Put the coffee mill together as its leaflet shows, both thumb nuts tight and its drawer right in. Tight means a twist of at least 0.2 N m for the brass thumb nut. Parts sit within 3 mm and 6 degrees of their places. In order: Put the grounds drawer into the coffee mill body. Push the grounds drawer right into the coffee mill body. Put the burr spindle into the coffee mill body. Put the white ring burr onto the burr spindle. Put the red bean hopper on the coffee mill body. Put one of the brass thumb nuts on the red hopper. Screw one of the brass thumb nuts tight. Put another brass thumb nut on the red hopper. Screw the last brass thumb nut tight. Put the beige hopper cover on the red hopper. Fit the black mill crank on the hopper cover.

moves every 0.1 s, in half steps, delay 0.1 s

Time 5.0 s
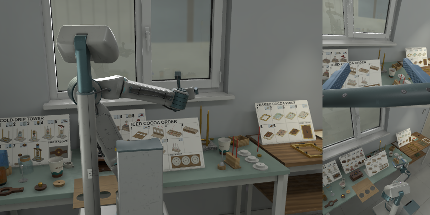C514 R524574612514508599597481488110e437554517

hold
R500496500
R500486500e500484500
R500470500e500468500
R500456500e500458500
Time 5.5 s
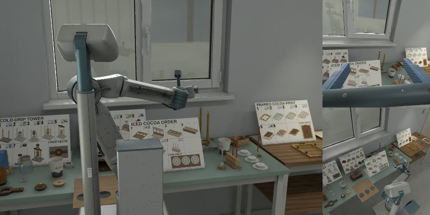C514 R524571612514508599597481488110e437551517

R500448500e500458498
R500448500e500458498
R502454500e500458500
R502458500e500458502
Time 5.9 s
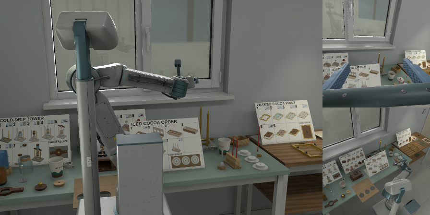C514 R524559612514509599597481488110e437542517

R500460500e500458500
R500458500e500458500
R500458500e500458500
R500460500e500458500
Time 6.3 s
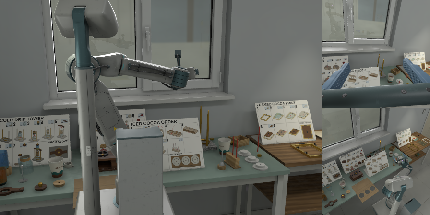C514 R524551612514509599597481488110e437533517

R500460500e500458500
R500462500e500458500
R500472500e502458502
hold
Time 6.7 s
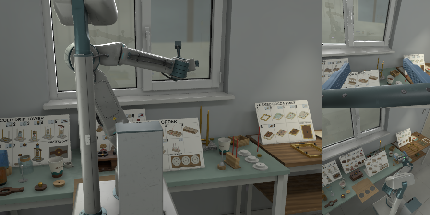C514 R524544612514509599597481488110e437524517

hold
R500500500
hold
hold
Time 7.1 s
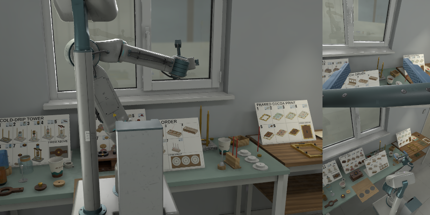C514 R524544612514509599597481488110e437523517

hold
B501500496
B502500487
B504500476
R502500502 B506500466
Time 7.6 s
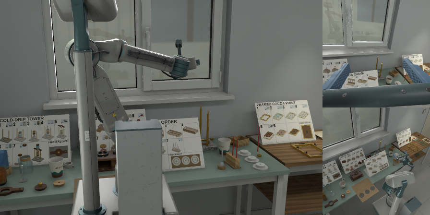C514 R527544611517508598597481485110e437523519

B509500457
B510500448
B511499440
B512499434
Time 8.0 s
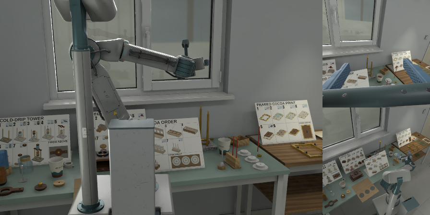C514 R539544607531508595594481471110e437523529

R502500498 B514499429
B515499424
B516499419
B516499417
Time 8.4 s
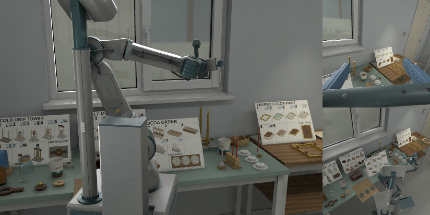C514 R557544598551509586585481452110e440523543

B516499416
B516499416
B515499417
B515499420
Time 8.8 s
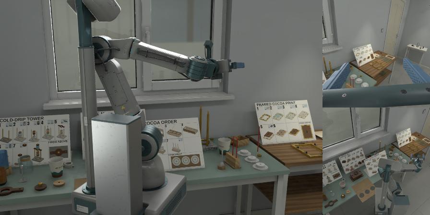C514 R573544583570509571571481432110e447523558

B515499423
B514499429
B512499435
B511499443
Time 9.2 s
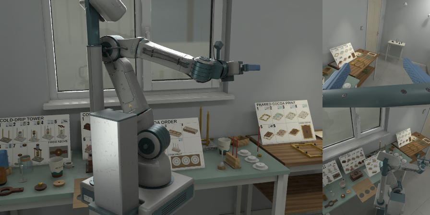C514 R585544567583509555555481419110e456523569

B510499450
R500500502 B508499459
B506499469
B504499479
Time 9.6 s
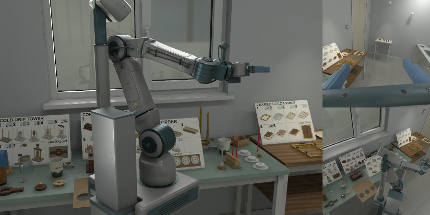C514 R589544556589509544545481413110e462523575

B502499489
R500500502 B503499497
B508499503
B518500507
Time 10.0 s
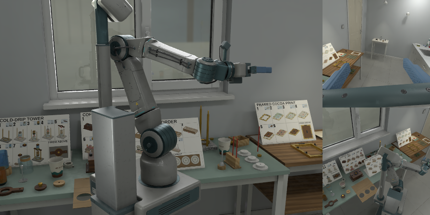C514 R591544555590508542543481412110e464523577

B528500512
B537500516
R502500502 B545500518
B553501521
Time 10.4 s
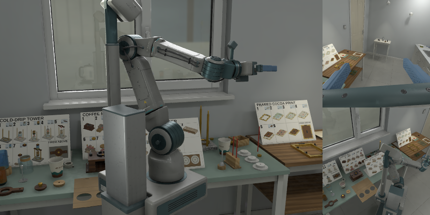C514 R601544569589508545546481413110e473523586

B559501523
B564501524
R500500502 B567502524
B570502526
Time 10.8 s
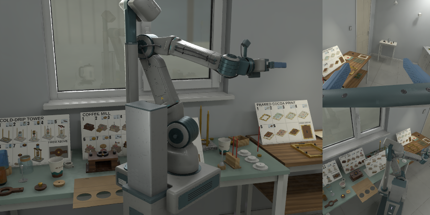C514 R619544594586508550551481416110e490523604

B571502525
B571502524
B569502524
B566502522
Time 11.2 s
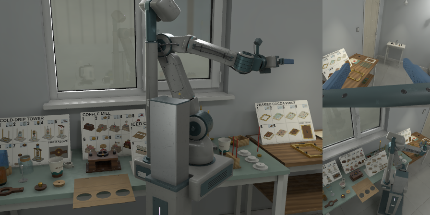C514 R636544625582509557557481420110e507523624

B562502520
B557501518
B550501515
B541501513
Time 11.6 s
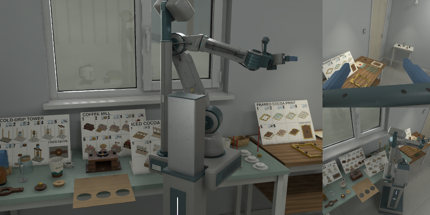C514 R650544653579509561562481424110e520523642

B533501511
B524501506
B514501503
hold
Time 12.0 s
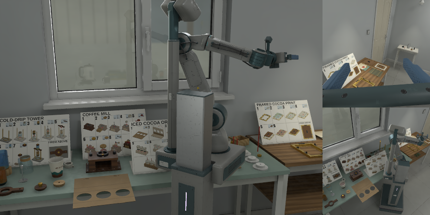C514 R655544662577509563563481425110e525523650

R497498494 B500501504
B499501512
B500501523
B500501531
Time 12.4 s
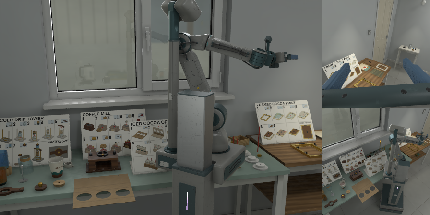C514 R653544664575509565566481427110e525523649

R500500500 B500501538
B500501545
R500500502 B500501553
B500500559
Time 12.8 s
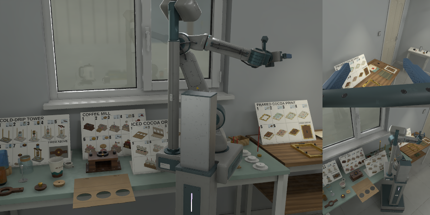C514 R646544679565509576576481438110e522523645

B500500564
B500500569
B500500574
B500500578
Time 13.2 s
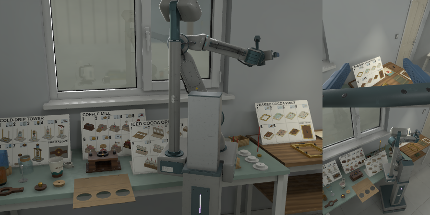C514 R635544694550509586586481452110e518523638

R498500500 B500500581
B500500584
B499501586
B499501587
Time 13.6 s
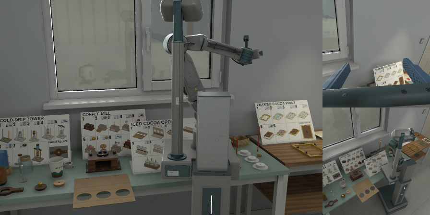C514 R613544713525509596595481477110e516523629

B500501587
B500501587
B500501585
B499501582
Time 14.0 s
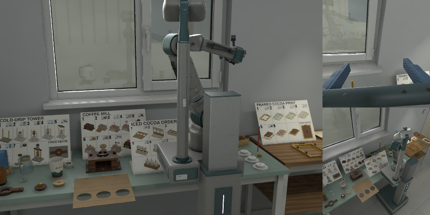C514 R592544723503509600598481498110e516523619

B499501578
B499501574
B500501570
B500501565
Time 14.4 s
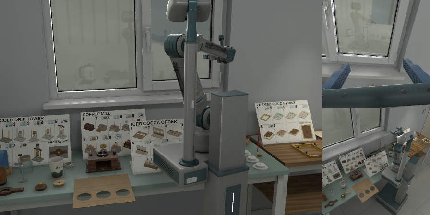C514 R570544729482508598596481520110e518523610

B499501559
R502500500 B499501552
B499501545
B500501537
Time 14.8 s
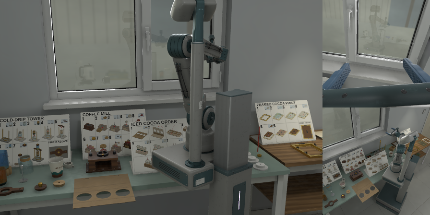C514 R552544730465509593591481536110e521523605

B500501529
B499501521
R502500502 B499501513
hold
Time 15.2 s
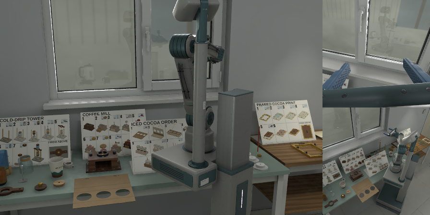C514 R547544729460508591589481541110e523523603

hold
hold
hold
R511512518500500498460 B500500500
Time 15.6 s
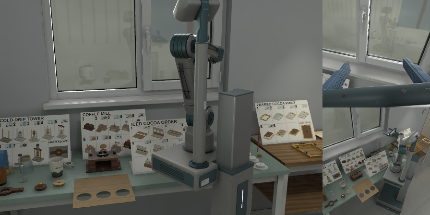C514 R547544730460508591589481541110e523523603

R523528541499500494460
R539544564497500492460
R547554577496500490500
R550560583496500490460
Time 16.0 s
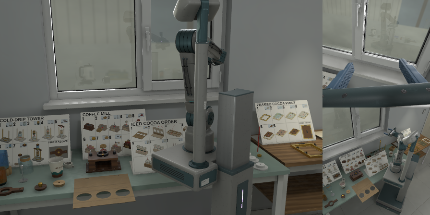C514 R555554743460513591588476542070e533517616

R551560585494500491460
R551560585494500489460
R553560585494500489490
R552562583492500489500
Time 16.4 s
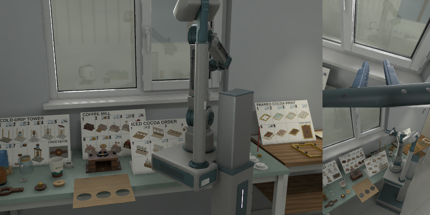C514 R565565759461519590586472543028e547514638

R554562580492500491500
R553568576492500489500
R554574570490502489500
R557580562488502488500
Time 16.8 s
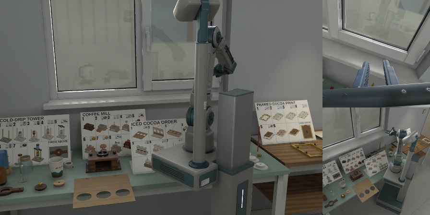C514 R576580775462528588583469546028e559517658

R557586551486502488500e552530570
R557592541484502488500
R558596533482502489500
R555600523482502489500
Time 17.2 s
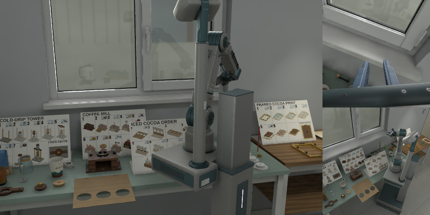C514 R589599784466541584581467549028e570525673

R555604515480504489500
R556606507478504489500
R556606505476504492500
R553606503475506494500
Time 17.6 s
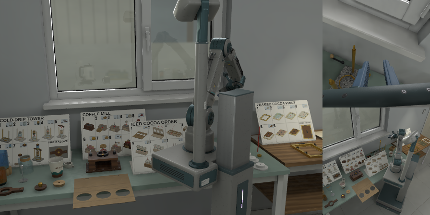C514 R600622786470556577580470552028e578533684

R555606503475506496500
R555606501473506496500
R555606501473508498500
R553606501474508500500
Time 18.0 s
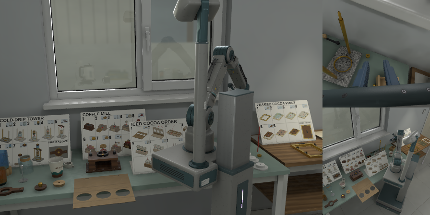C514 R612644787475570566582479554028e583545696

R553606501472508501500
R553604501472508503500
R551602502472508505500
R549598502474510504500
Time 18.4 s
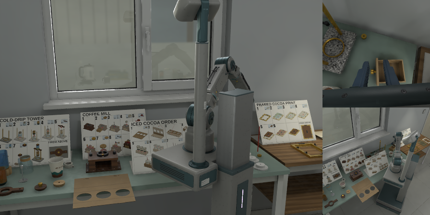C514 R624669787476583550585494552028e588563708

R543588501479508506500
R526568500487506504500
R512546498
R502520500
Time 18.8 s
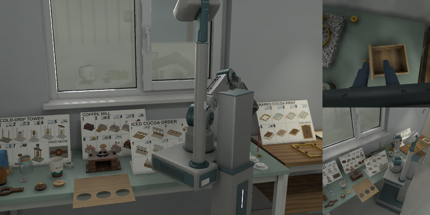C514 R629682787475587544587500549028e592577714

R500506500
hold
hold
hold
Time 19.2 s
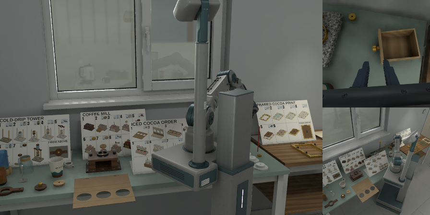C514 R629683787475586544587500549028e592577714

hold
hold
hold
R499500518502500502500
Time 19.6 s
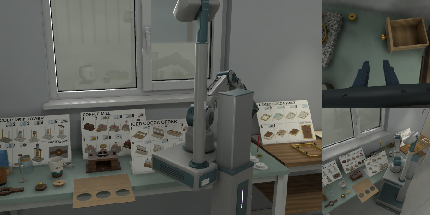C514 R629683787475586544587500549028e592577714

R497500541507500503500
R495504566511498506500
R493504582513498508500
R493504582514498510500
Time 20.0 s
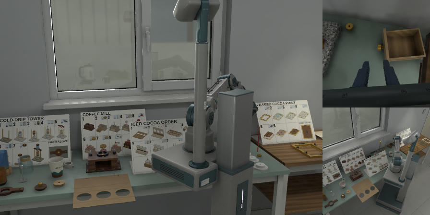C514 R628683802471581550587500550028e594587716

R494504574513498508500
R497502553511500504500
R496500537509500503500
R497498519
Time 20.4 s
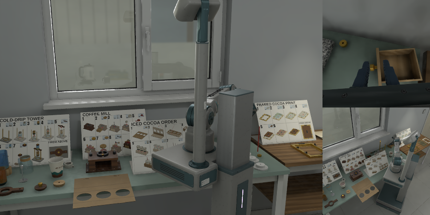C514 R627684811468577555586500551028e596600717

hold
hold
hold
R501518504
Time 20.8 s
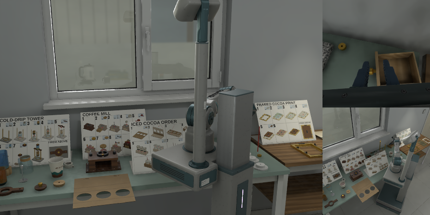C514 R627684812468577556586500550028e596601717

R497538507
R495550509
R494542513
R494536513
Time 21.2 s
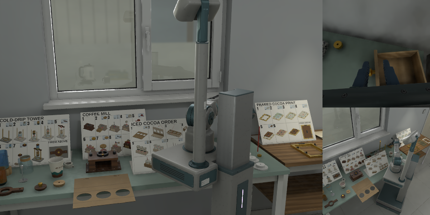C514 R626693814468577555586500551028e596611717

R492526511
R495514507
R498504502
hold
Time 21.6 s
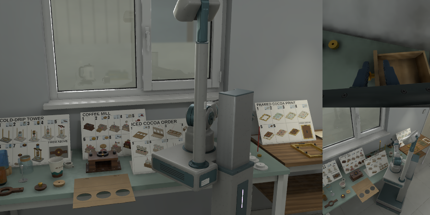C514 R625696816468577555586500550028e596617717

R500500500500500502472
hold
hold
hold
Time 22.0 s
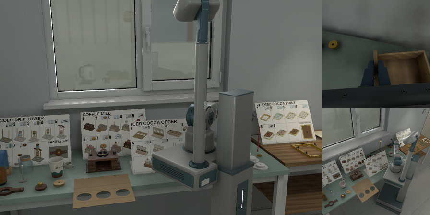C514 R625696816467576556586500550007e596618717

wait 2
R502464488
R506426473
R510388452
R514378435
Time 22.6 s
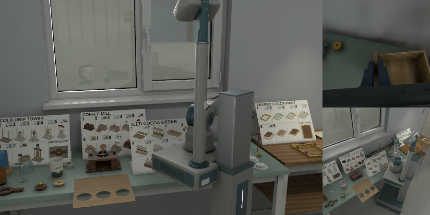C514 R627683810468576556586500550007e596597717

R517370428
R516370424
R516370424
R514372425
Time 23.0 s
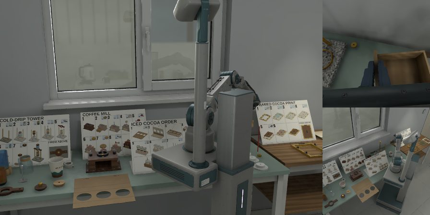C514 R630656795468576556587500550007e594568707

R505374422
R491376418500496500500
R462388417500490500500e449402439
R431404416498486500500e439406437
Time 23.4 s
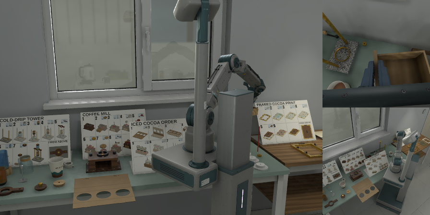C514 R627631778466576555585500552007e587546694

R398430426498482500500
R377454433498480500500
R363478442498478500500
R358492449500478500500
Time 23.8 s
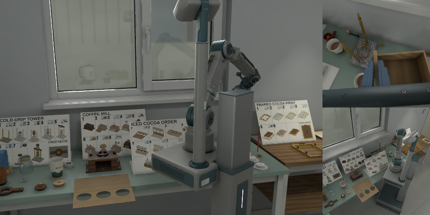C514 R607620765460576551579500562007e573529681

R356500451500478500500
R356500451498478500500
R356500453498478500500
R356500453500478500500
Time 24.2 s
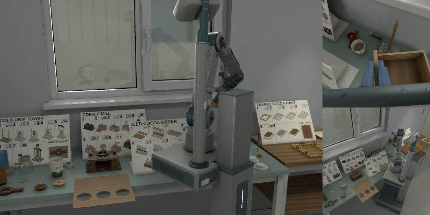C514 R576620756453577544568500573007e561521670

R356500451500478500500
R358500451500478500500
R358500452500478500500
R358498452500478500500
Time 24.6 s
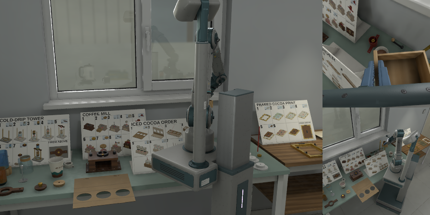C514 R542620745446577535554500584007e552517660

R358498451500478500500
R358500451500478500500
R360500448500478500500
R361498446498478502500
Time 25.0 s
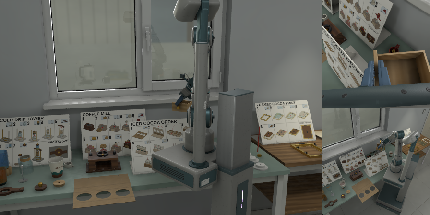C514 R515620736442577527542500591007e546515653

R364498439500478502500
R368500435500478500500
R370498426500478500500
R375498419500478500500
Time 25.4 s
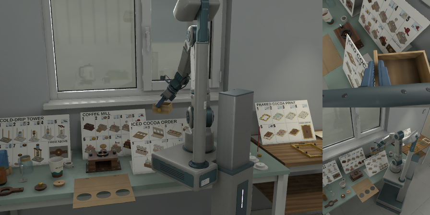C514 R483620721438577516525500597007e542515650

R380498412500478502500
R383500408500478502500
R389500403500478500500
R392498396500476500500
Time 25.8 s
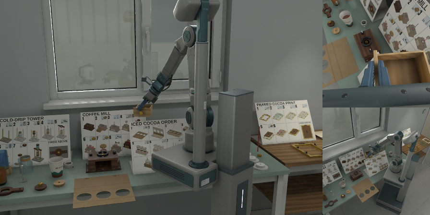C514 R461620704436577507511500599007e538515649

R397502391500476502500
R401508391500478502500
R405524392500478500500e460512537
R410540399500480500500
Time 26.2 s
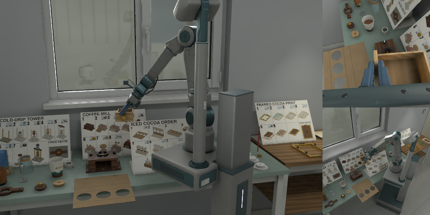C514 R436623679436577495492500600007e531517653

R431548424498486502500
R455552449498490502500
R467550463500492500500
R470554466500492500500
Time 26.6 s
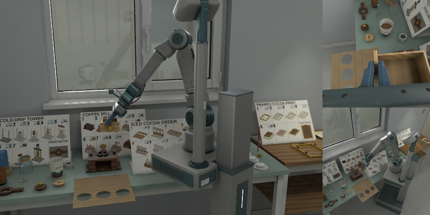C514 R425632667436576490484500599007e520523666

R474568468500492500500
R478580475
R483588483502498500500
R488606490500498500500
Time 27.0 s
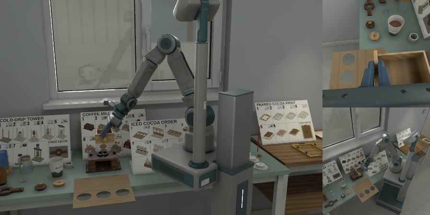C514 R420648660437577487480501598007e502529663

R493622493
R496608499
R500576502
R504538501
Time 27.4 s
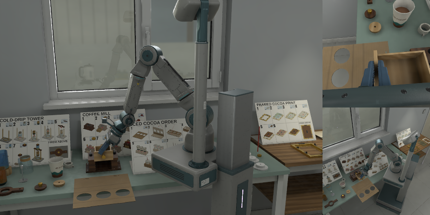C514 R418670659437577486479501598007e483543663

hold
R500500500
hold
R500502500
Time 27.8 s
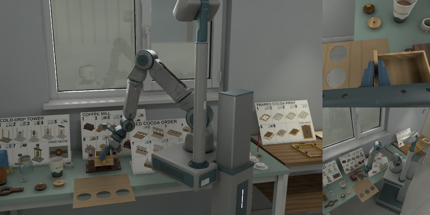C514 R418674659437577486479500598007e482544663

R499514504502500502500
R497528507
R499542504
R500552502
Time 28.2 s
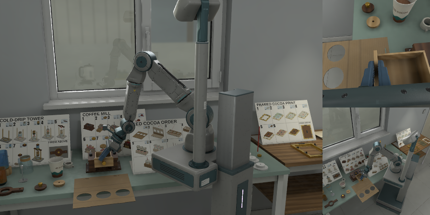C514 R418678660437576487479499598007e478548663

R500554502
R500552500
R500542500
R502532500
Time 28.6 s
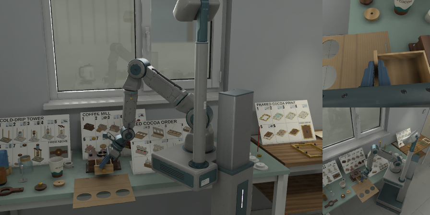C514 R418689660437576487479500598007e471558663

R502516502
R500506502
hold
hold
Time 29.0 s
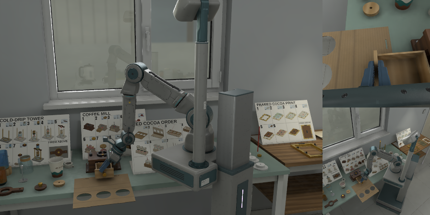C514 R418692660437576487479499598007e469560664

R500498500
R500498502e504500510
R499498506
R498498511
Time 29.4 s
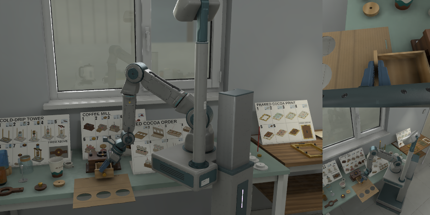C514 R418692661437576487479499598007e470560665

R498500511
R499500508
R499500508
R499498506
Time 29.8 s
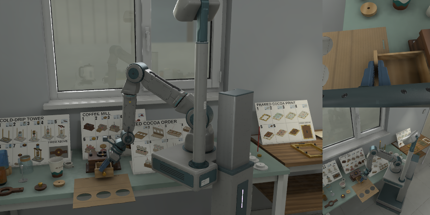C514 R417692663437576487479499598007e470560667

hold
hold
hold
R497500521
R492502540
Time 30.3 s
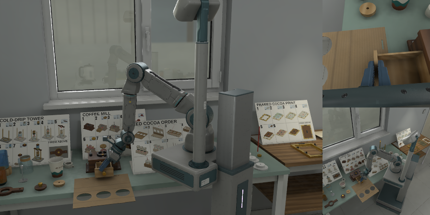C514 R417692664437576487479499598007e471560668

R489502555
R489502557
R490500550
R492502540500502500510
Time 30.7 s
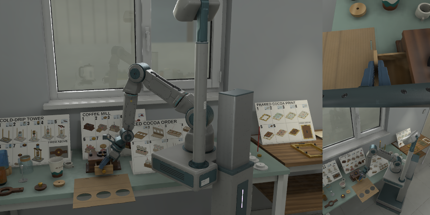C514 R415693675437576487479500598007e473562676

R495502521500500500509
hold
R500500502
R500496502
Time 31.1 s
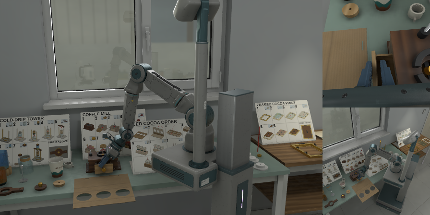C514 R414693678437576487479500598016e474563678

R502478500500502500500
R504460497500504502500
R513462492498516502500
R520478487499528504500
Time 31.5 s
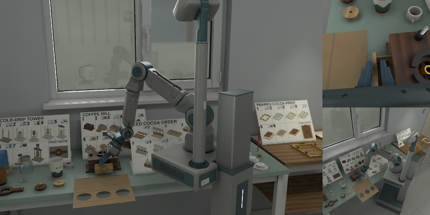C514 R415687678436576488482499598016e476557675

R526492484499534504500
R526498486501534504500
R525502490501530504500
R521506490500526502500e475506433
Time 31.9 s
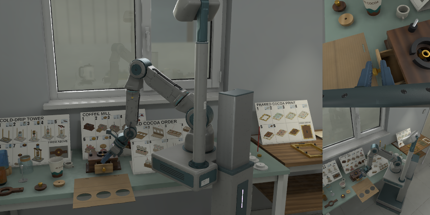C514 R420686675433574504505500600016e473555664

R521506490500522502500e460514383
R518506489500522502500e454528333
R516502489500520502500e460548308
R517504493500520502500e473570300
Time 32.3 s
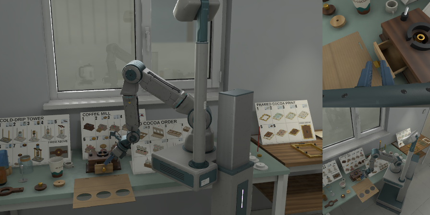C514 R424687673433573515522500598016e464561634

R515500493501520504500e491592297
R511512492501518504500e504624303
R509528494503516504500e520664312
R508540499502514502500e539692331
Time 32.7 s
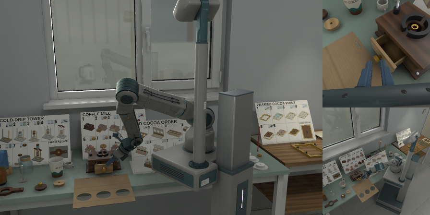C514 R427688672434572523534501594016e464585595

R503542506502510502500e542680388
R498540514e535650440
R494528527e514598484
R493512534e492544513
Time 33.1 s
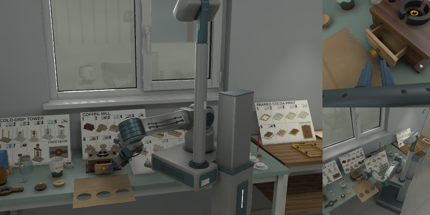C514 R427697675435571528539500592016e470616579

R494502536e482518527
R493500532
R495500519
R499500508
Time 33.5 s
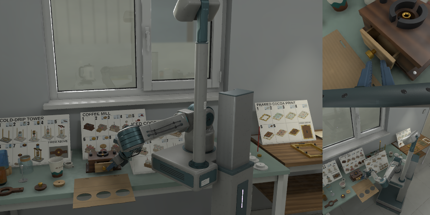C514 R426697681435571528539500592016e467618584

hold
hold
hold
R500500502
R499500506
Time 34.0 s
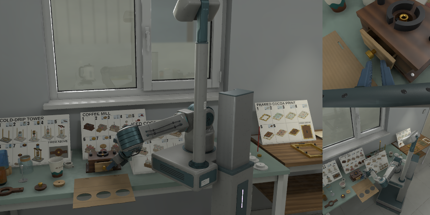C514 R426697681435571528539500592016e466618585

R497500509
R497500509
R499500506
R499500506
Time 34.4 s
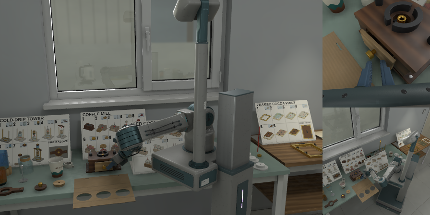C514 R426697683435571528539500592016e465618586

R497500509
R497500509
R499500508
R500500510
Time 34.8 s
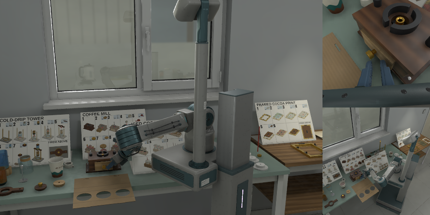C514 R425697684435571528539500592015e465618587

hold
hold
hold
R502478489
R506452477e516462473
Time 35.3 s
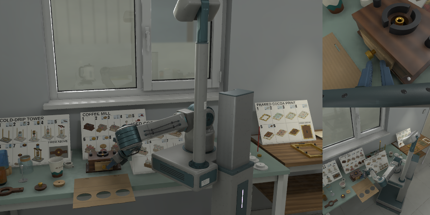C514 R426696683435571527539500592016e465617587

R505410479
R505382491e513400482
R502366502e515390493
R502364502e523388494
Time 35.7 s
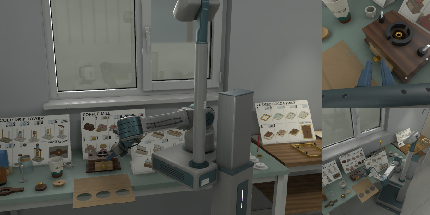C514 R426673681435571528539500592016e468598583

R509364507498506500500e532382495
R523370516498514500500e541384493
R541384530500526500500e549396492
R553404538500534498500e550410494
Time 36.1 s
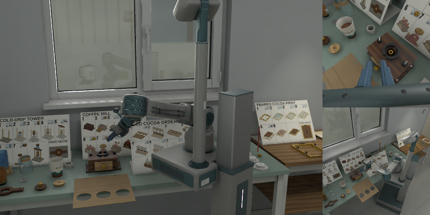C514 R431646684438571534548500588016e476574581

R537444528500526498500e539424506
R514482512e528436520
R500500502e520444525
Re519446529
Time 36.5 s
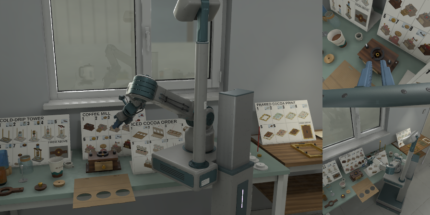C514 R436639687443571541558500582016e483560585

Re519448531
R516492512500510500516e525450526
R543478529500528500500
R566472542498542498500
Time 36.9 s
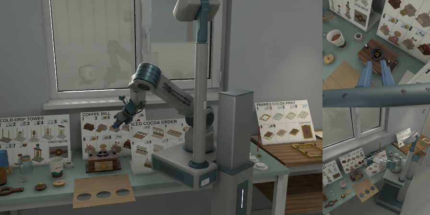C514 R438638689445571544562500578031e488549590

R573476547498546498500
R573486551500548498500
R573494549500548498500
R572498545500548498500e519464539
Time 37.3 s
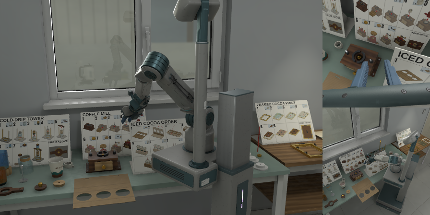C514 R453633699463572559585500553032e495539596

R573500547498546498500e522456557
R573502547500546500500e532440586
R573500547500548500500e543436602
R572498545500546500500e536450597
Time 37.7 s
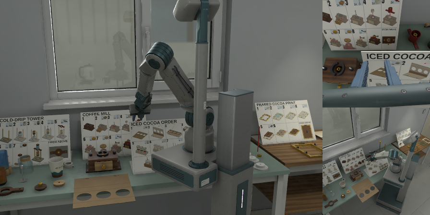C514 R469633708485572567598500522032e502529611

R578502540498548498500
R574500541498548498500
R573500539498546500500
R577502536498546500500
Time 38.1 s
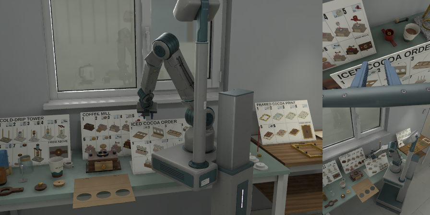C514 R487633718511574567599500483032e505524626

R576500532498546500500
R576500528498546500500
R579500523500548500500
R580500517500548498500
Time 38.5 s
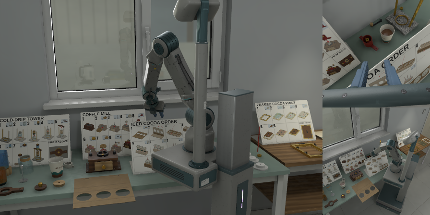C514 R501633723530574560589501455032e504524634

R579500513498546500500
R583500509498546500500
R585500502498546500500
R584500494500546500500
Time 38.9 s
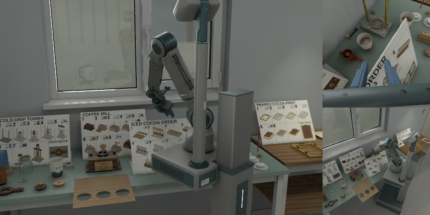C514 R521633725550575544566500425032e503524641

R585500488500546500500
R590500481498548500500e514496534
R591500475498548500500e520494535
R592500467500546500500e523494529
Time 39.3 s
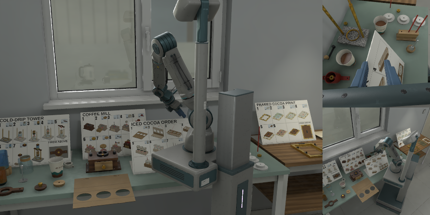C514 R537634722560576526540500408032e506524648

R594500458500546500500e533490529
R596504454500546502500e532490531
R597512451500546502500e520498535
R595526450498546500500e514506550
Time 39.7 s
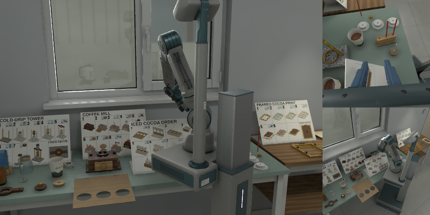C514 R557634713564576505507501400032e512522654

R593542450498546500500e514514573
R588566455500544500500e494534598
R575590461500538500500e478558623
R554608471500528500500e490572637
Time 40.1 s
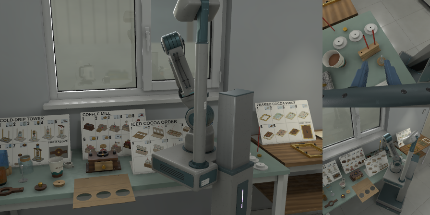C514 R576646702562576484475500403032e511530675

R534616482502516500500e506580635
R519606491502508502500
R503578495
R498546498
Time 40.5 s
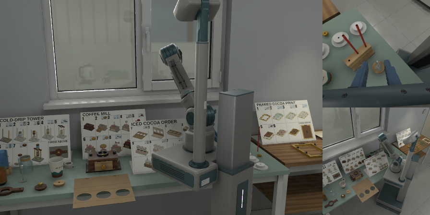C514 R583670698560576477464500407032e510546698

R500518500500500502500
hold
hold
hold
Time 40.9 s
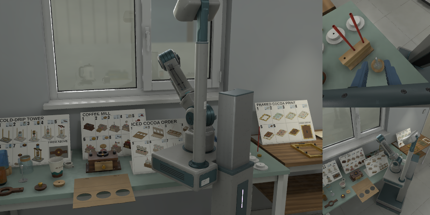C514 R583672698560577477464500407032e510548700

R500500500
R502502500
R506514497
R513530494
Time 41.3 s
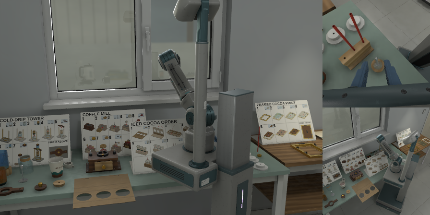C514 R583673698560577477464500407032e509550701

R521544492
R527550491
R525546492
R521536492
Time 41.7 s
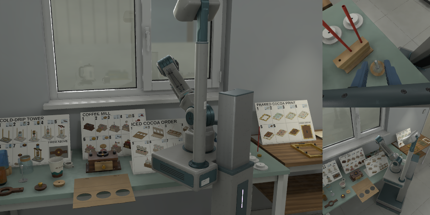C514 R588683696560577477464500407032e508562710

R515528493
R511522494
R508512497
hold
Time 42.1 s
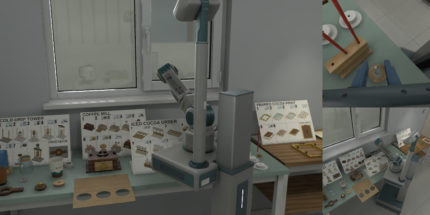C514 R590688695560577477464500407032e507569713

hold
R500500500500500500468
hold
hold
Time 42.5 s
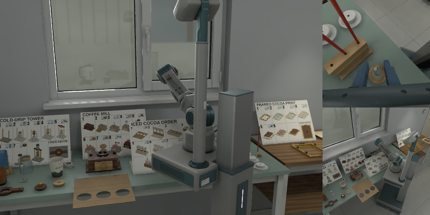C514 R591688695560577477464500407007e507569713

hold
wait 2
R500474500
R500446500
R500410498
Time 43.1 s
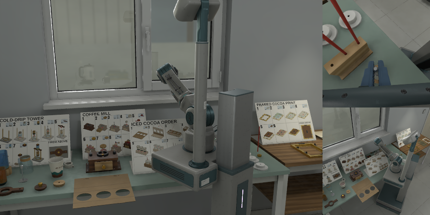C514 R591684695560577477464500407007e509562710

R500386498
R500372498
R500368500
R496366503500498498500
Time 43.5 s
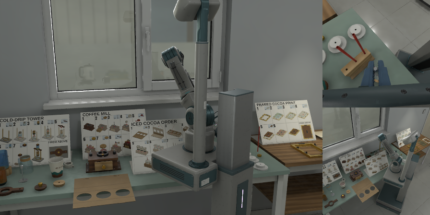C514 R590660695559577477464500407007e519534688

R491368510
R483372521498496498500
R473376533498492498500
R459384549500488498500
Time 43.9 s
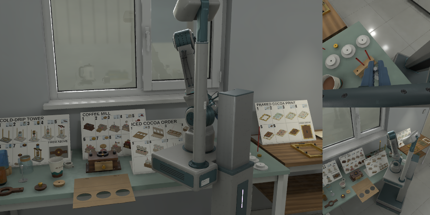C514 R588633698560577479466500406007e535517657

R447394561500486498500
R436412578500482498500
R426428589500480498500
R417446597500478500500
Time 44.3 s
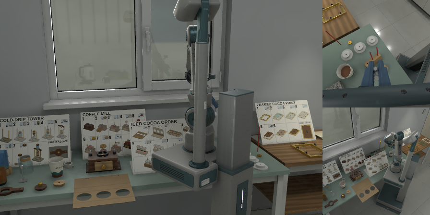C514 R574611715563577487479500402007e540515650

R411462600500476500500
R409478602500474500500
R407488600500474500500
R402492595500472500500
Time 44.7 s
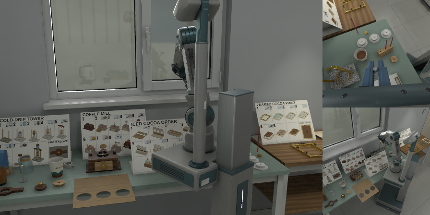C514 R558605733564577496495499400007e526519659

R395492588502468500500e437528533
R385490576502464500500
R377488563502460500500
R371488544500458500500
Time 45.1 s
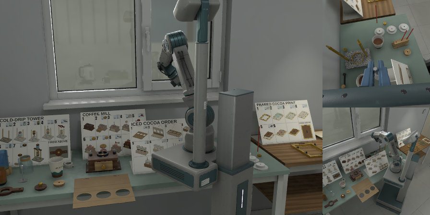C514 R532603753563576514522499402007e514524665

R370488525500456502500
R369488503502454502500
R370488485502454502500
R373488468500454500500
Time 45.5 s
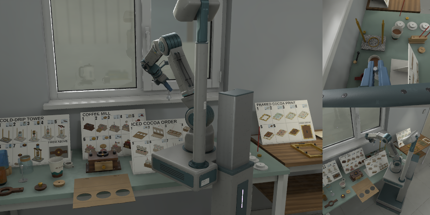C514 R508601755556577531549500413007e510525661

R375490456500454500500
R379488443500454500500
R382488434500456500500
R383490432500456500500
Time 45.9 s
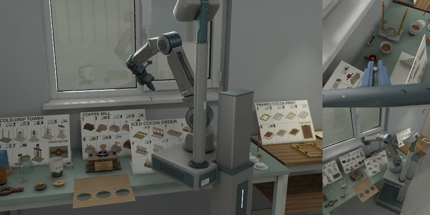C514 R478599744541577550577500437007e510523654

R383492432500456500500e494496466
R383500430500456500500e489500469
R383508430500456500500e484504474
R385520432500458500500
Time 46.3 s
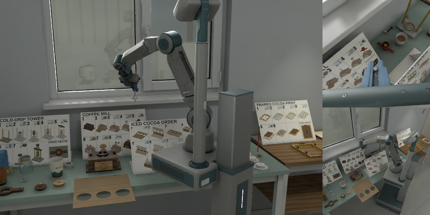C514 R456598731525576559592499461007e508523647

R388532433498458502500
R392550435498460502500
R399568440500462500500
R412588446500466500500
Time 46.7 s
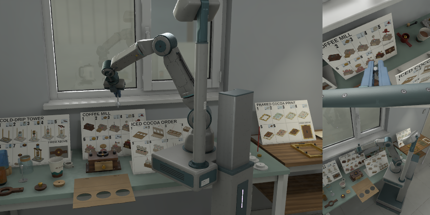C514 R432607717507577563599500490007e500526645

R425602454500472500500
R443612465500478502500
R455622473500484502500e433550485
R470628481500488500500e428556483
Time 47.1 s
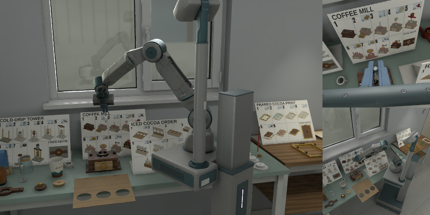C514 R416632708494577564599500510007e487535643

R480630487500492500500e428564483
R491628495e431568485
R498620500e437570484
R500592500
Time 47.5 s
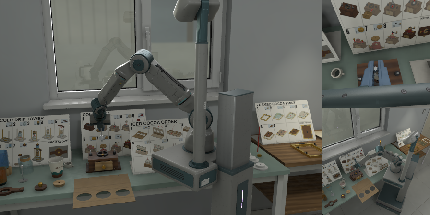C514 R414656706492577564599500514007e472549640

R502562500
R502528502
R502508502
hold
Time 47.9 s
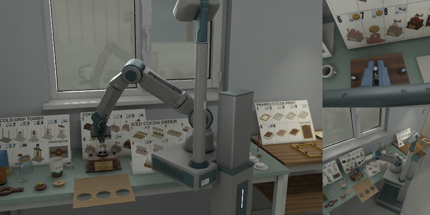C514 R414668706491577564599500514007e468555638

hold
R502500500498498500500
R502502500
R502504500
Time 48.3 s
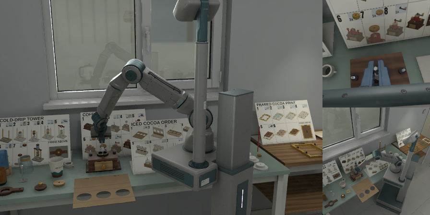C514 R414668706491577563599500514007e468555639

R502508498
R500510500
R500508500
R500508500
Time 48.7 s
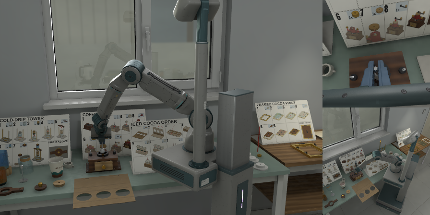C514 R414670706491577563599500514007e467556638

R500508500
R500508500
R500510500
R500510500
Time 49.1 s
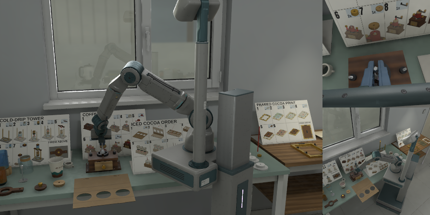C514 R414672706491577563599500514007e466557638

R500508498
R500508498
R500508500
R500506500
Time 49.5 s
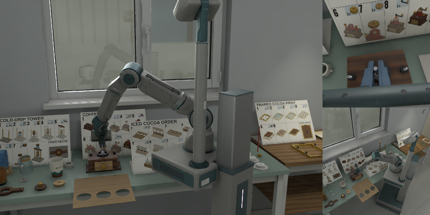C514 R414673706491577563599500514007e465559638

R500506500
hold
hold
R500504500500500500523
R500500500
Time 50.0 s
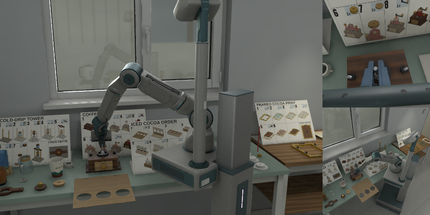C514 R414674706491577563599500514031e465559638

hold
R502494500
R504478489
R505454479
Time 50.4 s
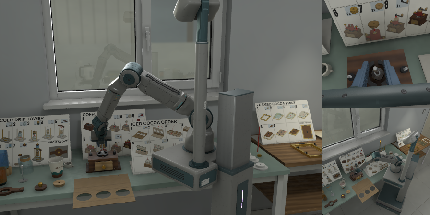C514 R414672705491577563599500514030e466557637

R504422475
R502408477498498500500
R486430488500484500500
R467466499500472498540
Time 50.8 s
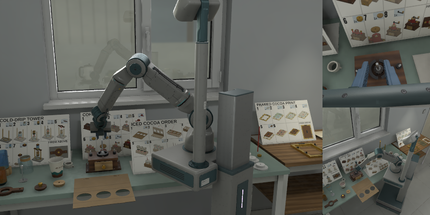C514 R413655700486577562598500522030e475545638

R452500504500464498500
R448518507500462500500
R452526504500460500500
R452526502500460500500
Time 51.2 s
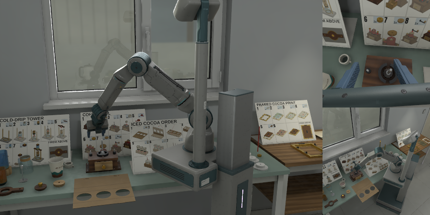C514 R403658701472578557589500545070e474548640

R452526504500460500500
R452526504500460502500
R452526504500460502500
R451524500500460500500
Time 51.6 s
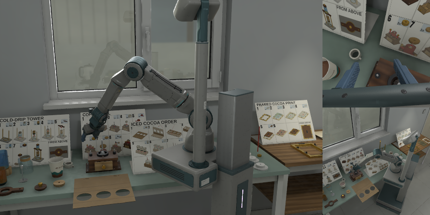C514 R393664702457577546573500569070e468554640

R452524502498462500500e472542492
R454524504498462500500e473544498
R452524502500460502500e475544508
R451524500500460502500e477542520
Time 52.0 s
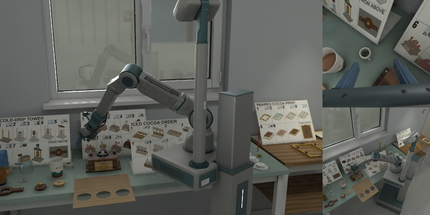C514 R382670703444578529547500588070e463563641

R454524504500462500500
R456524501500462500500
R456528501500460500500
R456534501500460502500
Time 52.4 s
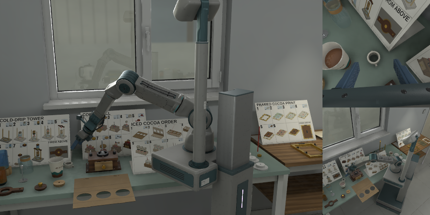C514 R374675703439578515524500597070e459572648

R460548503500466502500
R466558502500472500500e481574534
R480554499500482500500e486562523
R492540499500492502500
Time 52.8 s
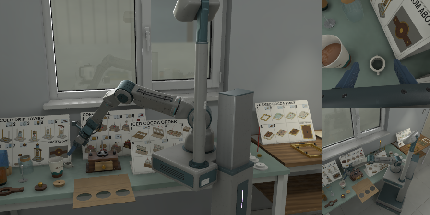C514 R367686703438578502503500600070e456586656

R498520500
hold
R500500500500500500500
hold
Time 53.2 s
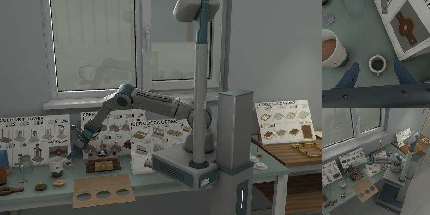C514 R366689703437578501502500600070e455588657

R500502500
R494518501
R488534502
R484544503
R484542503
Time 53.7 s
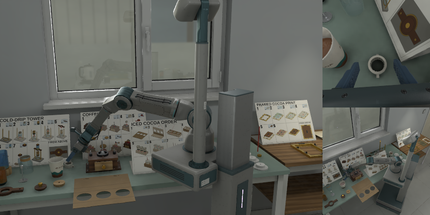C514 R364695703437578501502500600070e454594658

R484536501
R486526500
R492514499
hold
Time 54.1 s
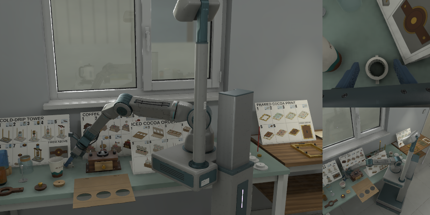C514 R362701704437578501502500600070e454601660

hold
R500500500500500500460
R500500500500500500460
R500500500500500500460
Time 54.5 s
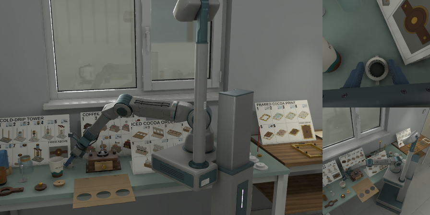C514 R361701704437578501502500600046e454601660

R500500500500500500490
R500500500500500500490
R500500500500500500490
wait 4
R502476502
R506448501500504500500e500456486
R518424501499516504500e506422473
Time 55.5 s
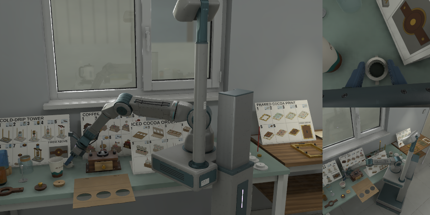C514 R362694704437577503504500600046e454597658

R536420500499528508500e513402465
R547424504501534508500e517402459
R551434504501536506500
R553438503501538506500
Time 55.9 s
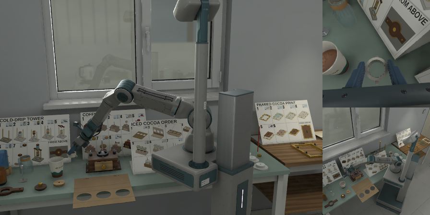C514 R370680704435574517525501597046e457577650

R555438503503540504500
R555438503502540502500
R555438503500540500500
R555438503497540496500
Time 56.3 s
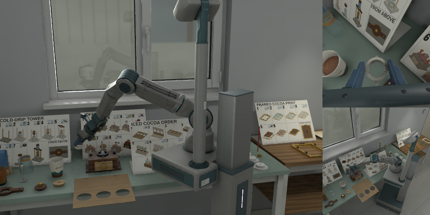C514 R382667705441572535552500586046e462564638

R557436503497538496500
R557438503497538496500
R557440501497540496500
R557442501497540496500
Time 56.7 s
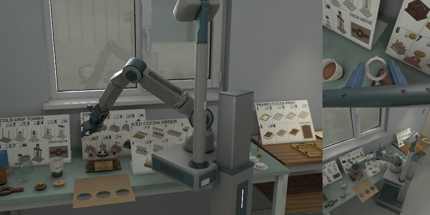C514 R394654705455575549574501568046e471550635

R557446503497538496500
R557456501497538496500
R555470501495540497500
R555502501495540497500
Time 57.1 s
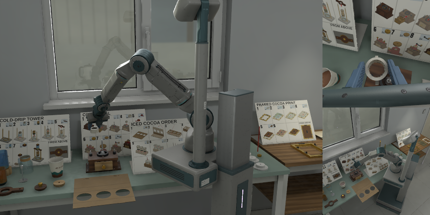C514 R406645704471577557590500545046e479542634

R551538502498536498500
R535576500498524498500
R518598497500512498500
R506604501500506500500
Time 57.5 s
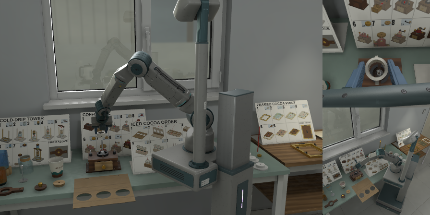C514 R414658704483578560596500527046e472549630

R500594500
R500570500
R502544500
R500520498
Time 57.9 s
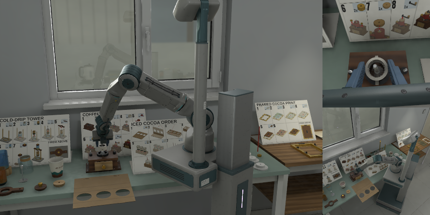C514 R414675704484578561597500526046e464561627

R500506498
hold
hold
R500500500
R500504500500498498500
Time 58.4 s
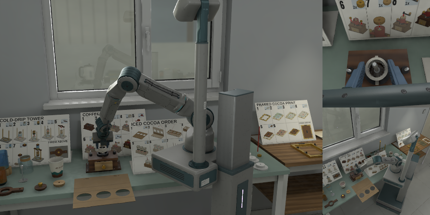C514 R414675704483578561596500526046e464562626

R500506500
R500508500
R500508500502500500500
R500508500
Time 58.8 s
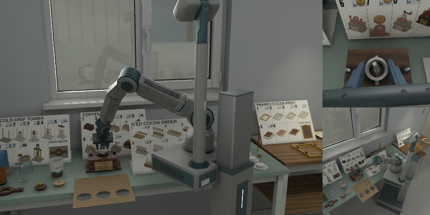C514 R414677704484578561596499527046e463564626

R502508500
R502508502
R500510502
R500510500
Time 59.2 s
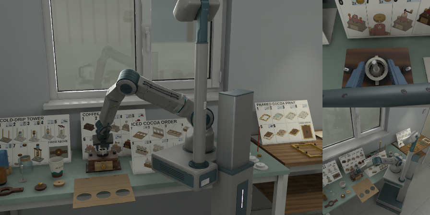C514 R414679704484578561596499527046e462566626

R500508500
R502508500
R502508500
R500508500
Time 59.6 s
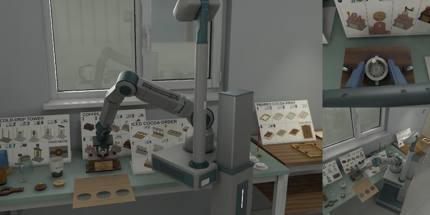C514 R414681704484578561596499527046e461567625

R500506500
hold
hold
R500504500498500500516
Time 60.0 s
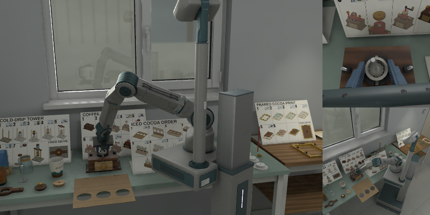C514 R414681704484577561596499527048e461568625

R500502500
R498498502
R500492500
R503476491
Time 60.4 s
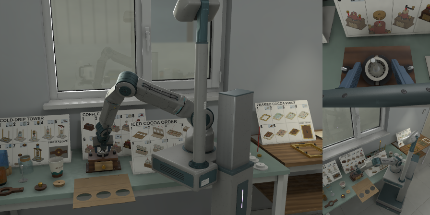C514 R414681704484578561596499527062e461567626

R507456481
R508428474
R508406476
R506394485
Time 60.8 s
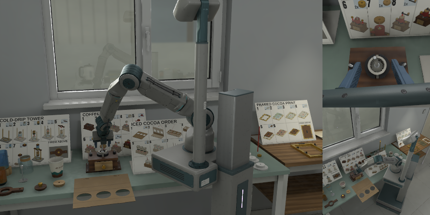C514 R415667700483578561596500527062e469555625

R503390495
R505390505
R512394512500504498500
R531406527500508498500
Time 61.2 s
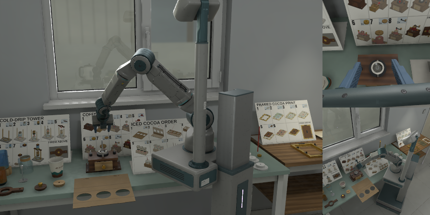C514 R416644700484578561596499526062e483538631

R550424546500512500518
R569456562498516500500
R579484572498520500500
R581504576498522498500
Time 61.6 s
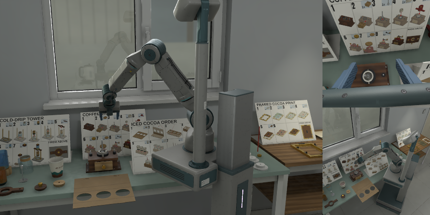C514 R430633712491579561599500515080e492531637

R583510575498522498500
R583510575498520500500e504498526
R585512575498520500500
R583512573498520500500
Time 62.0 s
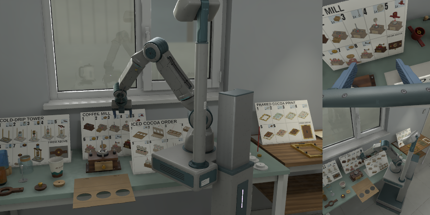C514 R450635729502580560600499498080e494530644

R583512575498520500500
R583510575498520500500
R583512575498522500500
R583512573498522500500
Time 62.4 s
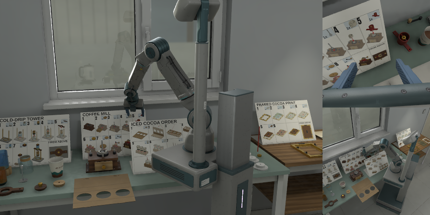C514 R466638743509581559599500485080e495531653

R583514573498520500500
R583518573498518500500
R581524572500520500500e506516564
R576536568500520500500e507522570
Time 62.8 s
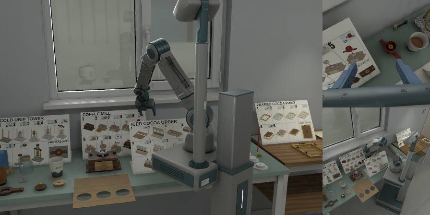C514 R483642758517581556596500471080e497533666

R572550565498518500500
R564566558498516500500
R555580548500512500500
R540592536500510500500e469564560
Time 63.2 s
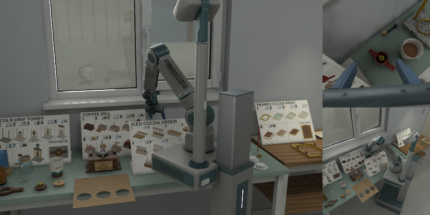C514 R499658771524582552591499459080e494542680

R529598528500508502500
R519598517
R510588509500502500500
R503566504
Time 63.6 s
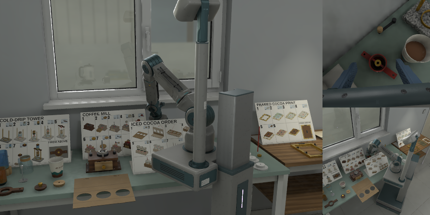C514 R502677775526582551590499456080e487557690

R500544502
R500522500
hold
hold
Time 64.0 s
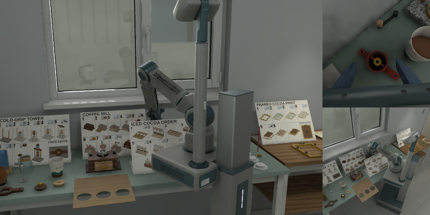C514 R502682775526582551590500456080e483563691

hold
hold
R503516504
R506534509
R509552517
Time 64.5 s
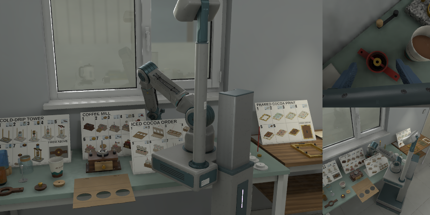C514 R503685776526582551590499456080e482566692

R511558518
R511552518
R507540515
R506530513
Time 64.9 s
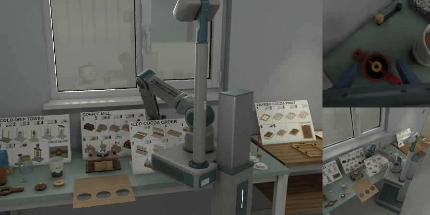C514 R505696779526582551590499456080e480576697

R506524509
R503514506
hold
hold
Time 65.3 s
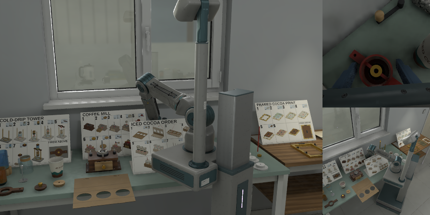C514 R506699781526582551590499456080e480580699

R500500500500498500460
R500500500500500500460
R500500500500500500460
R500500500500500500490
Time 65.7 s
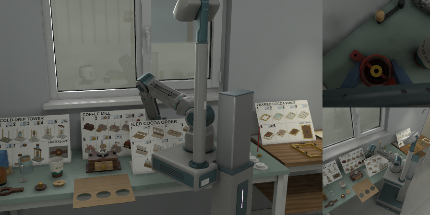C514 R506699781525582551590500456058e480580699

R500500500500500500490
R500500500500500500490
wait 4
R500474500
R500446500
R500414500
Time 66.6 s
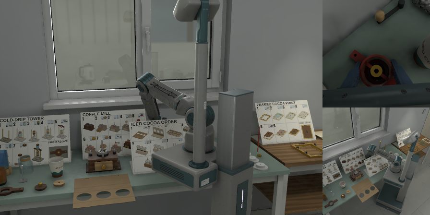C514 R505696781525582551590499456058e482575698

R502396500
R502384500
R500382498
R495384495500498500500
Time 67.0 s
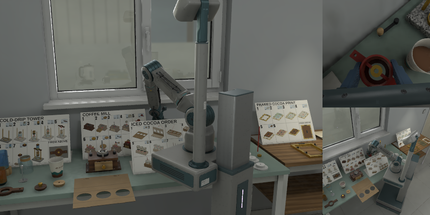C514 R505674781525582551590500456058e494554694

R488386490500494500500
R481388483500492500500e553424455
R474390478500488500500e550430449
R463396472500484500500e548438445
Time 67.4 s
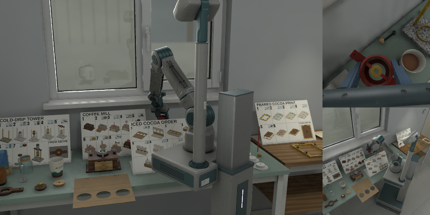C514 R501647777522582553592500462058e505538684

R455402463500480500500
R444412453500476500500
R434422446500472500500
R425436439500470500500
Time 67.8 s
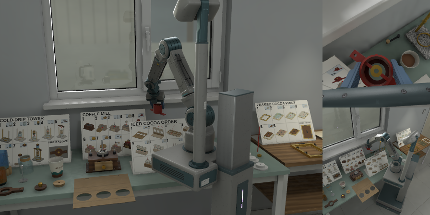C514 R492630770514582555597500475058e515527672

R419448436500466500500
R414460431500464500500
R413470427500462500500
R409480426500462500500
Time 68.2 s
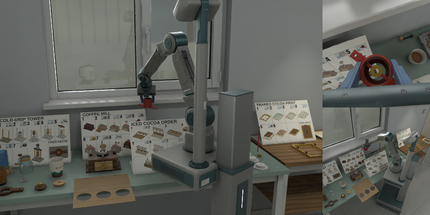C514 R472619754498582557600500504058e519522663

R408488424500462500500
R408494424498462500500
R408498424498460502500
R408500422500460502500
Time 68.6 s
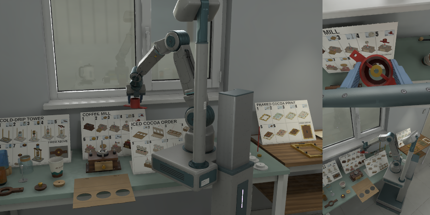C514 R452618738482582554595500532058e519521659

R408502422500462500500
R410510422500462500500
R410520424500462500500
R415536427500462500500
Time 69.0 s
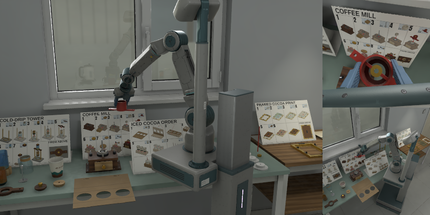C514 R435619724469582548584500554058e515522658

R420550430498466500500
R431568438498470502500e439526502
R443582447500474502500
R457596459500480500500
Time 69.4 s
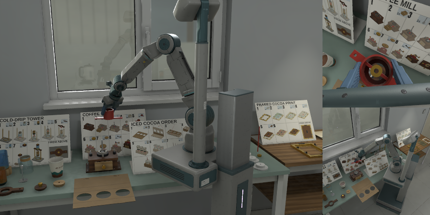C514 R418631710458582539569500573058e503527659

R469604471500486500500
R481604483500492500500
R490594489500496500500
R495568497
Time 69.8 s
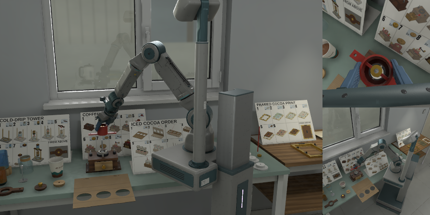C514 R412653705455583535561500579058e483539649

R500544502
R502520502
hold
hold
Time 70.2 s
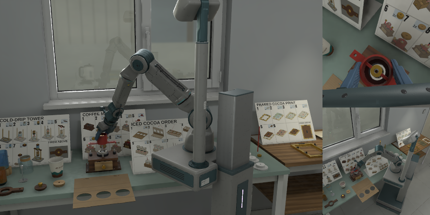C514 R412661704455582535561500579058e477544644

hold
hold
R502502500500498502500
R502504500
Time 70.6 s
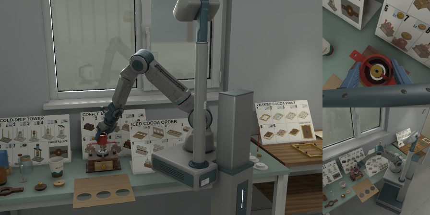C514 R412662704454582535561500579058e477544644

R502508500
R500508500
R500510502498500500500
R500508500
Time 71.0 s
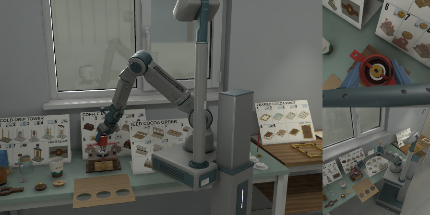C514 R412664704454582534561501579058e475546643

R500508500
R500510498
R500510500
R502510502
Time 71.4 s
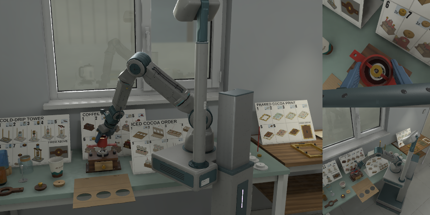C514 R412666704454582534561501579058e474548642

R502508500
R500508498e496506501
R500510498e494508501
R502510500
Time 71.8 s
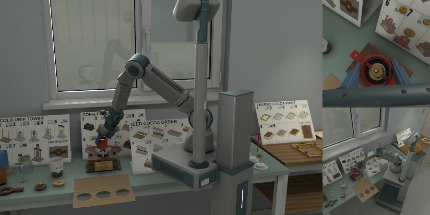C514 R412668704454582534561501579058e472549642

R502510500
R500508500
R500508500
R500508500
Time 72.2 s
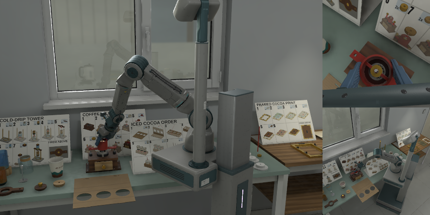C514 R412670704454582534561501579058e471551641

R500510500
R500510502
R502510502
R502508500
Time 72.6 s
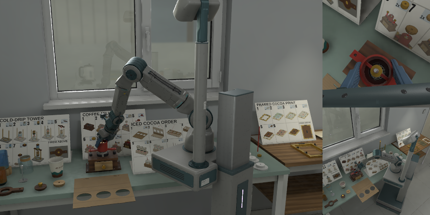C514 R412672705454582534561501579058e469553640

R500508498
R500510498
R500510500
R500508500
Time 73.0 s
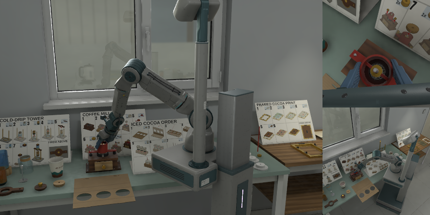C514 R412675704454582534561501579058e468555640

R498508500
R498508500
hold
hold
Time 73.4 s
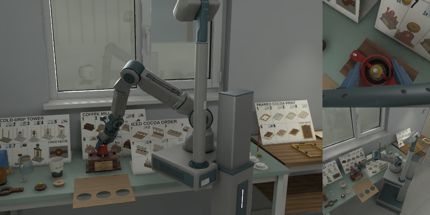C514 R412676704455582534561500579058e467556640

R500502500500500502516
R500500500
hold
R502492500
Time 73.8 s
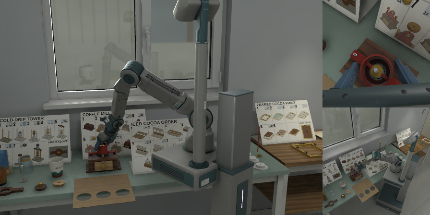C514 R412676704454582534561501579074e466557639

R511466492
R520432487
R522396486
R518376489498500498500
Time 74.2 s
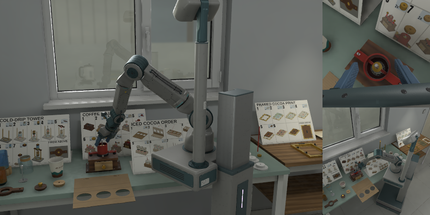C514 R415663702454582534561501579074e476545639

R512374496
R507378505500502500500
R521384517502506500500e614440564
R552394532500514500500e606450529
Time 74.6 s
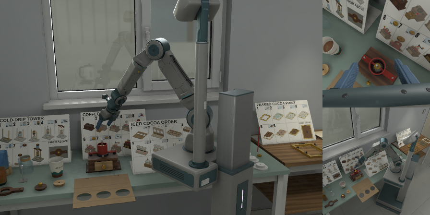C514 R418637703455582535563501578074e502527655

R585426547500522500474e590460503
R610468565500530500500
R620500573500534500500
R624514575500536500500
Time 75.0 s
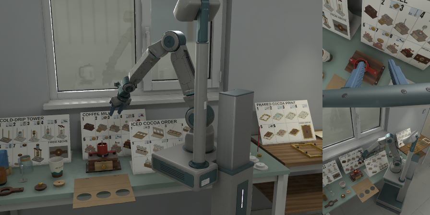C514 R439628715463582544577501564048e517520654

R626516572500536500500
R626516572500536498500
R626516574500536498500
R628518574500536500500
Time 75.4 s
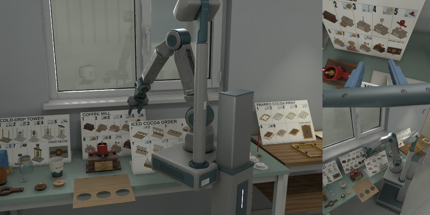C514 R469632732477582552592501539048e521519654

R627516570500536500500
R628516564500536498500e493504509
R631516559500536498500
R635518555500536500500
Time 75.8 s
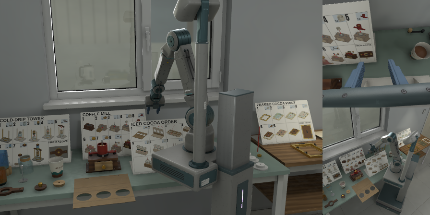C514 R493635744490582556598501517048e520520656

R638516550500538500500
R639516542500538500500
R641516533500538498500
R642516527500538498500
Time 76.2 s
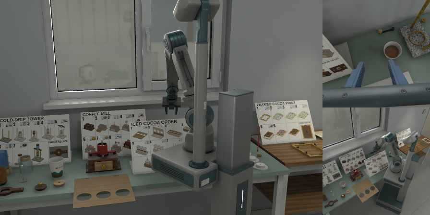C514 R527639753507582556599501486048e516523662

R644516523502538498500
R645516517502538500500
R641516509500538500500
R646516502500538500500
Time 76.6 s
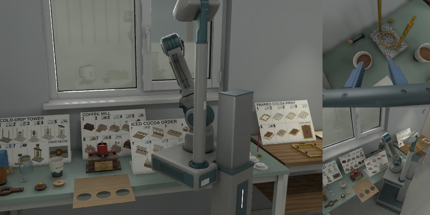C514 R553642755520582553593501463048e515527673

R647516494500536498500
R642514489500536498500
R641514483500536498500
R644516478500536500500e538526561
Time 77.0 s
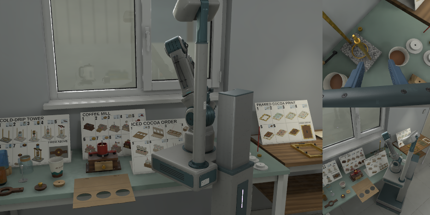C514 R588646752536582544578500437048e521532685

R642516475500536500500e548526559
R641514473500536498500e564522554
R641516471500536498500e575522550
R639522471500536500500e581528549
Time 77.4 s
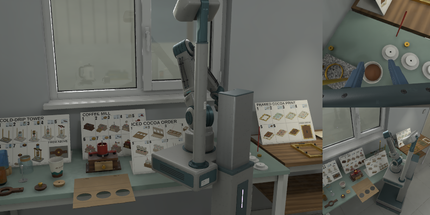C514 R614649746545582535561500421048e534537697

R634536474500534500500e578544556
R628554475500532500500e572564567
R610578480500528498500e558588580
R590598483500522498500e543612586
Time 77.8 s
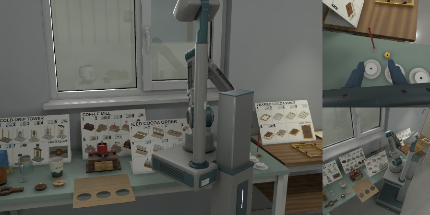C514 R643663740552582522539500408048e550549710

R565614489500516500500
R541624493502510500500
R522612496502506498500
R506584499
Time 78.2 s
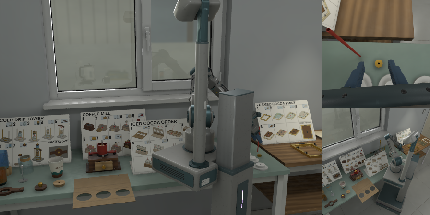C514 R652685738554582518532500405048e555576725

R500548502
hold
R498504502
hold
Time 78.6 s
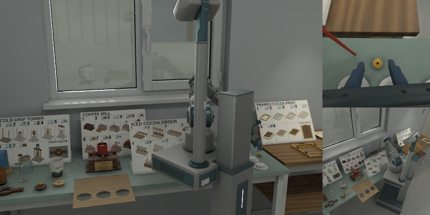C514 R652692738554582519532500405048e554584728

hold
hold
R504518501
R511536502
R514544502
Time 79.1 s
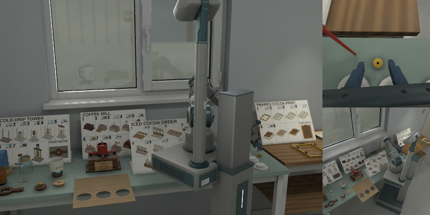C514 R652694738554582519532500405048e555588729

R517540503
R515534504
R513526504
R507516503
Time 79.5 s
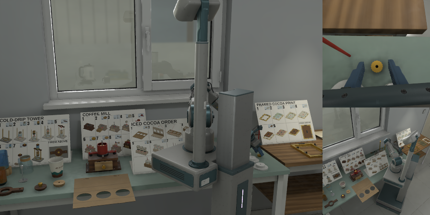C514 R655702739554582519532500405048e558595730

hold
hold
R500498498500500500460
R500498498500500500460
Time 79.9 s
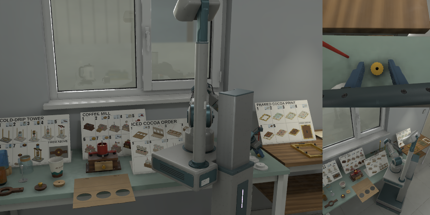C514 R656704739554582519532500405047e559596730

R500500500500500500468
hold
hold
hold
R500464500e499466494
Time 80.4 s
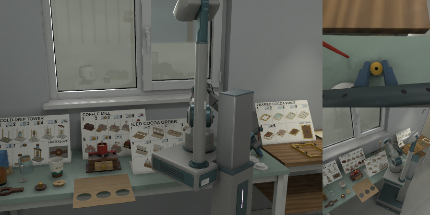C514 R656704739554582519532500405024e559596730

R500426500e502428486
R500390498e507386470
R502374498e516362453
R498370500e522354436
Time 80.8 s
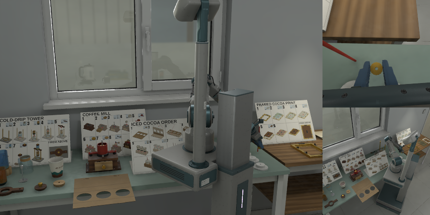C514 R656680739554582519532500405024e559575724

R494378501498498502500e531356420
R487384504500496500500e510382423
R481384509502494500500e460424452
R468388513500494500500e421456477
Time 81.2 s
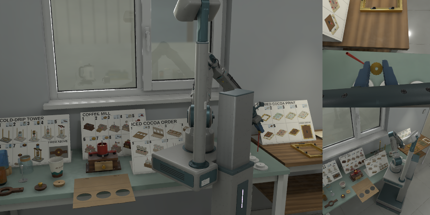C514 R653655741553582521535501406024e559551710

R451386520498490500500e405464477
R437386525498486500500
R418396530500482500500
R401410537500478500500
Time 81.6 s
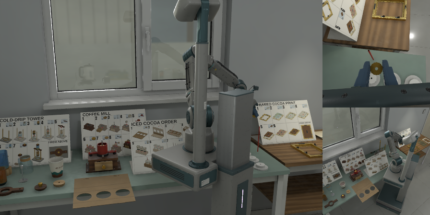C514 R638632747551582527545501411024e539542703

R390428545500476500500
R380446548498474500500
R373462551498472500500e413496462
R369474552500470500500e417500463
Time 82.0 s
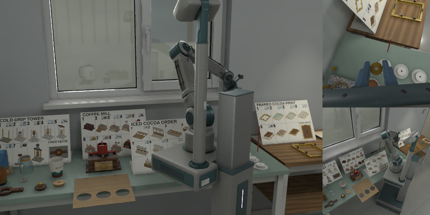C514 R616622756546582534560500420024e520538693

R367486552500470500500
R366496550500470500500
R365498545500470500500
R363500539500468502500
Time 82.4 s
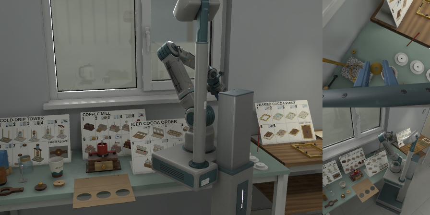C514 R584620768536582544577500437024e507537685

R359500529500468502500
R360500521500468500500
R358500509500468500500
R356500499500466500500
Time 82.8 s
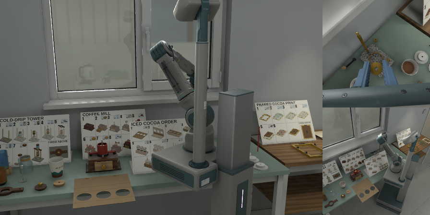C514 R554620772525582551590500457024e498536674

R358498489500466502500
R359498481500468502500
R361500470500468500500
R364500460500468500500e470500428
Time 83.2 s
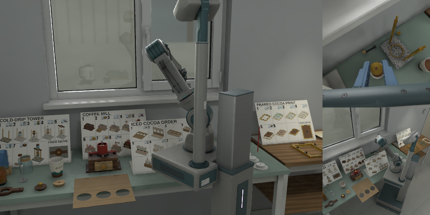C514 R524620767512582556598500480024e494533660

R368500449500470500500
R371500440500470502500
R375500433500472502500
R380500427500472500500
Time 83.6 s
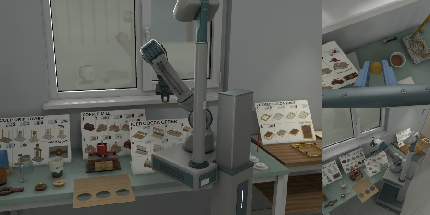C514 R497619754499582558600500501024e490533644

R381500420500472500500
R383502418498472500500e486514417
R385502418498472500500e483520420
R383506418500472500500
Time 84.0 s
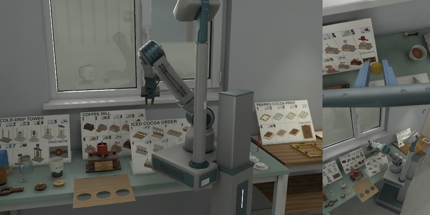C514 R472620737488582556598500521024e487535626

R385512418500474500500
R389524419500474500500
R392542421500474502500
R398562426500476502500
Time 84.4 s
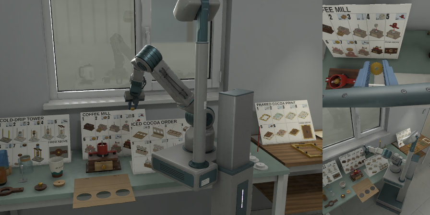C514 R451625722479582554593500537024e486538615

R412582435500478500500
R428592447500482500500
R451586463498488500500
R468576477498492502500
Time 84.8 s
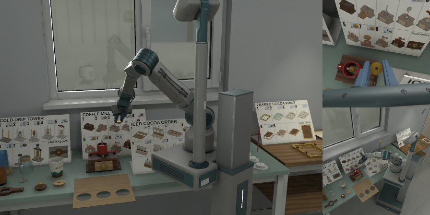C514 R435643711472582550587500548024e481542618

R477572484500494502500e483504554
R484576488500496500500e457542509
R488584490e433586464
R489586492500498500500
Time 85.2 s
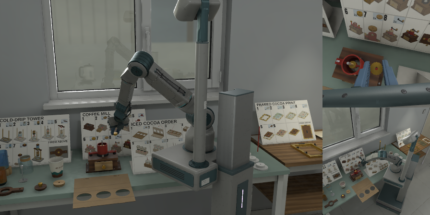C514 R431660708471582549586500551024e473550621

R493574495
R498558500
R500536500
hold
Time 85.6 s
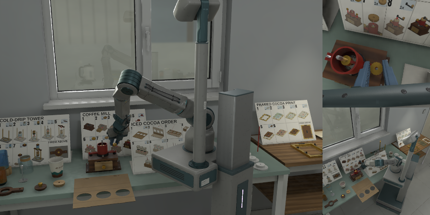C514 R430673708470582549586500552024e464566615

hold
hold
hold
R500502500
R498504500502500500500
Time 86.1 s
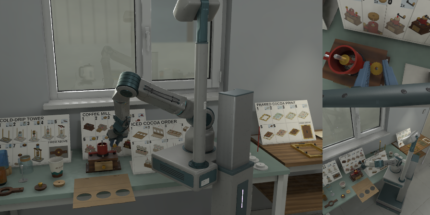C514 R430673708470582549586500552024e464566615

R498508500
R500510500
R500510500
R500510500
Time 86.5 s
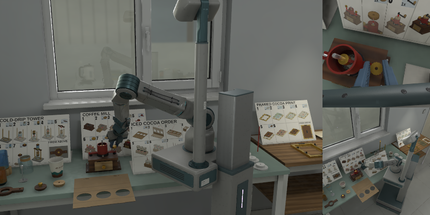C514 R430675708470581550586500552024e463569614

R500510500
R502510500
R502510500
R500510500
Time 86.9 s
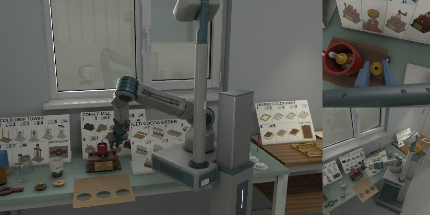C514 R430678708470581550586500552024e462571613

R500508500
R500504500500500498500
hold
hold
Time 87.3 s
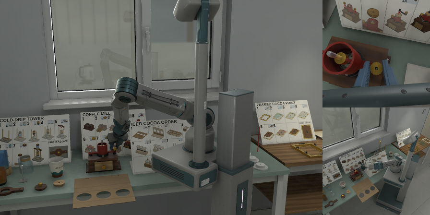C514 R430678708471581550586499552024e461572613

R500502500500500500510
R502500500498500498500
R502500500489498494500
R500498502480498489500e518426596
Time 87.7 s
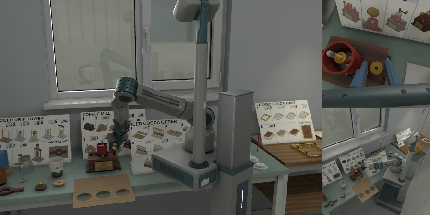C514 R430678707472584547585499552034e462568617

R497498505476498488500e521430602
R496498503476498488500e511464567
R500500498477500486500
R503502495477500484500
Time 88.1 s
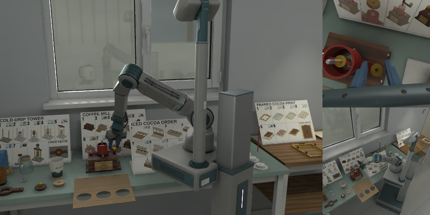C514 R430678708481594530585501552034e464560632

R505502495477500484500
R505502495475500484500
R503502495475500484500
R504502497477500486500
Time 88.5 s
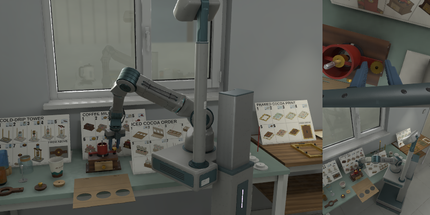C514 R431678707491598515585500552034e462565634

R504504497477500486500
R503502495477500486500
R502502498484500490500
hold
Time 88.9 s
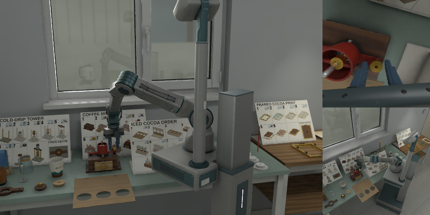C514 R431679706500600500585500552034e460569640

hold
hold
hold
R500500498500492500500
R500500498500456500500
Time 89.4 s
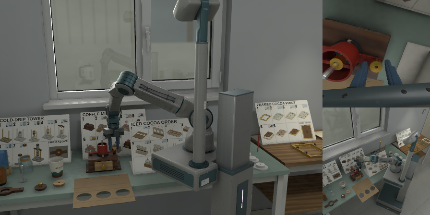C514 R431679706500600500585500553034e460569640

R500500500500418500500
R500498502502400502500
R502500500502396502500
R502500500500396500500
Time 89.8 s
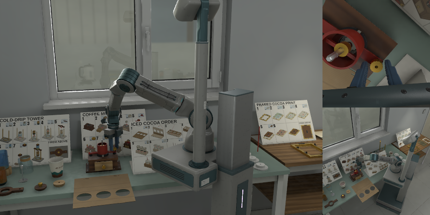C514 R431679706500600500533500594034e463564645

R500500502500396500500e515482528
R500498502500396500500
R500498500502396500500
R500498500502396500500
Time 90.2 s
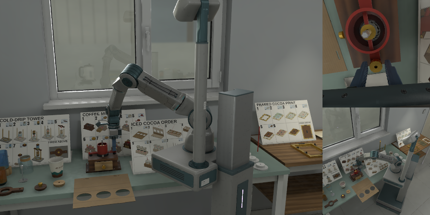C514 R431679706500600500467500595034e466560651

R500500500500394500500
R500500500500396500500
R500500502500396500500
R502500500500396500500
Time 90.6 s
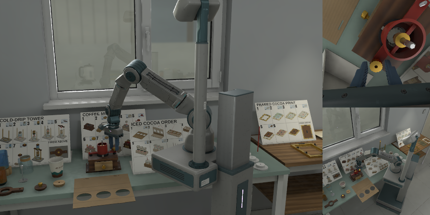C514 R431679706500600500407500537034e470556658

R500500500502396500500
R500498500502396500500
R500498500500396500500
R502500502500396500500
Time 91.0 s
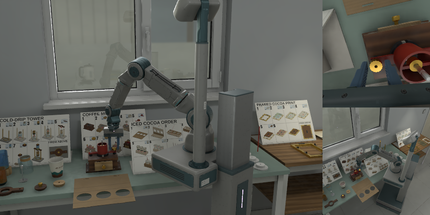C514 R431679706500600500408500462034e475554666

R500500502500396500500
R500500500502396500500
R500500500502402500500
R500500498500438500500
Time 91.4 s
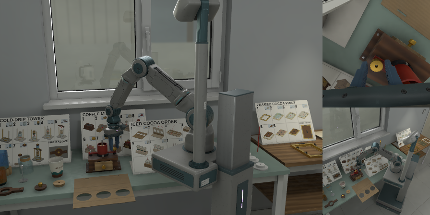C514 R431679706500600500459500409034e479553673

hold
hold
R502500500
R502500502500500500465
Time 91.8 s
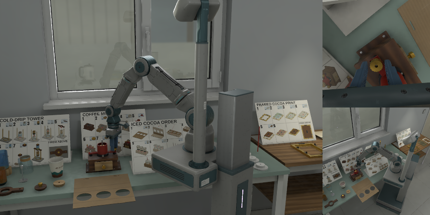C514 R431679706499600500468500405034e479553674

hold
hold
hold
R500500500500508500500
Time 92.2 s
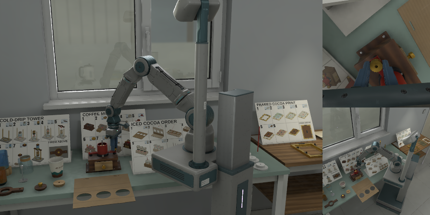C514 R431679706499600500468499405025e480553674

R500500500500542500500e486502478
R500500500500580500500
R500500500500598500500
R500500500498602500500
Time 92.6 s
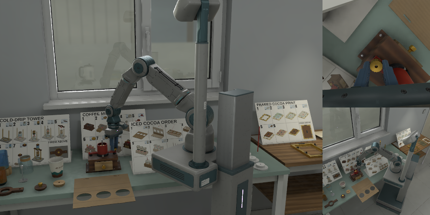C514 R431679706500600500434500425025e476553669

R500500500498602500500
R500500500498602500500
R500500500500602500500
R500500500500602500500
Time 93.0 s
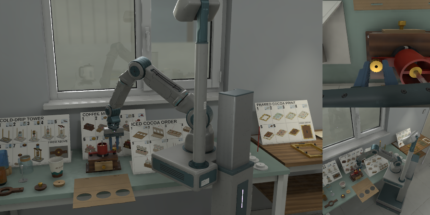C514 R431679706500600500400500499025e472555662

R500500500500602500500
R500500500498602500500
R500502500498602500500
R500502500500602500500
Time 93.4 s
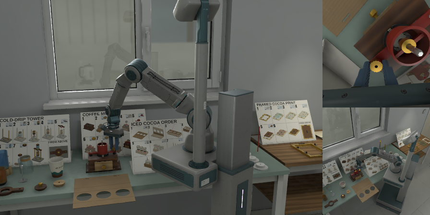C514 R431679706500600499420500560025e468558655

R500502500500602500500
R500502500500602500500
R500502500500602500500
R500502500500596500510e482524466
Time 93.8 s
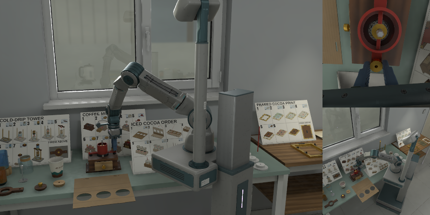C514 R431679706500600500492500600025e464562648

R500502500500560500509
R500502500500522500500
hold
R502500502500492500500
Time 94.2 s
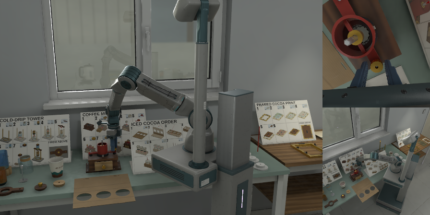C514 R431679706500600500519500598034e463564646

R502500500500458500500
R500498500500420500500
R500498500500402500500
R500498500502398500500
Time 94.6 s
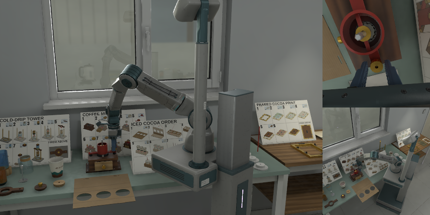C514 R431679706500600500480500598034e465561650

R500500500502398500500
R500500500500398500500
R500500502500398500500e515488530
R500498502500398500500
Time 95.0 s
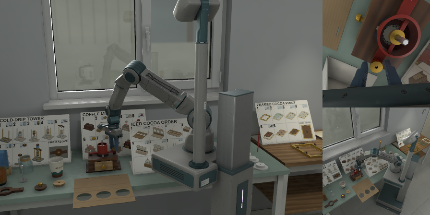C514 R431679706500600500414500551034e469557657

R500500500502398500500
R500500500502398500500
R502500500500398500500
R500498500500398500500
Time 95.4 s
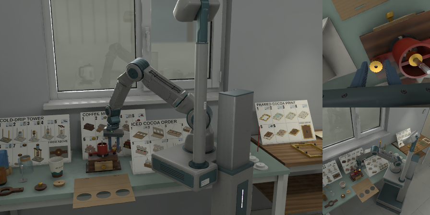C514 R431679706500600500402500478034e473555664

R500500502500398500500
R500500500502398500500
R500500500502398500500
R500498500502404500500
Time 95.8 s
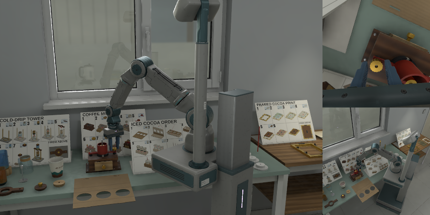C514 R431680706500600500444500417034e477553671

R500498502500440498500
R502500500500478498500
hold
hold
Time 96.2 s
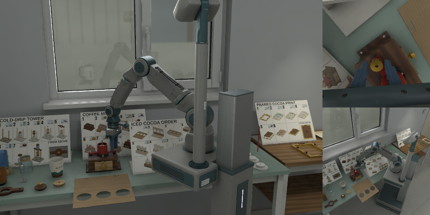C514 R431679706500600500468500405034e479553673

R500500502500502500466
hold
R500500500
hold
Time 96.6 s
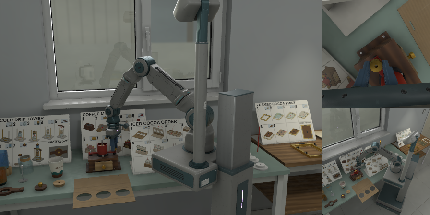C514 R431679706500600500468500405025e479553673

R500500500500506500500
R500500500500542500500
R502500500500580500500
R500500500498598500500
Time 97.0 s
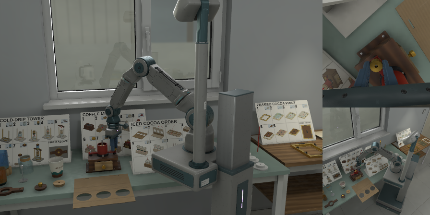C514 R431679706500600500442500419025e477553671

R500500500498602502500
R500500500500604502500
R500500500500604500500
R500500500498602500500
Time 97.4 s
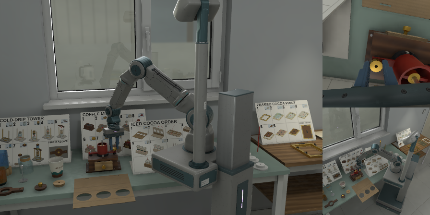C514 R431679706500600500404500472025e473555664

R500500500498602500500e477512461
R500500500500602500500
R500500500500602500500
R500502500500602500500
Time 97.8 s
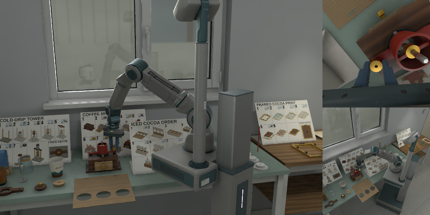C514 R431679706500600500415500553025e469557656

R500502500500602500500
R500502500500602500500
R500502500500602500500
R500502500498602500500
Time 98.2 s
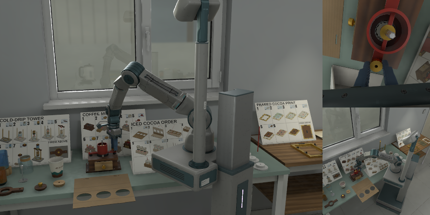C514 R431679706500600500474500597025e465561649

R498502500498596500510
R498502500500562500500
hold
R502500500
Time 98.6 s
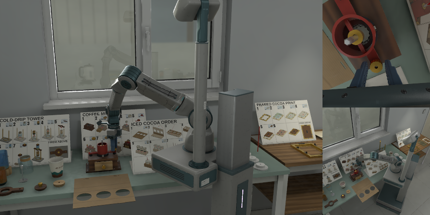C514 R431680706500600500520500598035e463564646

R502498500500492500500
R502500500500458500500
R502500500500420500500
R500500500500402500500e512484526
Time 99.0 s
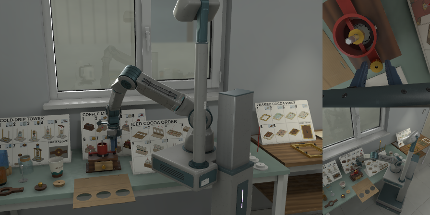C514 R431680706500600500500500600035e464562648

R500498500502398500500
R500500500502396500500
R500500500500396500500
R500498502500398500500
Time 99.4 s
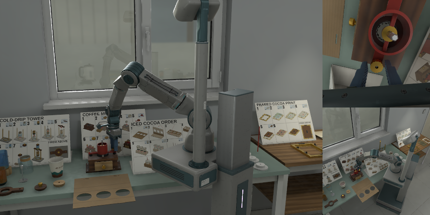C514 R431680706500600500425500566035e468558655

R500498502500398500500
R500500500500398500500
R500500500502398500500
R500500500502398500500
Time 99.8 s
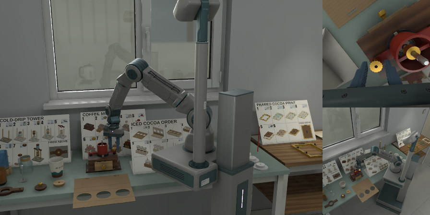C514 R431680706500600500400500497035e472555662

R500498500500398500500
R502500502500398500500
R500500502500398500500
R500500500502398500500
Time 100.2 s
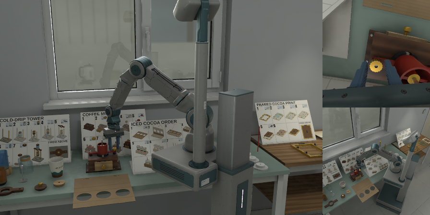C514 R431680706500600500423500437035e476553670

R500498500502404500500
R502500500500440500500
R500500500500478500500
hold
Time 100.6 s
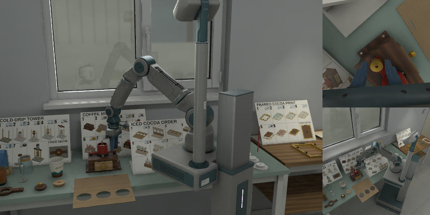C514 R431680706499600500467500406035e479553674

hold
R502500500500500500465
hold
hold
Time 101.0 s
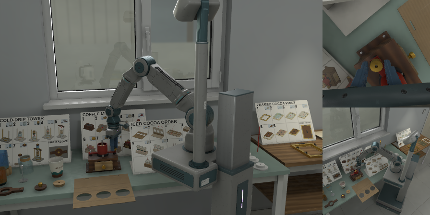C514 R431680706500600500468500405025e479553674

hold
R500500500500508500500
R500500500500542500500e489502480
R500500500498580500500
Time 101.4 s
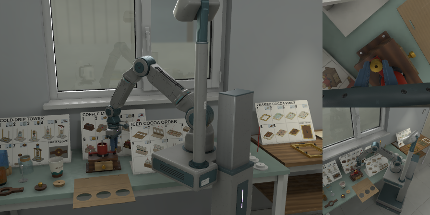C514 R431680706500600500457500410025e478553672

R500500500498600500500
R500500500498602500500
R500500500498602500500
R500500500498602500500
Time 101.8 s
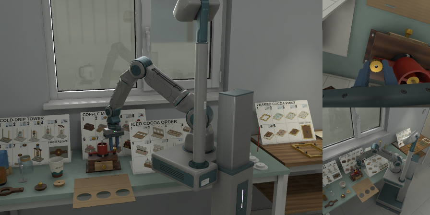C514 R431680706500600500404500472025e474554665

R500500500500602500500
R500500500500602500500
R500500500500602500500
R500500500500602500500
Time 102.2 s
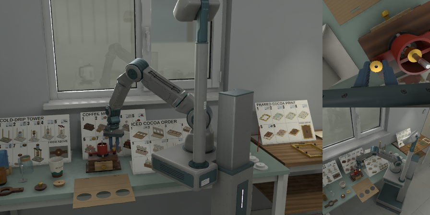C514 R431680706500600500407500536025e470557658

R500500500500602500500
R500500500500602500500e480520463
R500502500500602502500
R500502500500602500500
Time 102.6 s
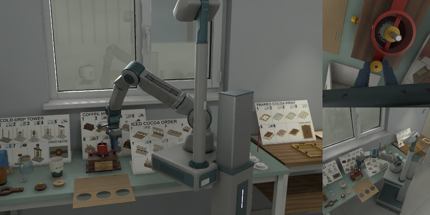C514 R431680706500600500465500594025e466560651

R500502500498604500500
R500502500500596500510
R500502500500560500509
R500502500500522500500
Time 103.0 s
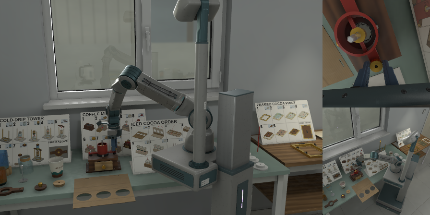C514 R431680706500600500519500598034e463564646

hold
R500498500500492500500
R500500500500458500500
R500500500500420500500e509486519
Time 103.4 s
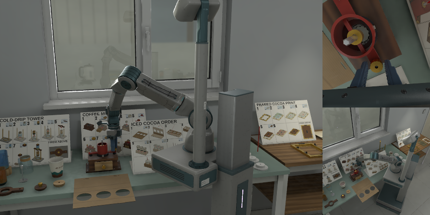C514 R431680706500600500508500600034e463563647

R500500502502402500500
R500498500502398500500
R500498500500398500500
R502500500500398500500
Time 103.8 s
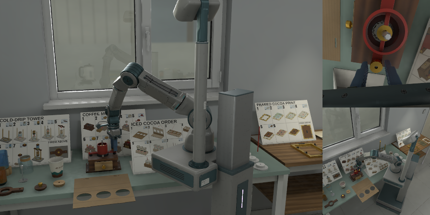C514 R431680706500600500432500573034e466559653

R500500502500398500500
R500500500500396500500
R500498500500396500500
R502498500502398500500
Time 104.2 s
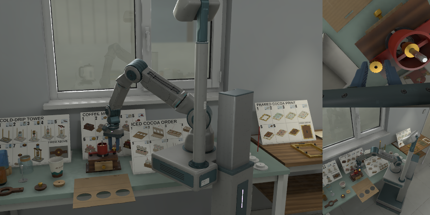C514 R431680706500600500401500515034e471556660

R502500500502398500500
R500500500500398500500
R500500502500398500500
R500500502500398500500
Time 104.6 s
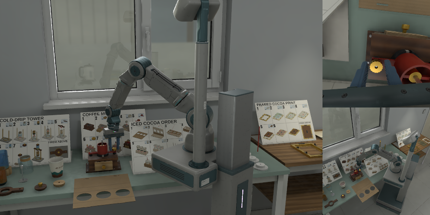C514 R431680706500600500417500444034e475554667

R500500500500398500500
R500498500502406500500e514498524
R500498500502440500500
hold
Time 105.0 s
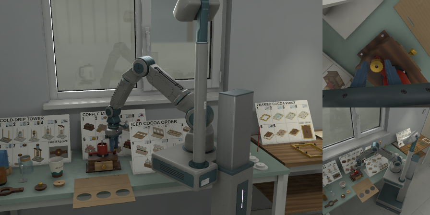C514 R431680706500600500468500405034e478553673

hold
hold
R500500500500500500466
hold
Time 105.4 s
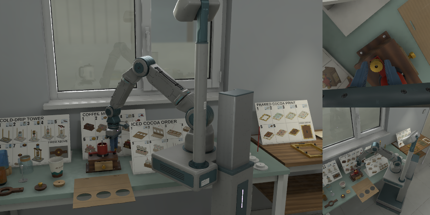C514 R431680706500600500468500405025e478553673

hold
hold
R500500500498522500500
R500500500498562500500
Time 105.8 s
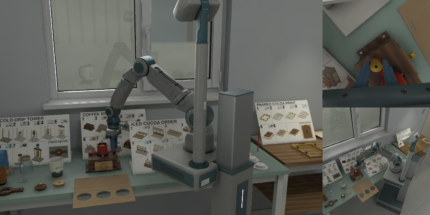C514 R431680706500600500457500410025e478553672

R500502500500592500500
R500502500500604500500
R500502500498604500500
R500502500498604500500
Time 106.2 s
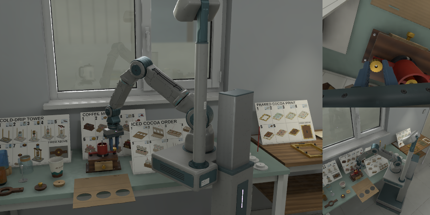C514 R431680706500600500407500463025e474554666

R500502500498604500500
R500502500500602500500
R500502500500602500500
R500502500500604500500
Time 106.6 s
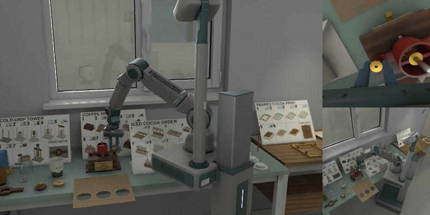C514 R431680706500600500407500537025e470557659

R500502500500604500500
R500502500500602500500e480518463
R500502500500602500500
R500502500498604500500
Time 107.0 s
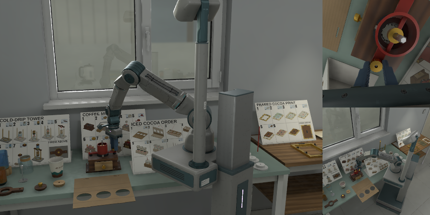C514 R431680706500600500458500591025e466560652

R500502500498604500500
R500502500500604500500
R500502500500580500510
R498502500500540500509
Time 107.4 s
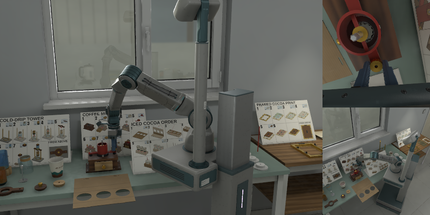C514 R431680706500600500520501598035e463564646

R500502500
hold
R502500500500476500500e500500500
R500500500502436500500
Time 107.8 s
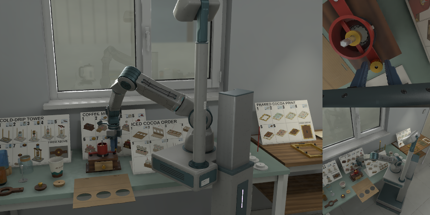C514 R431680706500600500510500600034e463564646

R500500500502408500500
R500498502500398500500
R502498502500396500500
R500498500500396500500
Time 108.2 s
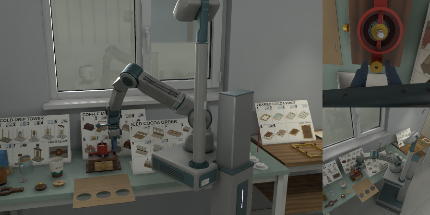C514 R431680706500600500440500580034e466560652

R500500500500398500500
R500500500500398500500
R500500502500396500500
R500498500500396500500
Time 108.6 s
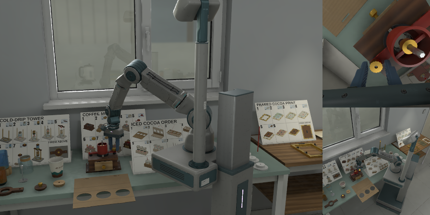C514 R431680706500600500403500526034e470557659

R500500500502398500500
R500500500502398500500
R500500500500398500500
R500500502500398500500
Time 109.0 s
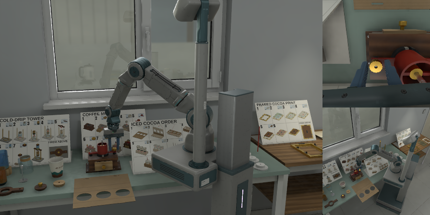C514 R431680706500600500412500453034e474554666

R500500502500396500500
R500498500500396500500e517496528
R500498500500420500500
R500500500500460500500
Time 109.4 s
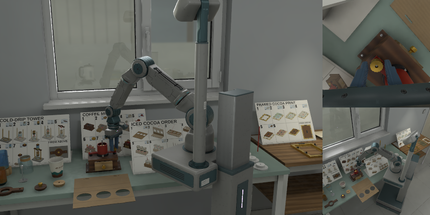C514 R431680706500600500467500406034e478554672

hold
hold
R502500498
hold
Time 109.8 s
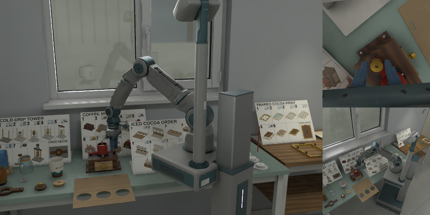C514 R431680706500600500468500405034e478554673

hold
R500500500500500500466
hold
hold
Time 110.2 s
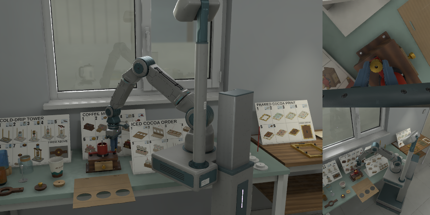C514 R431680706500600500468500405025e478553673

hold
R500500500500524500500
R500500500500564500500
R500500500500592500500
R500500500500602500500
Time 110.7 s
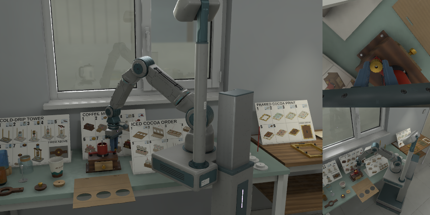C514 R431680706500600500441500419025e476554669

R500500500500604500500
R500500500498604500500
R500500500498604500500
R500500500500604500500
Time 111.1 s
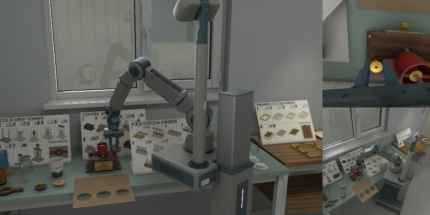C514 R431680706500600500400500492025e472556662

R500500500500604500500
R500500500500604500500
R500500500500604500500
R500500500500604500500
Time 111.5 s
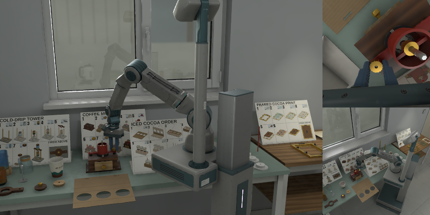C514 R431680706500600500417500555025e468559655

R500500500500604500500
R500500500500604500500
R500502500498604500500
R500502500498602500500e482524466
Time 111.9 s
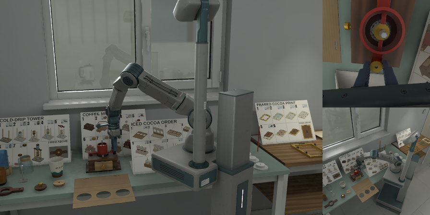C514 R431680706500600500478500598025e464562648

R500502500500580500510
R500502500500540500509
R500502500500512500500
R502500502
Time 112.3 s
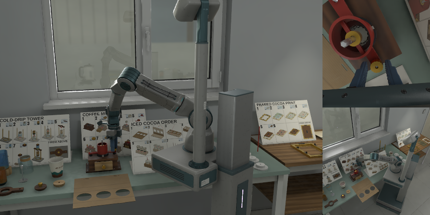C514 R431680706500600500524500597034e462565645

R502500500500476500500
R500500500500436500500
R500498502502406500500
R500498502502396500500
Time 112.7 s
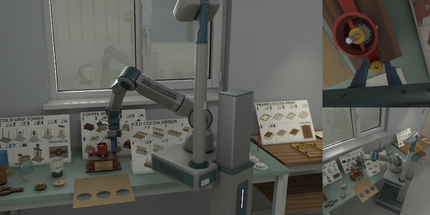C514 R431680706500600500485500599034e464563648

R502500500500396500500
R500500500500396500500
R500498500500396500500
R500498500500396500500
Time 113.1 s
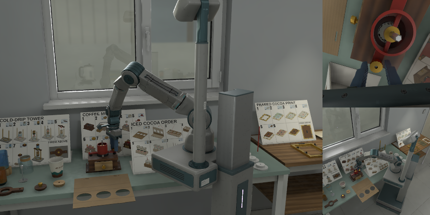C514 R431680706500600500421500561034e468558655

R500500500502396500500e515488528
R500500500502396500500
R500500498500396500500
R500500502500396500500
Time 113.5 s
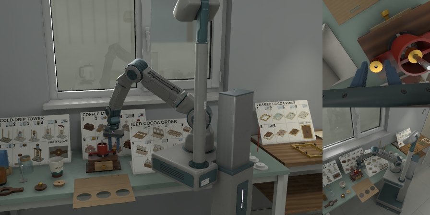C514 R431680706500600500400500499034e472556662

R500498502500396500500
R500498500500398500500
R500500500502398500500
R502500502502396500500
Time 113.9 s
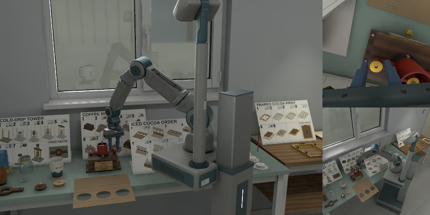C514 R431680706500600500435500424034e476554670

R502500500500418500500
R500500500500460500500
hold
hold
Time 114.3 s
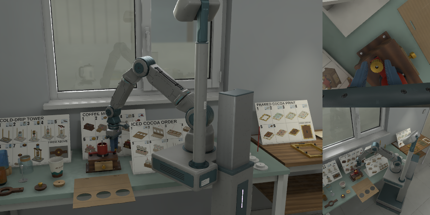C514 R431680706500600500468500405034e478554673

hold
R502498500500500500466
hold
R500500500
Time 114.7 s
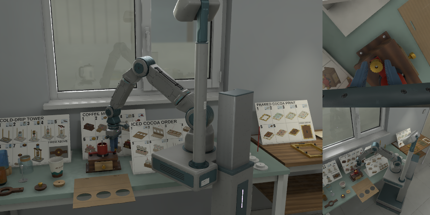C514 R431680706500600500468500405025e478553673

hold
R500500500500524500500
R500500500498564500500
R500500500498592500500
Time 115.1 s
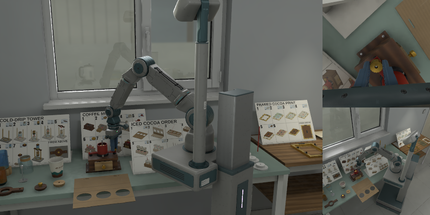C514 R431680706500600500441500419024e477554671

R500500500498602500500e477508461
R500500500498602500500
R500500500500602500500
R500502500500604500500
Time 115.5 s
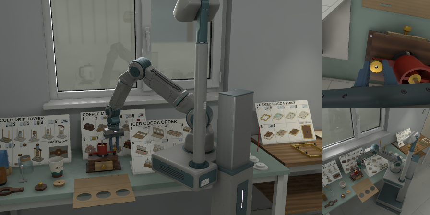C514 R431680706500600500402500481024e472555663

R500502500498604500500
R500502500498602500500
R500502500500602500500
R500502500500604500500
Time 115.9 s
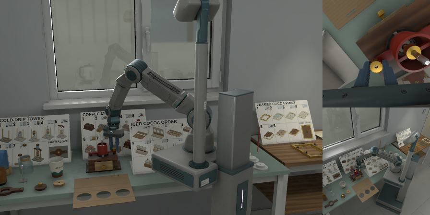C514 R431680706500600500411500546024e468558656

R500502500500604500500
R500502500500602500500
R500502500500602500500
R500502500500604500500
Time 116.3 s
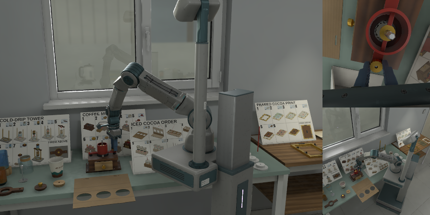C514 R431680706500600500467500594024e465561650

R500502500498604500500
R500502500498580500510e485522472
R500502500500540500500
hold
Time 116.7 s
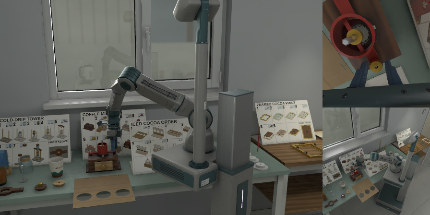C514 R431680706500600500522500598034e462565644

hold
R502500502500476500500
R500500500500436500500
R500500500500408500500
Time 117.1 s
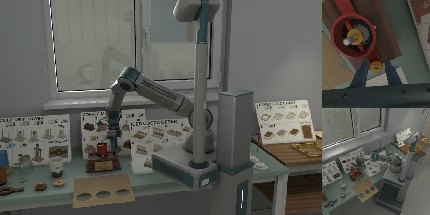C514 R431681706500600500501500600034e463564646

R500498500500398500500
R502498500502396500500
R500498500502396500500
R500500500500398500500
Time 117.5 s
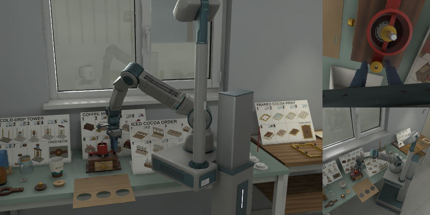C514 R431680706500600500426500567034e467560653

R500500502500398500500
R500500502500396500500
R500498500500396500500
R500500500502398500500
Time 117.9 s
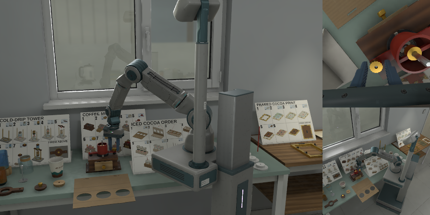C514 R431680706500600500400500507034e471556661

R502500500502398500500
R500500500500398500500
R500498500500396500500e515494530
R500500502500396500500
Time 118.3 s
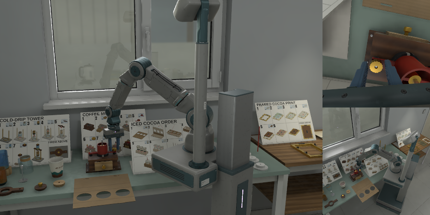C514 R431680706500600500429500429034e475554667

R500500500502398500500
R500500502502420500500
R500500500500460500500
hold
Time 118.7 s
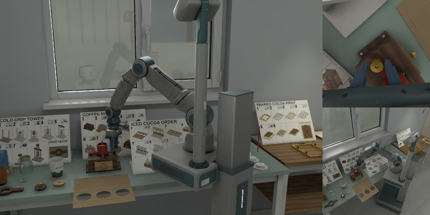C514 R431680706500600500468500405034e478554672

hold
hold
R502498500500500500465
hold
hold
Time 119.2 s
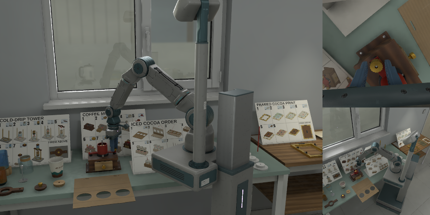C514 R431680706500600500468500405025e478554672

hold
R500500500500524500500
R500500500500564500500
R500500500500594500500
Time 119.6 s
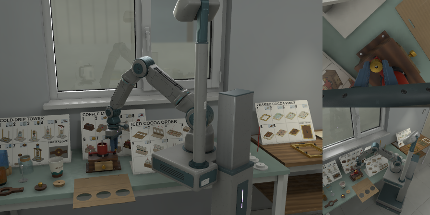C514 R431680706500600500449500414025e476554670

R500500500498604500500
R500500500498604500500
R500500500498604500500
R500502500500604500500
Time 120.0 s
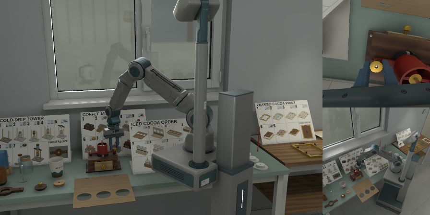C514 R431680706500600500404500473025e472555663

R500502500500604500500
R500502500500604500500
R500502500500604500500
R500502500500604500500
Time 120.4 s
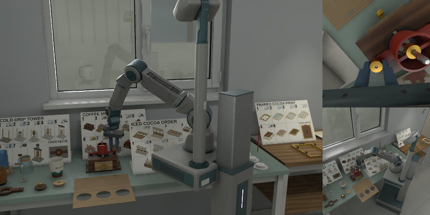C514 R431680706500600500417500556025e468558656

R500502500498604500500
R500502500498604500500e480522463
R500502500500604500500
R500502500500604500500
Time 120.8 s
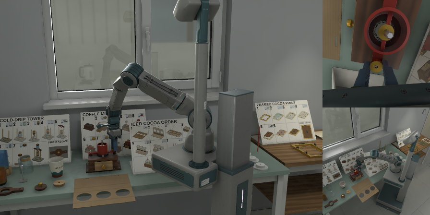C514 R431680706500600500469500595025e464562649

R500502500500604500500
R500502500500580500510
R500502500500540500509
hold
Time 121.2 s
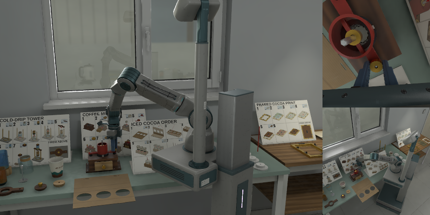C514 R431681706500600500525500597034e462565644

hold
R500500500500476500500
R500500500500436500500
R500500502500406500500
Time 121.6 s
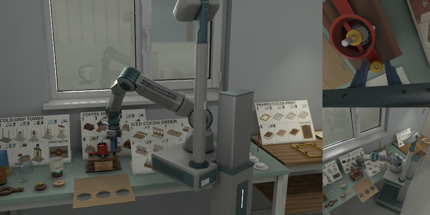C514 R431681706500600500495500600034e463564646

R500498502502396500500
R500498500502396500500
R500498498500396500500e515482528
R502500500500396500500
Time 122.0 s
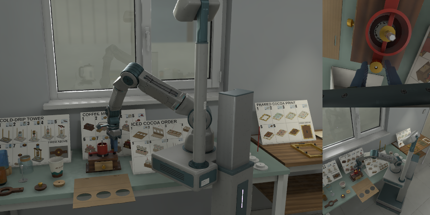C514 R431681706500600500427500568034e466560653

R500500500500396500500
R500500502502396500500
R500500502502396500500
R500498500500396500500
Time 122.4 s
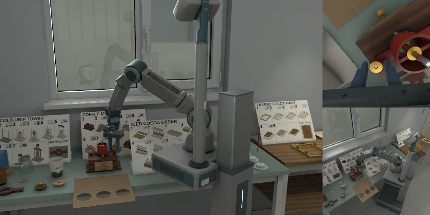C514 R431681706500600500400500508034e470557660

R502498500500396500500
R500500500500396500500
R500500500502396500500
R500500500502396500500
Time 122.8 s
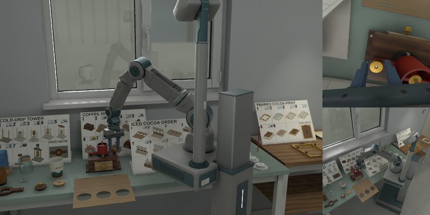C514 R431681706500600500422500437034e475554667

R502500500500396500500
R500500502500420498500
R500500502500460500500
hold
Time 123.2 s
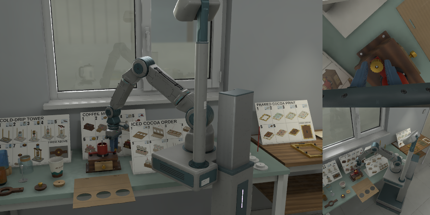C514 R431681706500600500468500405034e478554673

R500498498500500500500
hold
R500500500
R500500500500500500466
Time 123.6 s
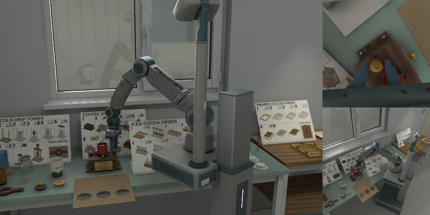C514 R431681706500600500468500405034e478554673

hold
R500500500
hold
R500500500500524500500
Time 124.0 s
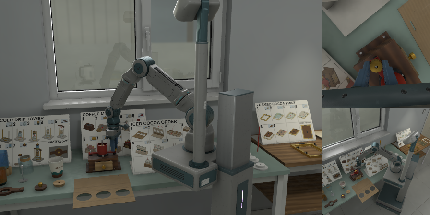C514 R431681706500600500468500405025e478554673

R500500500500564500500e485504472
R500500500500594500500
R500500500498602500500
R500500500498604500500
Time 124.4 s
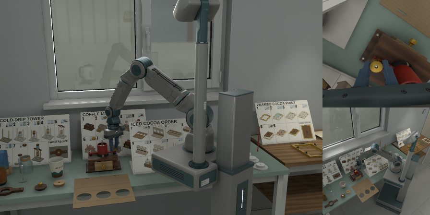C514 R431681706500600500421500439025e474555667

R500500500500604500500
R500500500500604500500
R500502500500604500500
R500502500500602500500
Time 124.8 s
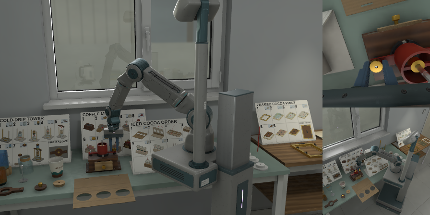C514 R431681706500600500401500511025e470557660

R500502500500602500500
R500502500500604500500e480518463
R500502500500604500500
R500502500500604500500
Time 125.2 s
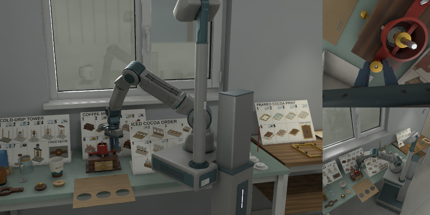C514 R431681706500600500435500576025e466560652

R500502500500604500500
R500502500498604500500
R500502500498604500500e482524466
R498502500500580500510
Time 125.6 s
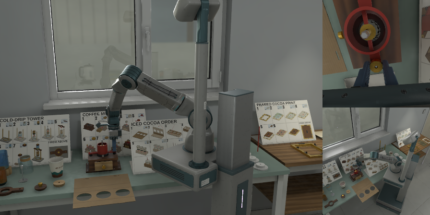C514 R431681706500600499506501600025e462565646

R498502500500540500509
hold
hold
R502500500502476500500
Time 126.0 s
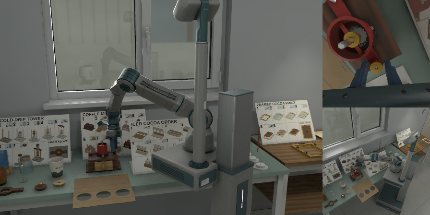C514 R431681706500600500522500598034e461566644

R502500500502436500500
R502500500500408500500
R500498502500398500500
R500498500500396500500
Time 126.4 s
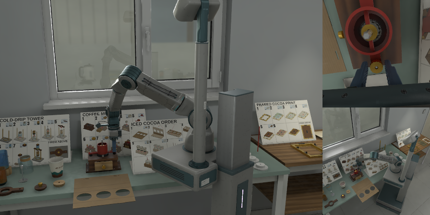C514 R431681706500600500457500591034e464562649

R500500500500396500500
R500500500500396500500
R500498502502396500500
R500498500502396500500e517486528
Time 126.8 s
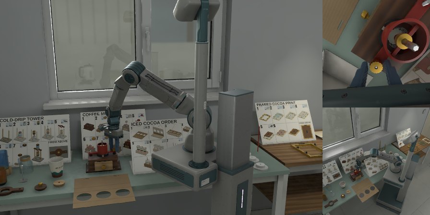C514 R431681706500600500407500536034e468558656

R502500500500396500500
R500500500500396500500
R500500502500398500500
R500500500500398500500
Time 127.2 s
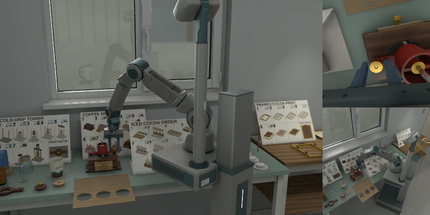C514 R431681706500600500404500471034e472556663

R500498500500396500500
R500498500502396500500
R500500500502396500500
R500500500500420500500
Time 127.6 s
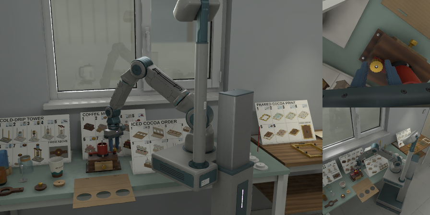C514 R431681706500600500459500409034e477554671

R500500500500460500500
hold
R500500498
hold
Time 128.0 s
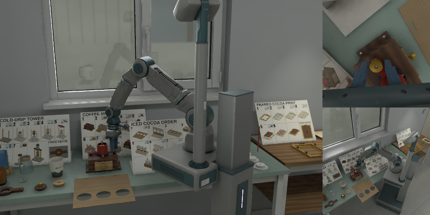C514 R431681706500600500468500405034e478554673

R502500502500502500466
hold
hold
hold
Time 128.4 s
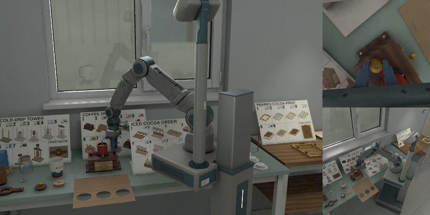C514 R431681706500600500467500406025e478554673

R500500500500522500500
R500500500498562500500e484504474
R500500500498592500500
R500500500500604500500
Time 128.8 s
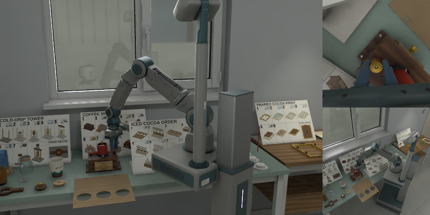C514 R431681706500600500434500425025e475554668

R500500500500604500500
R500500500498604500500
R500500500498604500500
R500500500500604500500
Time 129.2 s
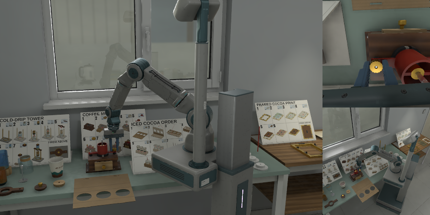C514 R431681706500600500400500492025e471556661

R500500500500602500500
R500500500500602500500
R500500500500604500500
R500500500500604500500
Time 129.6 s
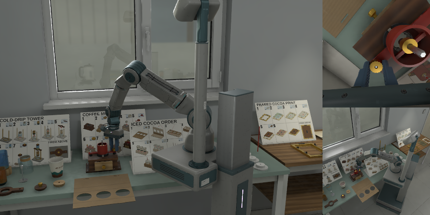C514 R431681706500600500422500562025e467559654

R500500500500590500500
R500500500500484500500
hold
hold
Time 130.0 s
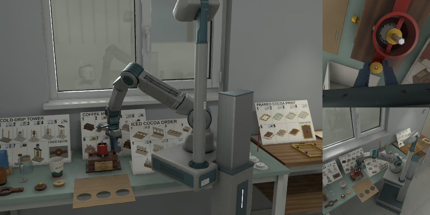C514 R431681706500600500430500572025e466560653

hold
hold
R502500502500508500500
R502500502500516500500
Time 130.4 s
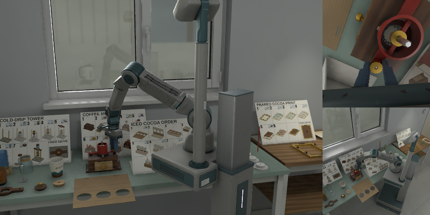C514 R431681706500600500431500572024e466560653

R502500502500522500500
R502500500500524500500
R502500500500516500500
hold
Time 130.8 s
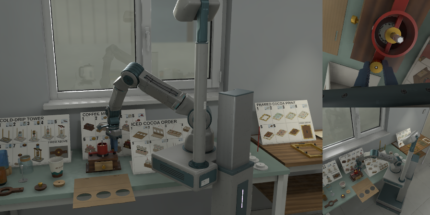C514 R431681706500600500441500581024e466561652

hold
R502500500500502500510
hold
hold
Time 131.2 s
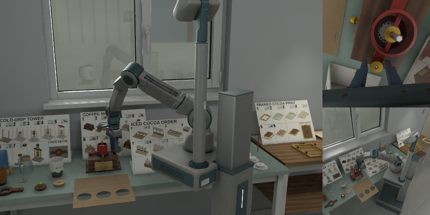C514 R432681706500600500442500582034e466560652

hold
R498480500
R500448500
R500408500
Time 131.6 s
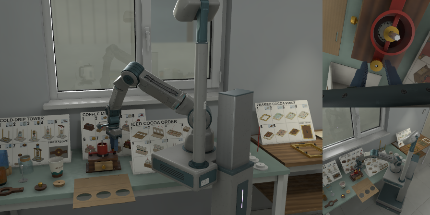C514 R431674706500600500442500582034e467558651

R502380500
R502364500e545438466
R504360501
R513362506498504500500
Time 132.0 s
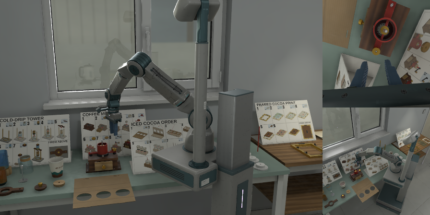C514 R432645706500600500442500582034e477545644

R531368515496508503500
R558386529495516505503
R584412543493524509500
R603444556494528511500
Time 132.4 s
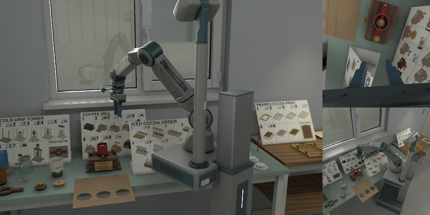C514 R442625711495600497452500588037e491532645

R614474564492530513500
R618492566492532515500e552472532
R621498567494534515500
R621500567496534515500
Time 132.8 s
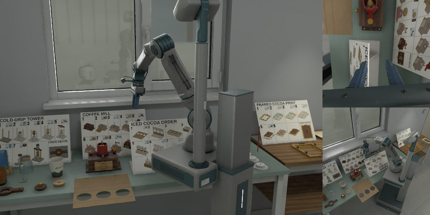C514 R470621726482598495476500597037e503525652

R621500567497534517500
R621500567497534517500
R619498570499532516500
R619498570501532516500
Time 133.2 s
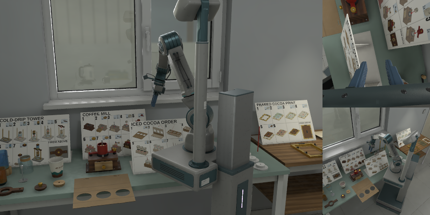C514 R496621740468595500501500600037e513523661

R619498570501534516500
R621498569503534516500e520514558
R621498571503534516500
R621498571505534515500
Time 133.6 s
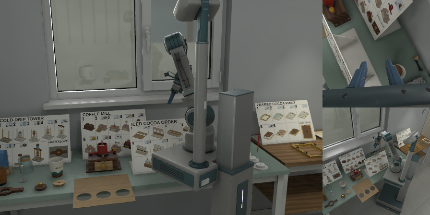C514 R519620753460591509522500597037e518526673

R621498571507534515500
R621498571507532515500
R622498573507532515500
R622498573509534515500e546538571
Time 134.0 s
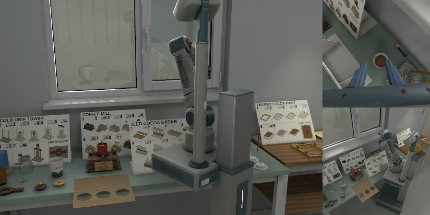C514 R548620770453585525548500588037e527532688

R624496573511534514500
R623496571510534513500
R626496572510534513500
R624504573512534512500
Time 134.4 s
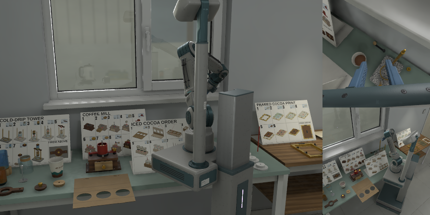C514 R575619785453577543568500574037e540540702

R622512575514534512500e568554556
R612532577514534512500
R600558577512532510500
R578586568511528506500
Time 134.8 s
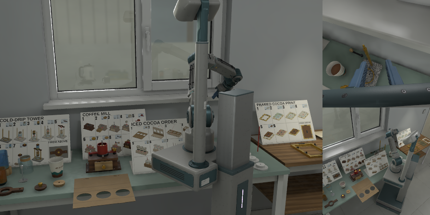C514 R595626798458570557581501558037e555553713

R550610557509520505500e538580544
R517626544507514503500e521582543
R493636534504508501500e509582539
R478638526
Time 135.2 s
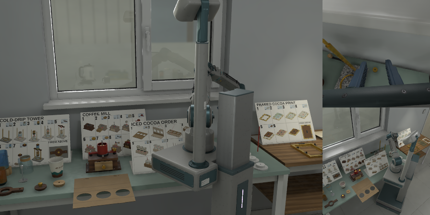C514 R602655808463566565587501549037e562571722

R469638519
R466636518
R468632515e498588525
R474612514
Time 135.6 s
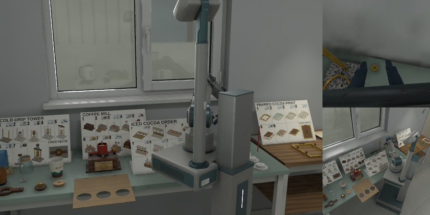C514 R595683812463566565587501549037e563588728

R481582509
R491548506
R496520501
hold
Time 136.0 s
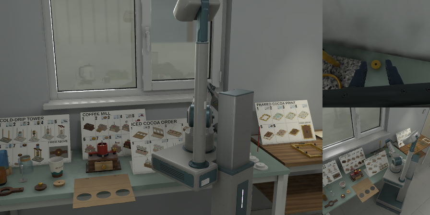C514 R593692813463566565587500549037e564597729

hold
hold
R493516507500500500496
R488534512
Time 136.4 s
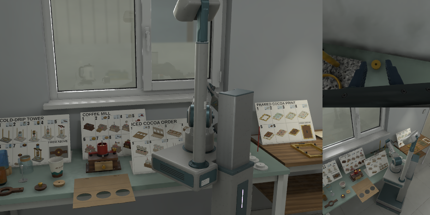C514 R592694814463566565587500549033e564598729

R486542516
R489538518
R488532516
R490524514
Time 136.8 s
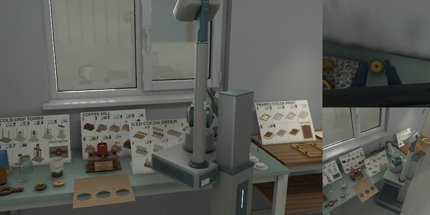C514 R590702818463566565587501549033e565606730

R495512509
hold
hold
R498498500500500498466
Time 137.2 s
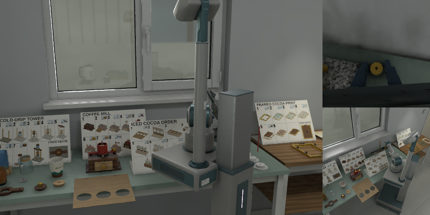C514 R590703818463566565587500549033e565608730

hold
hold
hold
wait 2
R508464487e490466500
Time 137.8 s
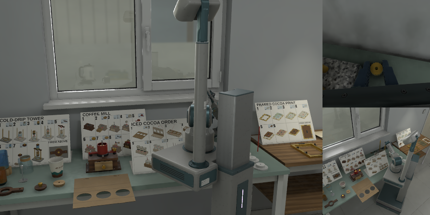C514 R589703818464567565587500549025e564608730

R516424475e482434499
R519386466
R522370460
R523358458
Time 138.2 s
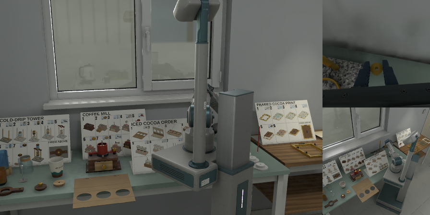C514 R593686813464567566588499548025e561589728

R525356455e487390468
R523356456500500502500e486398464
R523358456e489402459
R523358456e492406453
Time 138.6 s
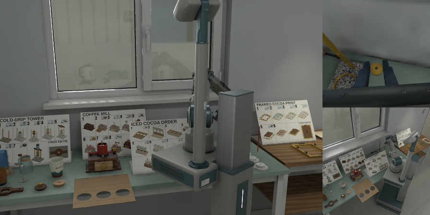C514 R598656804464566566588500548025e558567721

R521356458e492414451
R515354469e490424449
R498360478e484430450
R448396482e455432449
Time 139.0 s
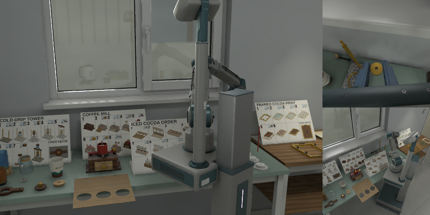C514 R601626797464566566588500548025e555550710

R396438483500502500500e428434445
R361474482e413442441
R355490481498502500500
R355498479
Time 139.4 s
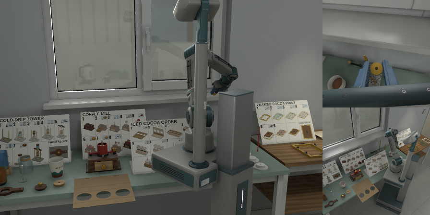C514 R579614793465566566588499547025e539537698

R353500480500502500500
R353500480500502500500
R353500480e445472438
R354500477500502500500e449476439
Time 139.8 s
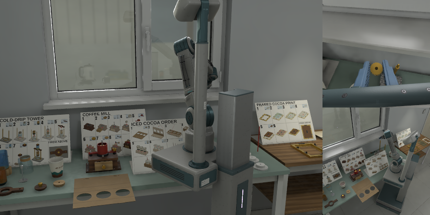C514 R544614789466566567589500546025e526529684

R354502474e457478438
R356500465500502502500e466480439
R358500461498502502500
R359500454498502500500
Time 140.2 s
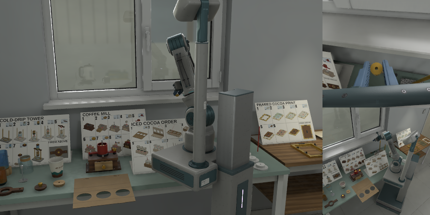C514 R514614783467566567590500544025e518525672

R362500450500502500500
R365498443500502500500
R366500437500502500500
R369498430500502500500
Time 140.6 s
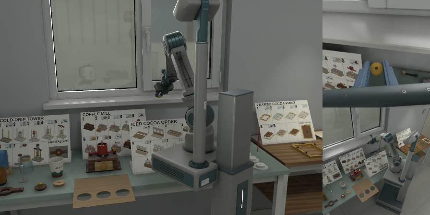C514 R485614771468566568591500542025e514523661

R372500424500502500500
R377500419500502500500
R378500415500502500500
R384500410500504500500
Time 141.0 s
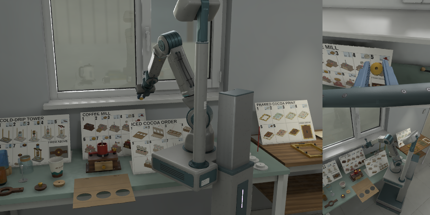C514 R461614757470566568591500541025e507523650

R387500405
R391502403500502500500
R392504400
R392514400500502500500
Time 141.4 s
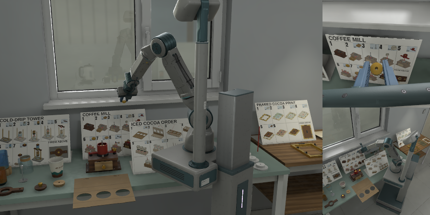C514 R437615737471566569592499539025e500526640

R395526402500502500500
R397546406
R404564410500502500500
R416586421
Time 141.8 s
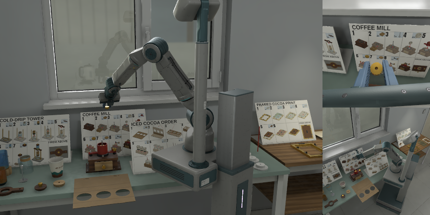C514 R412624714473566570593499537025e488534632

R426604431
R443620447500500502500
R457632459
R473638474
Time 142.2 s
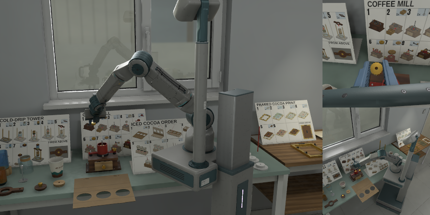C514 R399649702473566570593500537025e471553622

R483634485
R493606495
R498572498
R502534500
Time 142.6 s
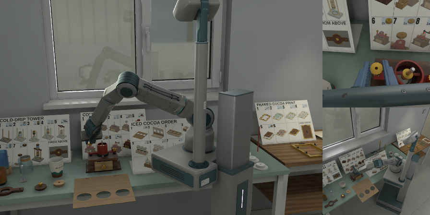C514 R397672700473566570593500537025e461572617

R502510500
hold
hold
hold
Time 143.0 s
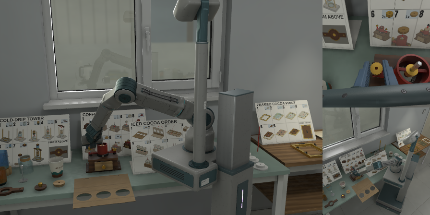C514 R397673700472566570593500537025e460573616

hold
R500500502
R500504502500502498500
R500506502e496506503
R500506502
R500508500
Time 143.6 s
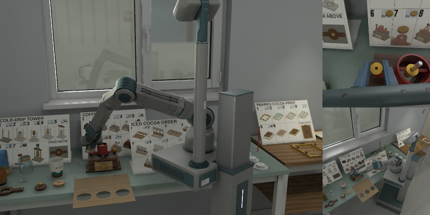C514 R397674701474566570593499536025e460574617

R500510500
R500510502
R500508500
R500508500
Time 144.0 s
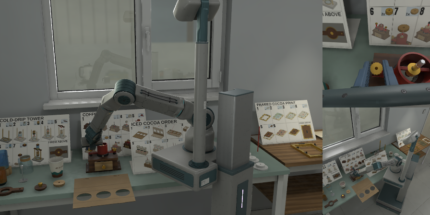C514 R397676701474566570593499536025e459576616

R500510500
R500508500
R500500500
hold
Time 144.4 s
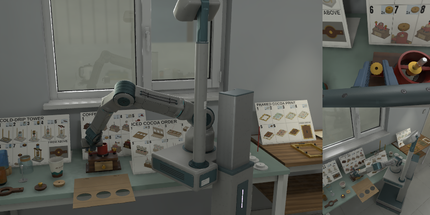C514 R397677701474566570593499536025e459577616

hold
hold
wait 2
R500500500500500500510
R500500500500500500509
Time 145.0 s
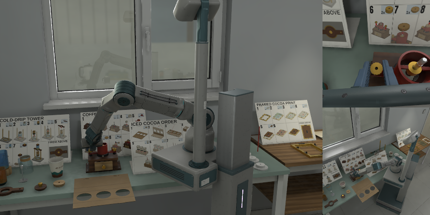C514 R397677701474566570593499536034e459577616

hold
hold
hold
R500502500489498498500
R502502500479498493500
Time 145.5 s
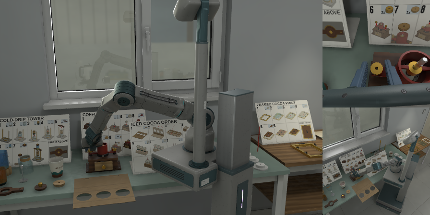C514 R397678700474570567593499537034e459575618

R501500504474498492500
R498500502474498490500
R498500500474498488500
R500500502472500488500
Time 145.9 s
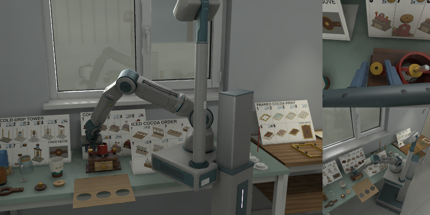C514 R397678701479583552593500538034e462564641

R501500504472500490500
R498500502472500490500
R500502498474500488500
R502504498474500488500
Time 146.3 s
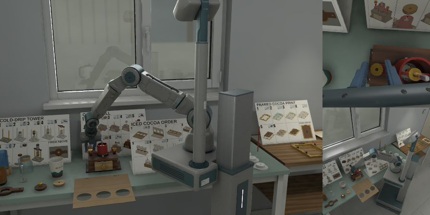C514 R397678701485592537593500537034e467563661

R503504495472500488500e520518586
R503502495472500488500e523524587
R504502497472500490500e521530580
R503504495472498490500e518538572
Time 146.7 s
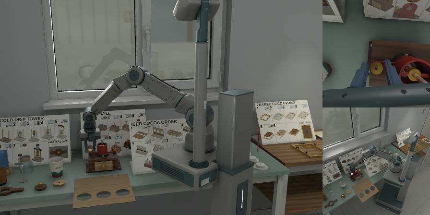C514 R397679700493598518593500537034e471567678

R501502496474498488500e517544564
R502502498474500488500e511550557
R502502498483500493500
hold
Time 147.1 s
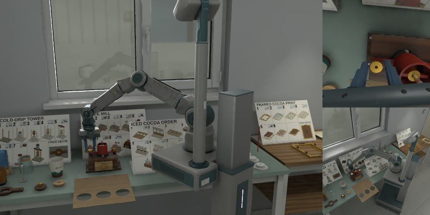C514 R398679699500600500593500538034e474576689

R501500496498500500500
hold
R500500502
R500500500
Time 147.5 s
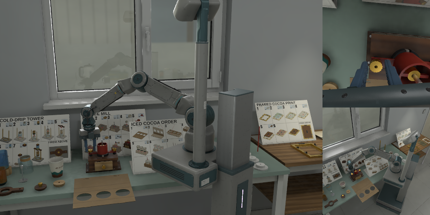C514 R398679699500600499593501538034e474576689

R500502498e501508508
R500504498e501508508
Re501504504
hold
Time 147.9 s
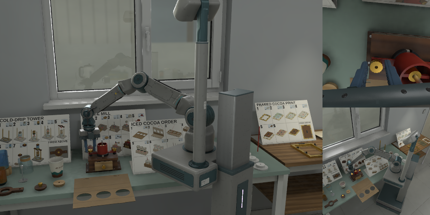C514 R398680699500600500593501538034e474577690

R500500498500500500466
hold
hold
hold
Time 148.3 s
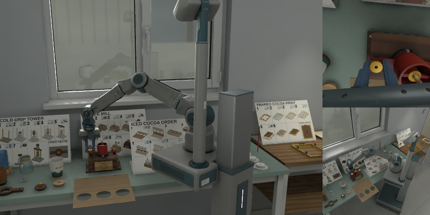C514 R398680699500600500593500538025e474577690

R500500500500504500500
R500500500500534500500e500502502
R500500500500574500500e502500502
R500500500500598500500e500502502
R500500500500604500500e500500500
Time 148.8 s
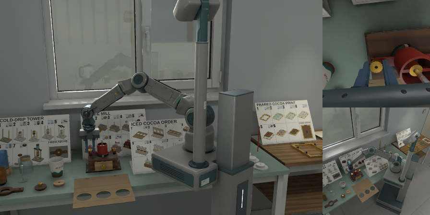C514 R398680699500600500600500503025e474577690

R500500500500604500500e500500500
R500500500500604500500e500500500
R500500500498604502500
R500500500498602502510
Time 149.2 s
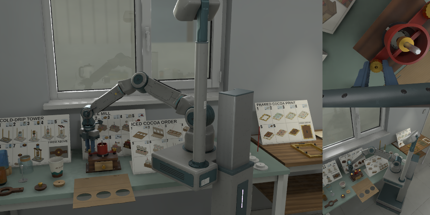C514 R398680699500600500568500427025e474577690

R500500500500570500509
R498498500500530500500
R500498500
R500500500500496500500
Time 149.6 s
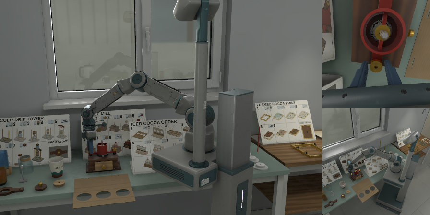C514 R398680699499600500541500409034e473575688

R500500500500462500500
R500500500500418500500
R502500502502392500500
R502500502502386500500
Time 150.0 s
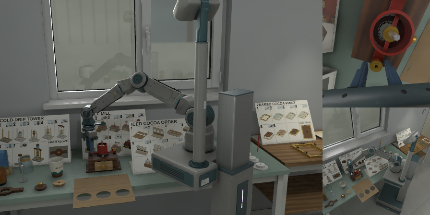C514 R398680699500600500573500432034e475577691

R500500498502386500500
R500500500500386500500
R500500500500386498500
R500500502500386500500
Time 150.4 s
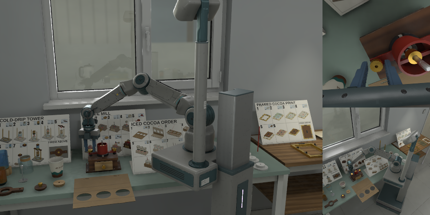C514 R398680699500600500598500519034e477581696

R500500500502386500500
R502500500502386500500
R500500500500386500500
R500502502500386500500
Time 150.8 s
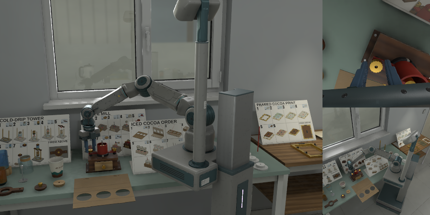C514 R398680698500600500552500585034e479585699

R500500500500386500500
R500500498500386500500
R500500500502386500500
R500500502502386500500
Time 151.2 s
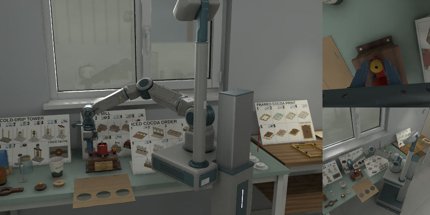C514 R398680699500600500472500596034e480589702

R500500500500386498500
R500500500500386498500
R500500500500386500500
R502500500500386500500
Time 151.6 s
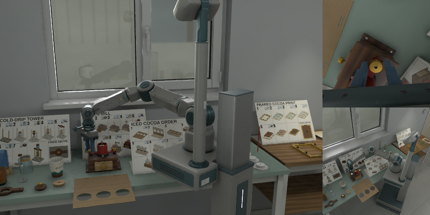C514 R398680699500600500410500543034e481593704

R500500500500386500500
R500500500502388500500
R500500500502422500500
R500500500500468500500
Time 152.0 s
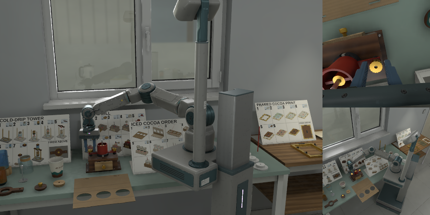C514 R398680699500600500403500475034e482595706

hold
R500500500500500500500
R502498500500500500466
hold
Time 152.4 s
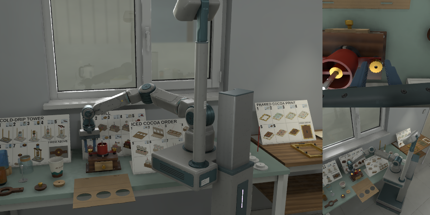C514 R398680698500600500405500469030e482595706

R500500500
hold
R500500500500504500500
R500500500500536500500
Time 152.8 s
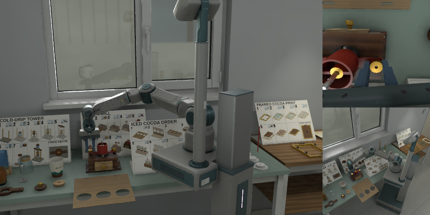C514 R398680698500600500405500470024e482595706

R500500500500580500500
R500500500500606500500
R500500500498612500500
R500500500498612500500
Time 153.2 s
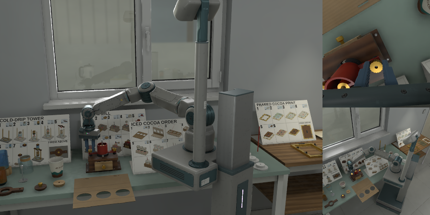C514 R398680699500600500407500536024e481593704

R500500500500612500500e499490494
R500500500500612500500
R500500500500612502500
R500500500500612502500
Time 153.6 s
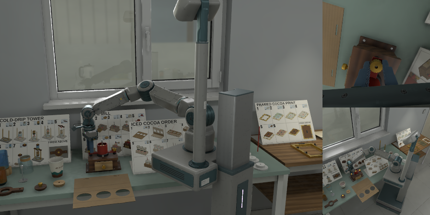C514 R398680699500600500472500596024e480590703

R500500500500612500500
R500500500500612500500
R500500500500612502500
R500500500500614502500
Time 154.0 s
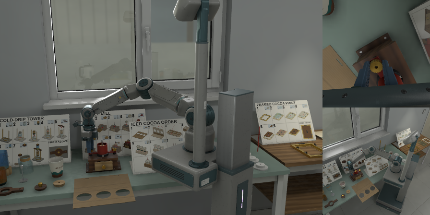C514 R398680699500600500542500591024e479586700

R500500500498614500500
R500500500498612500500
R500500500500612500500
R500500500500612502500
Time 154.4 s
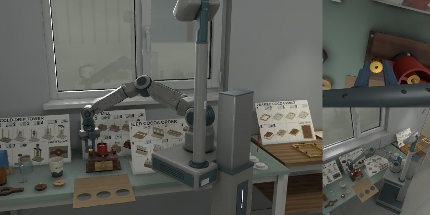C514 R398680699500600500598500520024e477582697

R500500500500612502500
R500500500500612500500
R500500500498612500500
R500500500498612502500
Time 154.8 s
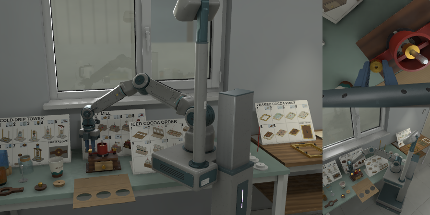C514 R398680699500600500587500451024e475579693

R500500500500610500510
R500500500500576500500
hold
R502500502500468500500
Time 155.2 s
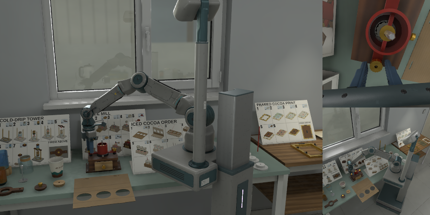C514 R398680699500600500551500414034e474577689

R500500500500418500500
R500500500500392500500
R500500500502386500500
R500500502502386500500
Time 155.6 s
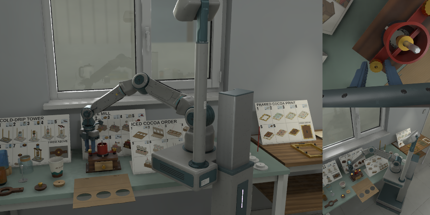C514 R398680698500600500597500475034e476580694

R500500500500386500500
R500500500500386500500
R500500500502386500500
R500500500502384500500
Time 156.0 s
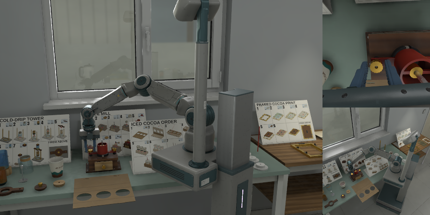C514 R398680699500600500589500546034e478584698

R500500500500386500500
R502500500500386500500
R500500500500386500500
R500500500502386500500
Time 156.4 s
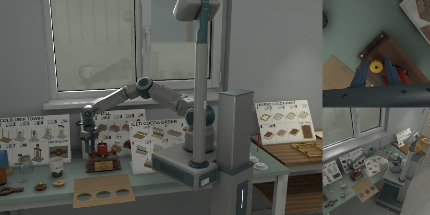C514 R398680699500600500515500599034e480587701

R500500502502386498500
R500500500500386498500
R500500500500386500500
R500500500500386500500
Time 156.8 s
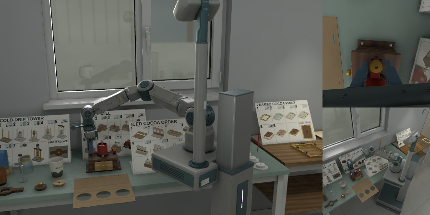C514 R398680699500600500437500578034e481591703

R502500500500386500500
R500500500500386500500
R500500500502386500500
R500500500502386500500
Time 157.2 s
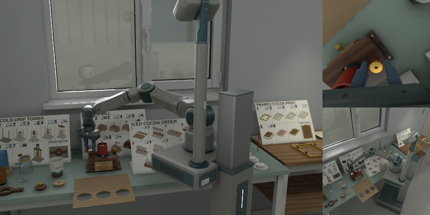C514 R398680699499600500401499516034e482594705

R500500500500388498500
R500500502500424498500
R500500500500468500500
hold
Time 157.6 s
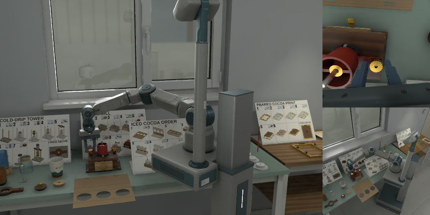C514 R398680699500600500408500461034e482596706

hold
R500500500500500500465
hold
hold
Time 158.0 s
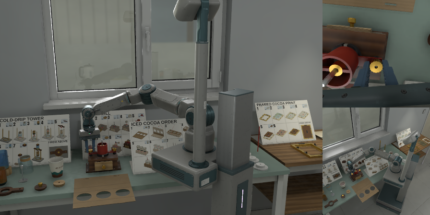C514 R398680699500600500408500461025e482596706

hold
R500500500500504500500
R500500500500538500500
R500500500500582500500
R500500500500606500500
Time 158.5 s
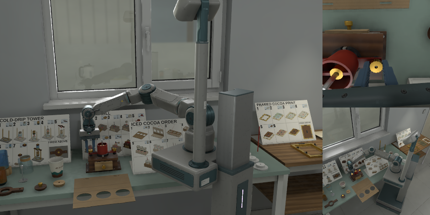C514 R398680699500600500400500499025e482595705

R500500500500614500500
R500500500500614502500
R500500500500614502500
R500500500498614500500
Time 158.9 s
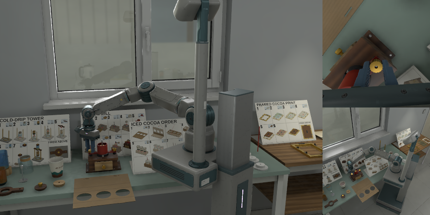C514 R398680699500600500425500566025e481592704

R500500500498614502500
R500500500500614502500
R498500500500614500500
R498500500500616500500
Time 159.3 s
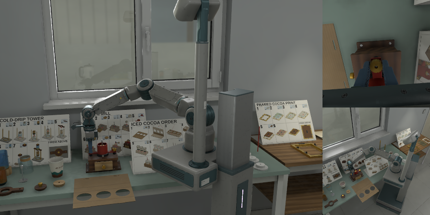C514 R398680699500600500498500600025e480588701

R498500500500614500500
R498500500500614500500
R498500500500614502500e496484488
R498500500500614502500
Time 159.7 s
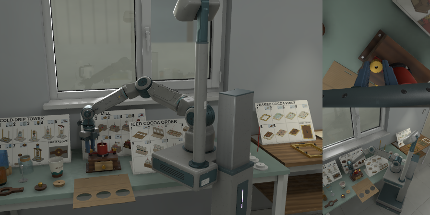C514 R398680698500600500580500560025e478585698

R500500500500614500500
R500500500500614500500
R500500500500614502500
R500500500500614502500
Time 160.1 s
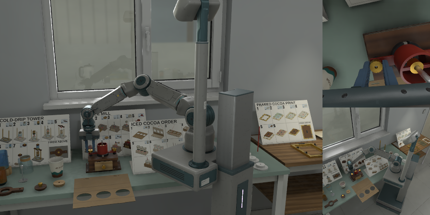C514 R398680698500600500600500492025e476581695

R500500500498616500500
R500500500498616500500
R500500500500610500510
R500500500500576500509
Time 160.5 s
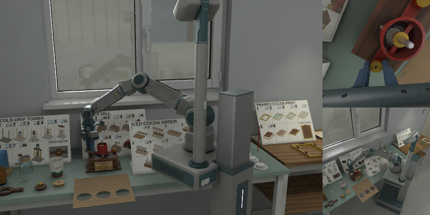C514 R398681699500600500561500421035e474578690

R500498500500530500500
R502500502500470500500
R500500500500418500500
R500500500500392500500
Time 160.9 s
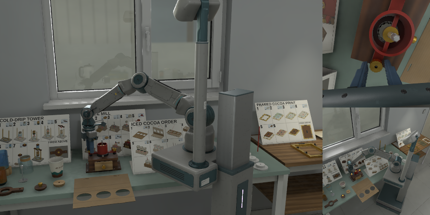C514 R398680698500600500578500437034e475578691

R500500500502386500500
R500500500502384500500
R500500500500384500500
R500500502500386500500
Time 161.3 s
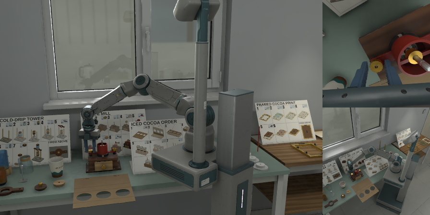C514 R398680698500600500600500506034e477582696

R502500502502386500500
R500500500502386500500
R500500500500386500500
R500500500500386498500
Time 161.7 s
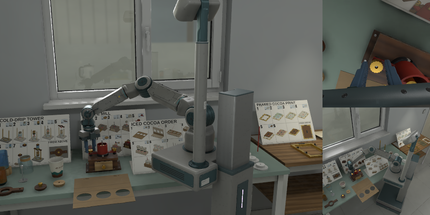C514 R398680699500600500562500578034e479586700

R500500500500386500500
R500500500500386500500
R502500502502386500500
R500500500502386500500
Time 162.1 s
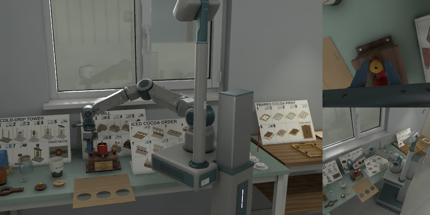C514 R398680699500600500474500596034e480590702

R500500498500386500500
R500500500500386500500
R500500500500386498500
R500500500502386498500
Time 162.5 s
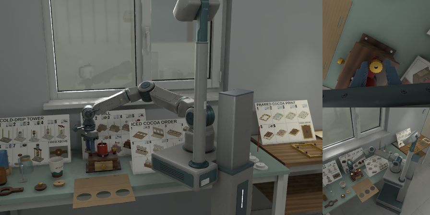C514 R398680699500600500416500554034e481593704

R500500500500386500500
R502500500500386500500
R500500500500390500500
R500500500502424500500
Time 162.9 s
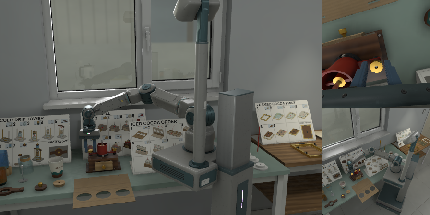C514 R398680698500600500403499475034e482596706

R500500500500468500500
R500500500500492500500
hold
hold
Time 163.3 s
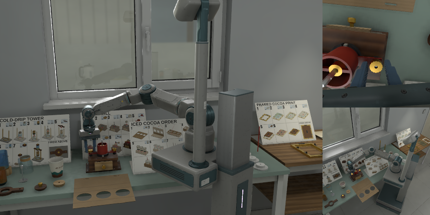C514 R398680699499600500408499461034e482597706

R502500500500502500466
hold
hold
R500500500
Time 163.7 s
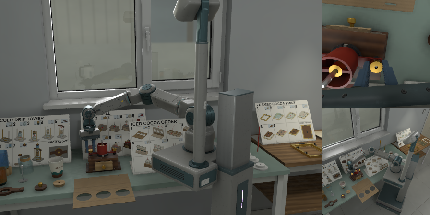C514 R398680699499600500408499461025e482596706

R500500500500502500500
R500500500500538500500
R500500500500582500500
R500500500498608500500
R500500500498614500500
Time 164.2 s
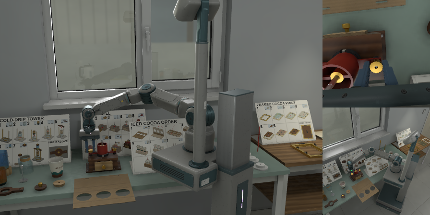C514 R398680699500600500400500510025e482595705

R500500500500614500500
R500500500500614500500
R500500500500614502500
R500500500500614502500e497488494
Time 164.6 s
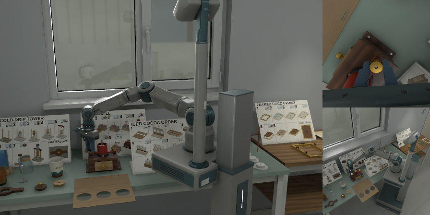C514 R398680699500600500432500574025e481591703

R500500500500614500500
R500500500500614500500
R500500500500614502500
R500500500500614502500
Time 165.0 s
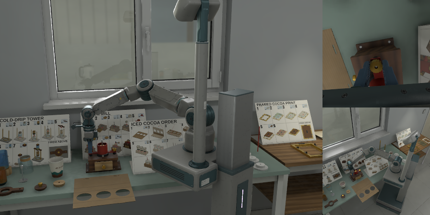C514 R398681699500600500509500600025e479588701

R500500500500614502500
R500500500498614500500
R500500500498614500500
R500500500500614500500
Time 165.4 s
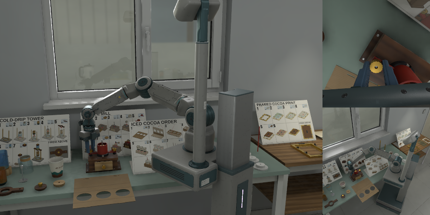C514 R398681699500600500580500560025e478584698

R500500500500614500500
R500500500500614500500
R500500500500614502500
R500500500500616502500
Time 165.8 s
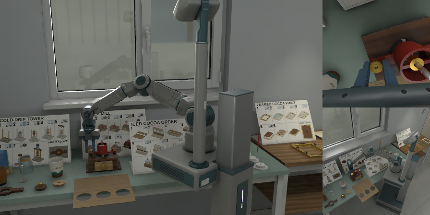C514 R398681699500600500598500481025e476581694

R500500500500616500500
R500500500498612500510
R500500500500576500509
R500500500500528500500
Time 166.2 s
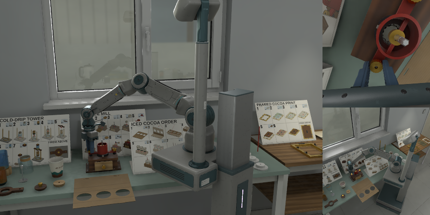C514 R398681699500600500554500416035e474578690

R500500500500468500500
R500500502500418500500
R500500500500392500500
R500500500502386500500
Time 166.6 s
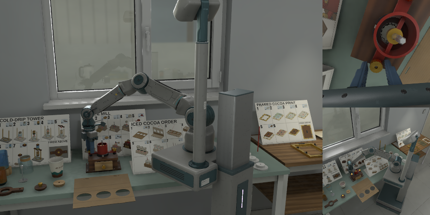C514 R398681699500600500578500438034e475580693

R500500500502386500500
R500500500500386500500
R500498500500386500500
R502500500500386500500
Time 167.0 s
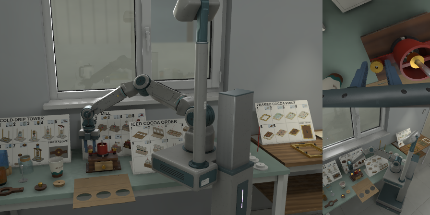C514 R398681698500600500599500516034e477583697

R500500500502386500500
R500500500502386500500
R500500500500386500500
R500500500500386500500
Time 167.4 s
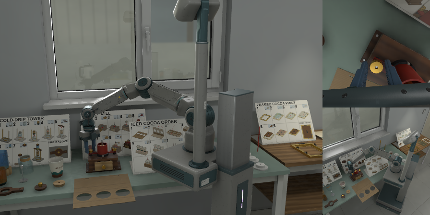C514 R398681698500600500545500589034e479587701

R500500502500386500500
R500500500502386500500
R500500500502386500500
R502500500500386498500
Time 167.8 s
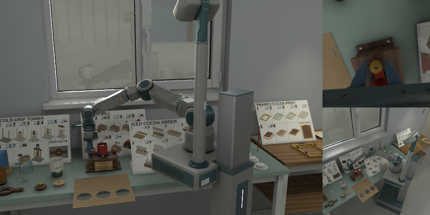C514 R398681698500600500464500593034e481591703

R500500500500386498500
R500502500500386500500
R500500500500386500500
R500498500502386500500
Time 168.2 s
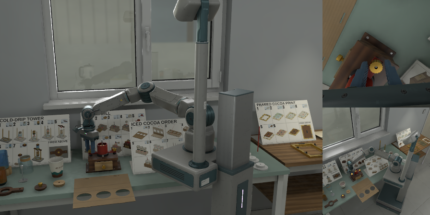C514 R398681699500600500411500545034e482594705

R500500500502386500500
R500500500500388500500
R502500502500422498500
hold
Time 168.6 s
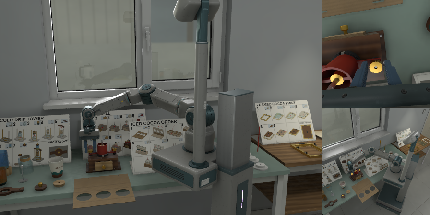C514 R398681699499600500405499467034e482597706

R500500498500494500500
hold
R500500500500500500466
hold
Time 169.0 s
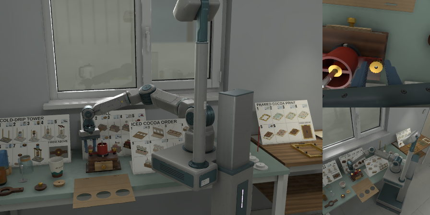C514 R398681699500600500408500461034e482597706

hold
hold
R500500500500504500500
R500500500500538500500
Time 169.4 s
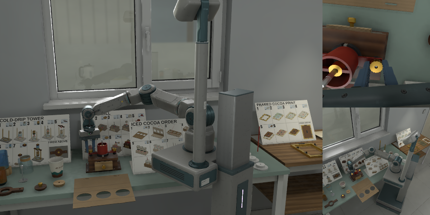C514 R398681699500600500408500462024e482597706

R500500500500582500500
R500500500500608500500
R500502500500614500500
R500502500500614502500
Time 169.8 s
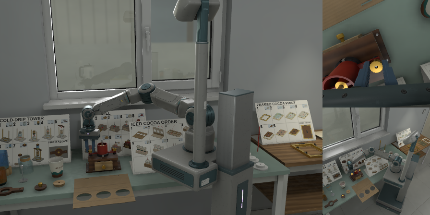C514 R398681699500600500405500530024e481594705

R500502500498614502500
R500502498498614502500e497490496
R498502500500614502500
R498502500500614500500
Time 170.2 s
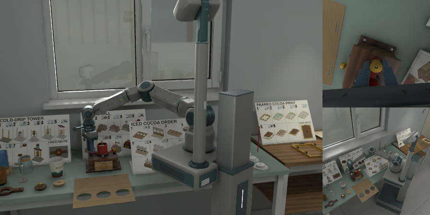C514 R398681699500600500468500595024e481591703

R498502500500614500500
R498502500500614500500
R498502500500614502500
R498502500500614502500
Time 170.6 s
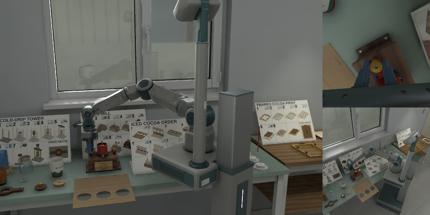C514 R398681698500600500539500592024e479588701

R498502500500614502500
R498502500500616502500
R498502500498616500500
R498502500498614500500
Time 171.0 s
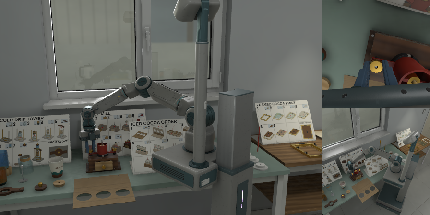C514 R398681698500600499598500522024e477584697

R498502500500614502500
R500502500500614502500
R500500500500614500500
R500500500500614500500
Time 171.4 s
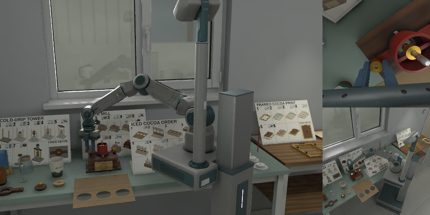C514 R398681698500600500587500452024e475580693

R500500500500612500510
R500500500500576500500
hold
R500500500500468500500
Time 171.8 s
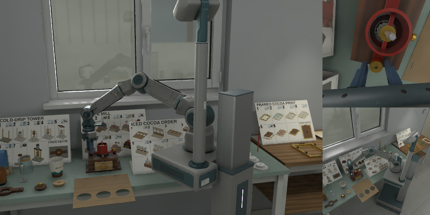C514 R398681698500600500550500413034e474578690

R500500500500418500500
R500500502500392500500
R500500502500386500500
R502500500502386500500
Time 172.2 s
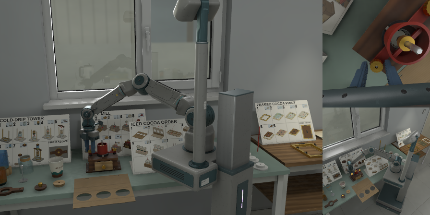C514 R398681699500600499594500465034e476581694

R500500500502386500500
R500500500500386500500
R500502502500386500500
R500500500500386500500
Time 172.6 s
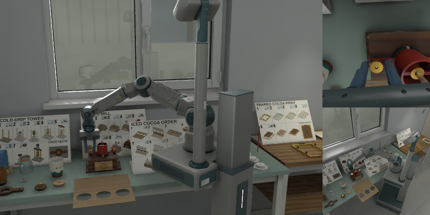C514 R398681699500600500589500546034e478585698

R500500500502386500500
R500500500502386500500
R500500500500386500500
R502500500500386500500
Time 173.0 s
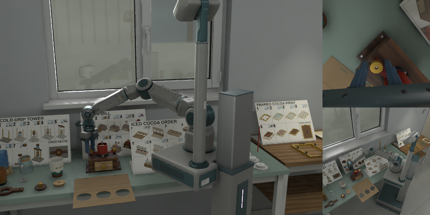C514 R398681699500600500516500599034e479589701

R500500500500386500500
R500500500500386498500
R500500502502386498500
R500500500502386500500
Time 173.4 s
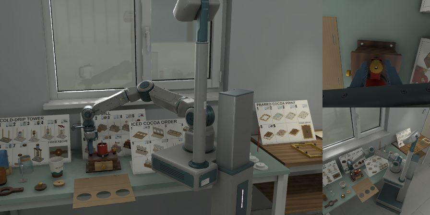C514 R398681699500600500446500584034e481592703

R502500498500386500500
R500500500500386500500
R500500500500386500500
R500500500500386498500
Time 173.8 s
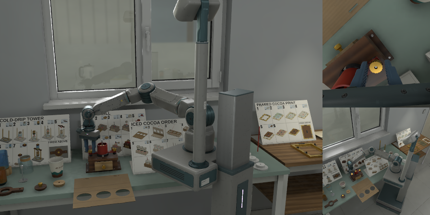C514 R398681699500600500401500516034e482595705

R500500500500388498500
R500500500500422500500
hold
R500500500500494500500
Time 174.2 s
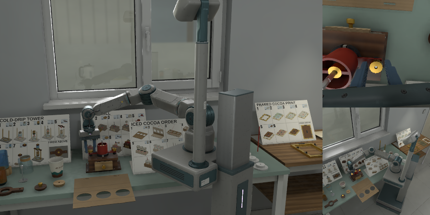C514 R398681699500600500408499461034e482597706

hold
hold
R502500500500500500465
hold
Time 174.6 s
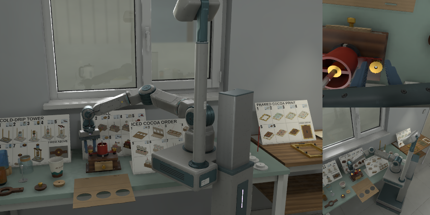C514 R398681699500600499408500461028e482597706

hold
hold
R500498500500504500500
R500500500500538500500
R500500500500582500500
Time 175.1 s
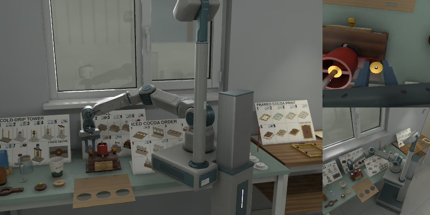C514 R398681699500600500404500471025e482597706

R500500500500608500500
R500500500500614500500e499490496
R500500500500614502500
R500500500500614502500
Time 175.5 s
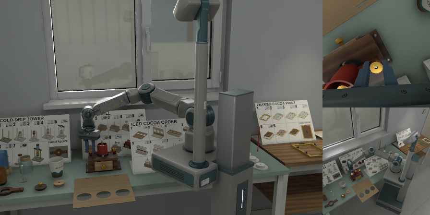C514 R398681699500600500408500540025e481594705

R500500500500614500500
R500500500500614500500
R500500500500614502500
R500500500500614502500
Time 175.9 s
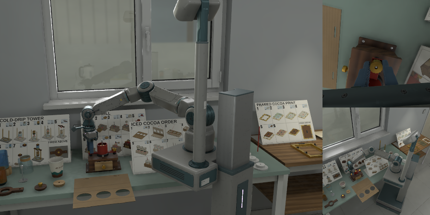C514 R398681699500600500468500595025e480591703

R500500500500614502500
R500500500500614500500
R500500500498614500500
R500500500498616500500
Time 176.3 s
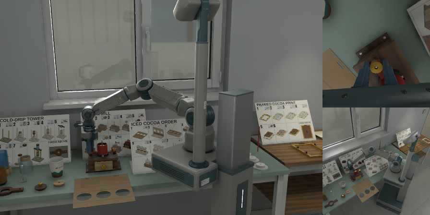C514 R398681699500600500557500582025e479587700

R500500500500616500500
R500500500500614500500
R500500500500614500500
R500500500500614500500
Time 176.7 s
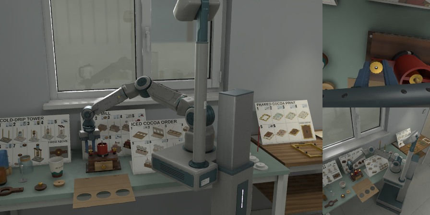C514 R398681699500600500597500522025e477583697

R500500500500614500500
R500500500500614500500
R500500500500614500500
R500500500500612502510
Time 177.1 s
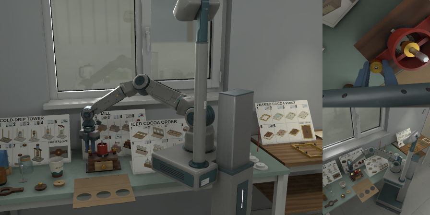C514 R398681699500600500576500434024e475580692

R500498500500576502500
R500498500500532500500
hold
R500500500500498500500
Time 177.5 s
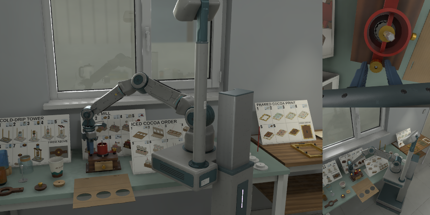C514 R398681699500600500549500413035e474578690

R500500500500466500500
R500500500500424500500
R500500502500402500500
R500500502500396500500
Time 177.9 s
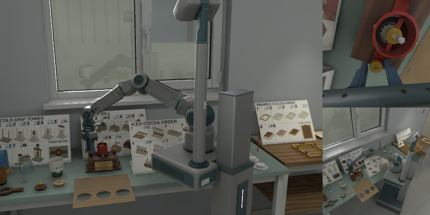C514 R398681698500600500576500435035e475580693

R502500500502396500500
R500500500502396500500
R500500498500396500500
R500502500500398500500
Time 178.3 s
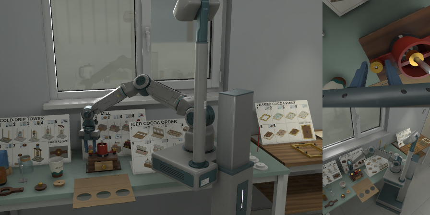C514 R398681698500600500599500515035e477583697

R500500502500398500500
R502500500500396500500
R500500500502396500500
R500500500502396500500
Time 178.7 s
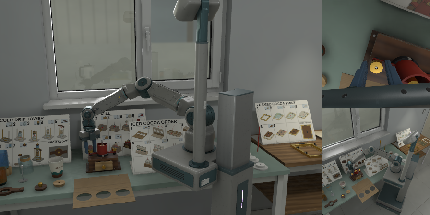C514 R398681699500600500569501573035e479587700

R500500500500396500500
R500500502500396498500
R500500500500396500500
R500500498500398500500
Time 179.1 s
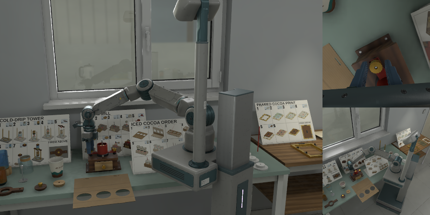C514 R398681699500600500500500600035e480591703

R502500500502398500500
R500500500502400500500
R500500500500430500500
R500500500500470500500
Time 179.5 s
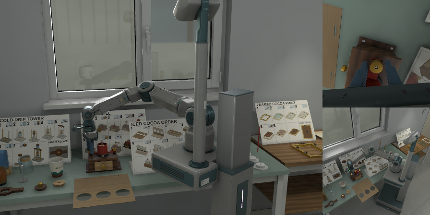C514 R398681698500600500434500575035e481593704

hold
hold
R500500500500500500465
hold
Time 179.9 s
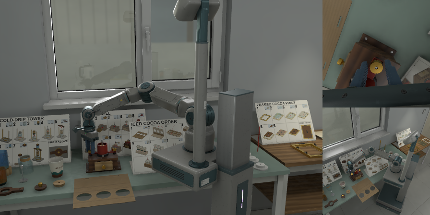C514 R398681698500600500429500570033e481593704

hold
hold
R500498500500504500500
R500498500500534500500
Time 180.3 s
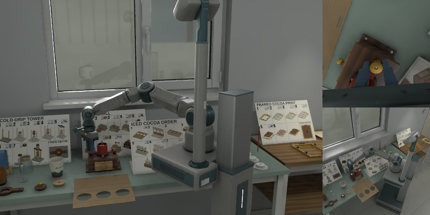C514 R398681698500600500430500571025e481593704

R500498500498574500500
R500498500498596500500
R500498500500602500500
R500500500500602500500
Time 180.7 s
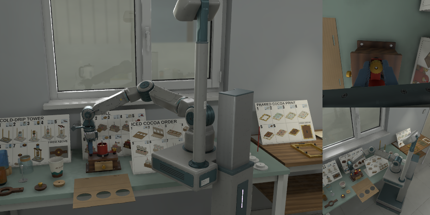C514 R398681699500600500484500599025e480591703

R500500500500602500500
R500500500500602500500
R500500500500602500500
R500500500500602502500
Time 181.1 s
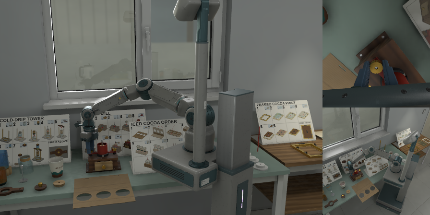C514 R398681699500600500563500578025e479587700

R500500500500602502500
R500500500498602500500
R500500500498602500500
R500500500500602500500
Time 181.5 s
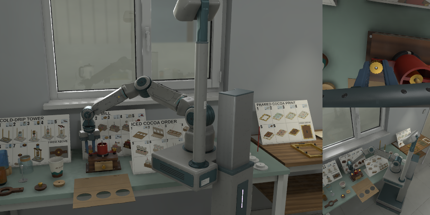C514 R398681699500600499597500523025e477584697

R500500500500600500500
R500498500500580500500e497492492
R500498500500554500500
R500500500500486500500e500500500
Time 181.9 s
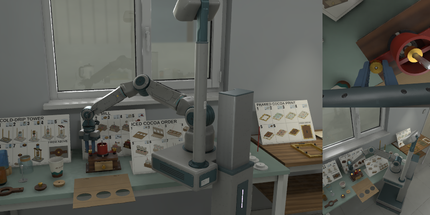C514 R398682699500600500595500467025e476582695

hold
hold
hold
hold
R500500502500508500500
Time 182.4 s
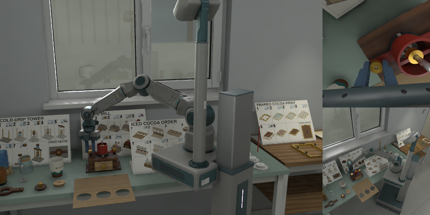C514 R398682698500600500598500480024e476582695

R500500502500516500500
R500500500500522500500
R500500500500524500500
R500500500500516500500
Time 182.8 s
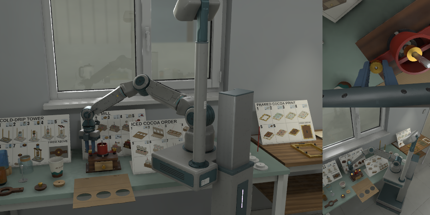C514 R398682699500600500595500468025e476581695

hold
hold
R500500500500502500510
hold
hold
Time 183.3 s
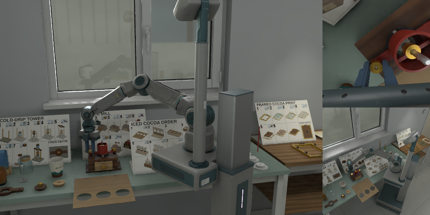C514 R398682699500600500594500465034e476581694

hold
R500486500
R500464500
R500438498502498500500
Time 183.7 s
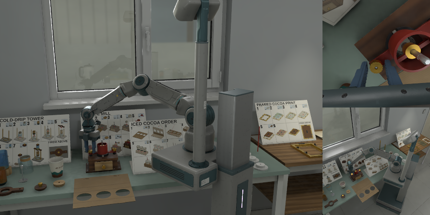C514 R398678699500600500594500465034e476579694

R498422490504492499500
R493436481508484499540
R487472470513474496540
R484504464517468495537
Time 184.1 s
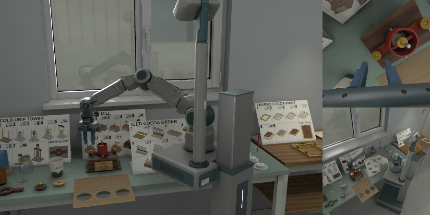C514 R396666695501600506597500476074e476572690

R482516462518466497500
R484518464518466499500
R484520464518466499500
R482518462518466501500
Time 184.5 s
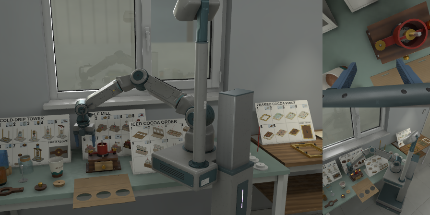C514 R392670687500598519600500501082e471572683

R481518461519466503500
R481516461519466503500
R479518461519466503500
R480518463517466505500
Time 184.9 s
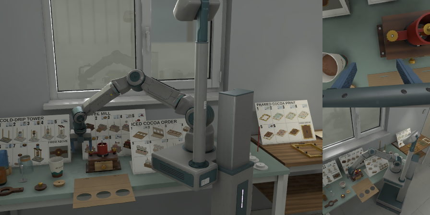C514 R388674679492595531597500526082e467572675

R479518461517466507500
R479516461518466509500
R479516459516466510500
R479516459516466510500
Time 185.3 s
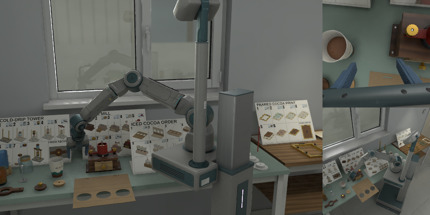C514 R384678672480590538589500546082e464571668

R479516459516468510500
R477518457514466512500
R477518457512466512500
R479516457512466514500
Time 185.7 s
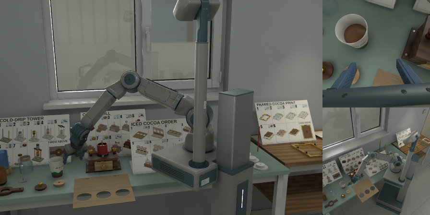C514 R379681663463584541574500567082e462572660

R479514457512466514500
R478516455511466514500
R476516455511466516500
R479518459509468517500
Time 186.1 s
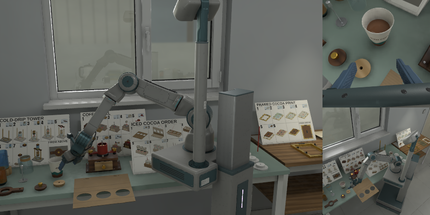C514 R374685654445576536556500583082e459574655

R479516459507470515500
R485520468506476511500
R490526479503484508500
R494524489501492504500
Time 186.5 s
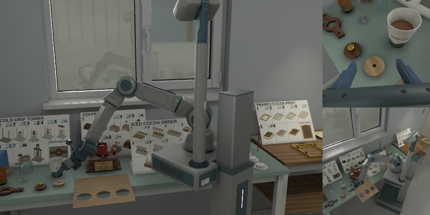C514 R370690646432568527537500593082e457579655

hold
hold
hold
hold
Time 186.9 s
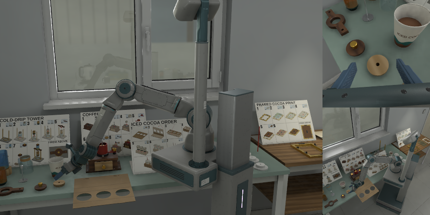C514 R370691645431567526536500593082e457580655

R495518505
R489536508
R483544509
R479538508
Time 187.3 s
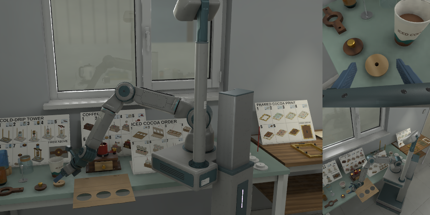C514 R367698647431568527536500593082e455586655

R481532507
R485524507
R493514505
hold
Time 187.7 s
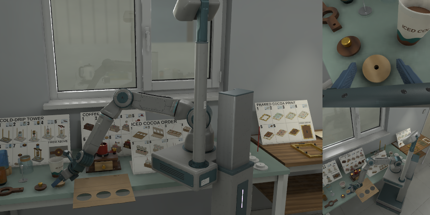C514 R365703648431568527536500593082e454592655

R500500500
R500498500500500502460
R500500500500500500460
R502500500500500500460
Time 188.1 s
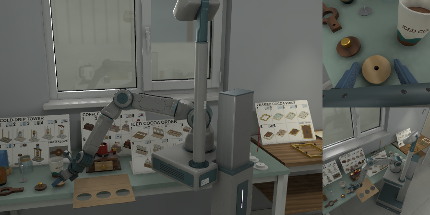C514 R365703648431567527536501593056e454593655

R500500500500500500490
R500500500500500500490
R500500500500500500490
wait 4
R502478502
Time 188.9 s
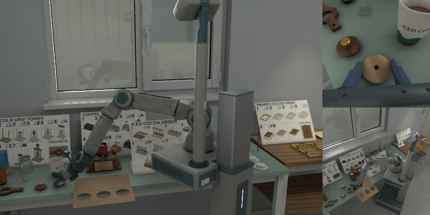C514 R365703648431567527536501593056e454593655

R505454505
R518434525500506500500
R538430544500512500500
R550432559500514500500
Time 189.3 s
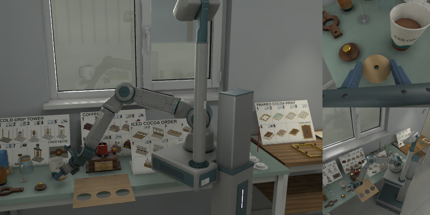C514 R370689654432567530541501591056e458581658

R558438567500516500500e535426527
R559444573500518500500
R561444573502518500500
R561442573502518498500
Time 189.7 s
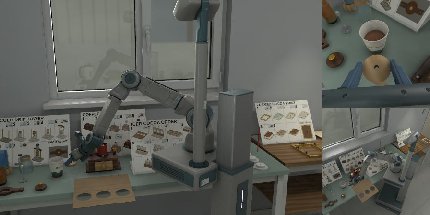C514 R381678667436567537550500586056e466566665

R560442571500520500500
R560442571500520500500
R560444571500518500500
R560442571500518500500
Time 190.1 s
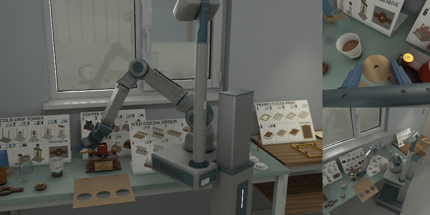C514 R394666682441567545561500579056e476553669

R560442571500518500500
R560442571500518498500
R558448569500518498500
R553474562500516500500
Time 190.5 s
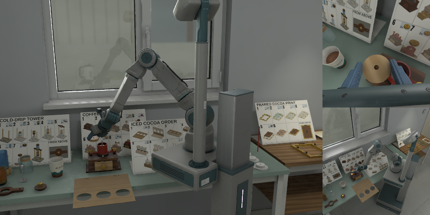C514 R408653698449567553572501569056e488542671

R545502551502514500500
R526522532
R508528513
R500520502
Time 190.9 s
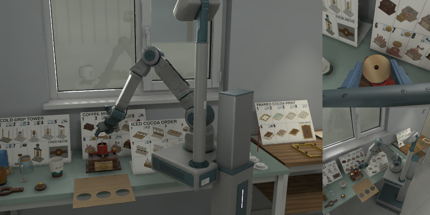C514 R413658704451567556575500566056e489543674

R500508500
hold
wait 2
R502502500498500500500
R504506499
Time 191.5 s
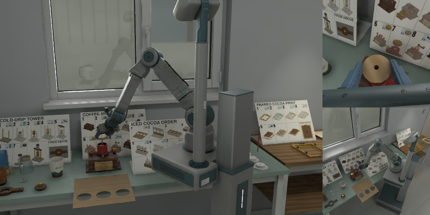C514 R413658704451567556575500566056e488543674

R502508500
R500510498
R500510498
R500510500
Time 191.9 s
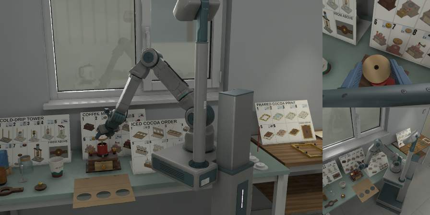C514 R413660703451567555575500566056e488545675

R500510500
R500510500
R500508500
R500508500
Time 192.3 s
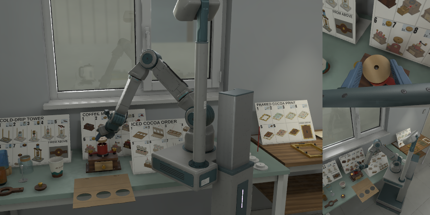C514 R413662703451567556575500566056e487546676

R500510500
R500510500
R500510500
R502508500
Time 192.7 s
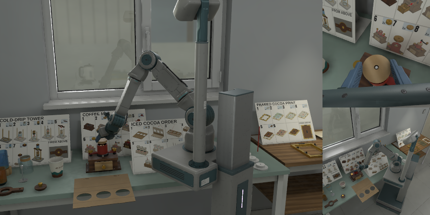C514 R413665703451567555575500566056e485548677

R502508500
R500510500e493506497
R500510500
R500510500
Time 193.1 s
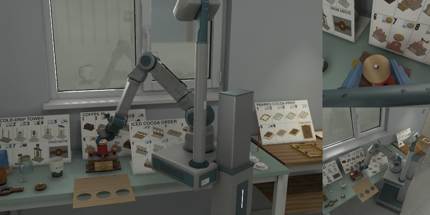C514 R413666703451567555575500566056e484549677

R502510502
R500508502
hold
hold
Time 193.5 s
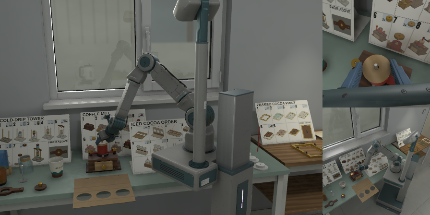C514 R413668703451567556575501566056e484550678

R500500500500500500516
hold
R500498500
R502494498
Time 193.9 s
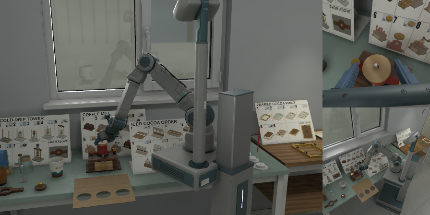C514 R413668703451567556575501566072e484550678

R509476490
R517454481
R523422478
R521400478
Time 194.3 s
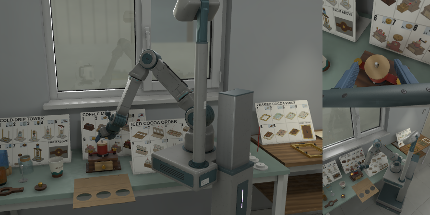C514 R417655700451567556575501566072e489542673

R512388488
R508386497
R516388512500504498500
R533398525498510498460
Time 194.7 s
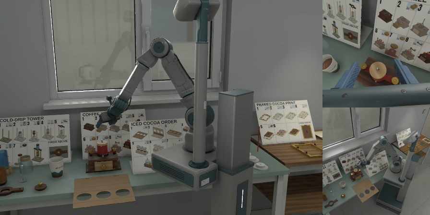C514 R419635699452567556576500565072e504527662

R558424545498516498460
R579454564497522496460
R589480574495524497490
R594494576495526497500
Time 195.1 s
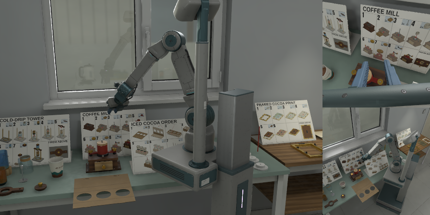C514 R434623711461570560584501554030e518520656

R596502575495526497500
R596502575495526497500
R596502575495526497500
R598502575496526499500
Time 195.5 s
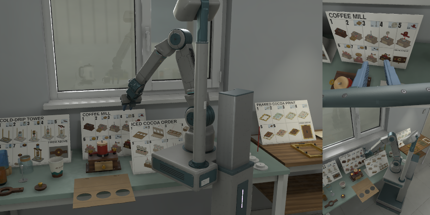C514 R457623729476573564594500535030e524519657

R598502575496526499500
R595500573495526497500
R593500574496524499500
R595502573496524499500
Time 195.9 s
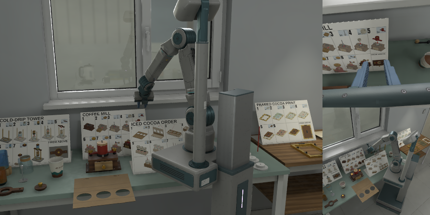C514 R478624744488575565599501517030e528518659

R597502573494526499500
R595500573494526499500
R595500573496526499500
R595500571496526499500
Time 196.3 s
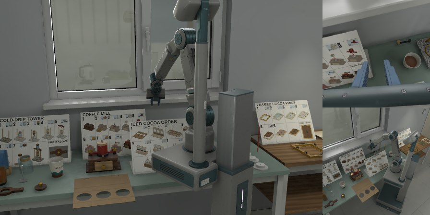C514 R496624757499577563600501501030e531519664

R595500571496526499500
R595500571496526501500
R595504571494524501500
R593510570494524501500
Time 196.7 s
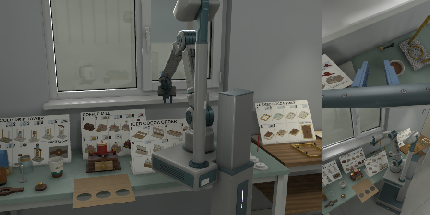C514 R516624772510580559598500482030e534522673

R586532567496524501500
R577556558496522501500
R556582543498516500500
R537600528500510500500
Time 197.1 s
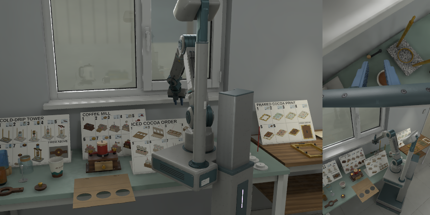C514 R533638785519582554594500466030e535529687

R514610514
R503612506
R498604502500500500500
R498592502
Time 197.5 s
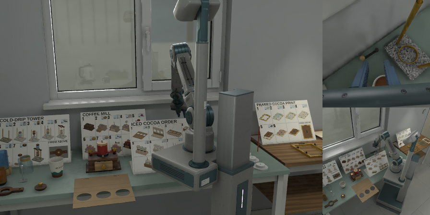C514 R535661786520582554594500465030e519542698

R502580510
R505574530
R514572546
R523570555
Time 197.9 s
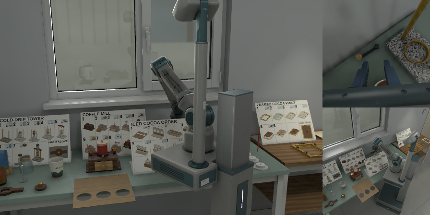C514 R537677793520582554594500465030e500562705

R522564557
R517554554
R518546550
R515534540
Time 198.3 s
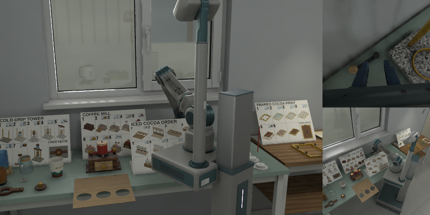C514 R541689804520582554594500465030e507574716

R509524531
hold
R501502506
hold
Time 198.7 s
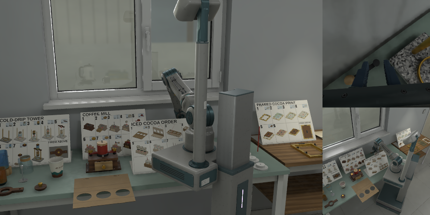C514 R542691807520582554594500465030e514575720

hold
R503518506
R502538512
R503548516
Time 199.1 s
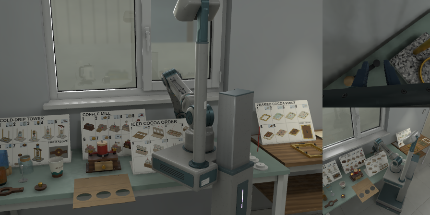C514 R542695808520582554594500466030e514579721

R507542517
R507534515
R504526513
R502514510500498500500
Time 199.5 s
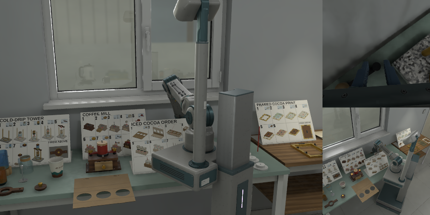C514 R543703811520582554594500465030e516587724

hold
hold
R500500500500500500470
R500500500
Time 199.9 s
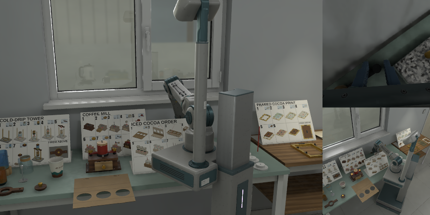C514 R544703811520582554594500466019e517587724

hold
hold
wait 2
R499480494
R496460487
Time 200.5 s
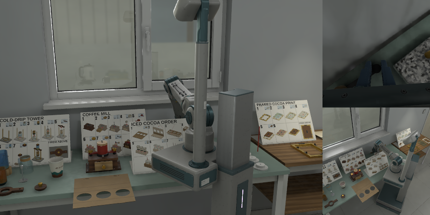C514 R544702811519582554594500466019e517586724

R492446477
R491442469
R485438456
R480434440
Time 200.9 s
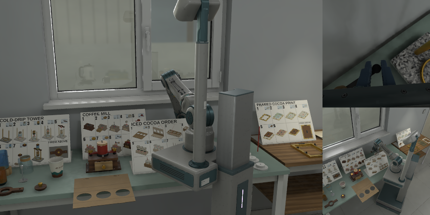C514 R541690805519582554594500466019e509576718

R476428429
R475420425
R478408431
R484402440
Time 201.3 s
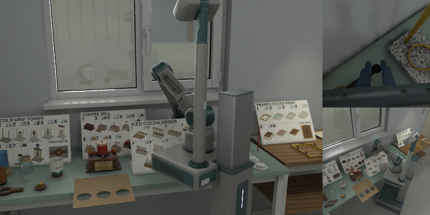C514 R536672791519582555594500466019e500559703

R492412463
R500420486
R502420500
R500410498
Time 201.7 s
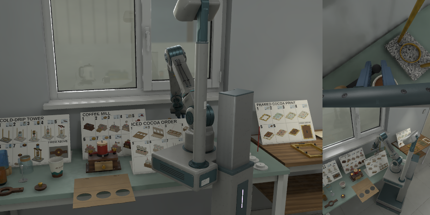C514 R535652786520582554594500466019e524539697

R493392497502498500500
R480384489504488499500
R458392479506478499500
R438416468510470498500
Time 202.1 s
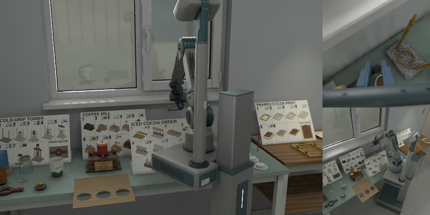C514 R530632784515580558597500474019e536527684

R423444462512464498500
R423470462512462498500
R432486467510464498500
R436494470510468500500
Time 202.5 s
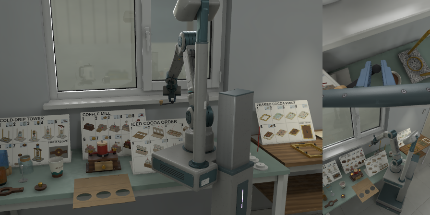C514 R513623776498574567600499503019e534522673

R444498471509474503500
R451500472507476503500
R457500475506476501500
R449498474508474501500
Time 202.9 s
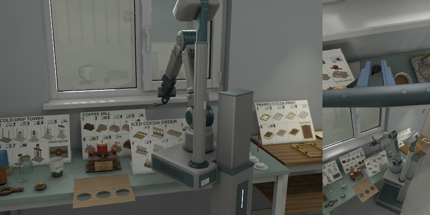C514 R504623770487571569598500519019e535521670

R429498465511466502500
R418496457511460504500
R415496453507458503500
R415498449500458502500
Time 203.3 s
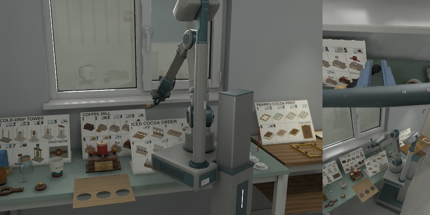C514 R485623761465566566588500547019e543521672

R412502448496456499500
R418502445495456497500
R421502442495458495500
R423502438493458495500
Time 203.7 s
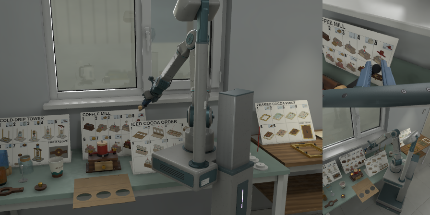C514 R470623751450569553573500569019e546522675

R422502436493456495500
R425502437495458495500
R425502437497458494500
R424502435497458492500
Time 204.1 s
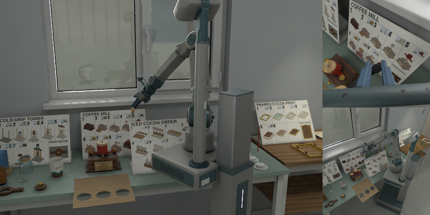C514 R452623736439573530544500590019e545524680

R427500437497458492500
R429500437497458494500
R429502437497458494500
R431506436497458492500
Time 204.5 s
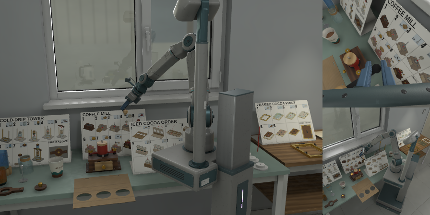C514 R436624723437577510515500599019e540527685

R429510437499458492500
R431522436499458494500e452534540
R431538436501458494500e445544548
R436558442501460494500
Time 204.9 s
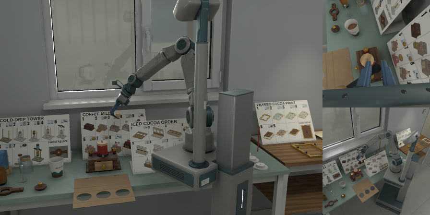C514 R421630709441580491484500599019e530534693

R443580449501466494500
R455598459501474496500
R471604474500482498500
R486594486500490498500
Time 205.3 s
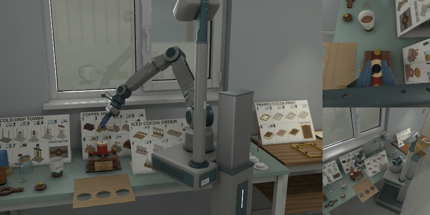C514 R413651702446582480467501594019e516547702

R495570497
R500540498
R502516500
hold
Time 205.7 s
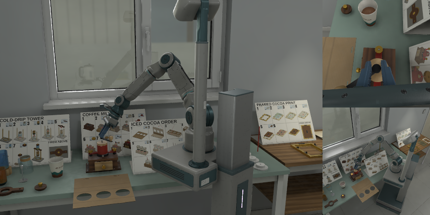C514 R413659701446582480466501594019e512553706

hold
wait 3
R500502500
R498504500
R498506500
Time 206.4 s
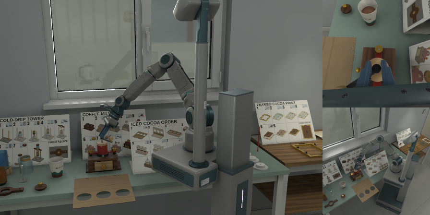C514 R412659701446582480466501594019e511554706

R500508500
R500510500
R500510500
R500510500
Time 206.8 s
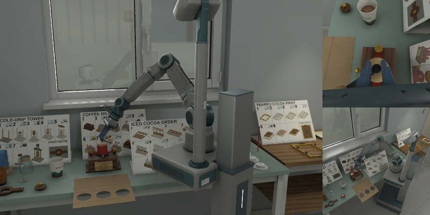C514 R412661702446582480466500594019e511555706

R502510500
R500510500
R500510500
hold
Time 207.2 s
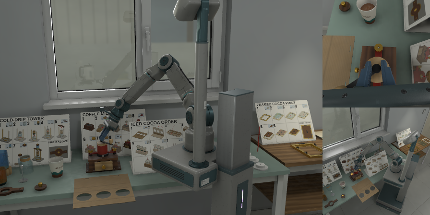C514 R412663702446582480466500594019e510556707

hold
hold
R500506500500500502500
R500510500502498500500
R502512500503490495500
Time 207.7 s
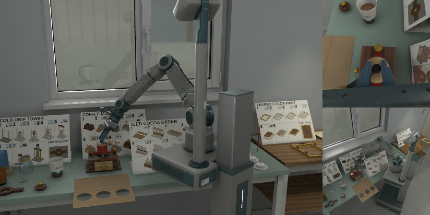C514 R412663702445581481466500594019e510557707

R500512498505480491500e490514504
R500512498498474490500
R502510498489472494500
R502510498488472500500
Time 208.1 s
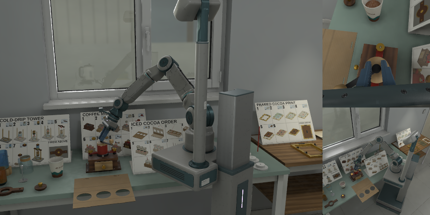C514 R412663701453583471451503587019e510561711

R502508500493474507500
R502508498501474508500
R502508498509474505500
R502508498510472498500
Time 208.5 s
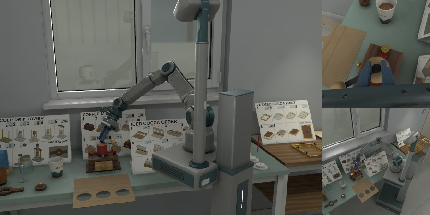C514 R413663701455581462436500577019e512568715

R502508498507472491500
R502508500500474490500
R502508498494474491500
R502506500493474497500e490544516
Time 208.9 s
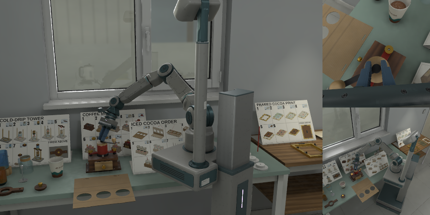C514 R413664701466583457424502565019e508571715

R502506498495472505500
R502506498499472506500
R502506498503474506500
R502506498506474501500
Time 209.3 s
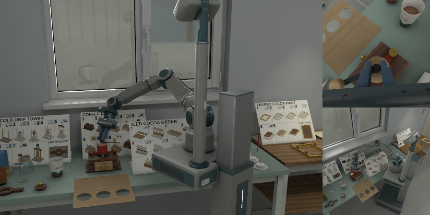C514 R413664700473581449413502549018e507578717

R502506500506472497500
R500506500501472496500
R502506500499476496500
R502506500500484498500
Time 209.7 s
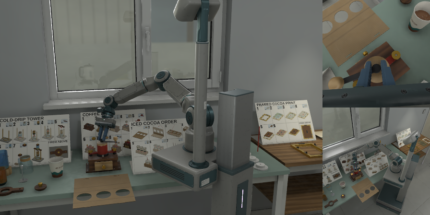C514 R413664700484583446405502531018e502581716

hold
R500506498500498500500
hold
R500506500500498500500
R502506500500492500500
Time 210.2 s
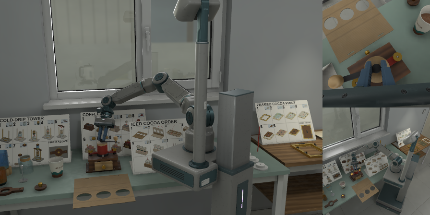C514 R414664700486582445404502527018e501582716

R502506498500486500500
R500506498500480500500
R500504500502476500500
R502504500502476500500
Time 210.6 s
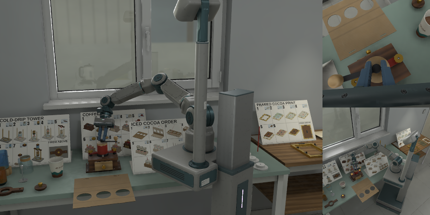C514 R414664700492582444401502516018e498584715

R502504500500478500500
R502504500500482500500
R500504500500486500500
R500504500502492500500
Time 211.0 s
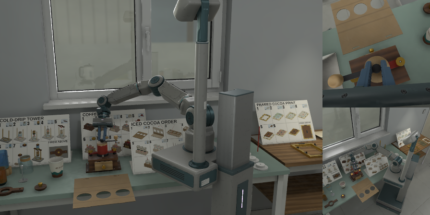C514 R414664700500582443400502502018e495587713

hold
hold
R500504500500500500516
R500502500
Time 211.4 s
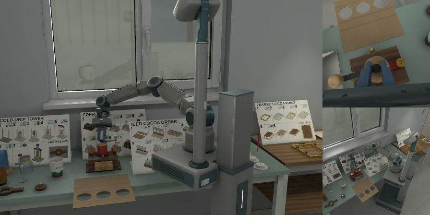C514 R414664700502583444400502500022e494587713

hold
R502496502
R501480506
R500460514e506488501
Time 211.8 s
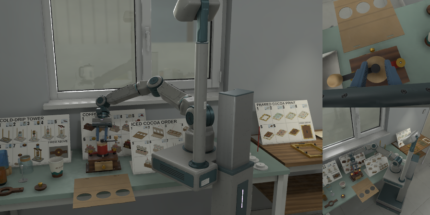C514 R414663700502583444400502500034e494586713

R509438527e512476502
R522424537500500500540e521466505
R544428543500500500540e540460512
R564442544500500500529e556456517
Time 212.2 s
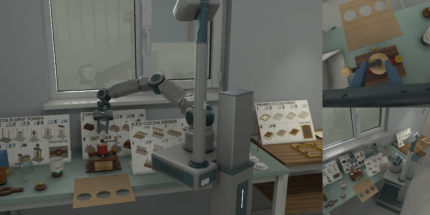C514 R419648708501583444400502500074e500579714

R570454543e560462518
R563460536e551470516
R545472525
R529482517
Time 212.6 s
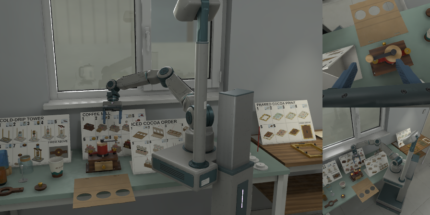C514 R431641715501583444400501500080e511572717

R515490508
hold
R500500500
hold
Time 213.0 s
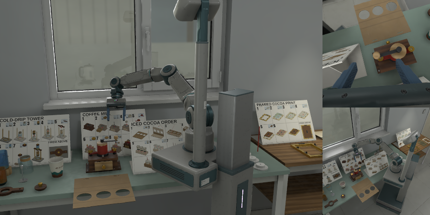C514 R434639716501583444400501500080e513571717

hold
hold
hold
hold
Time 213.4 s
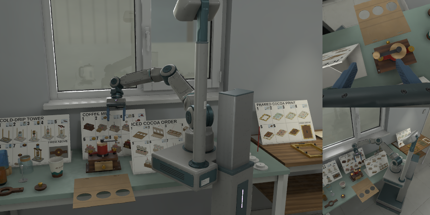C514 R433639716501583444400501500080e513571717

hold
hold
hold
hold
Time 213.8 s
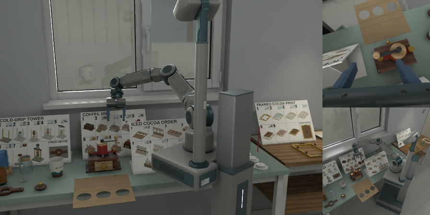C514 R433639716501583444400501500080e513571717

done
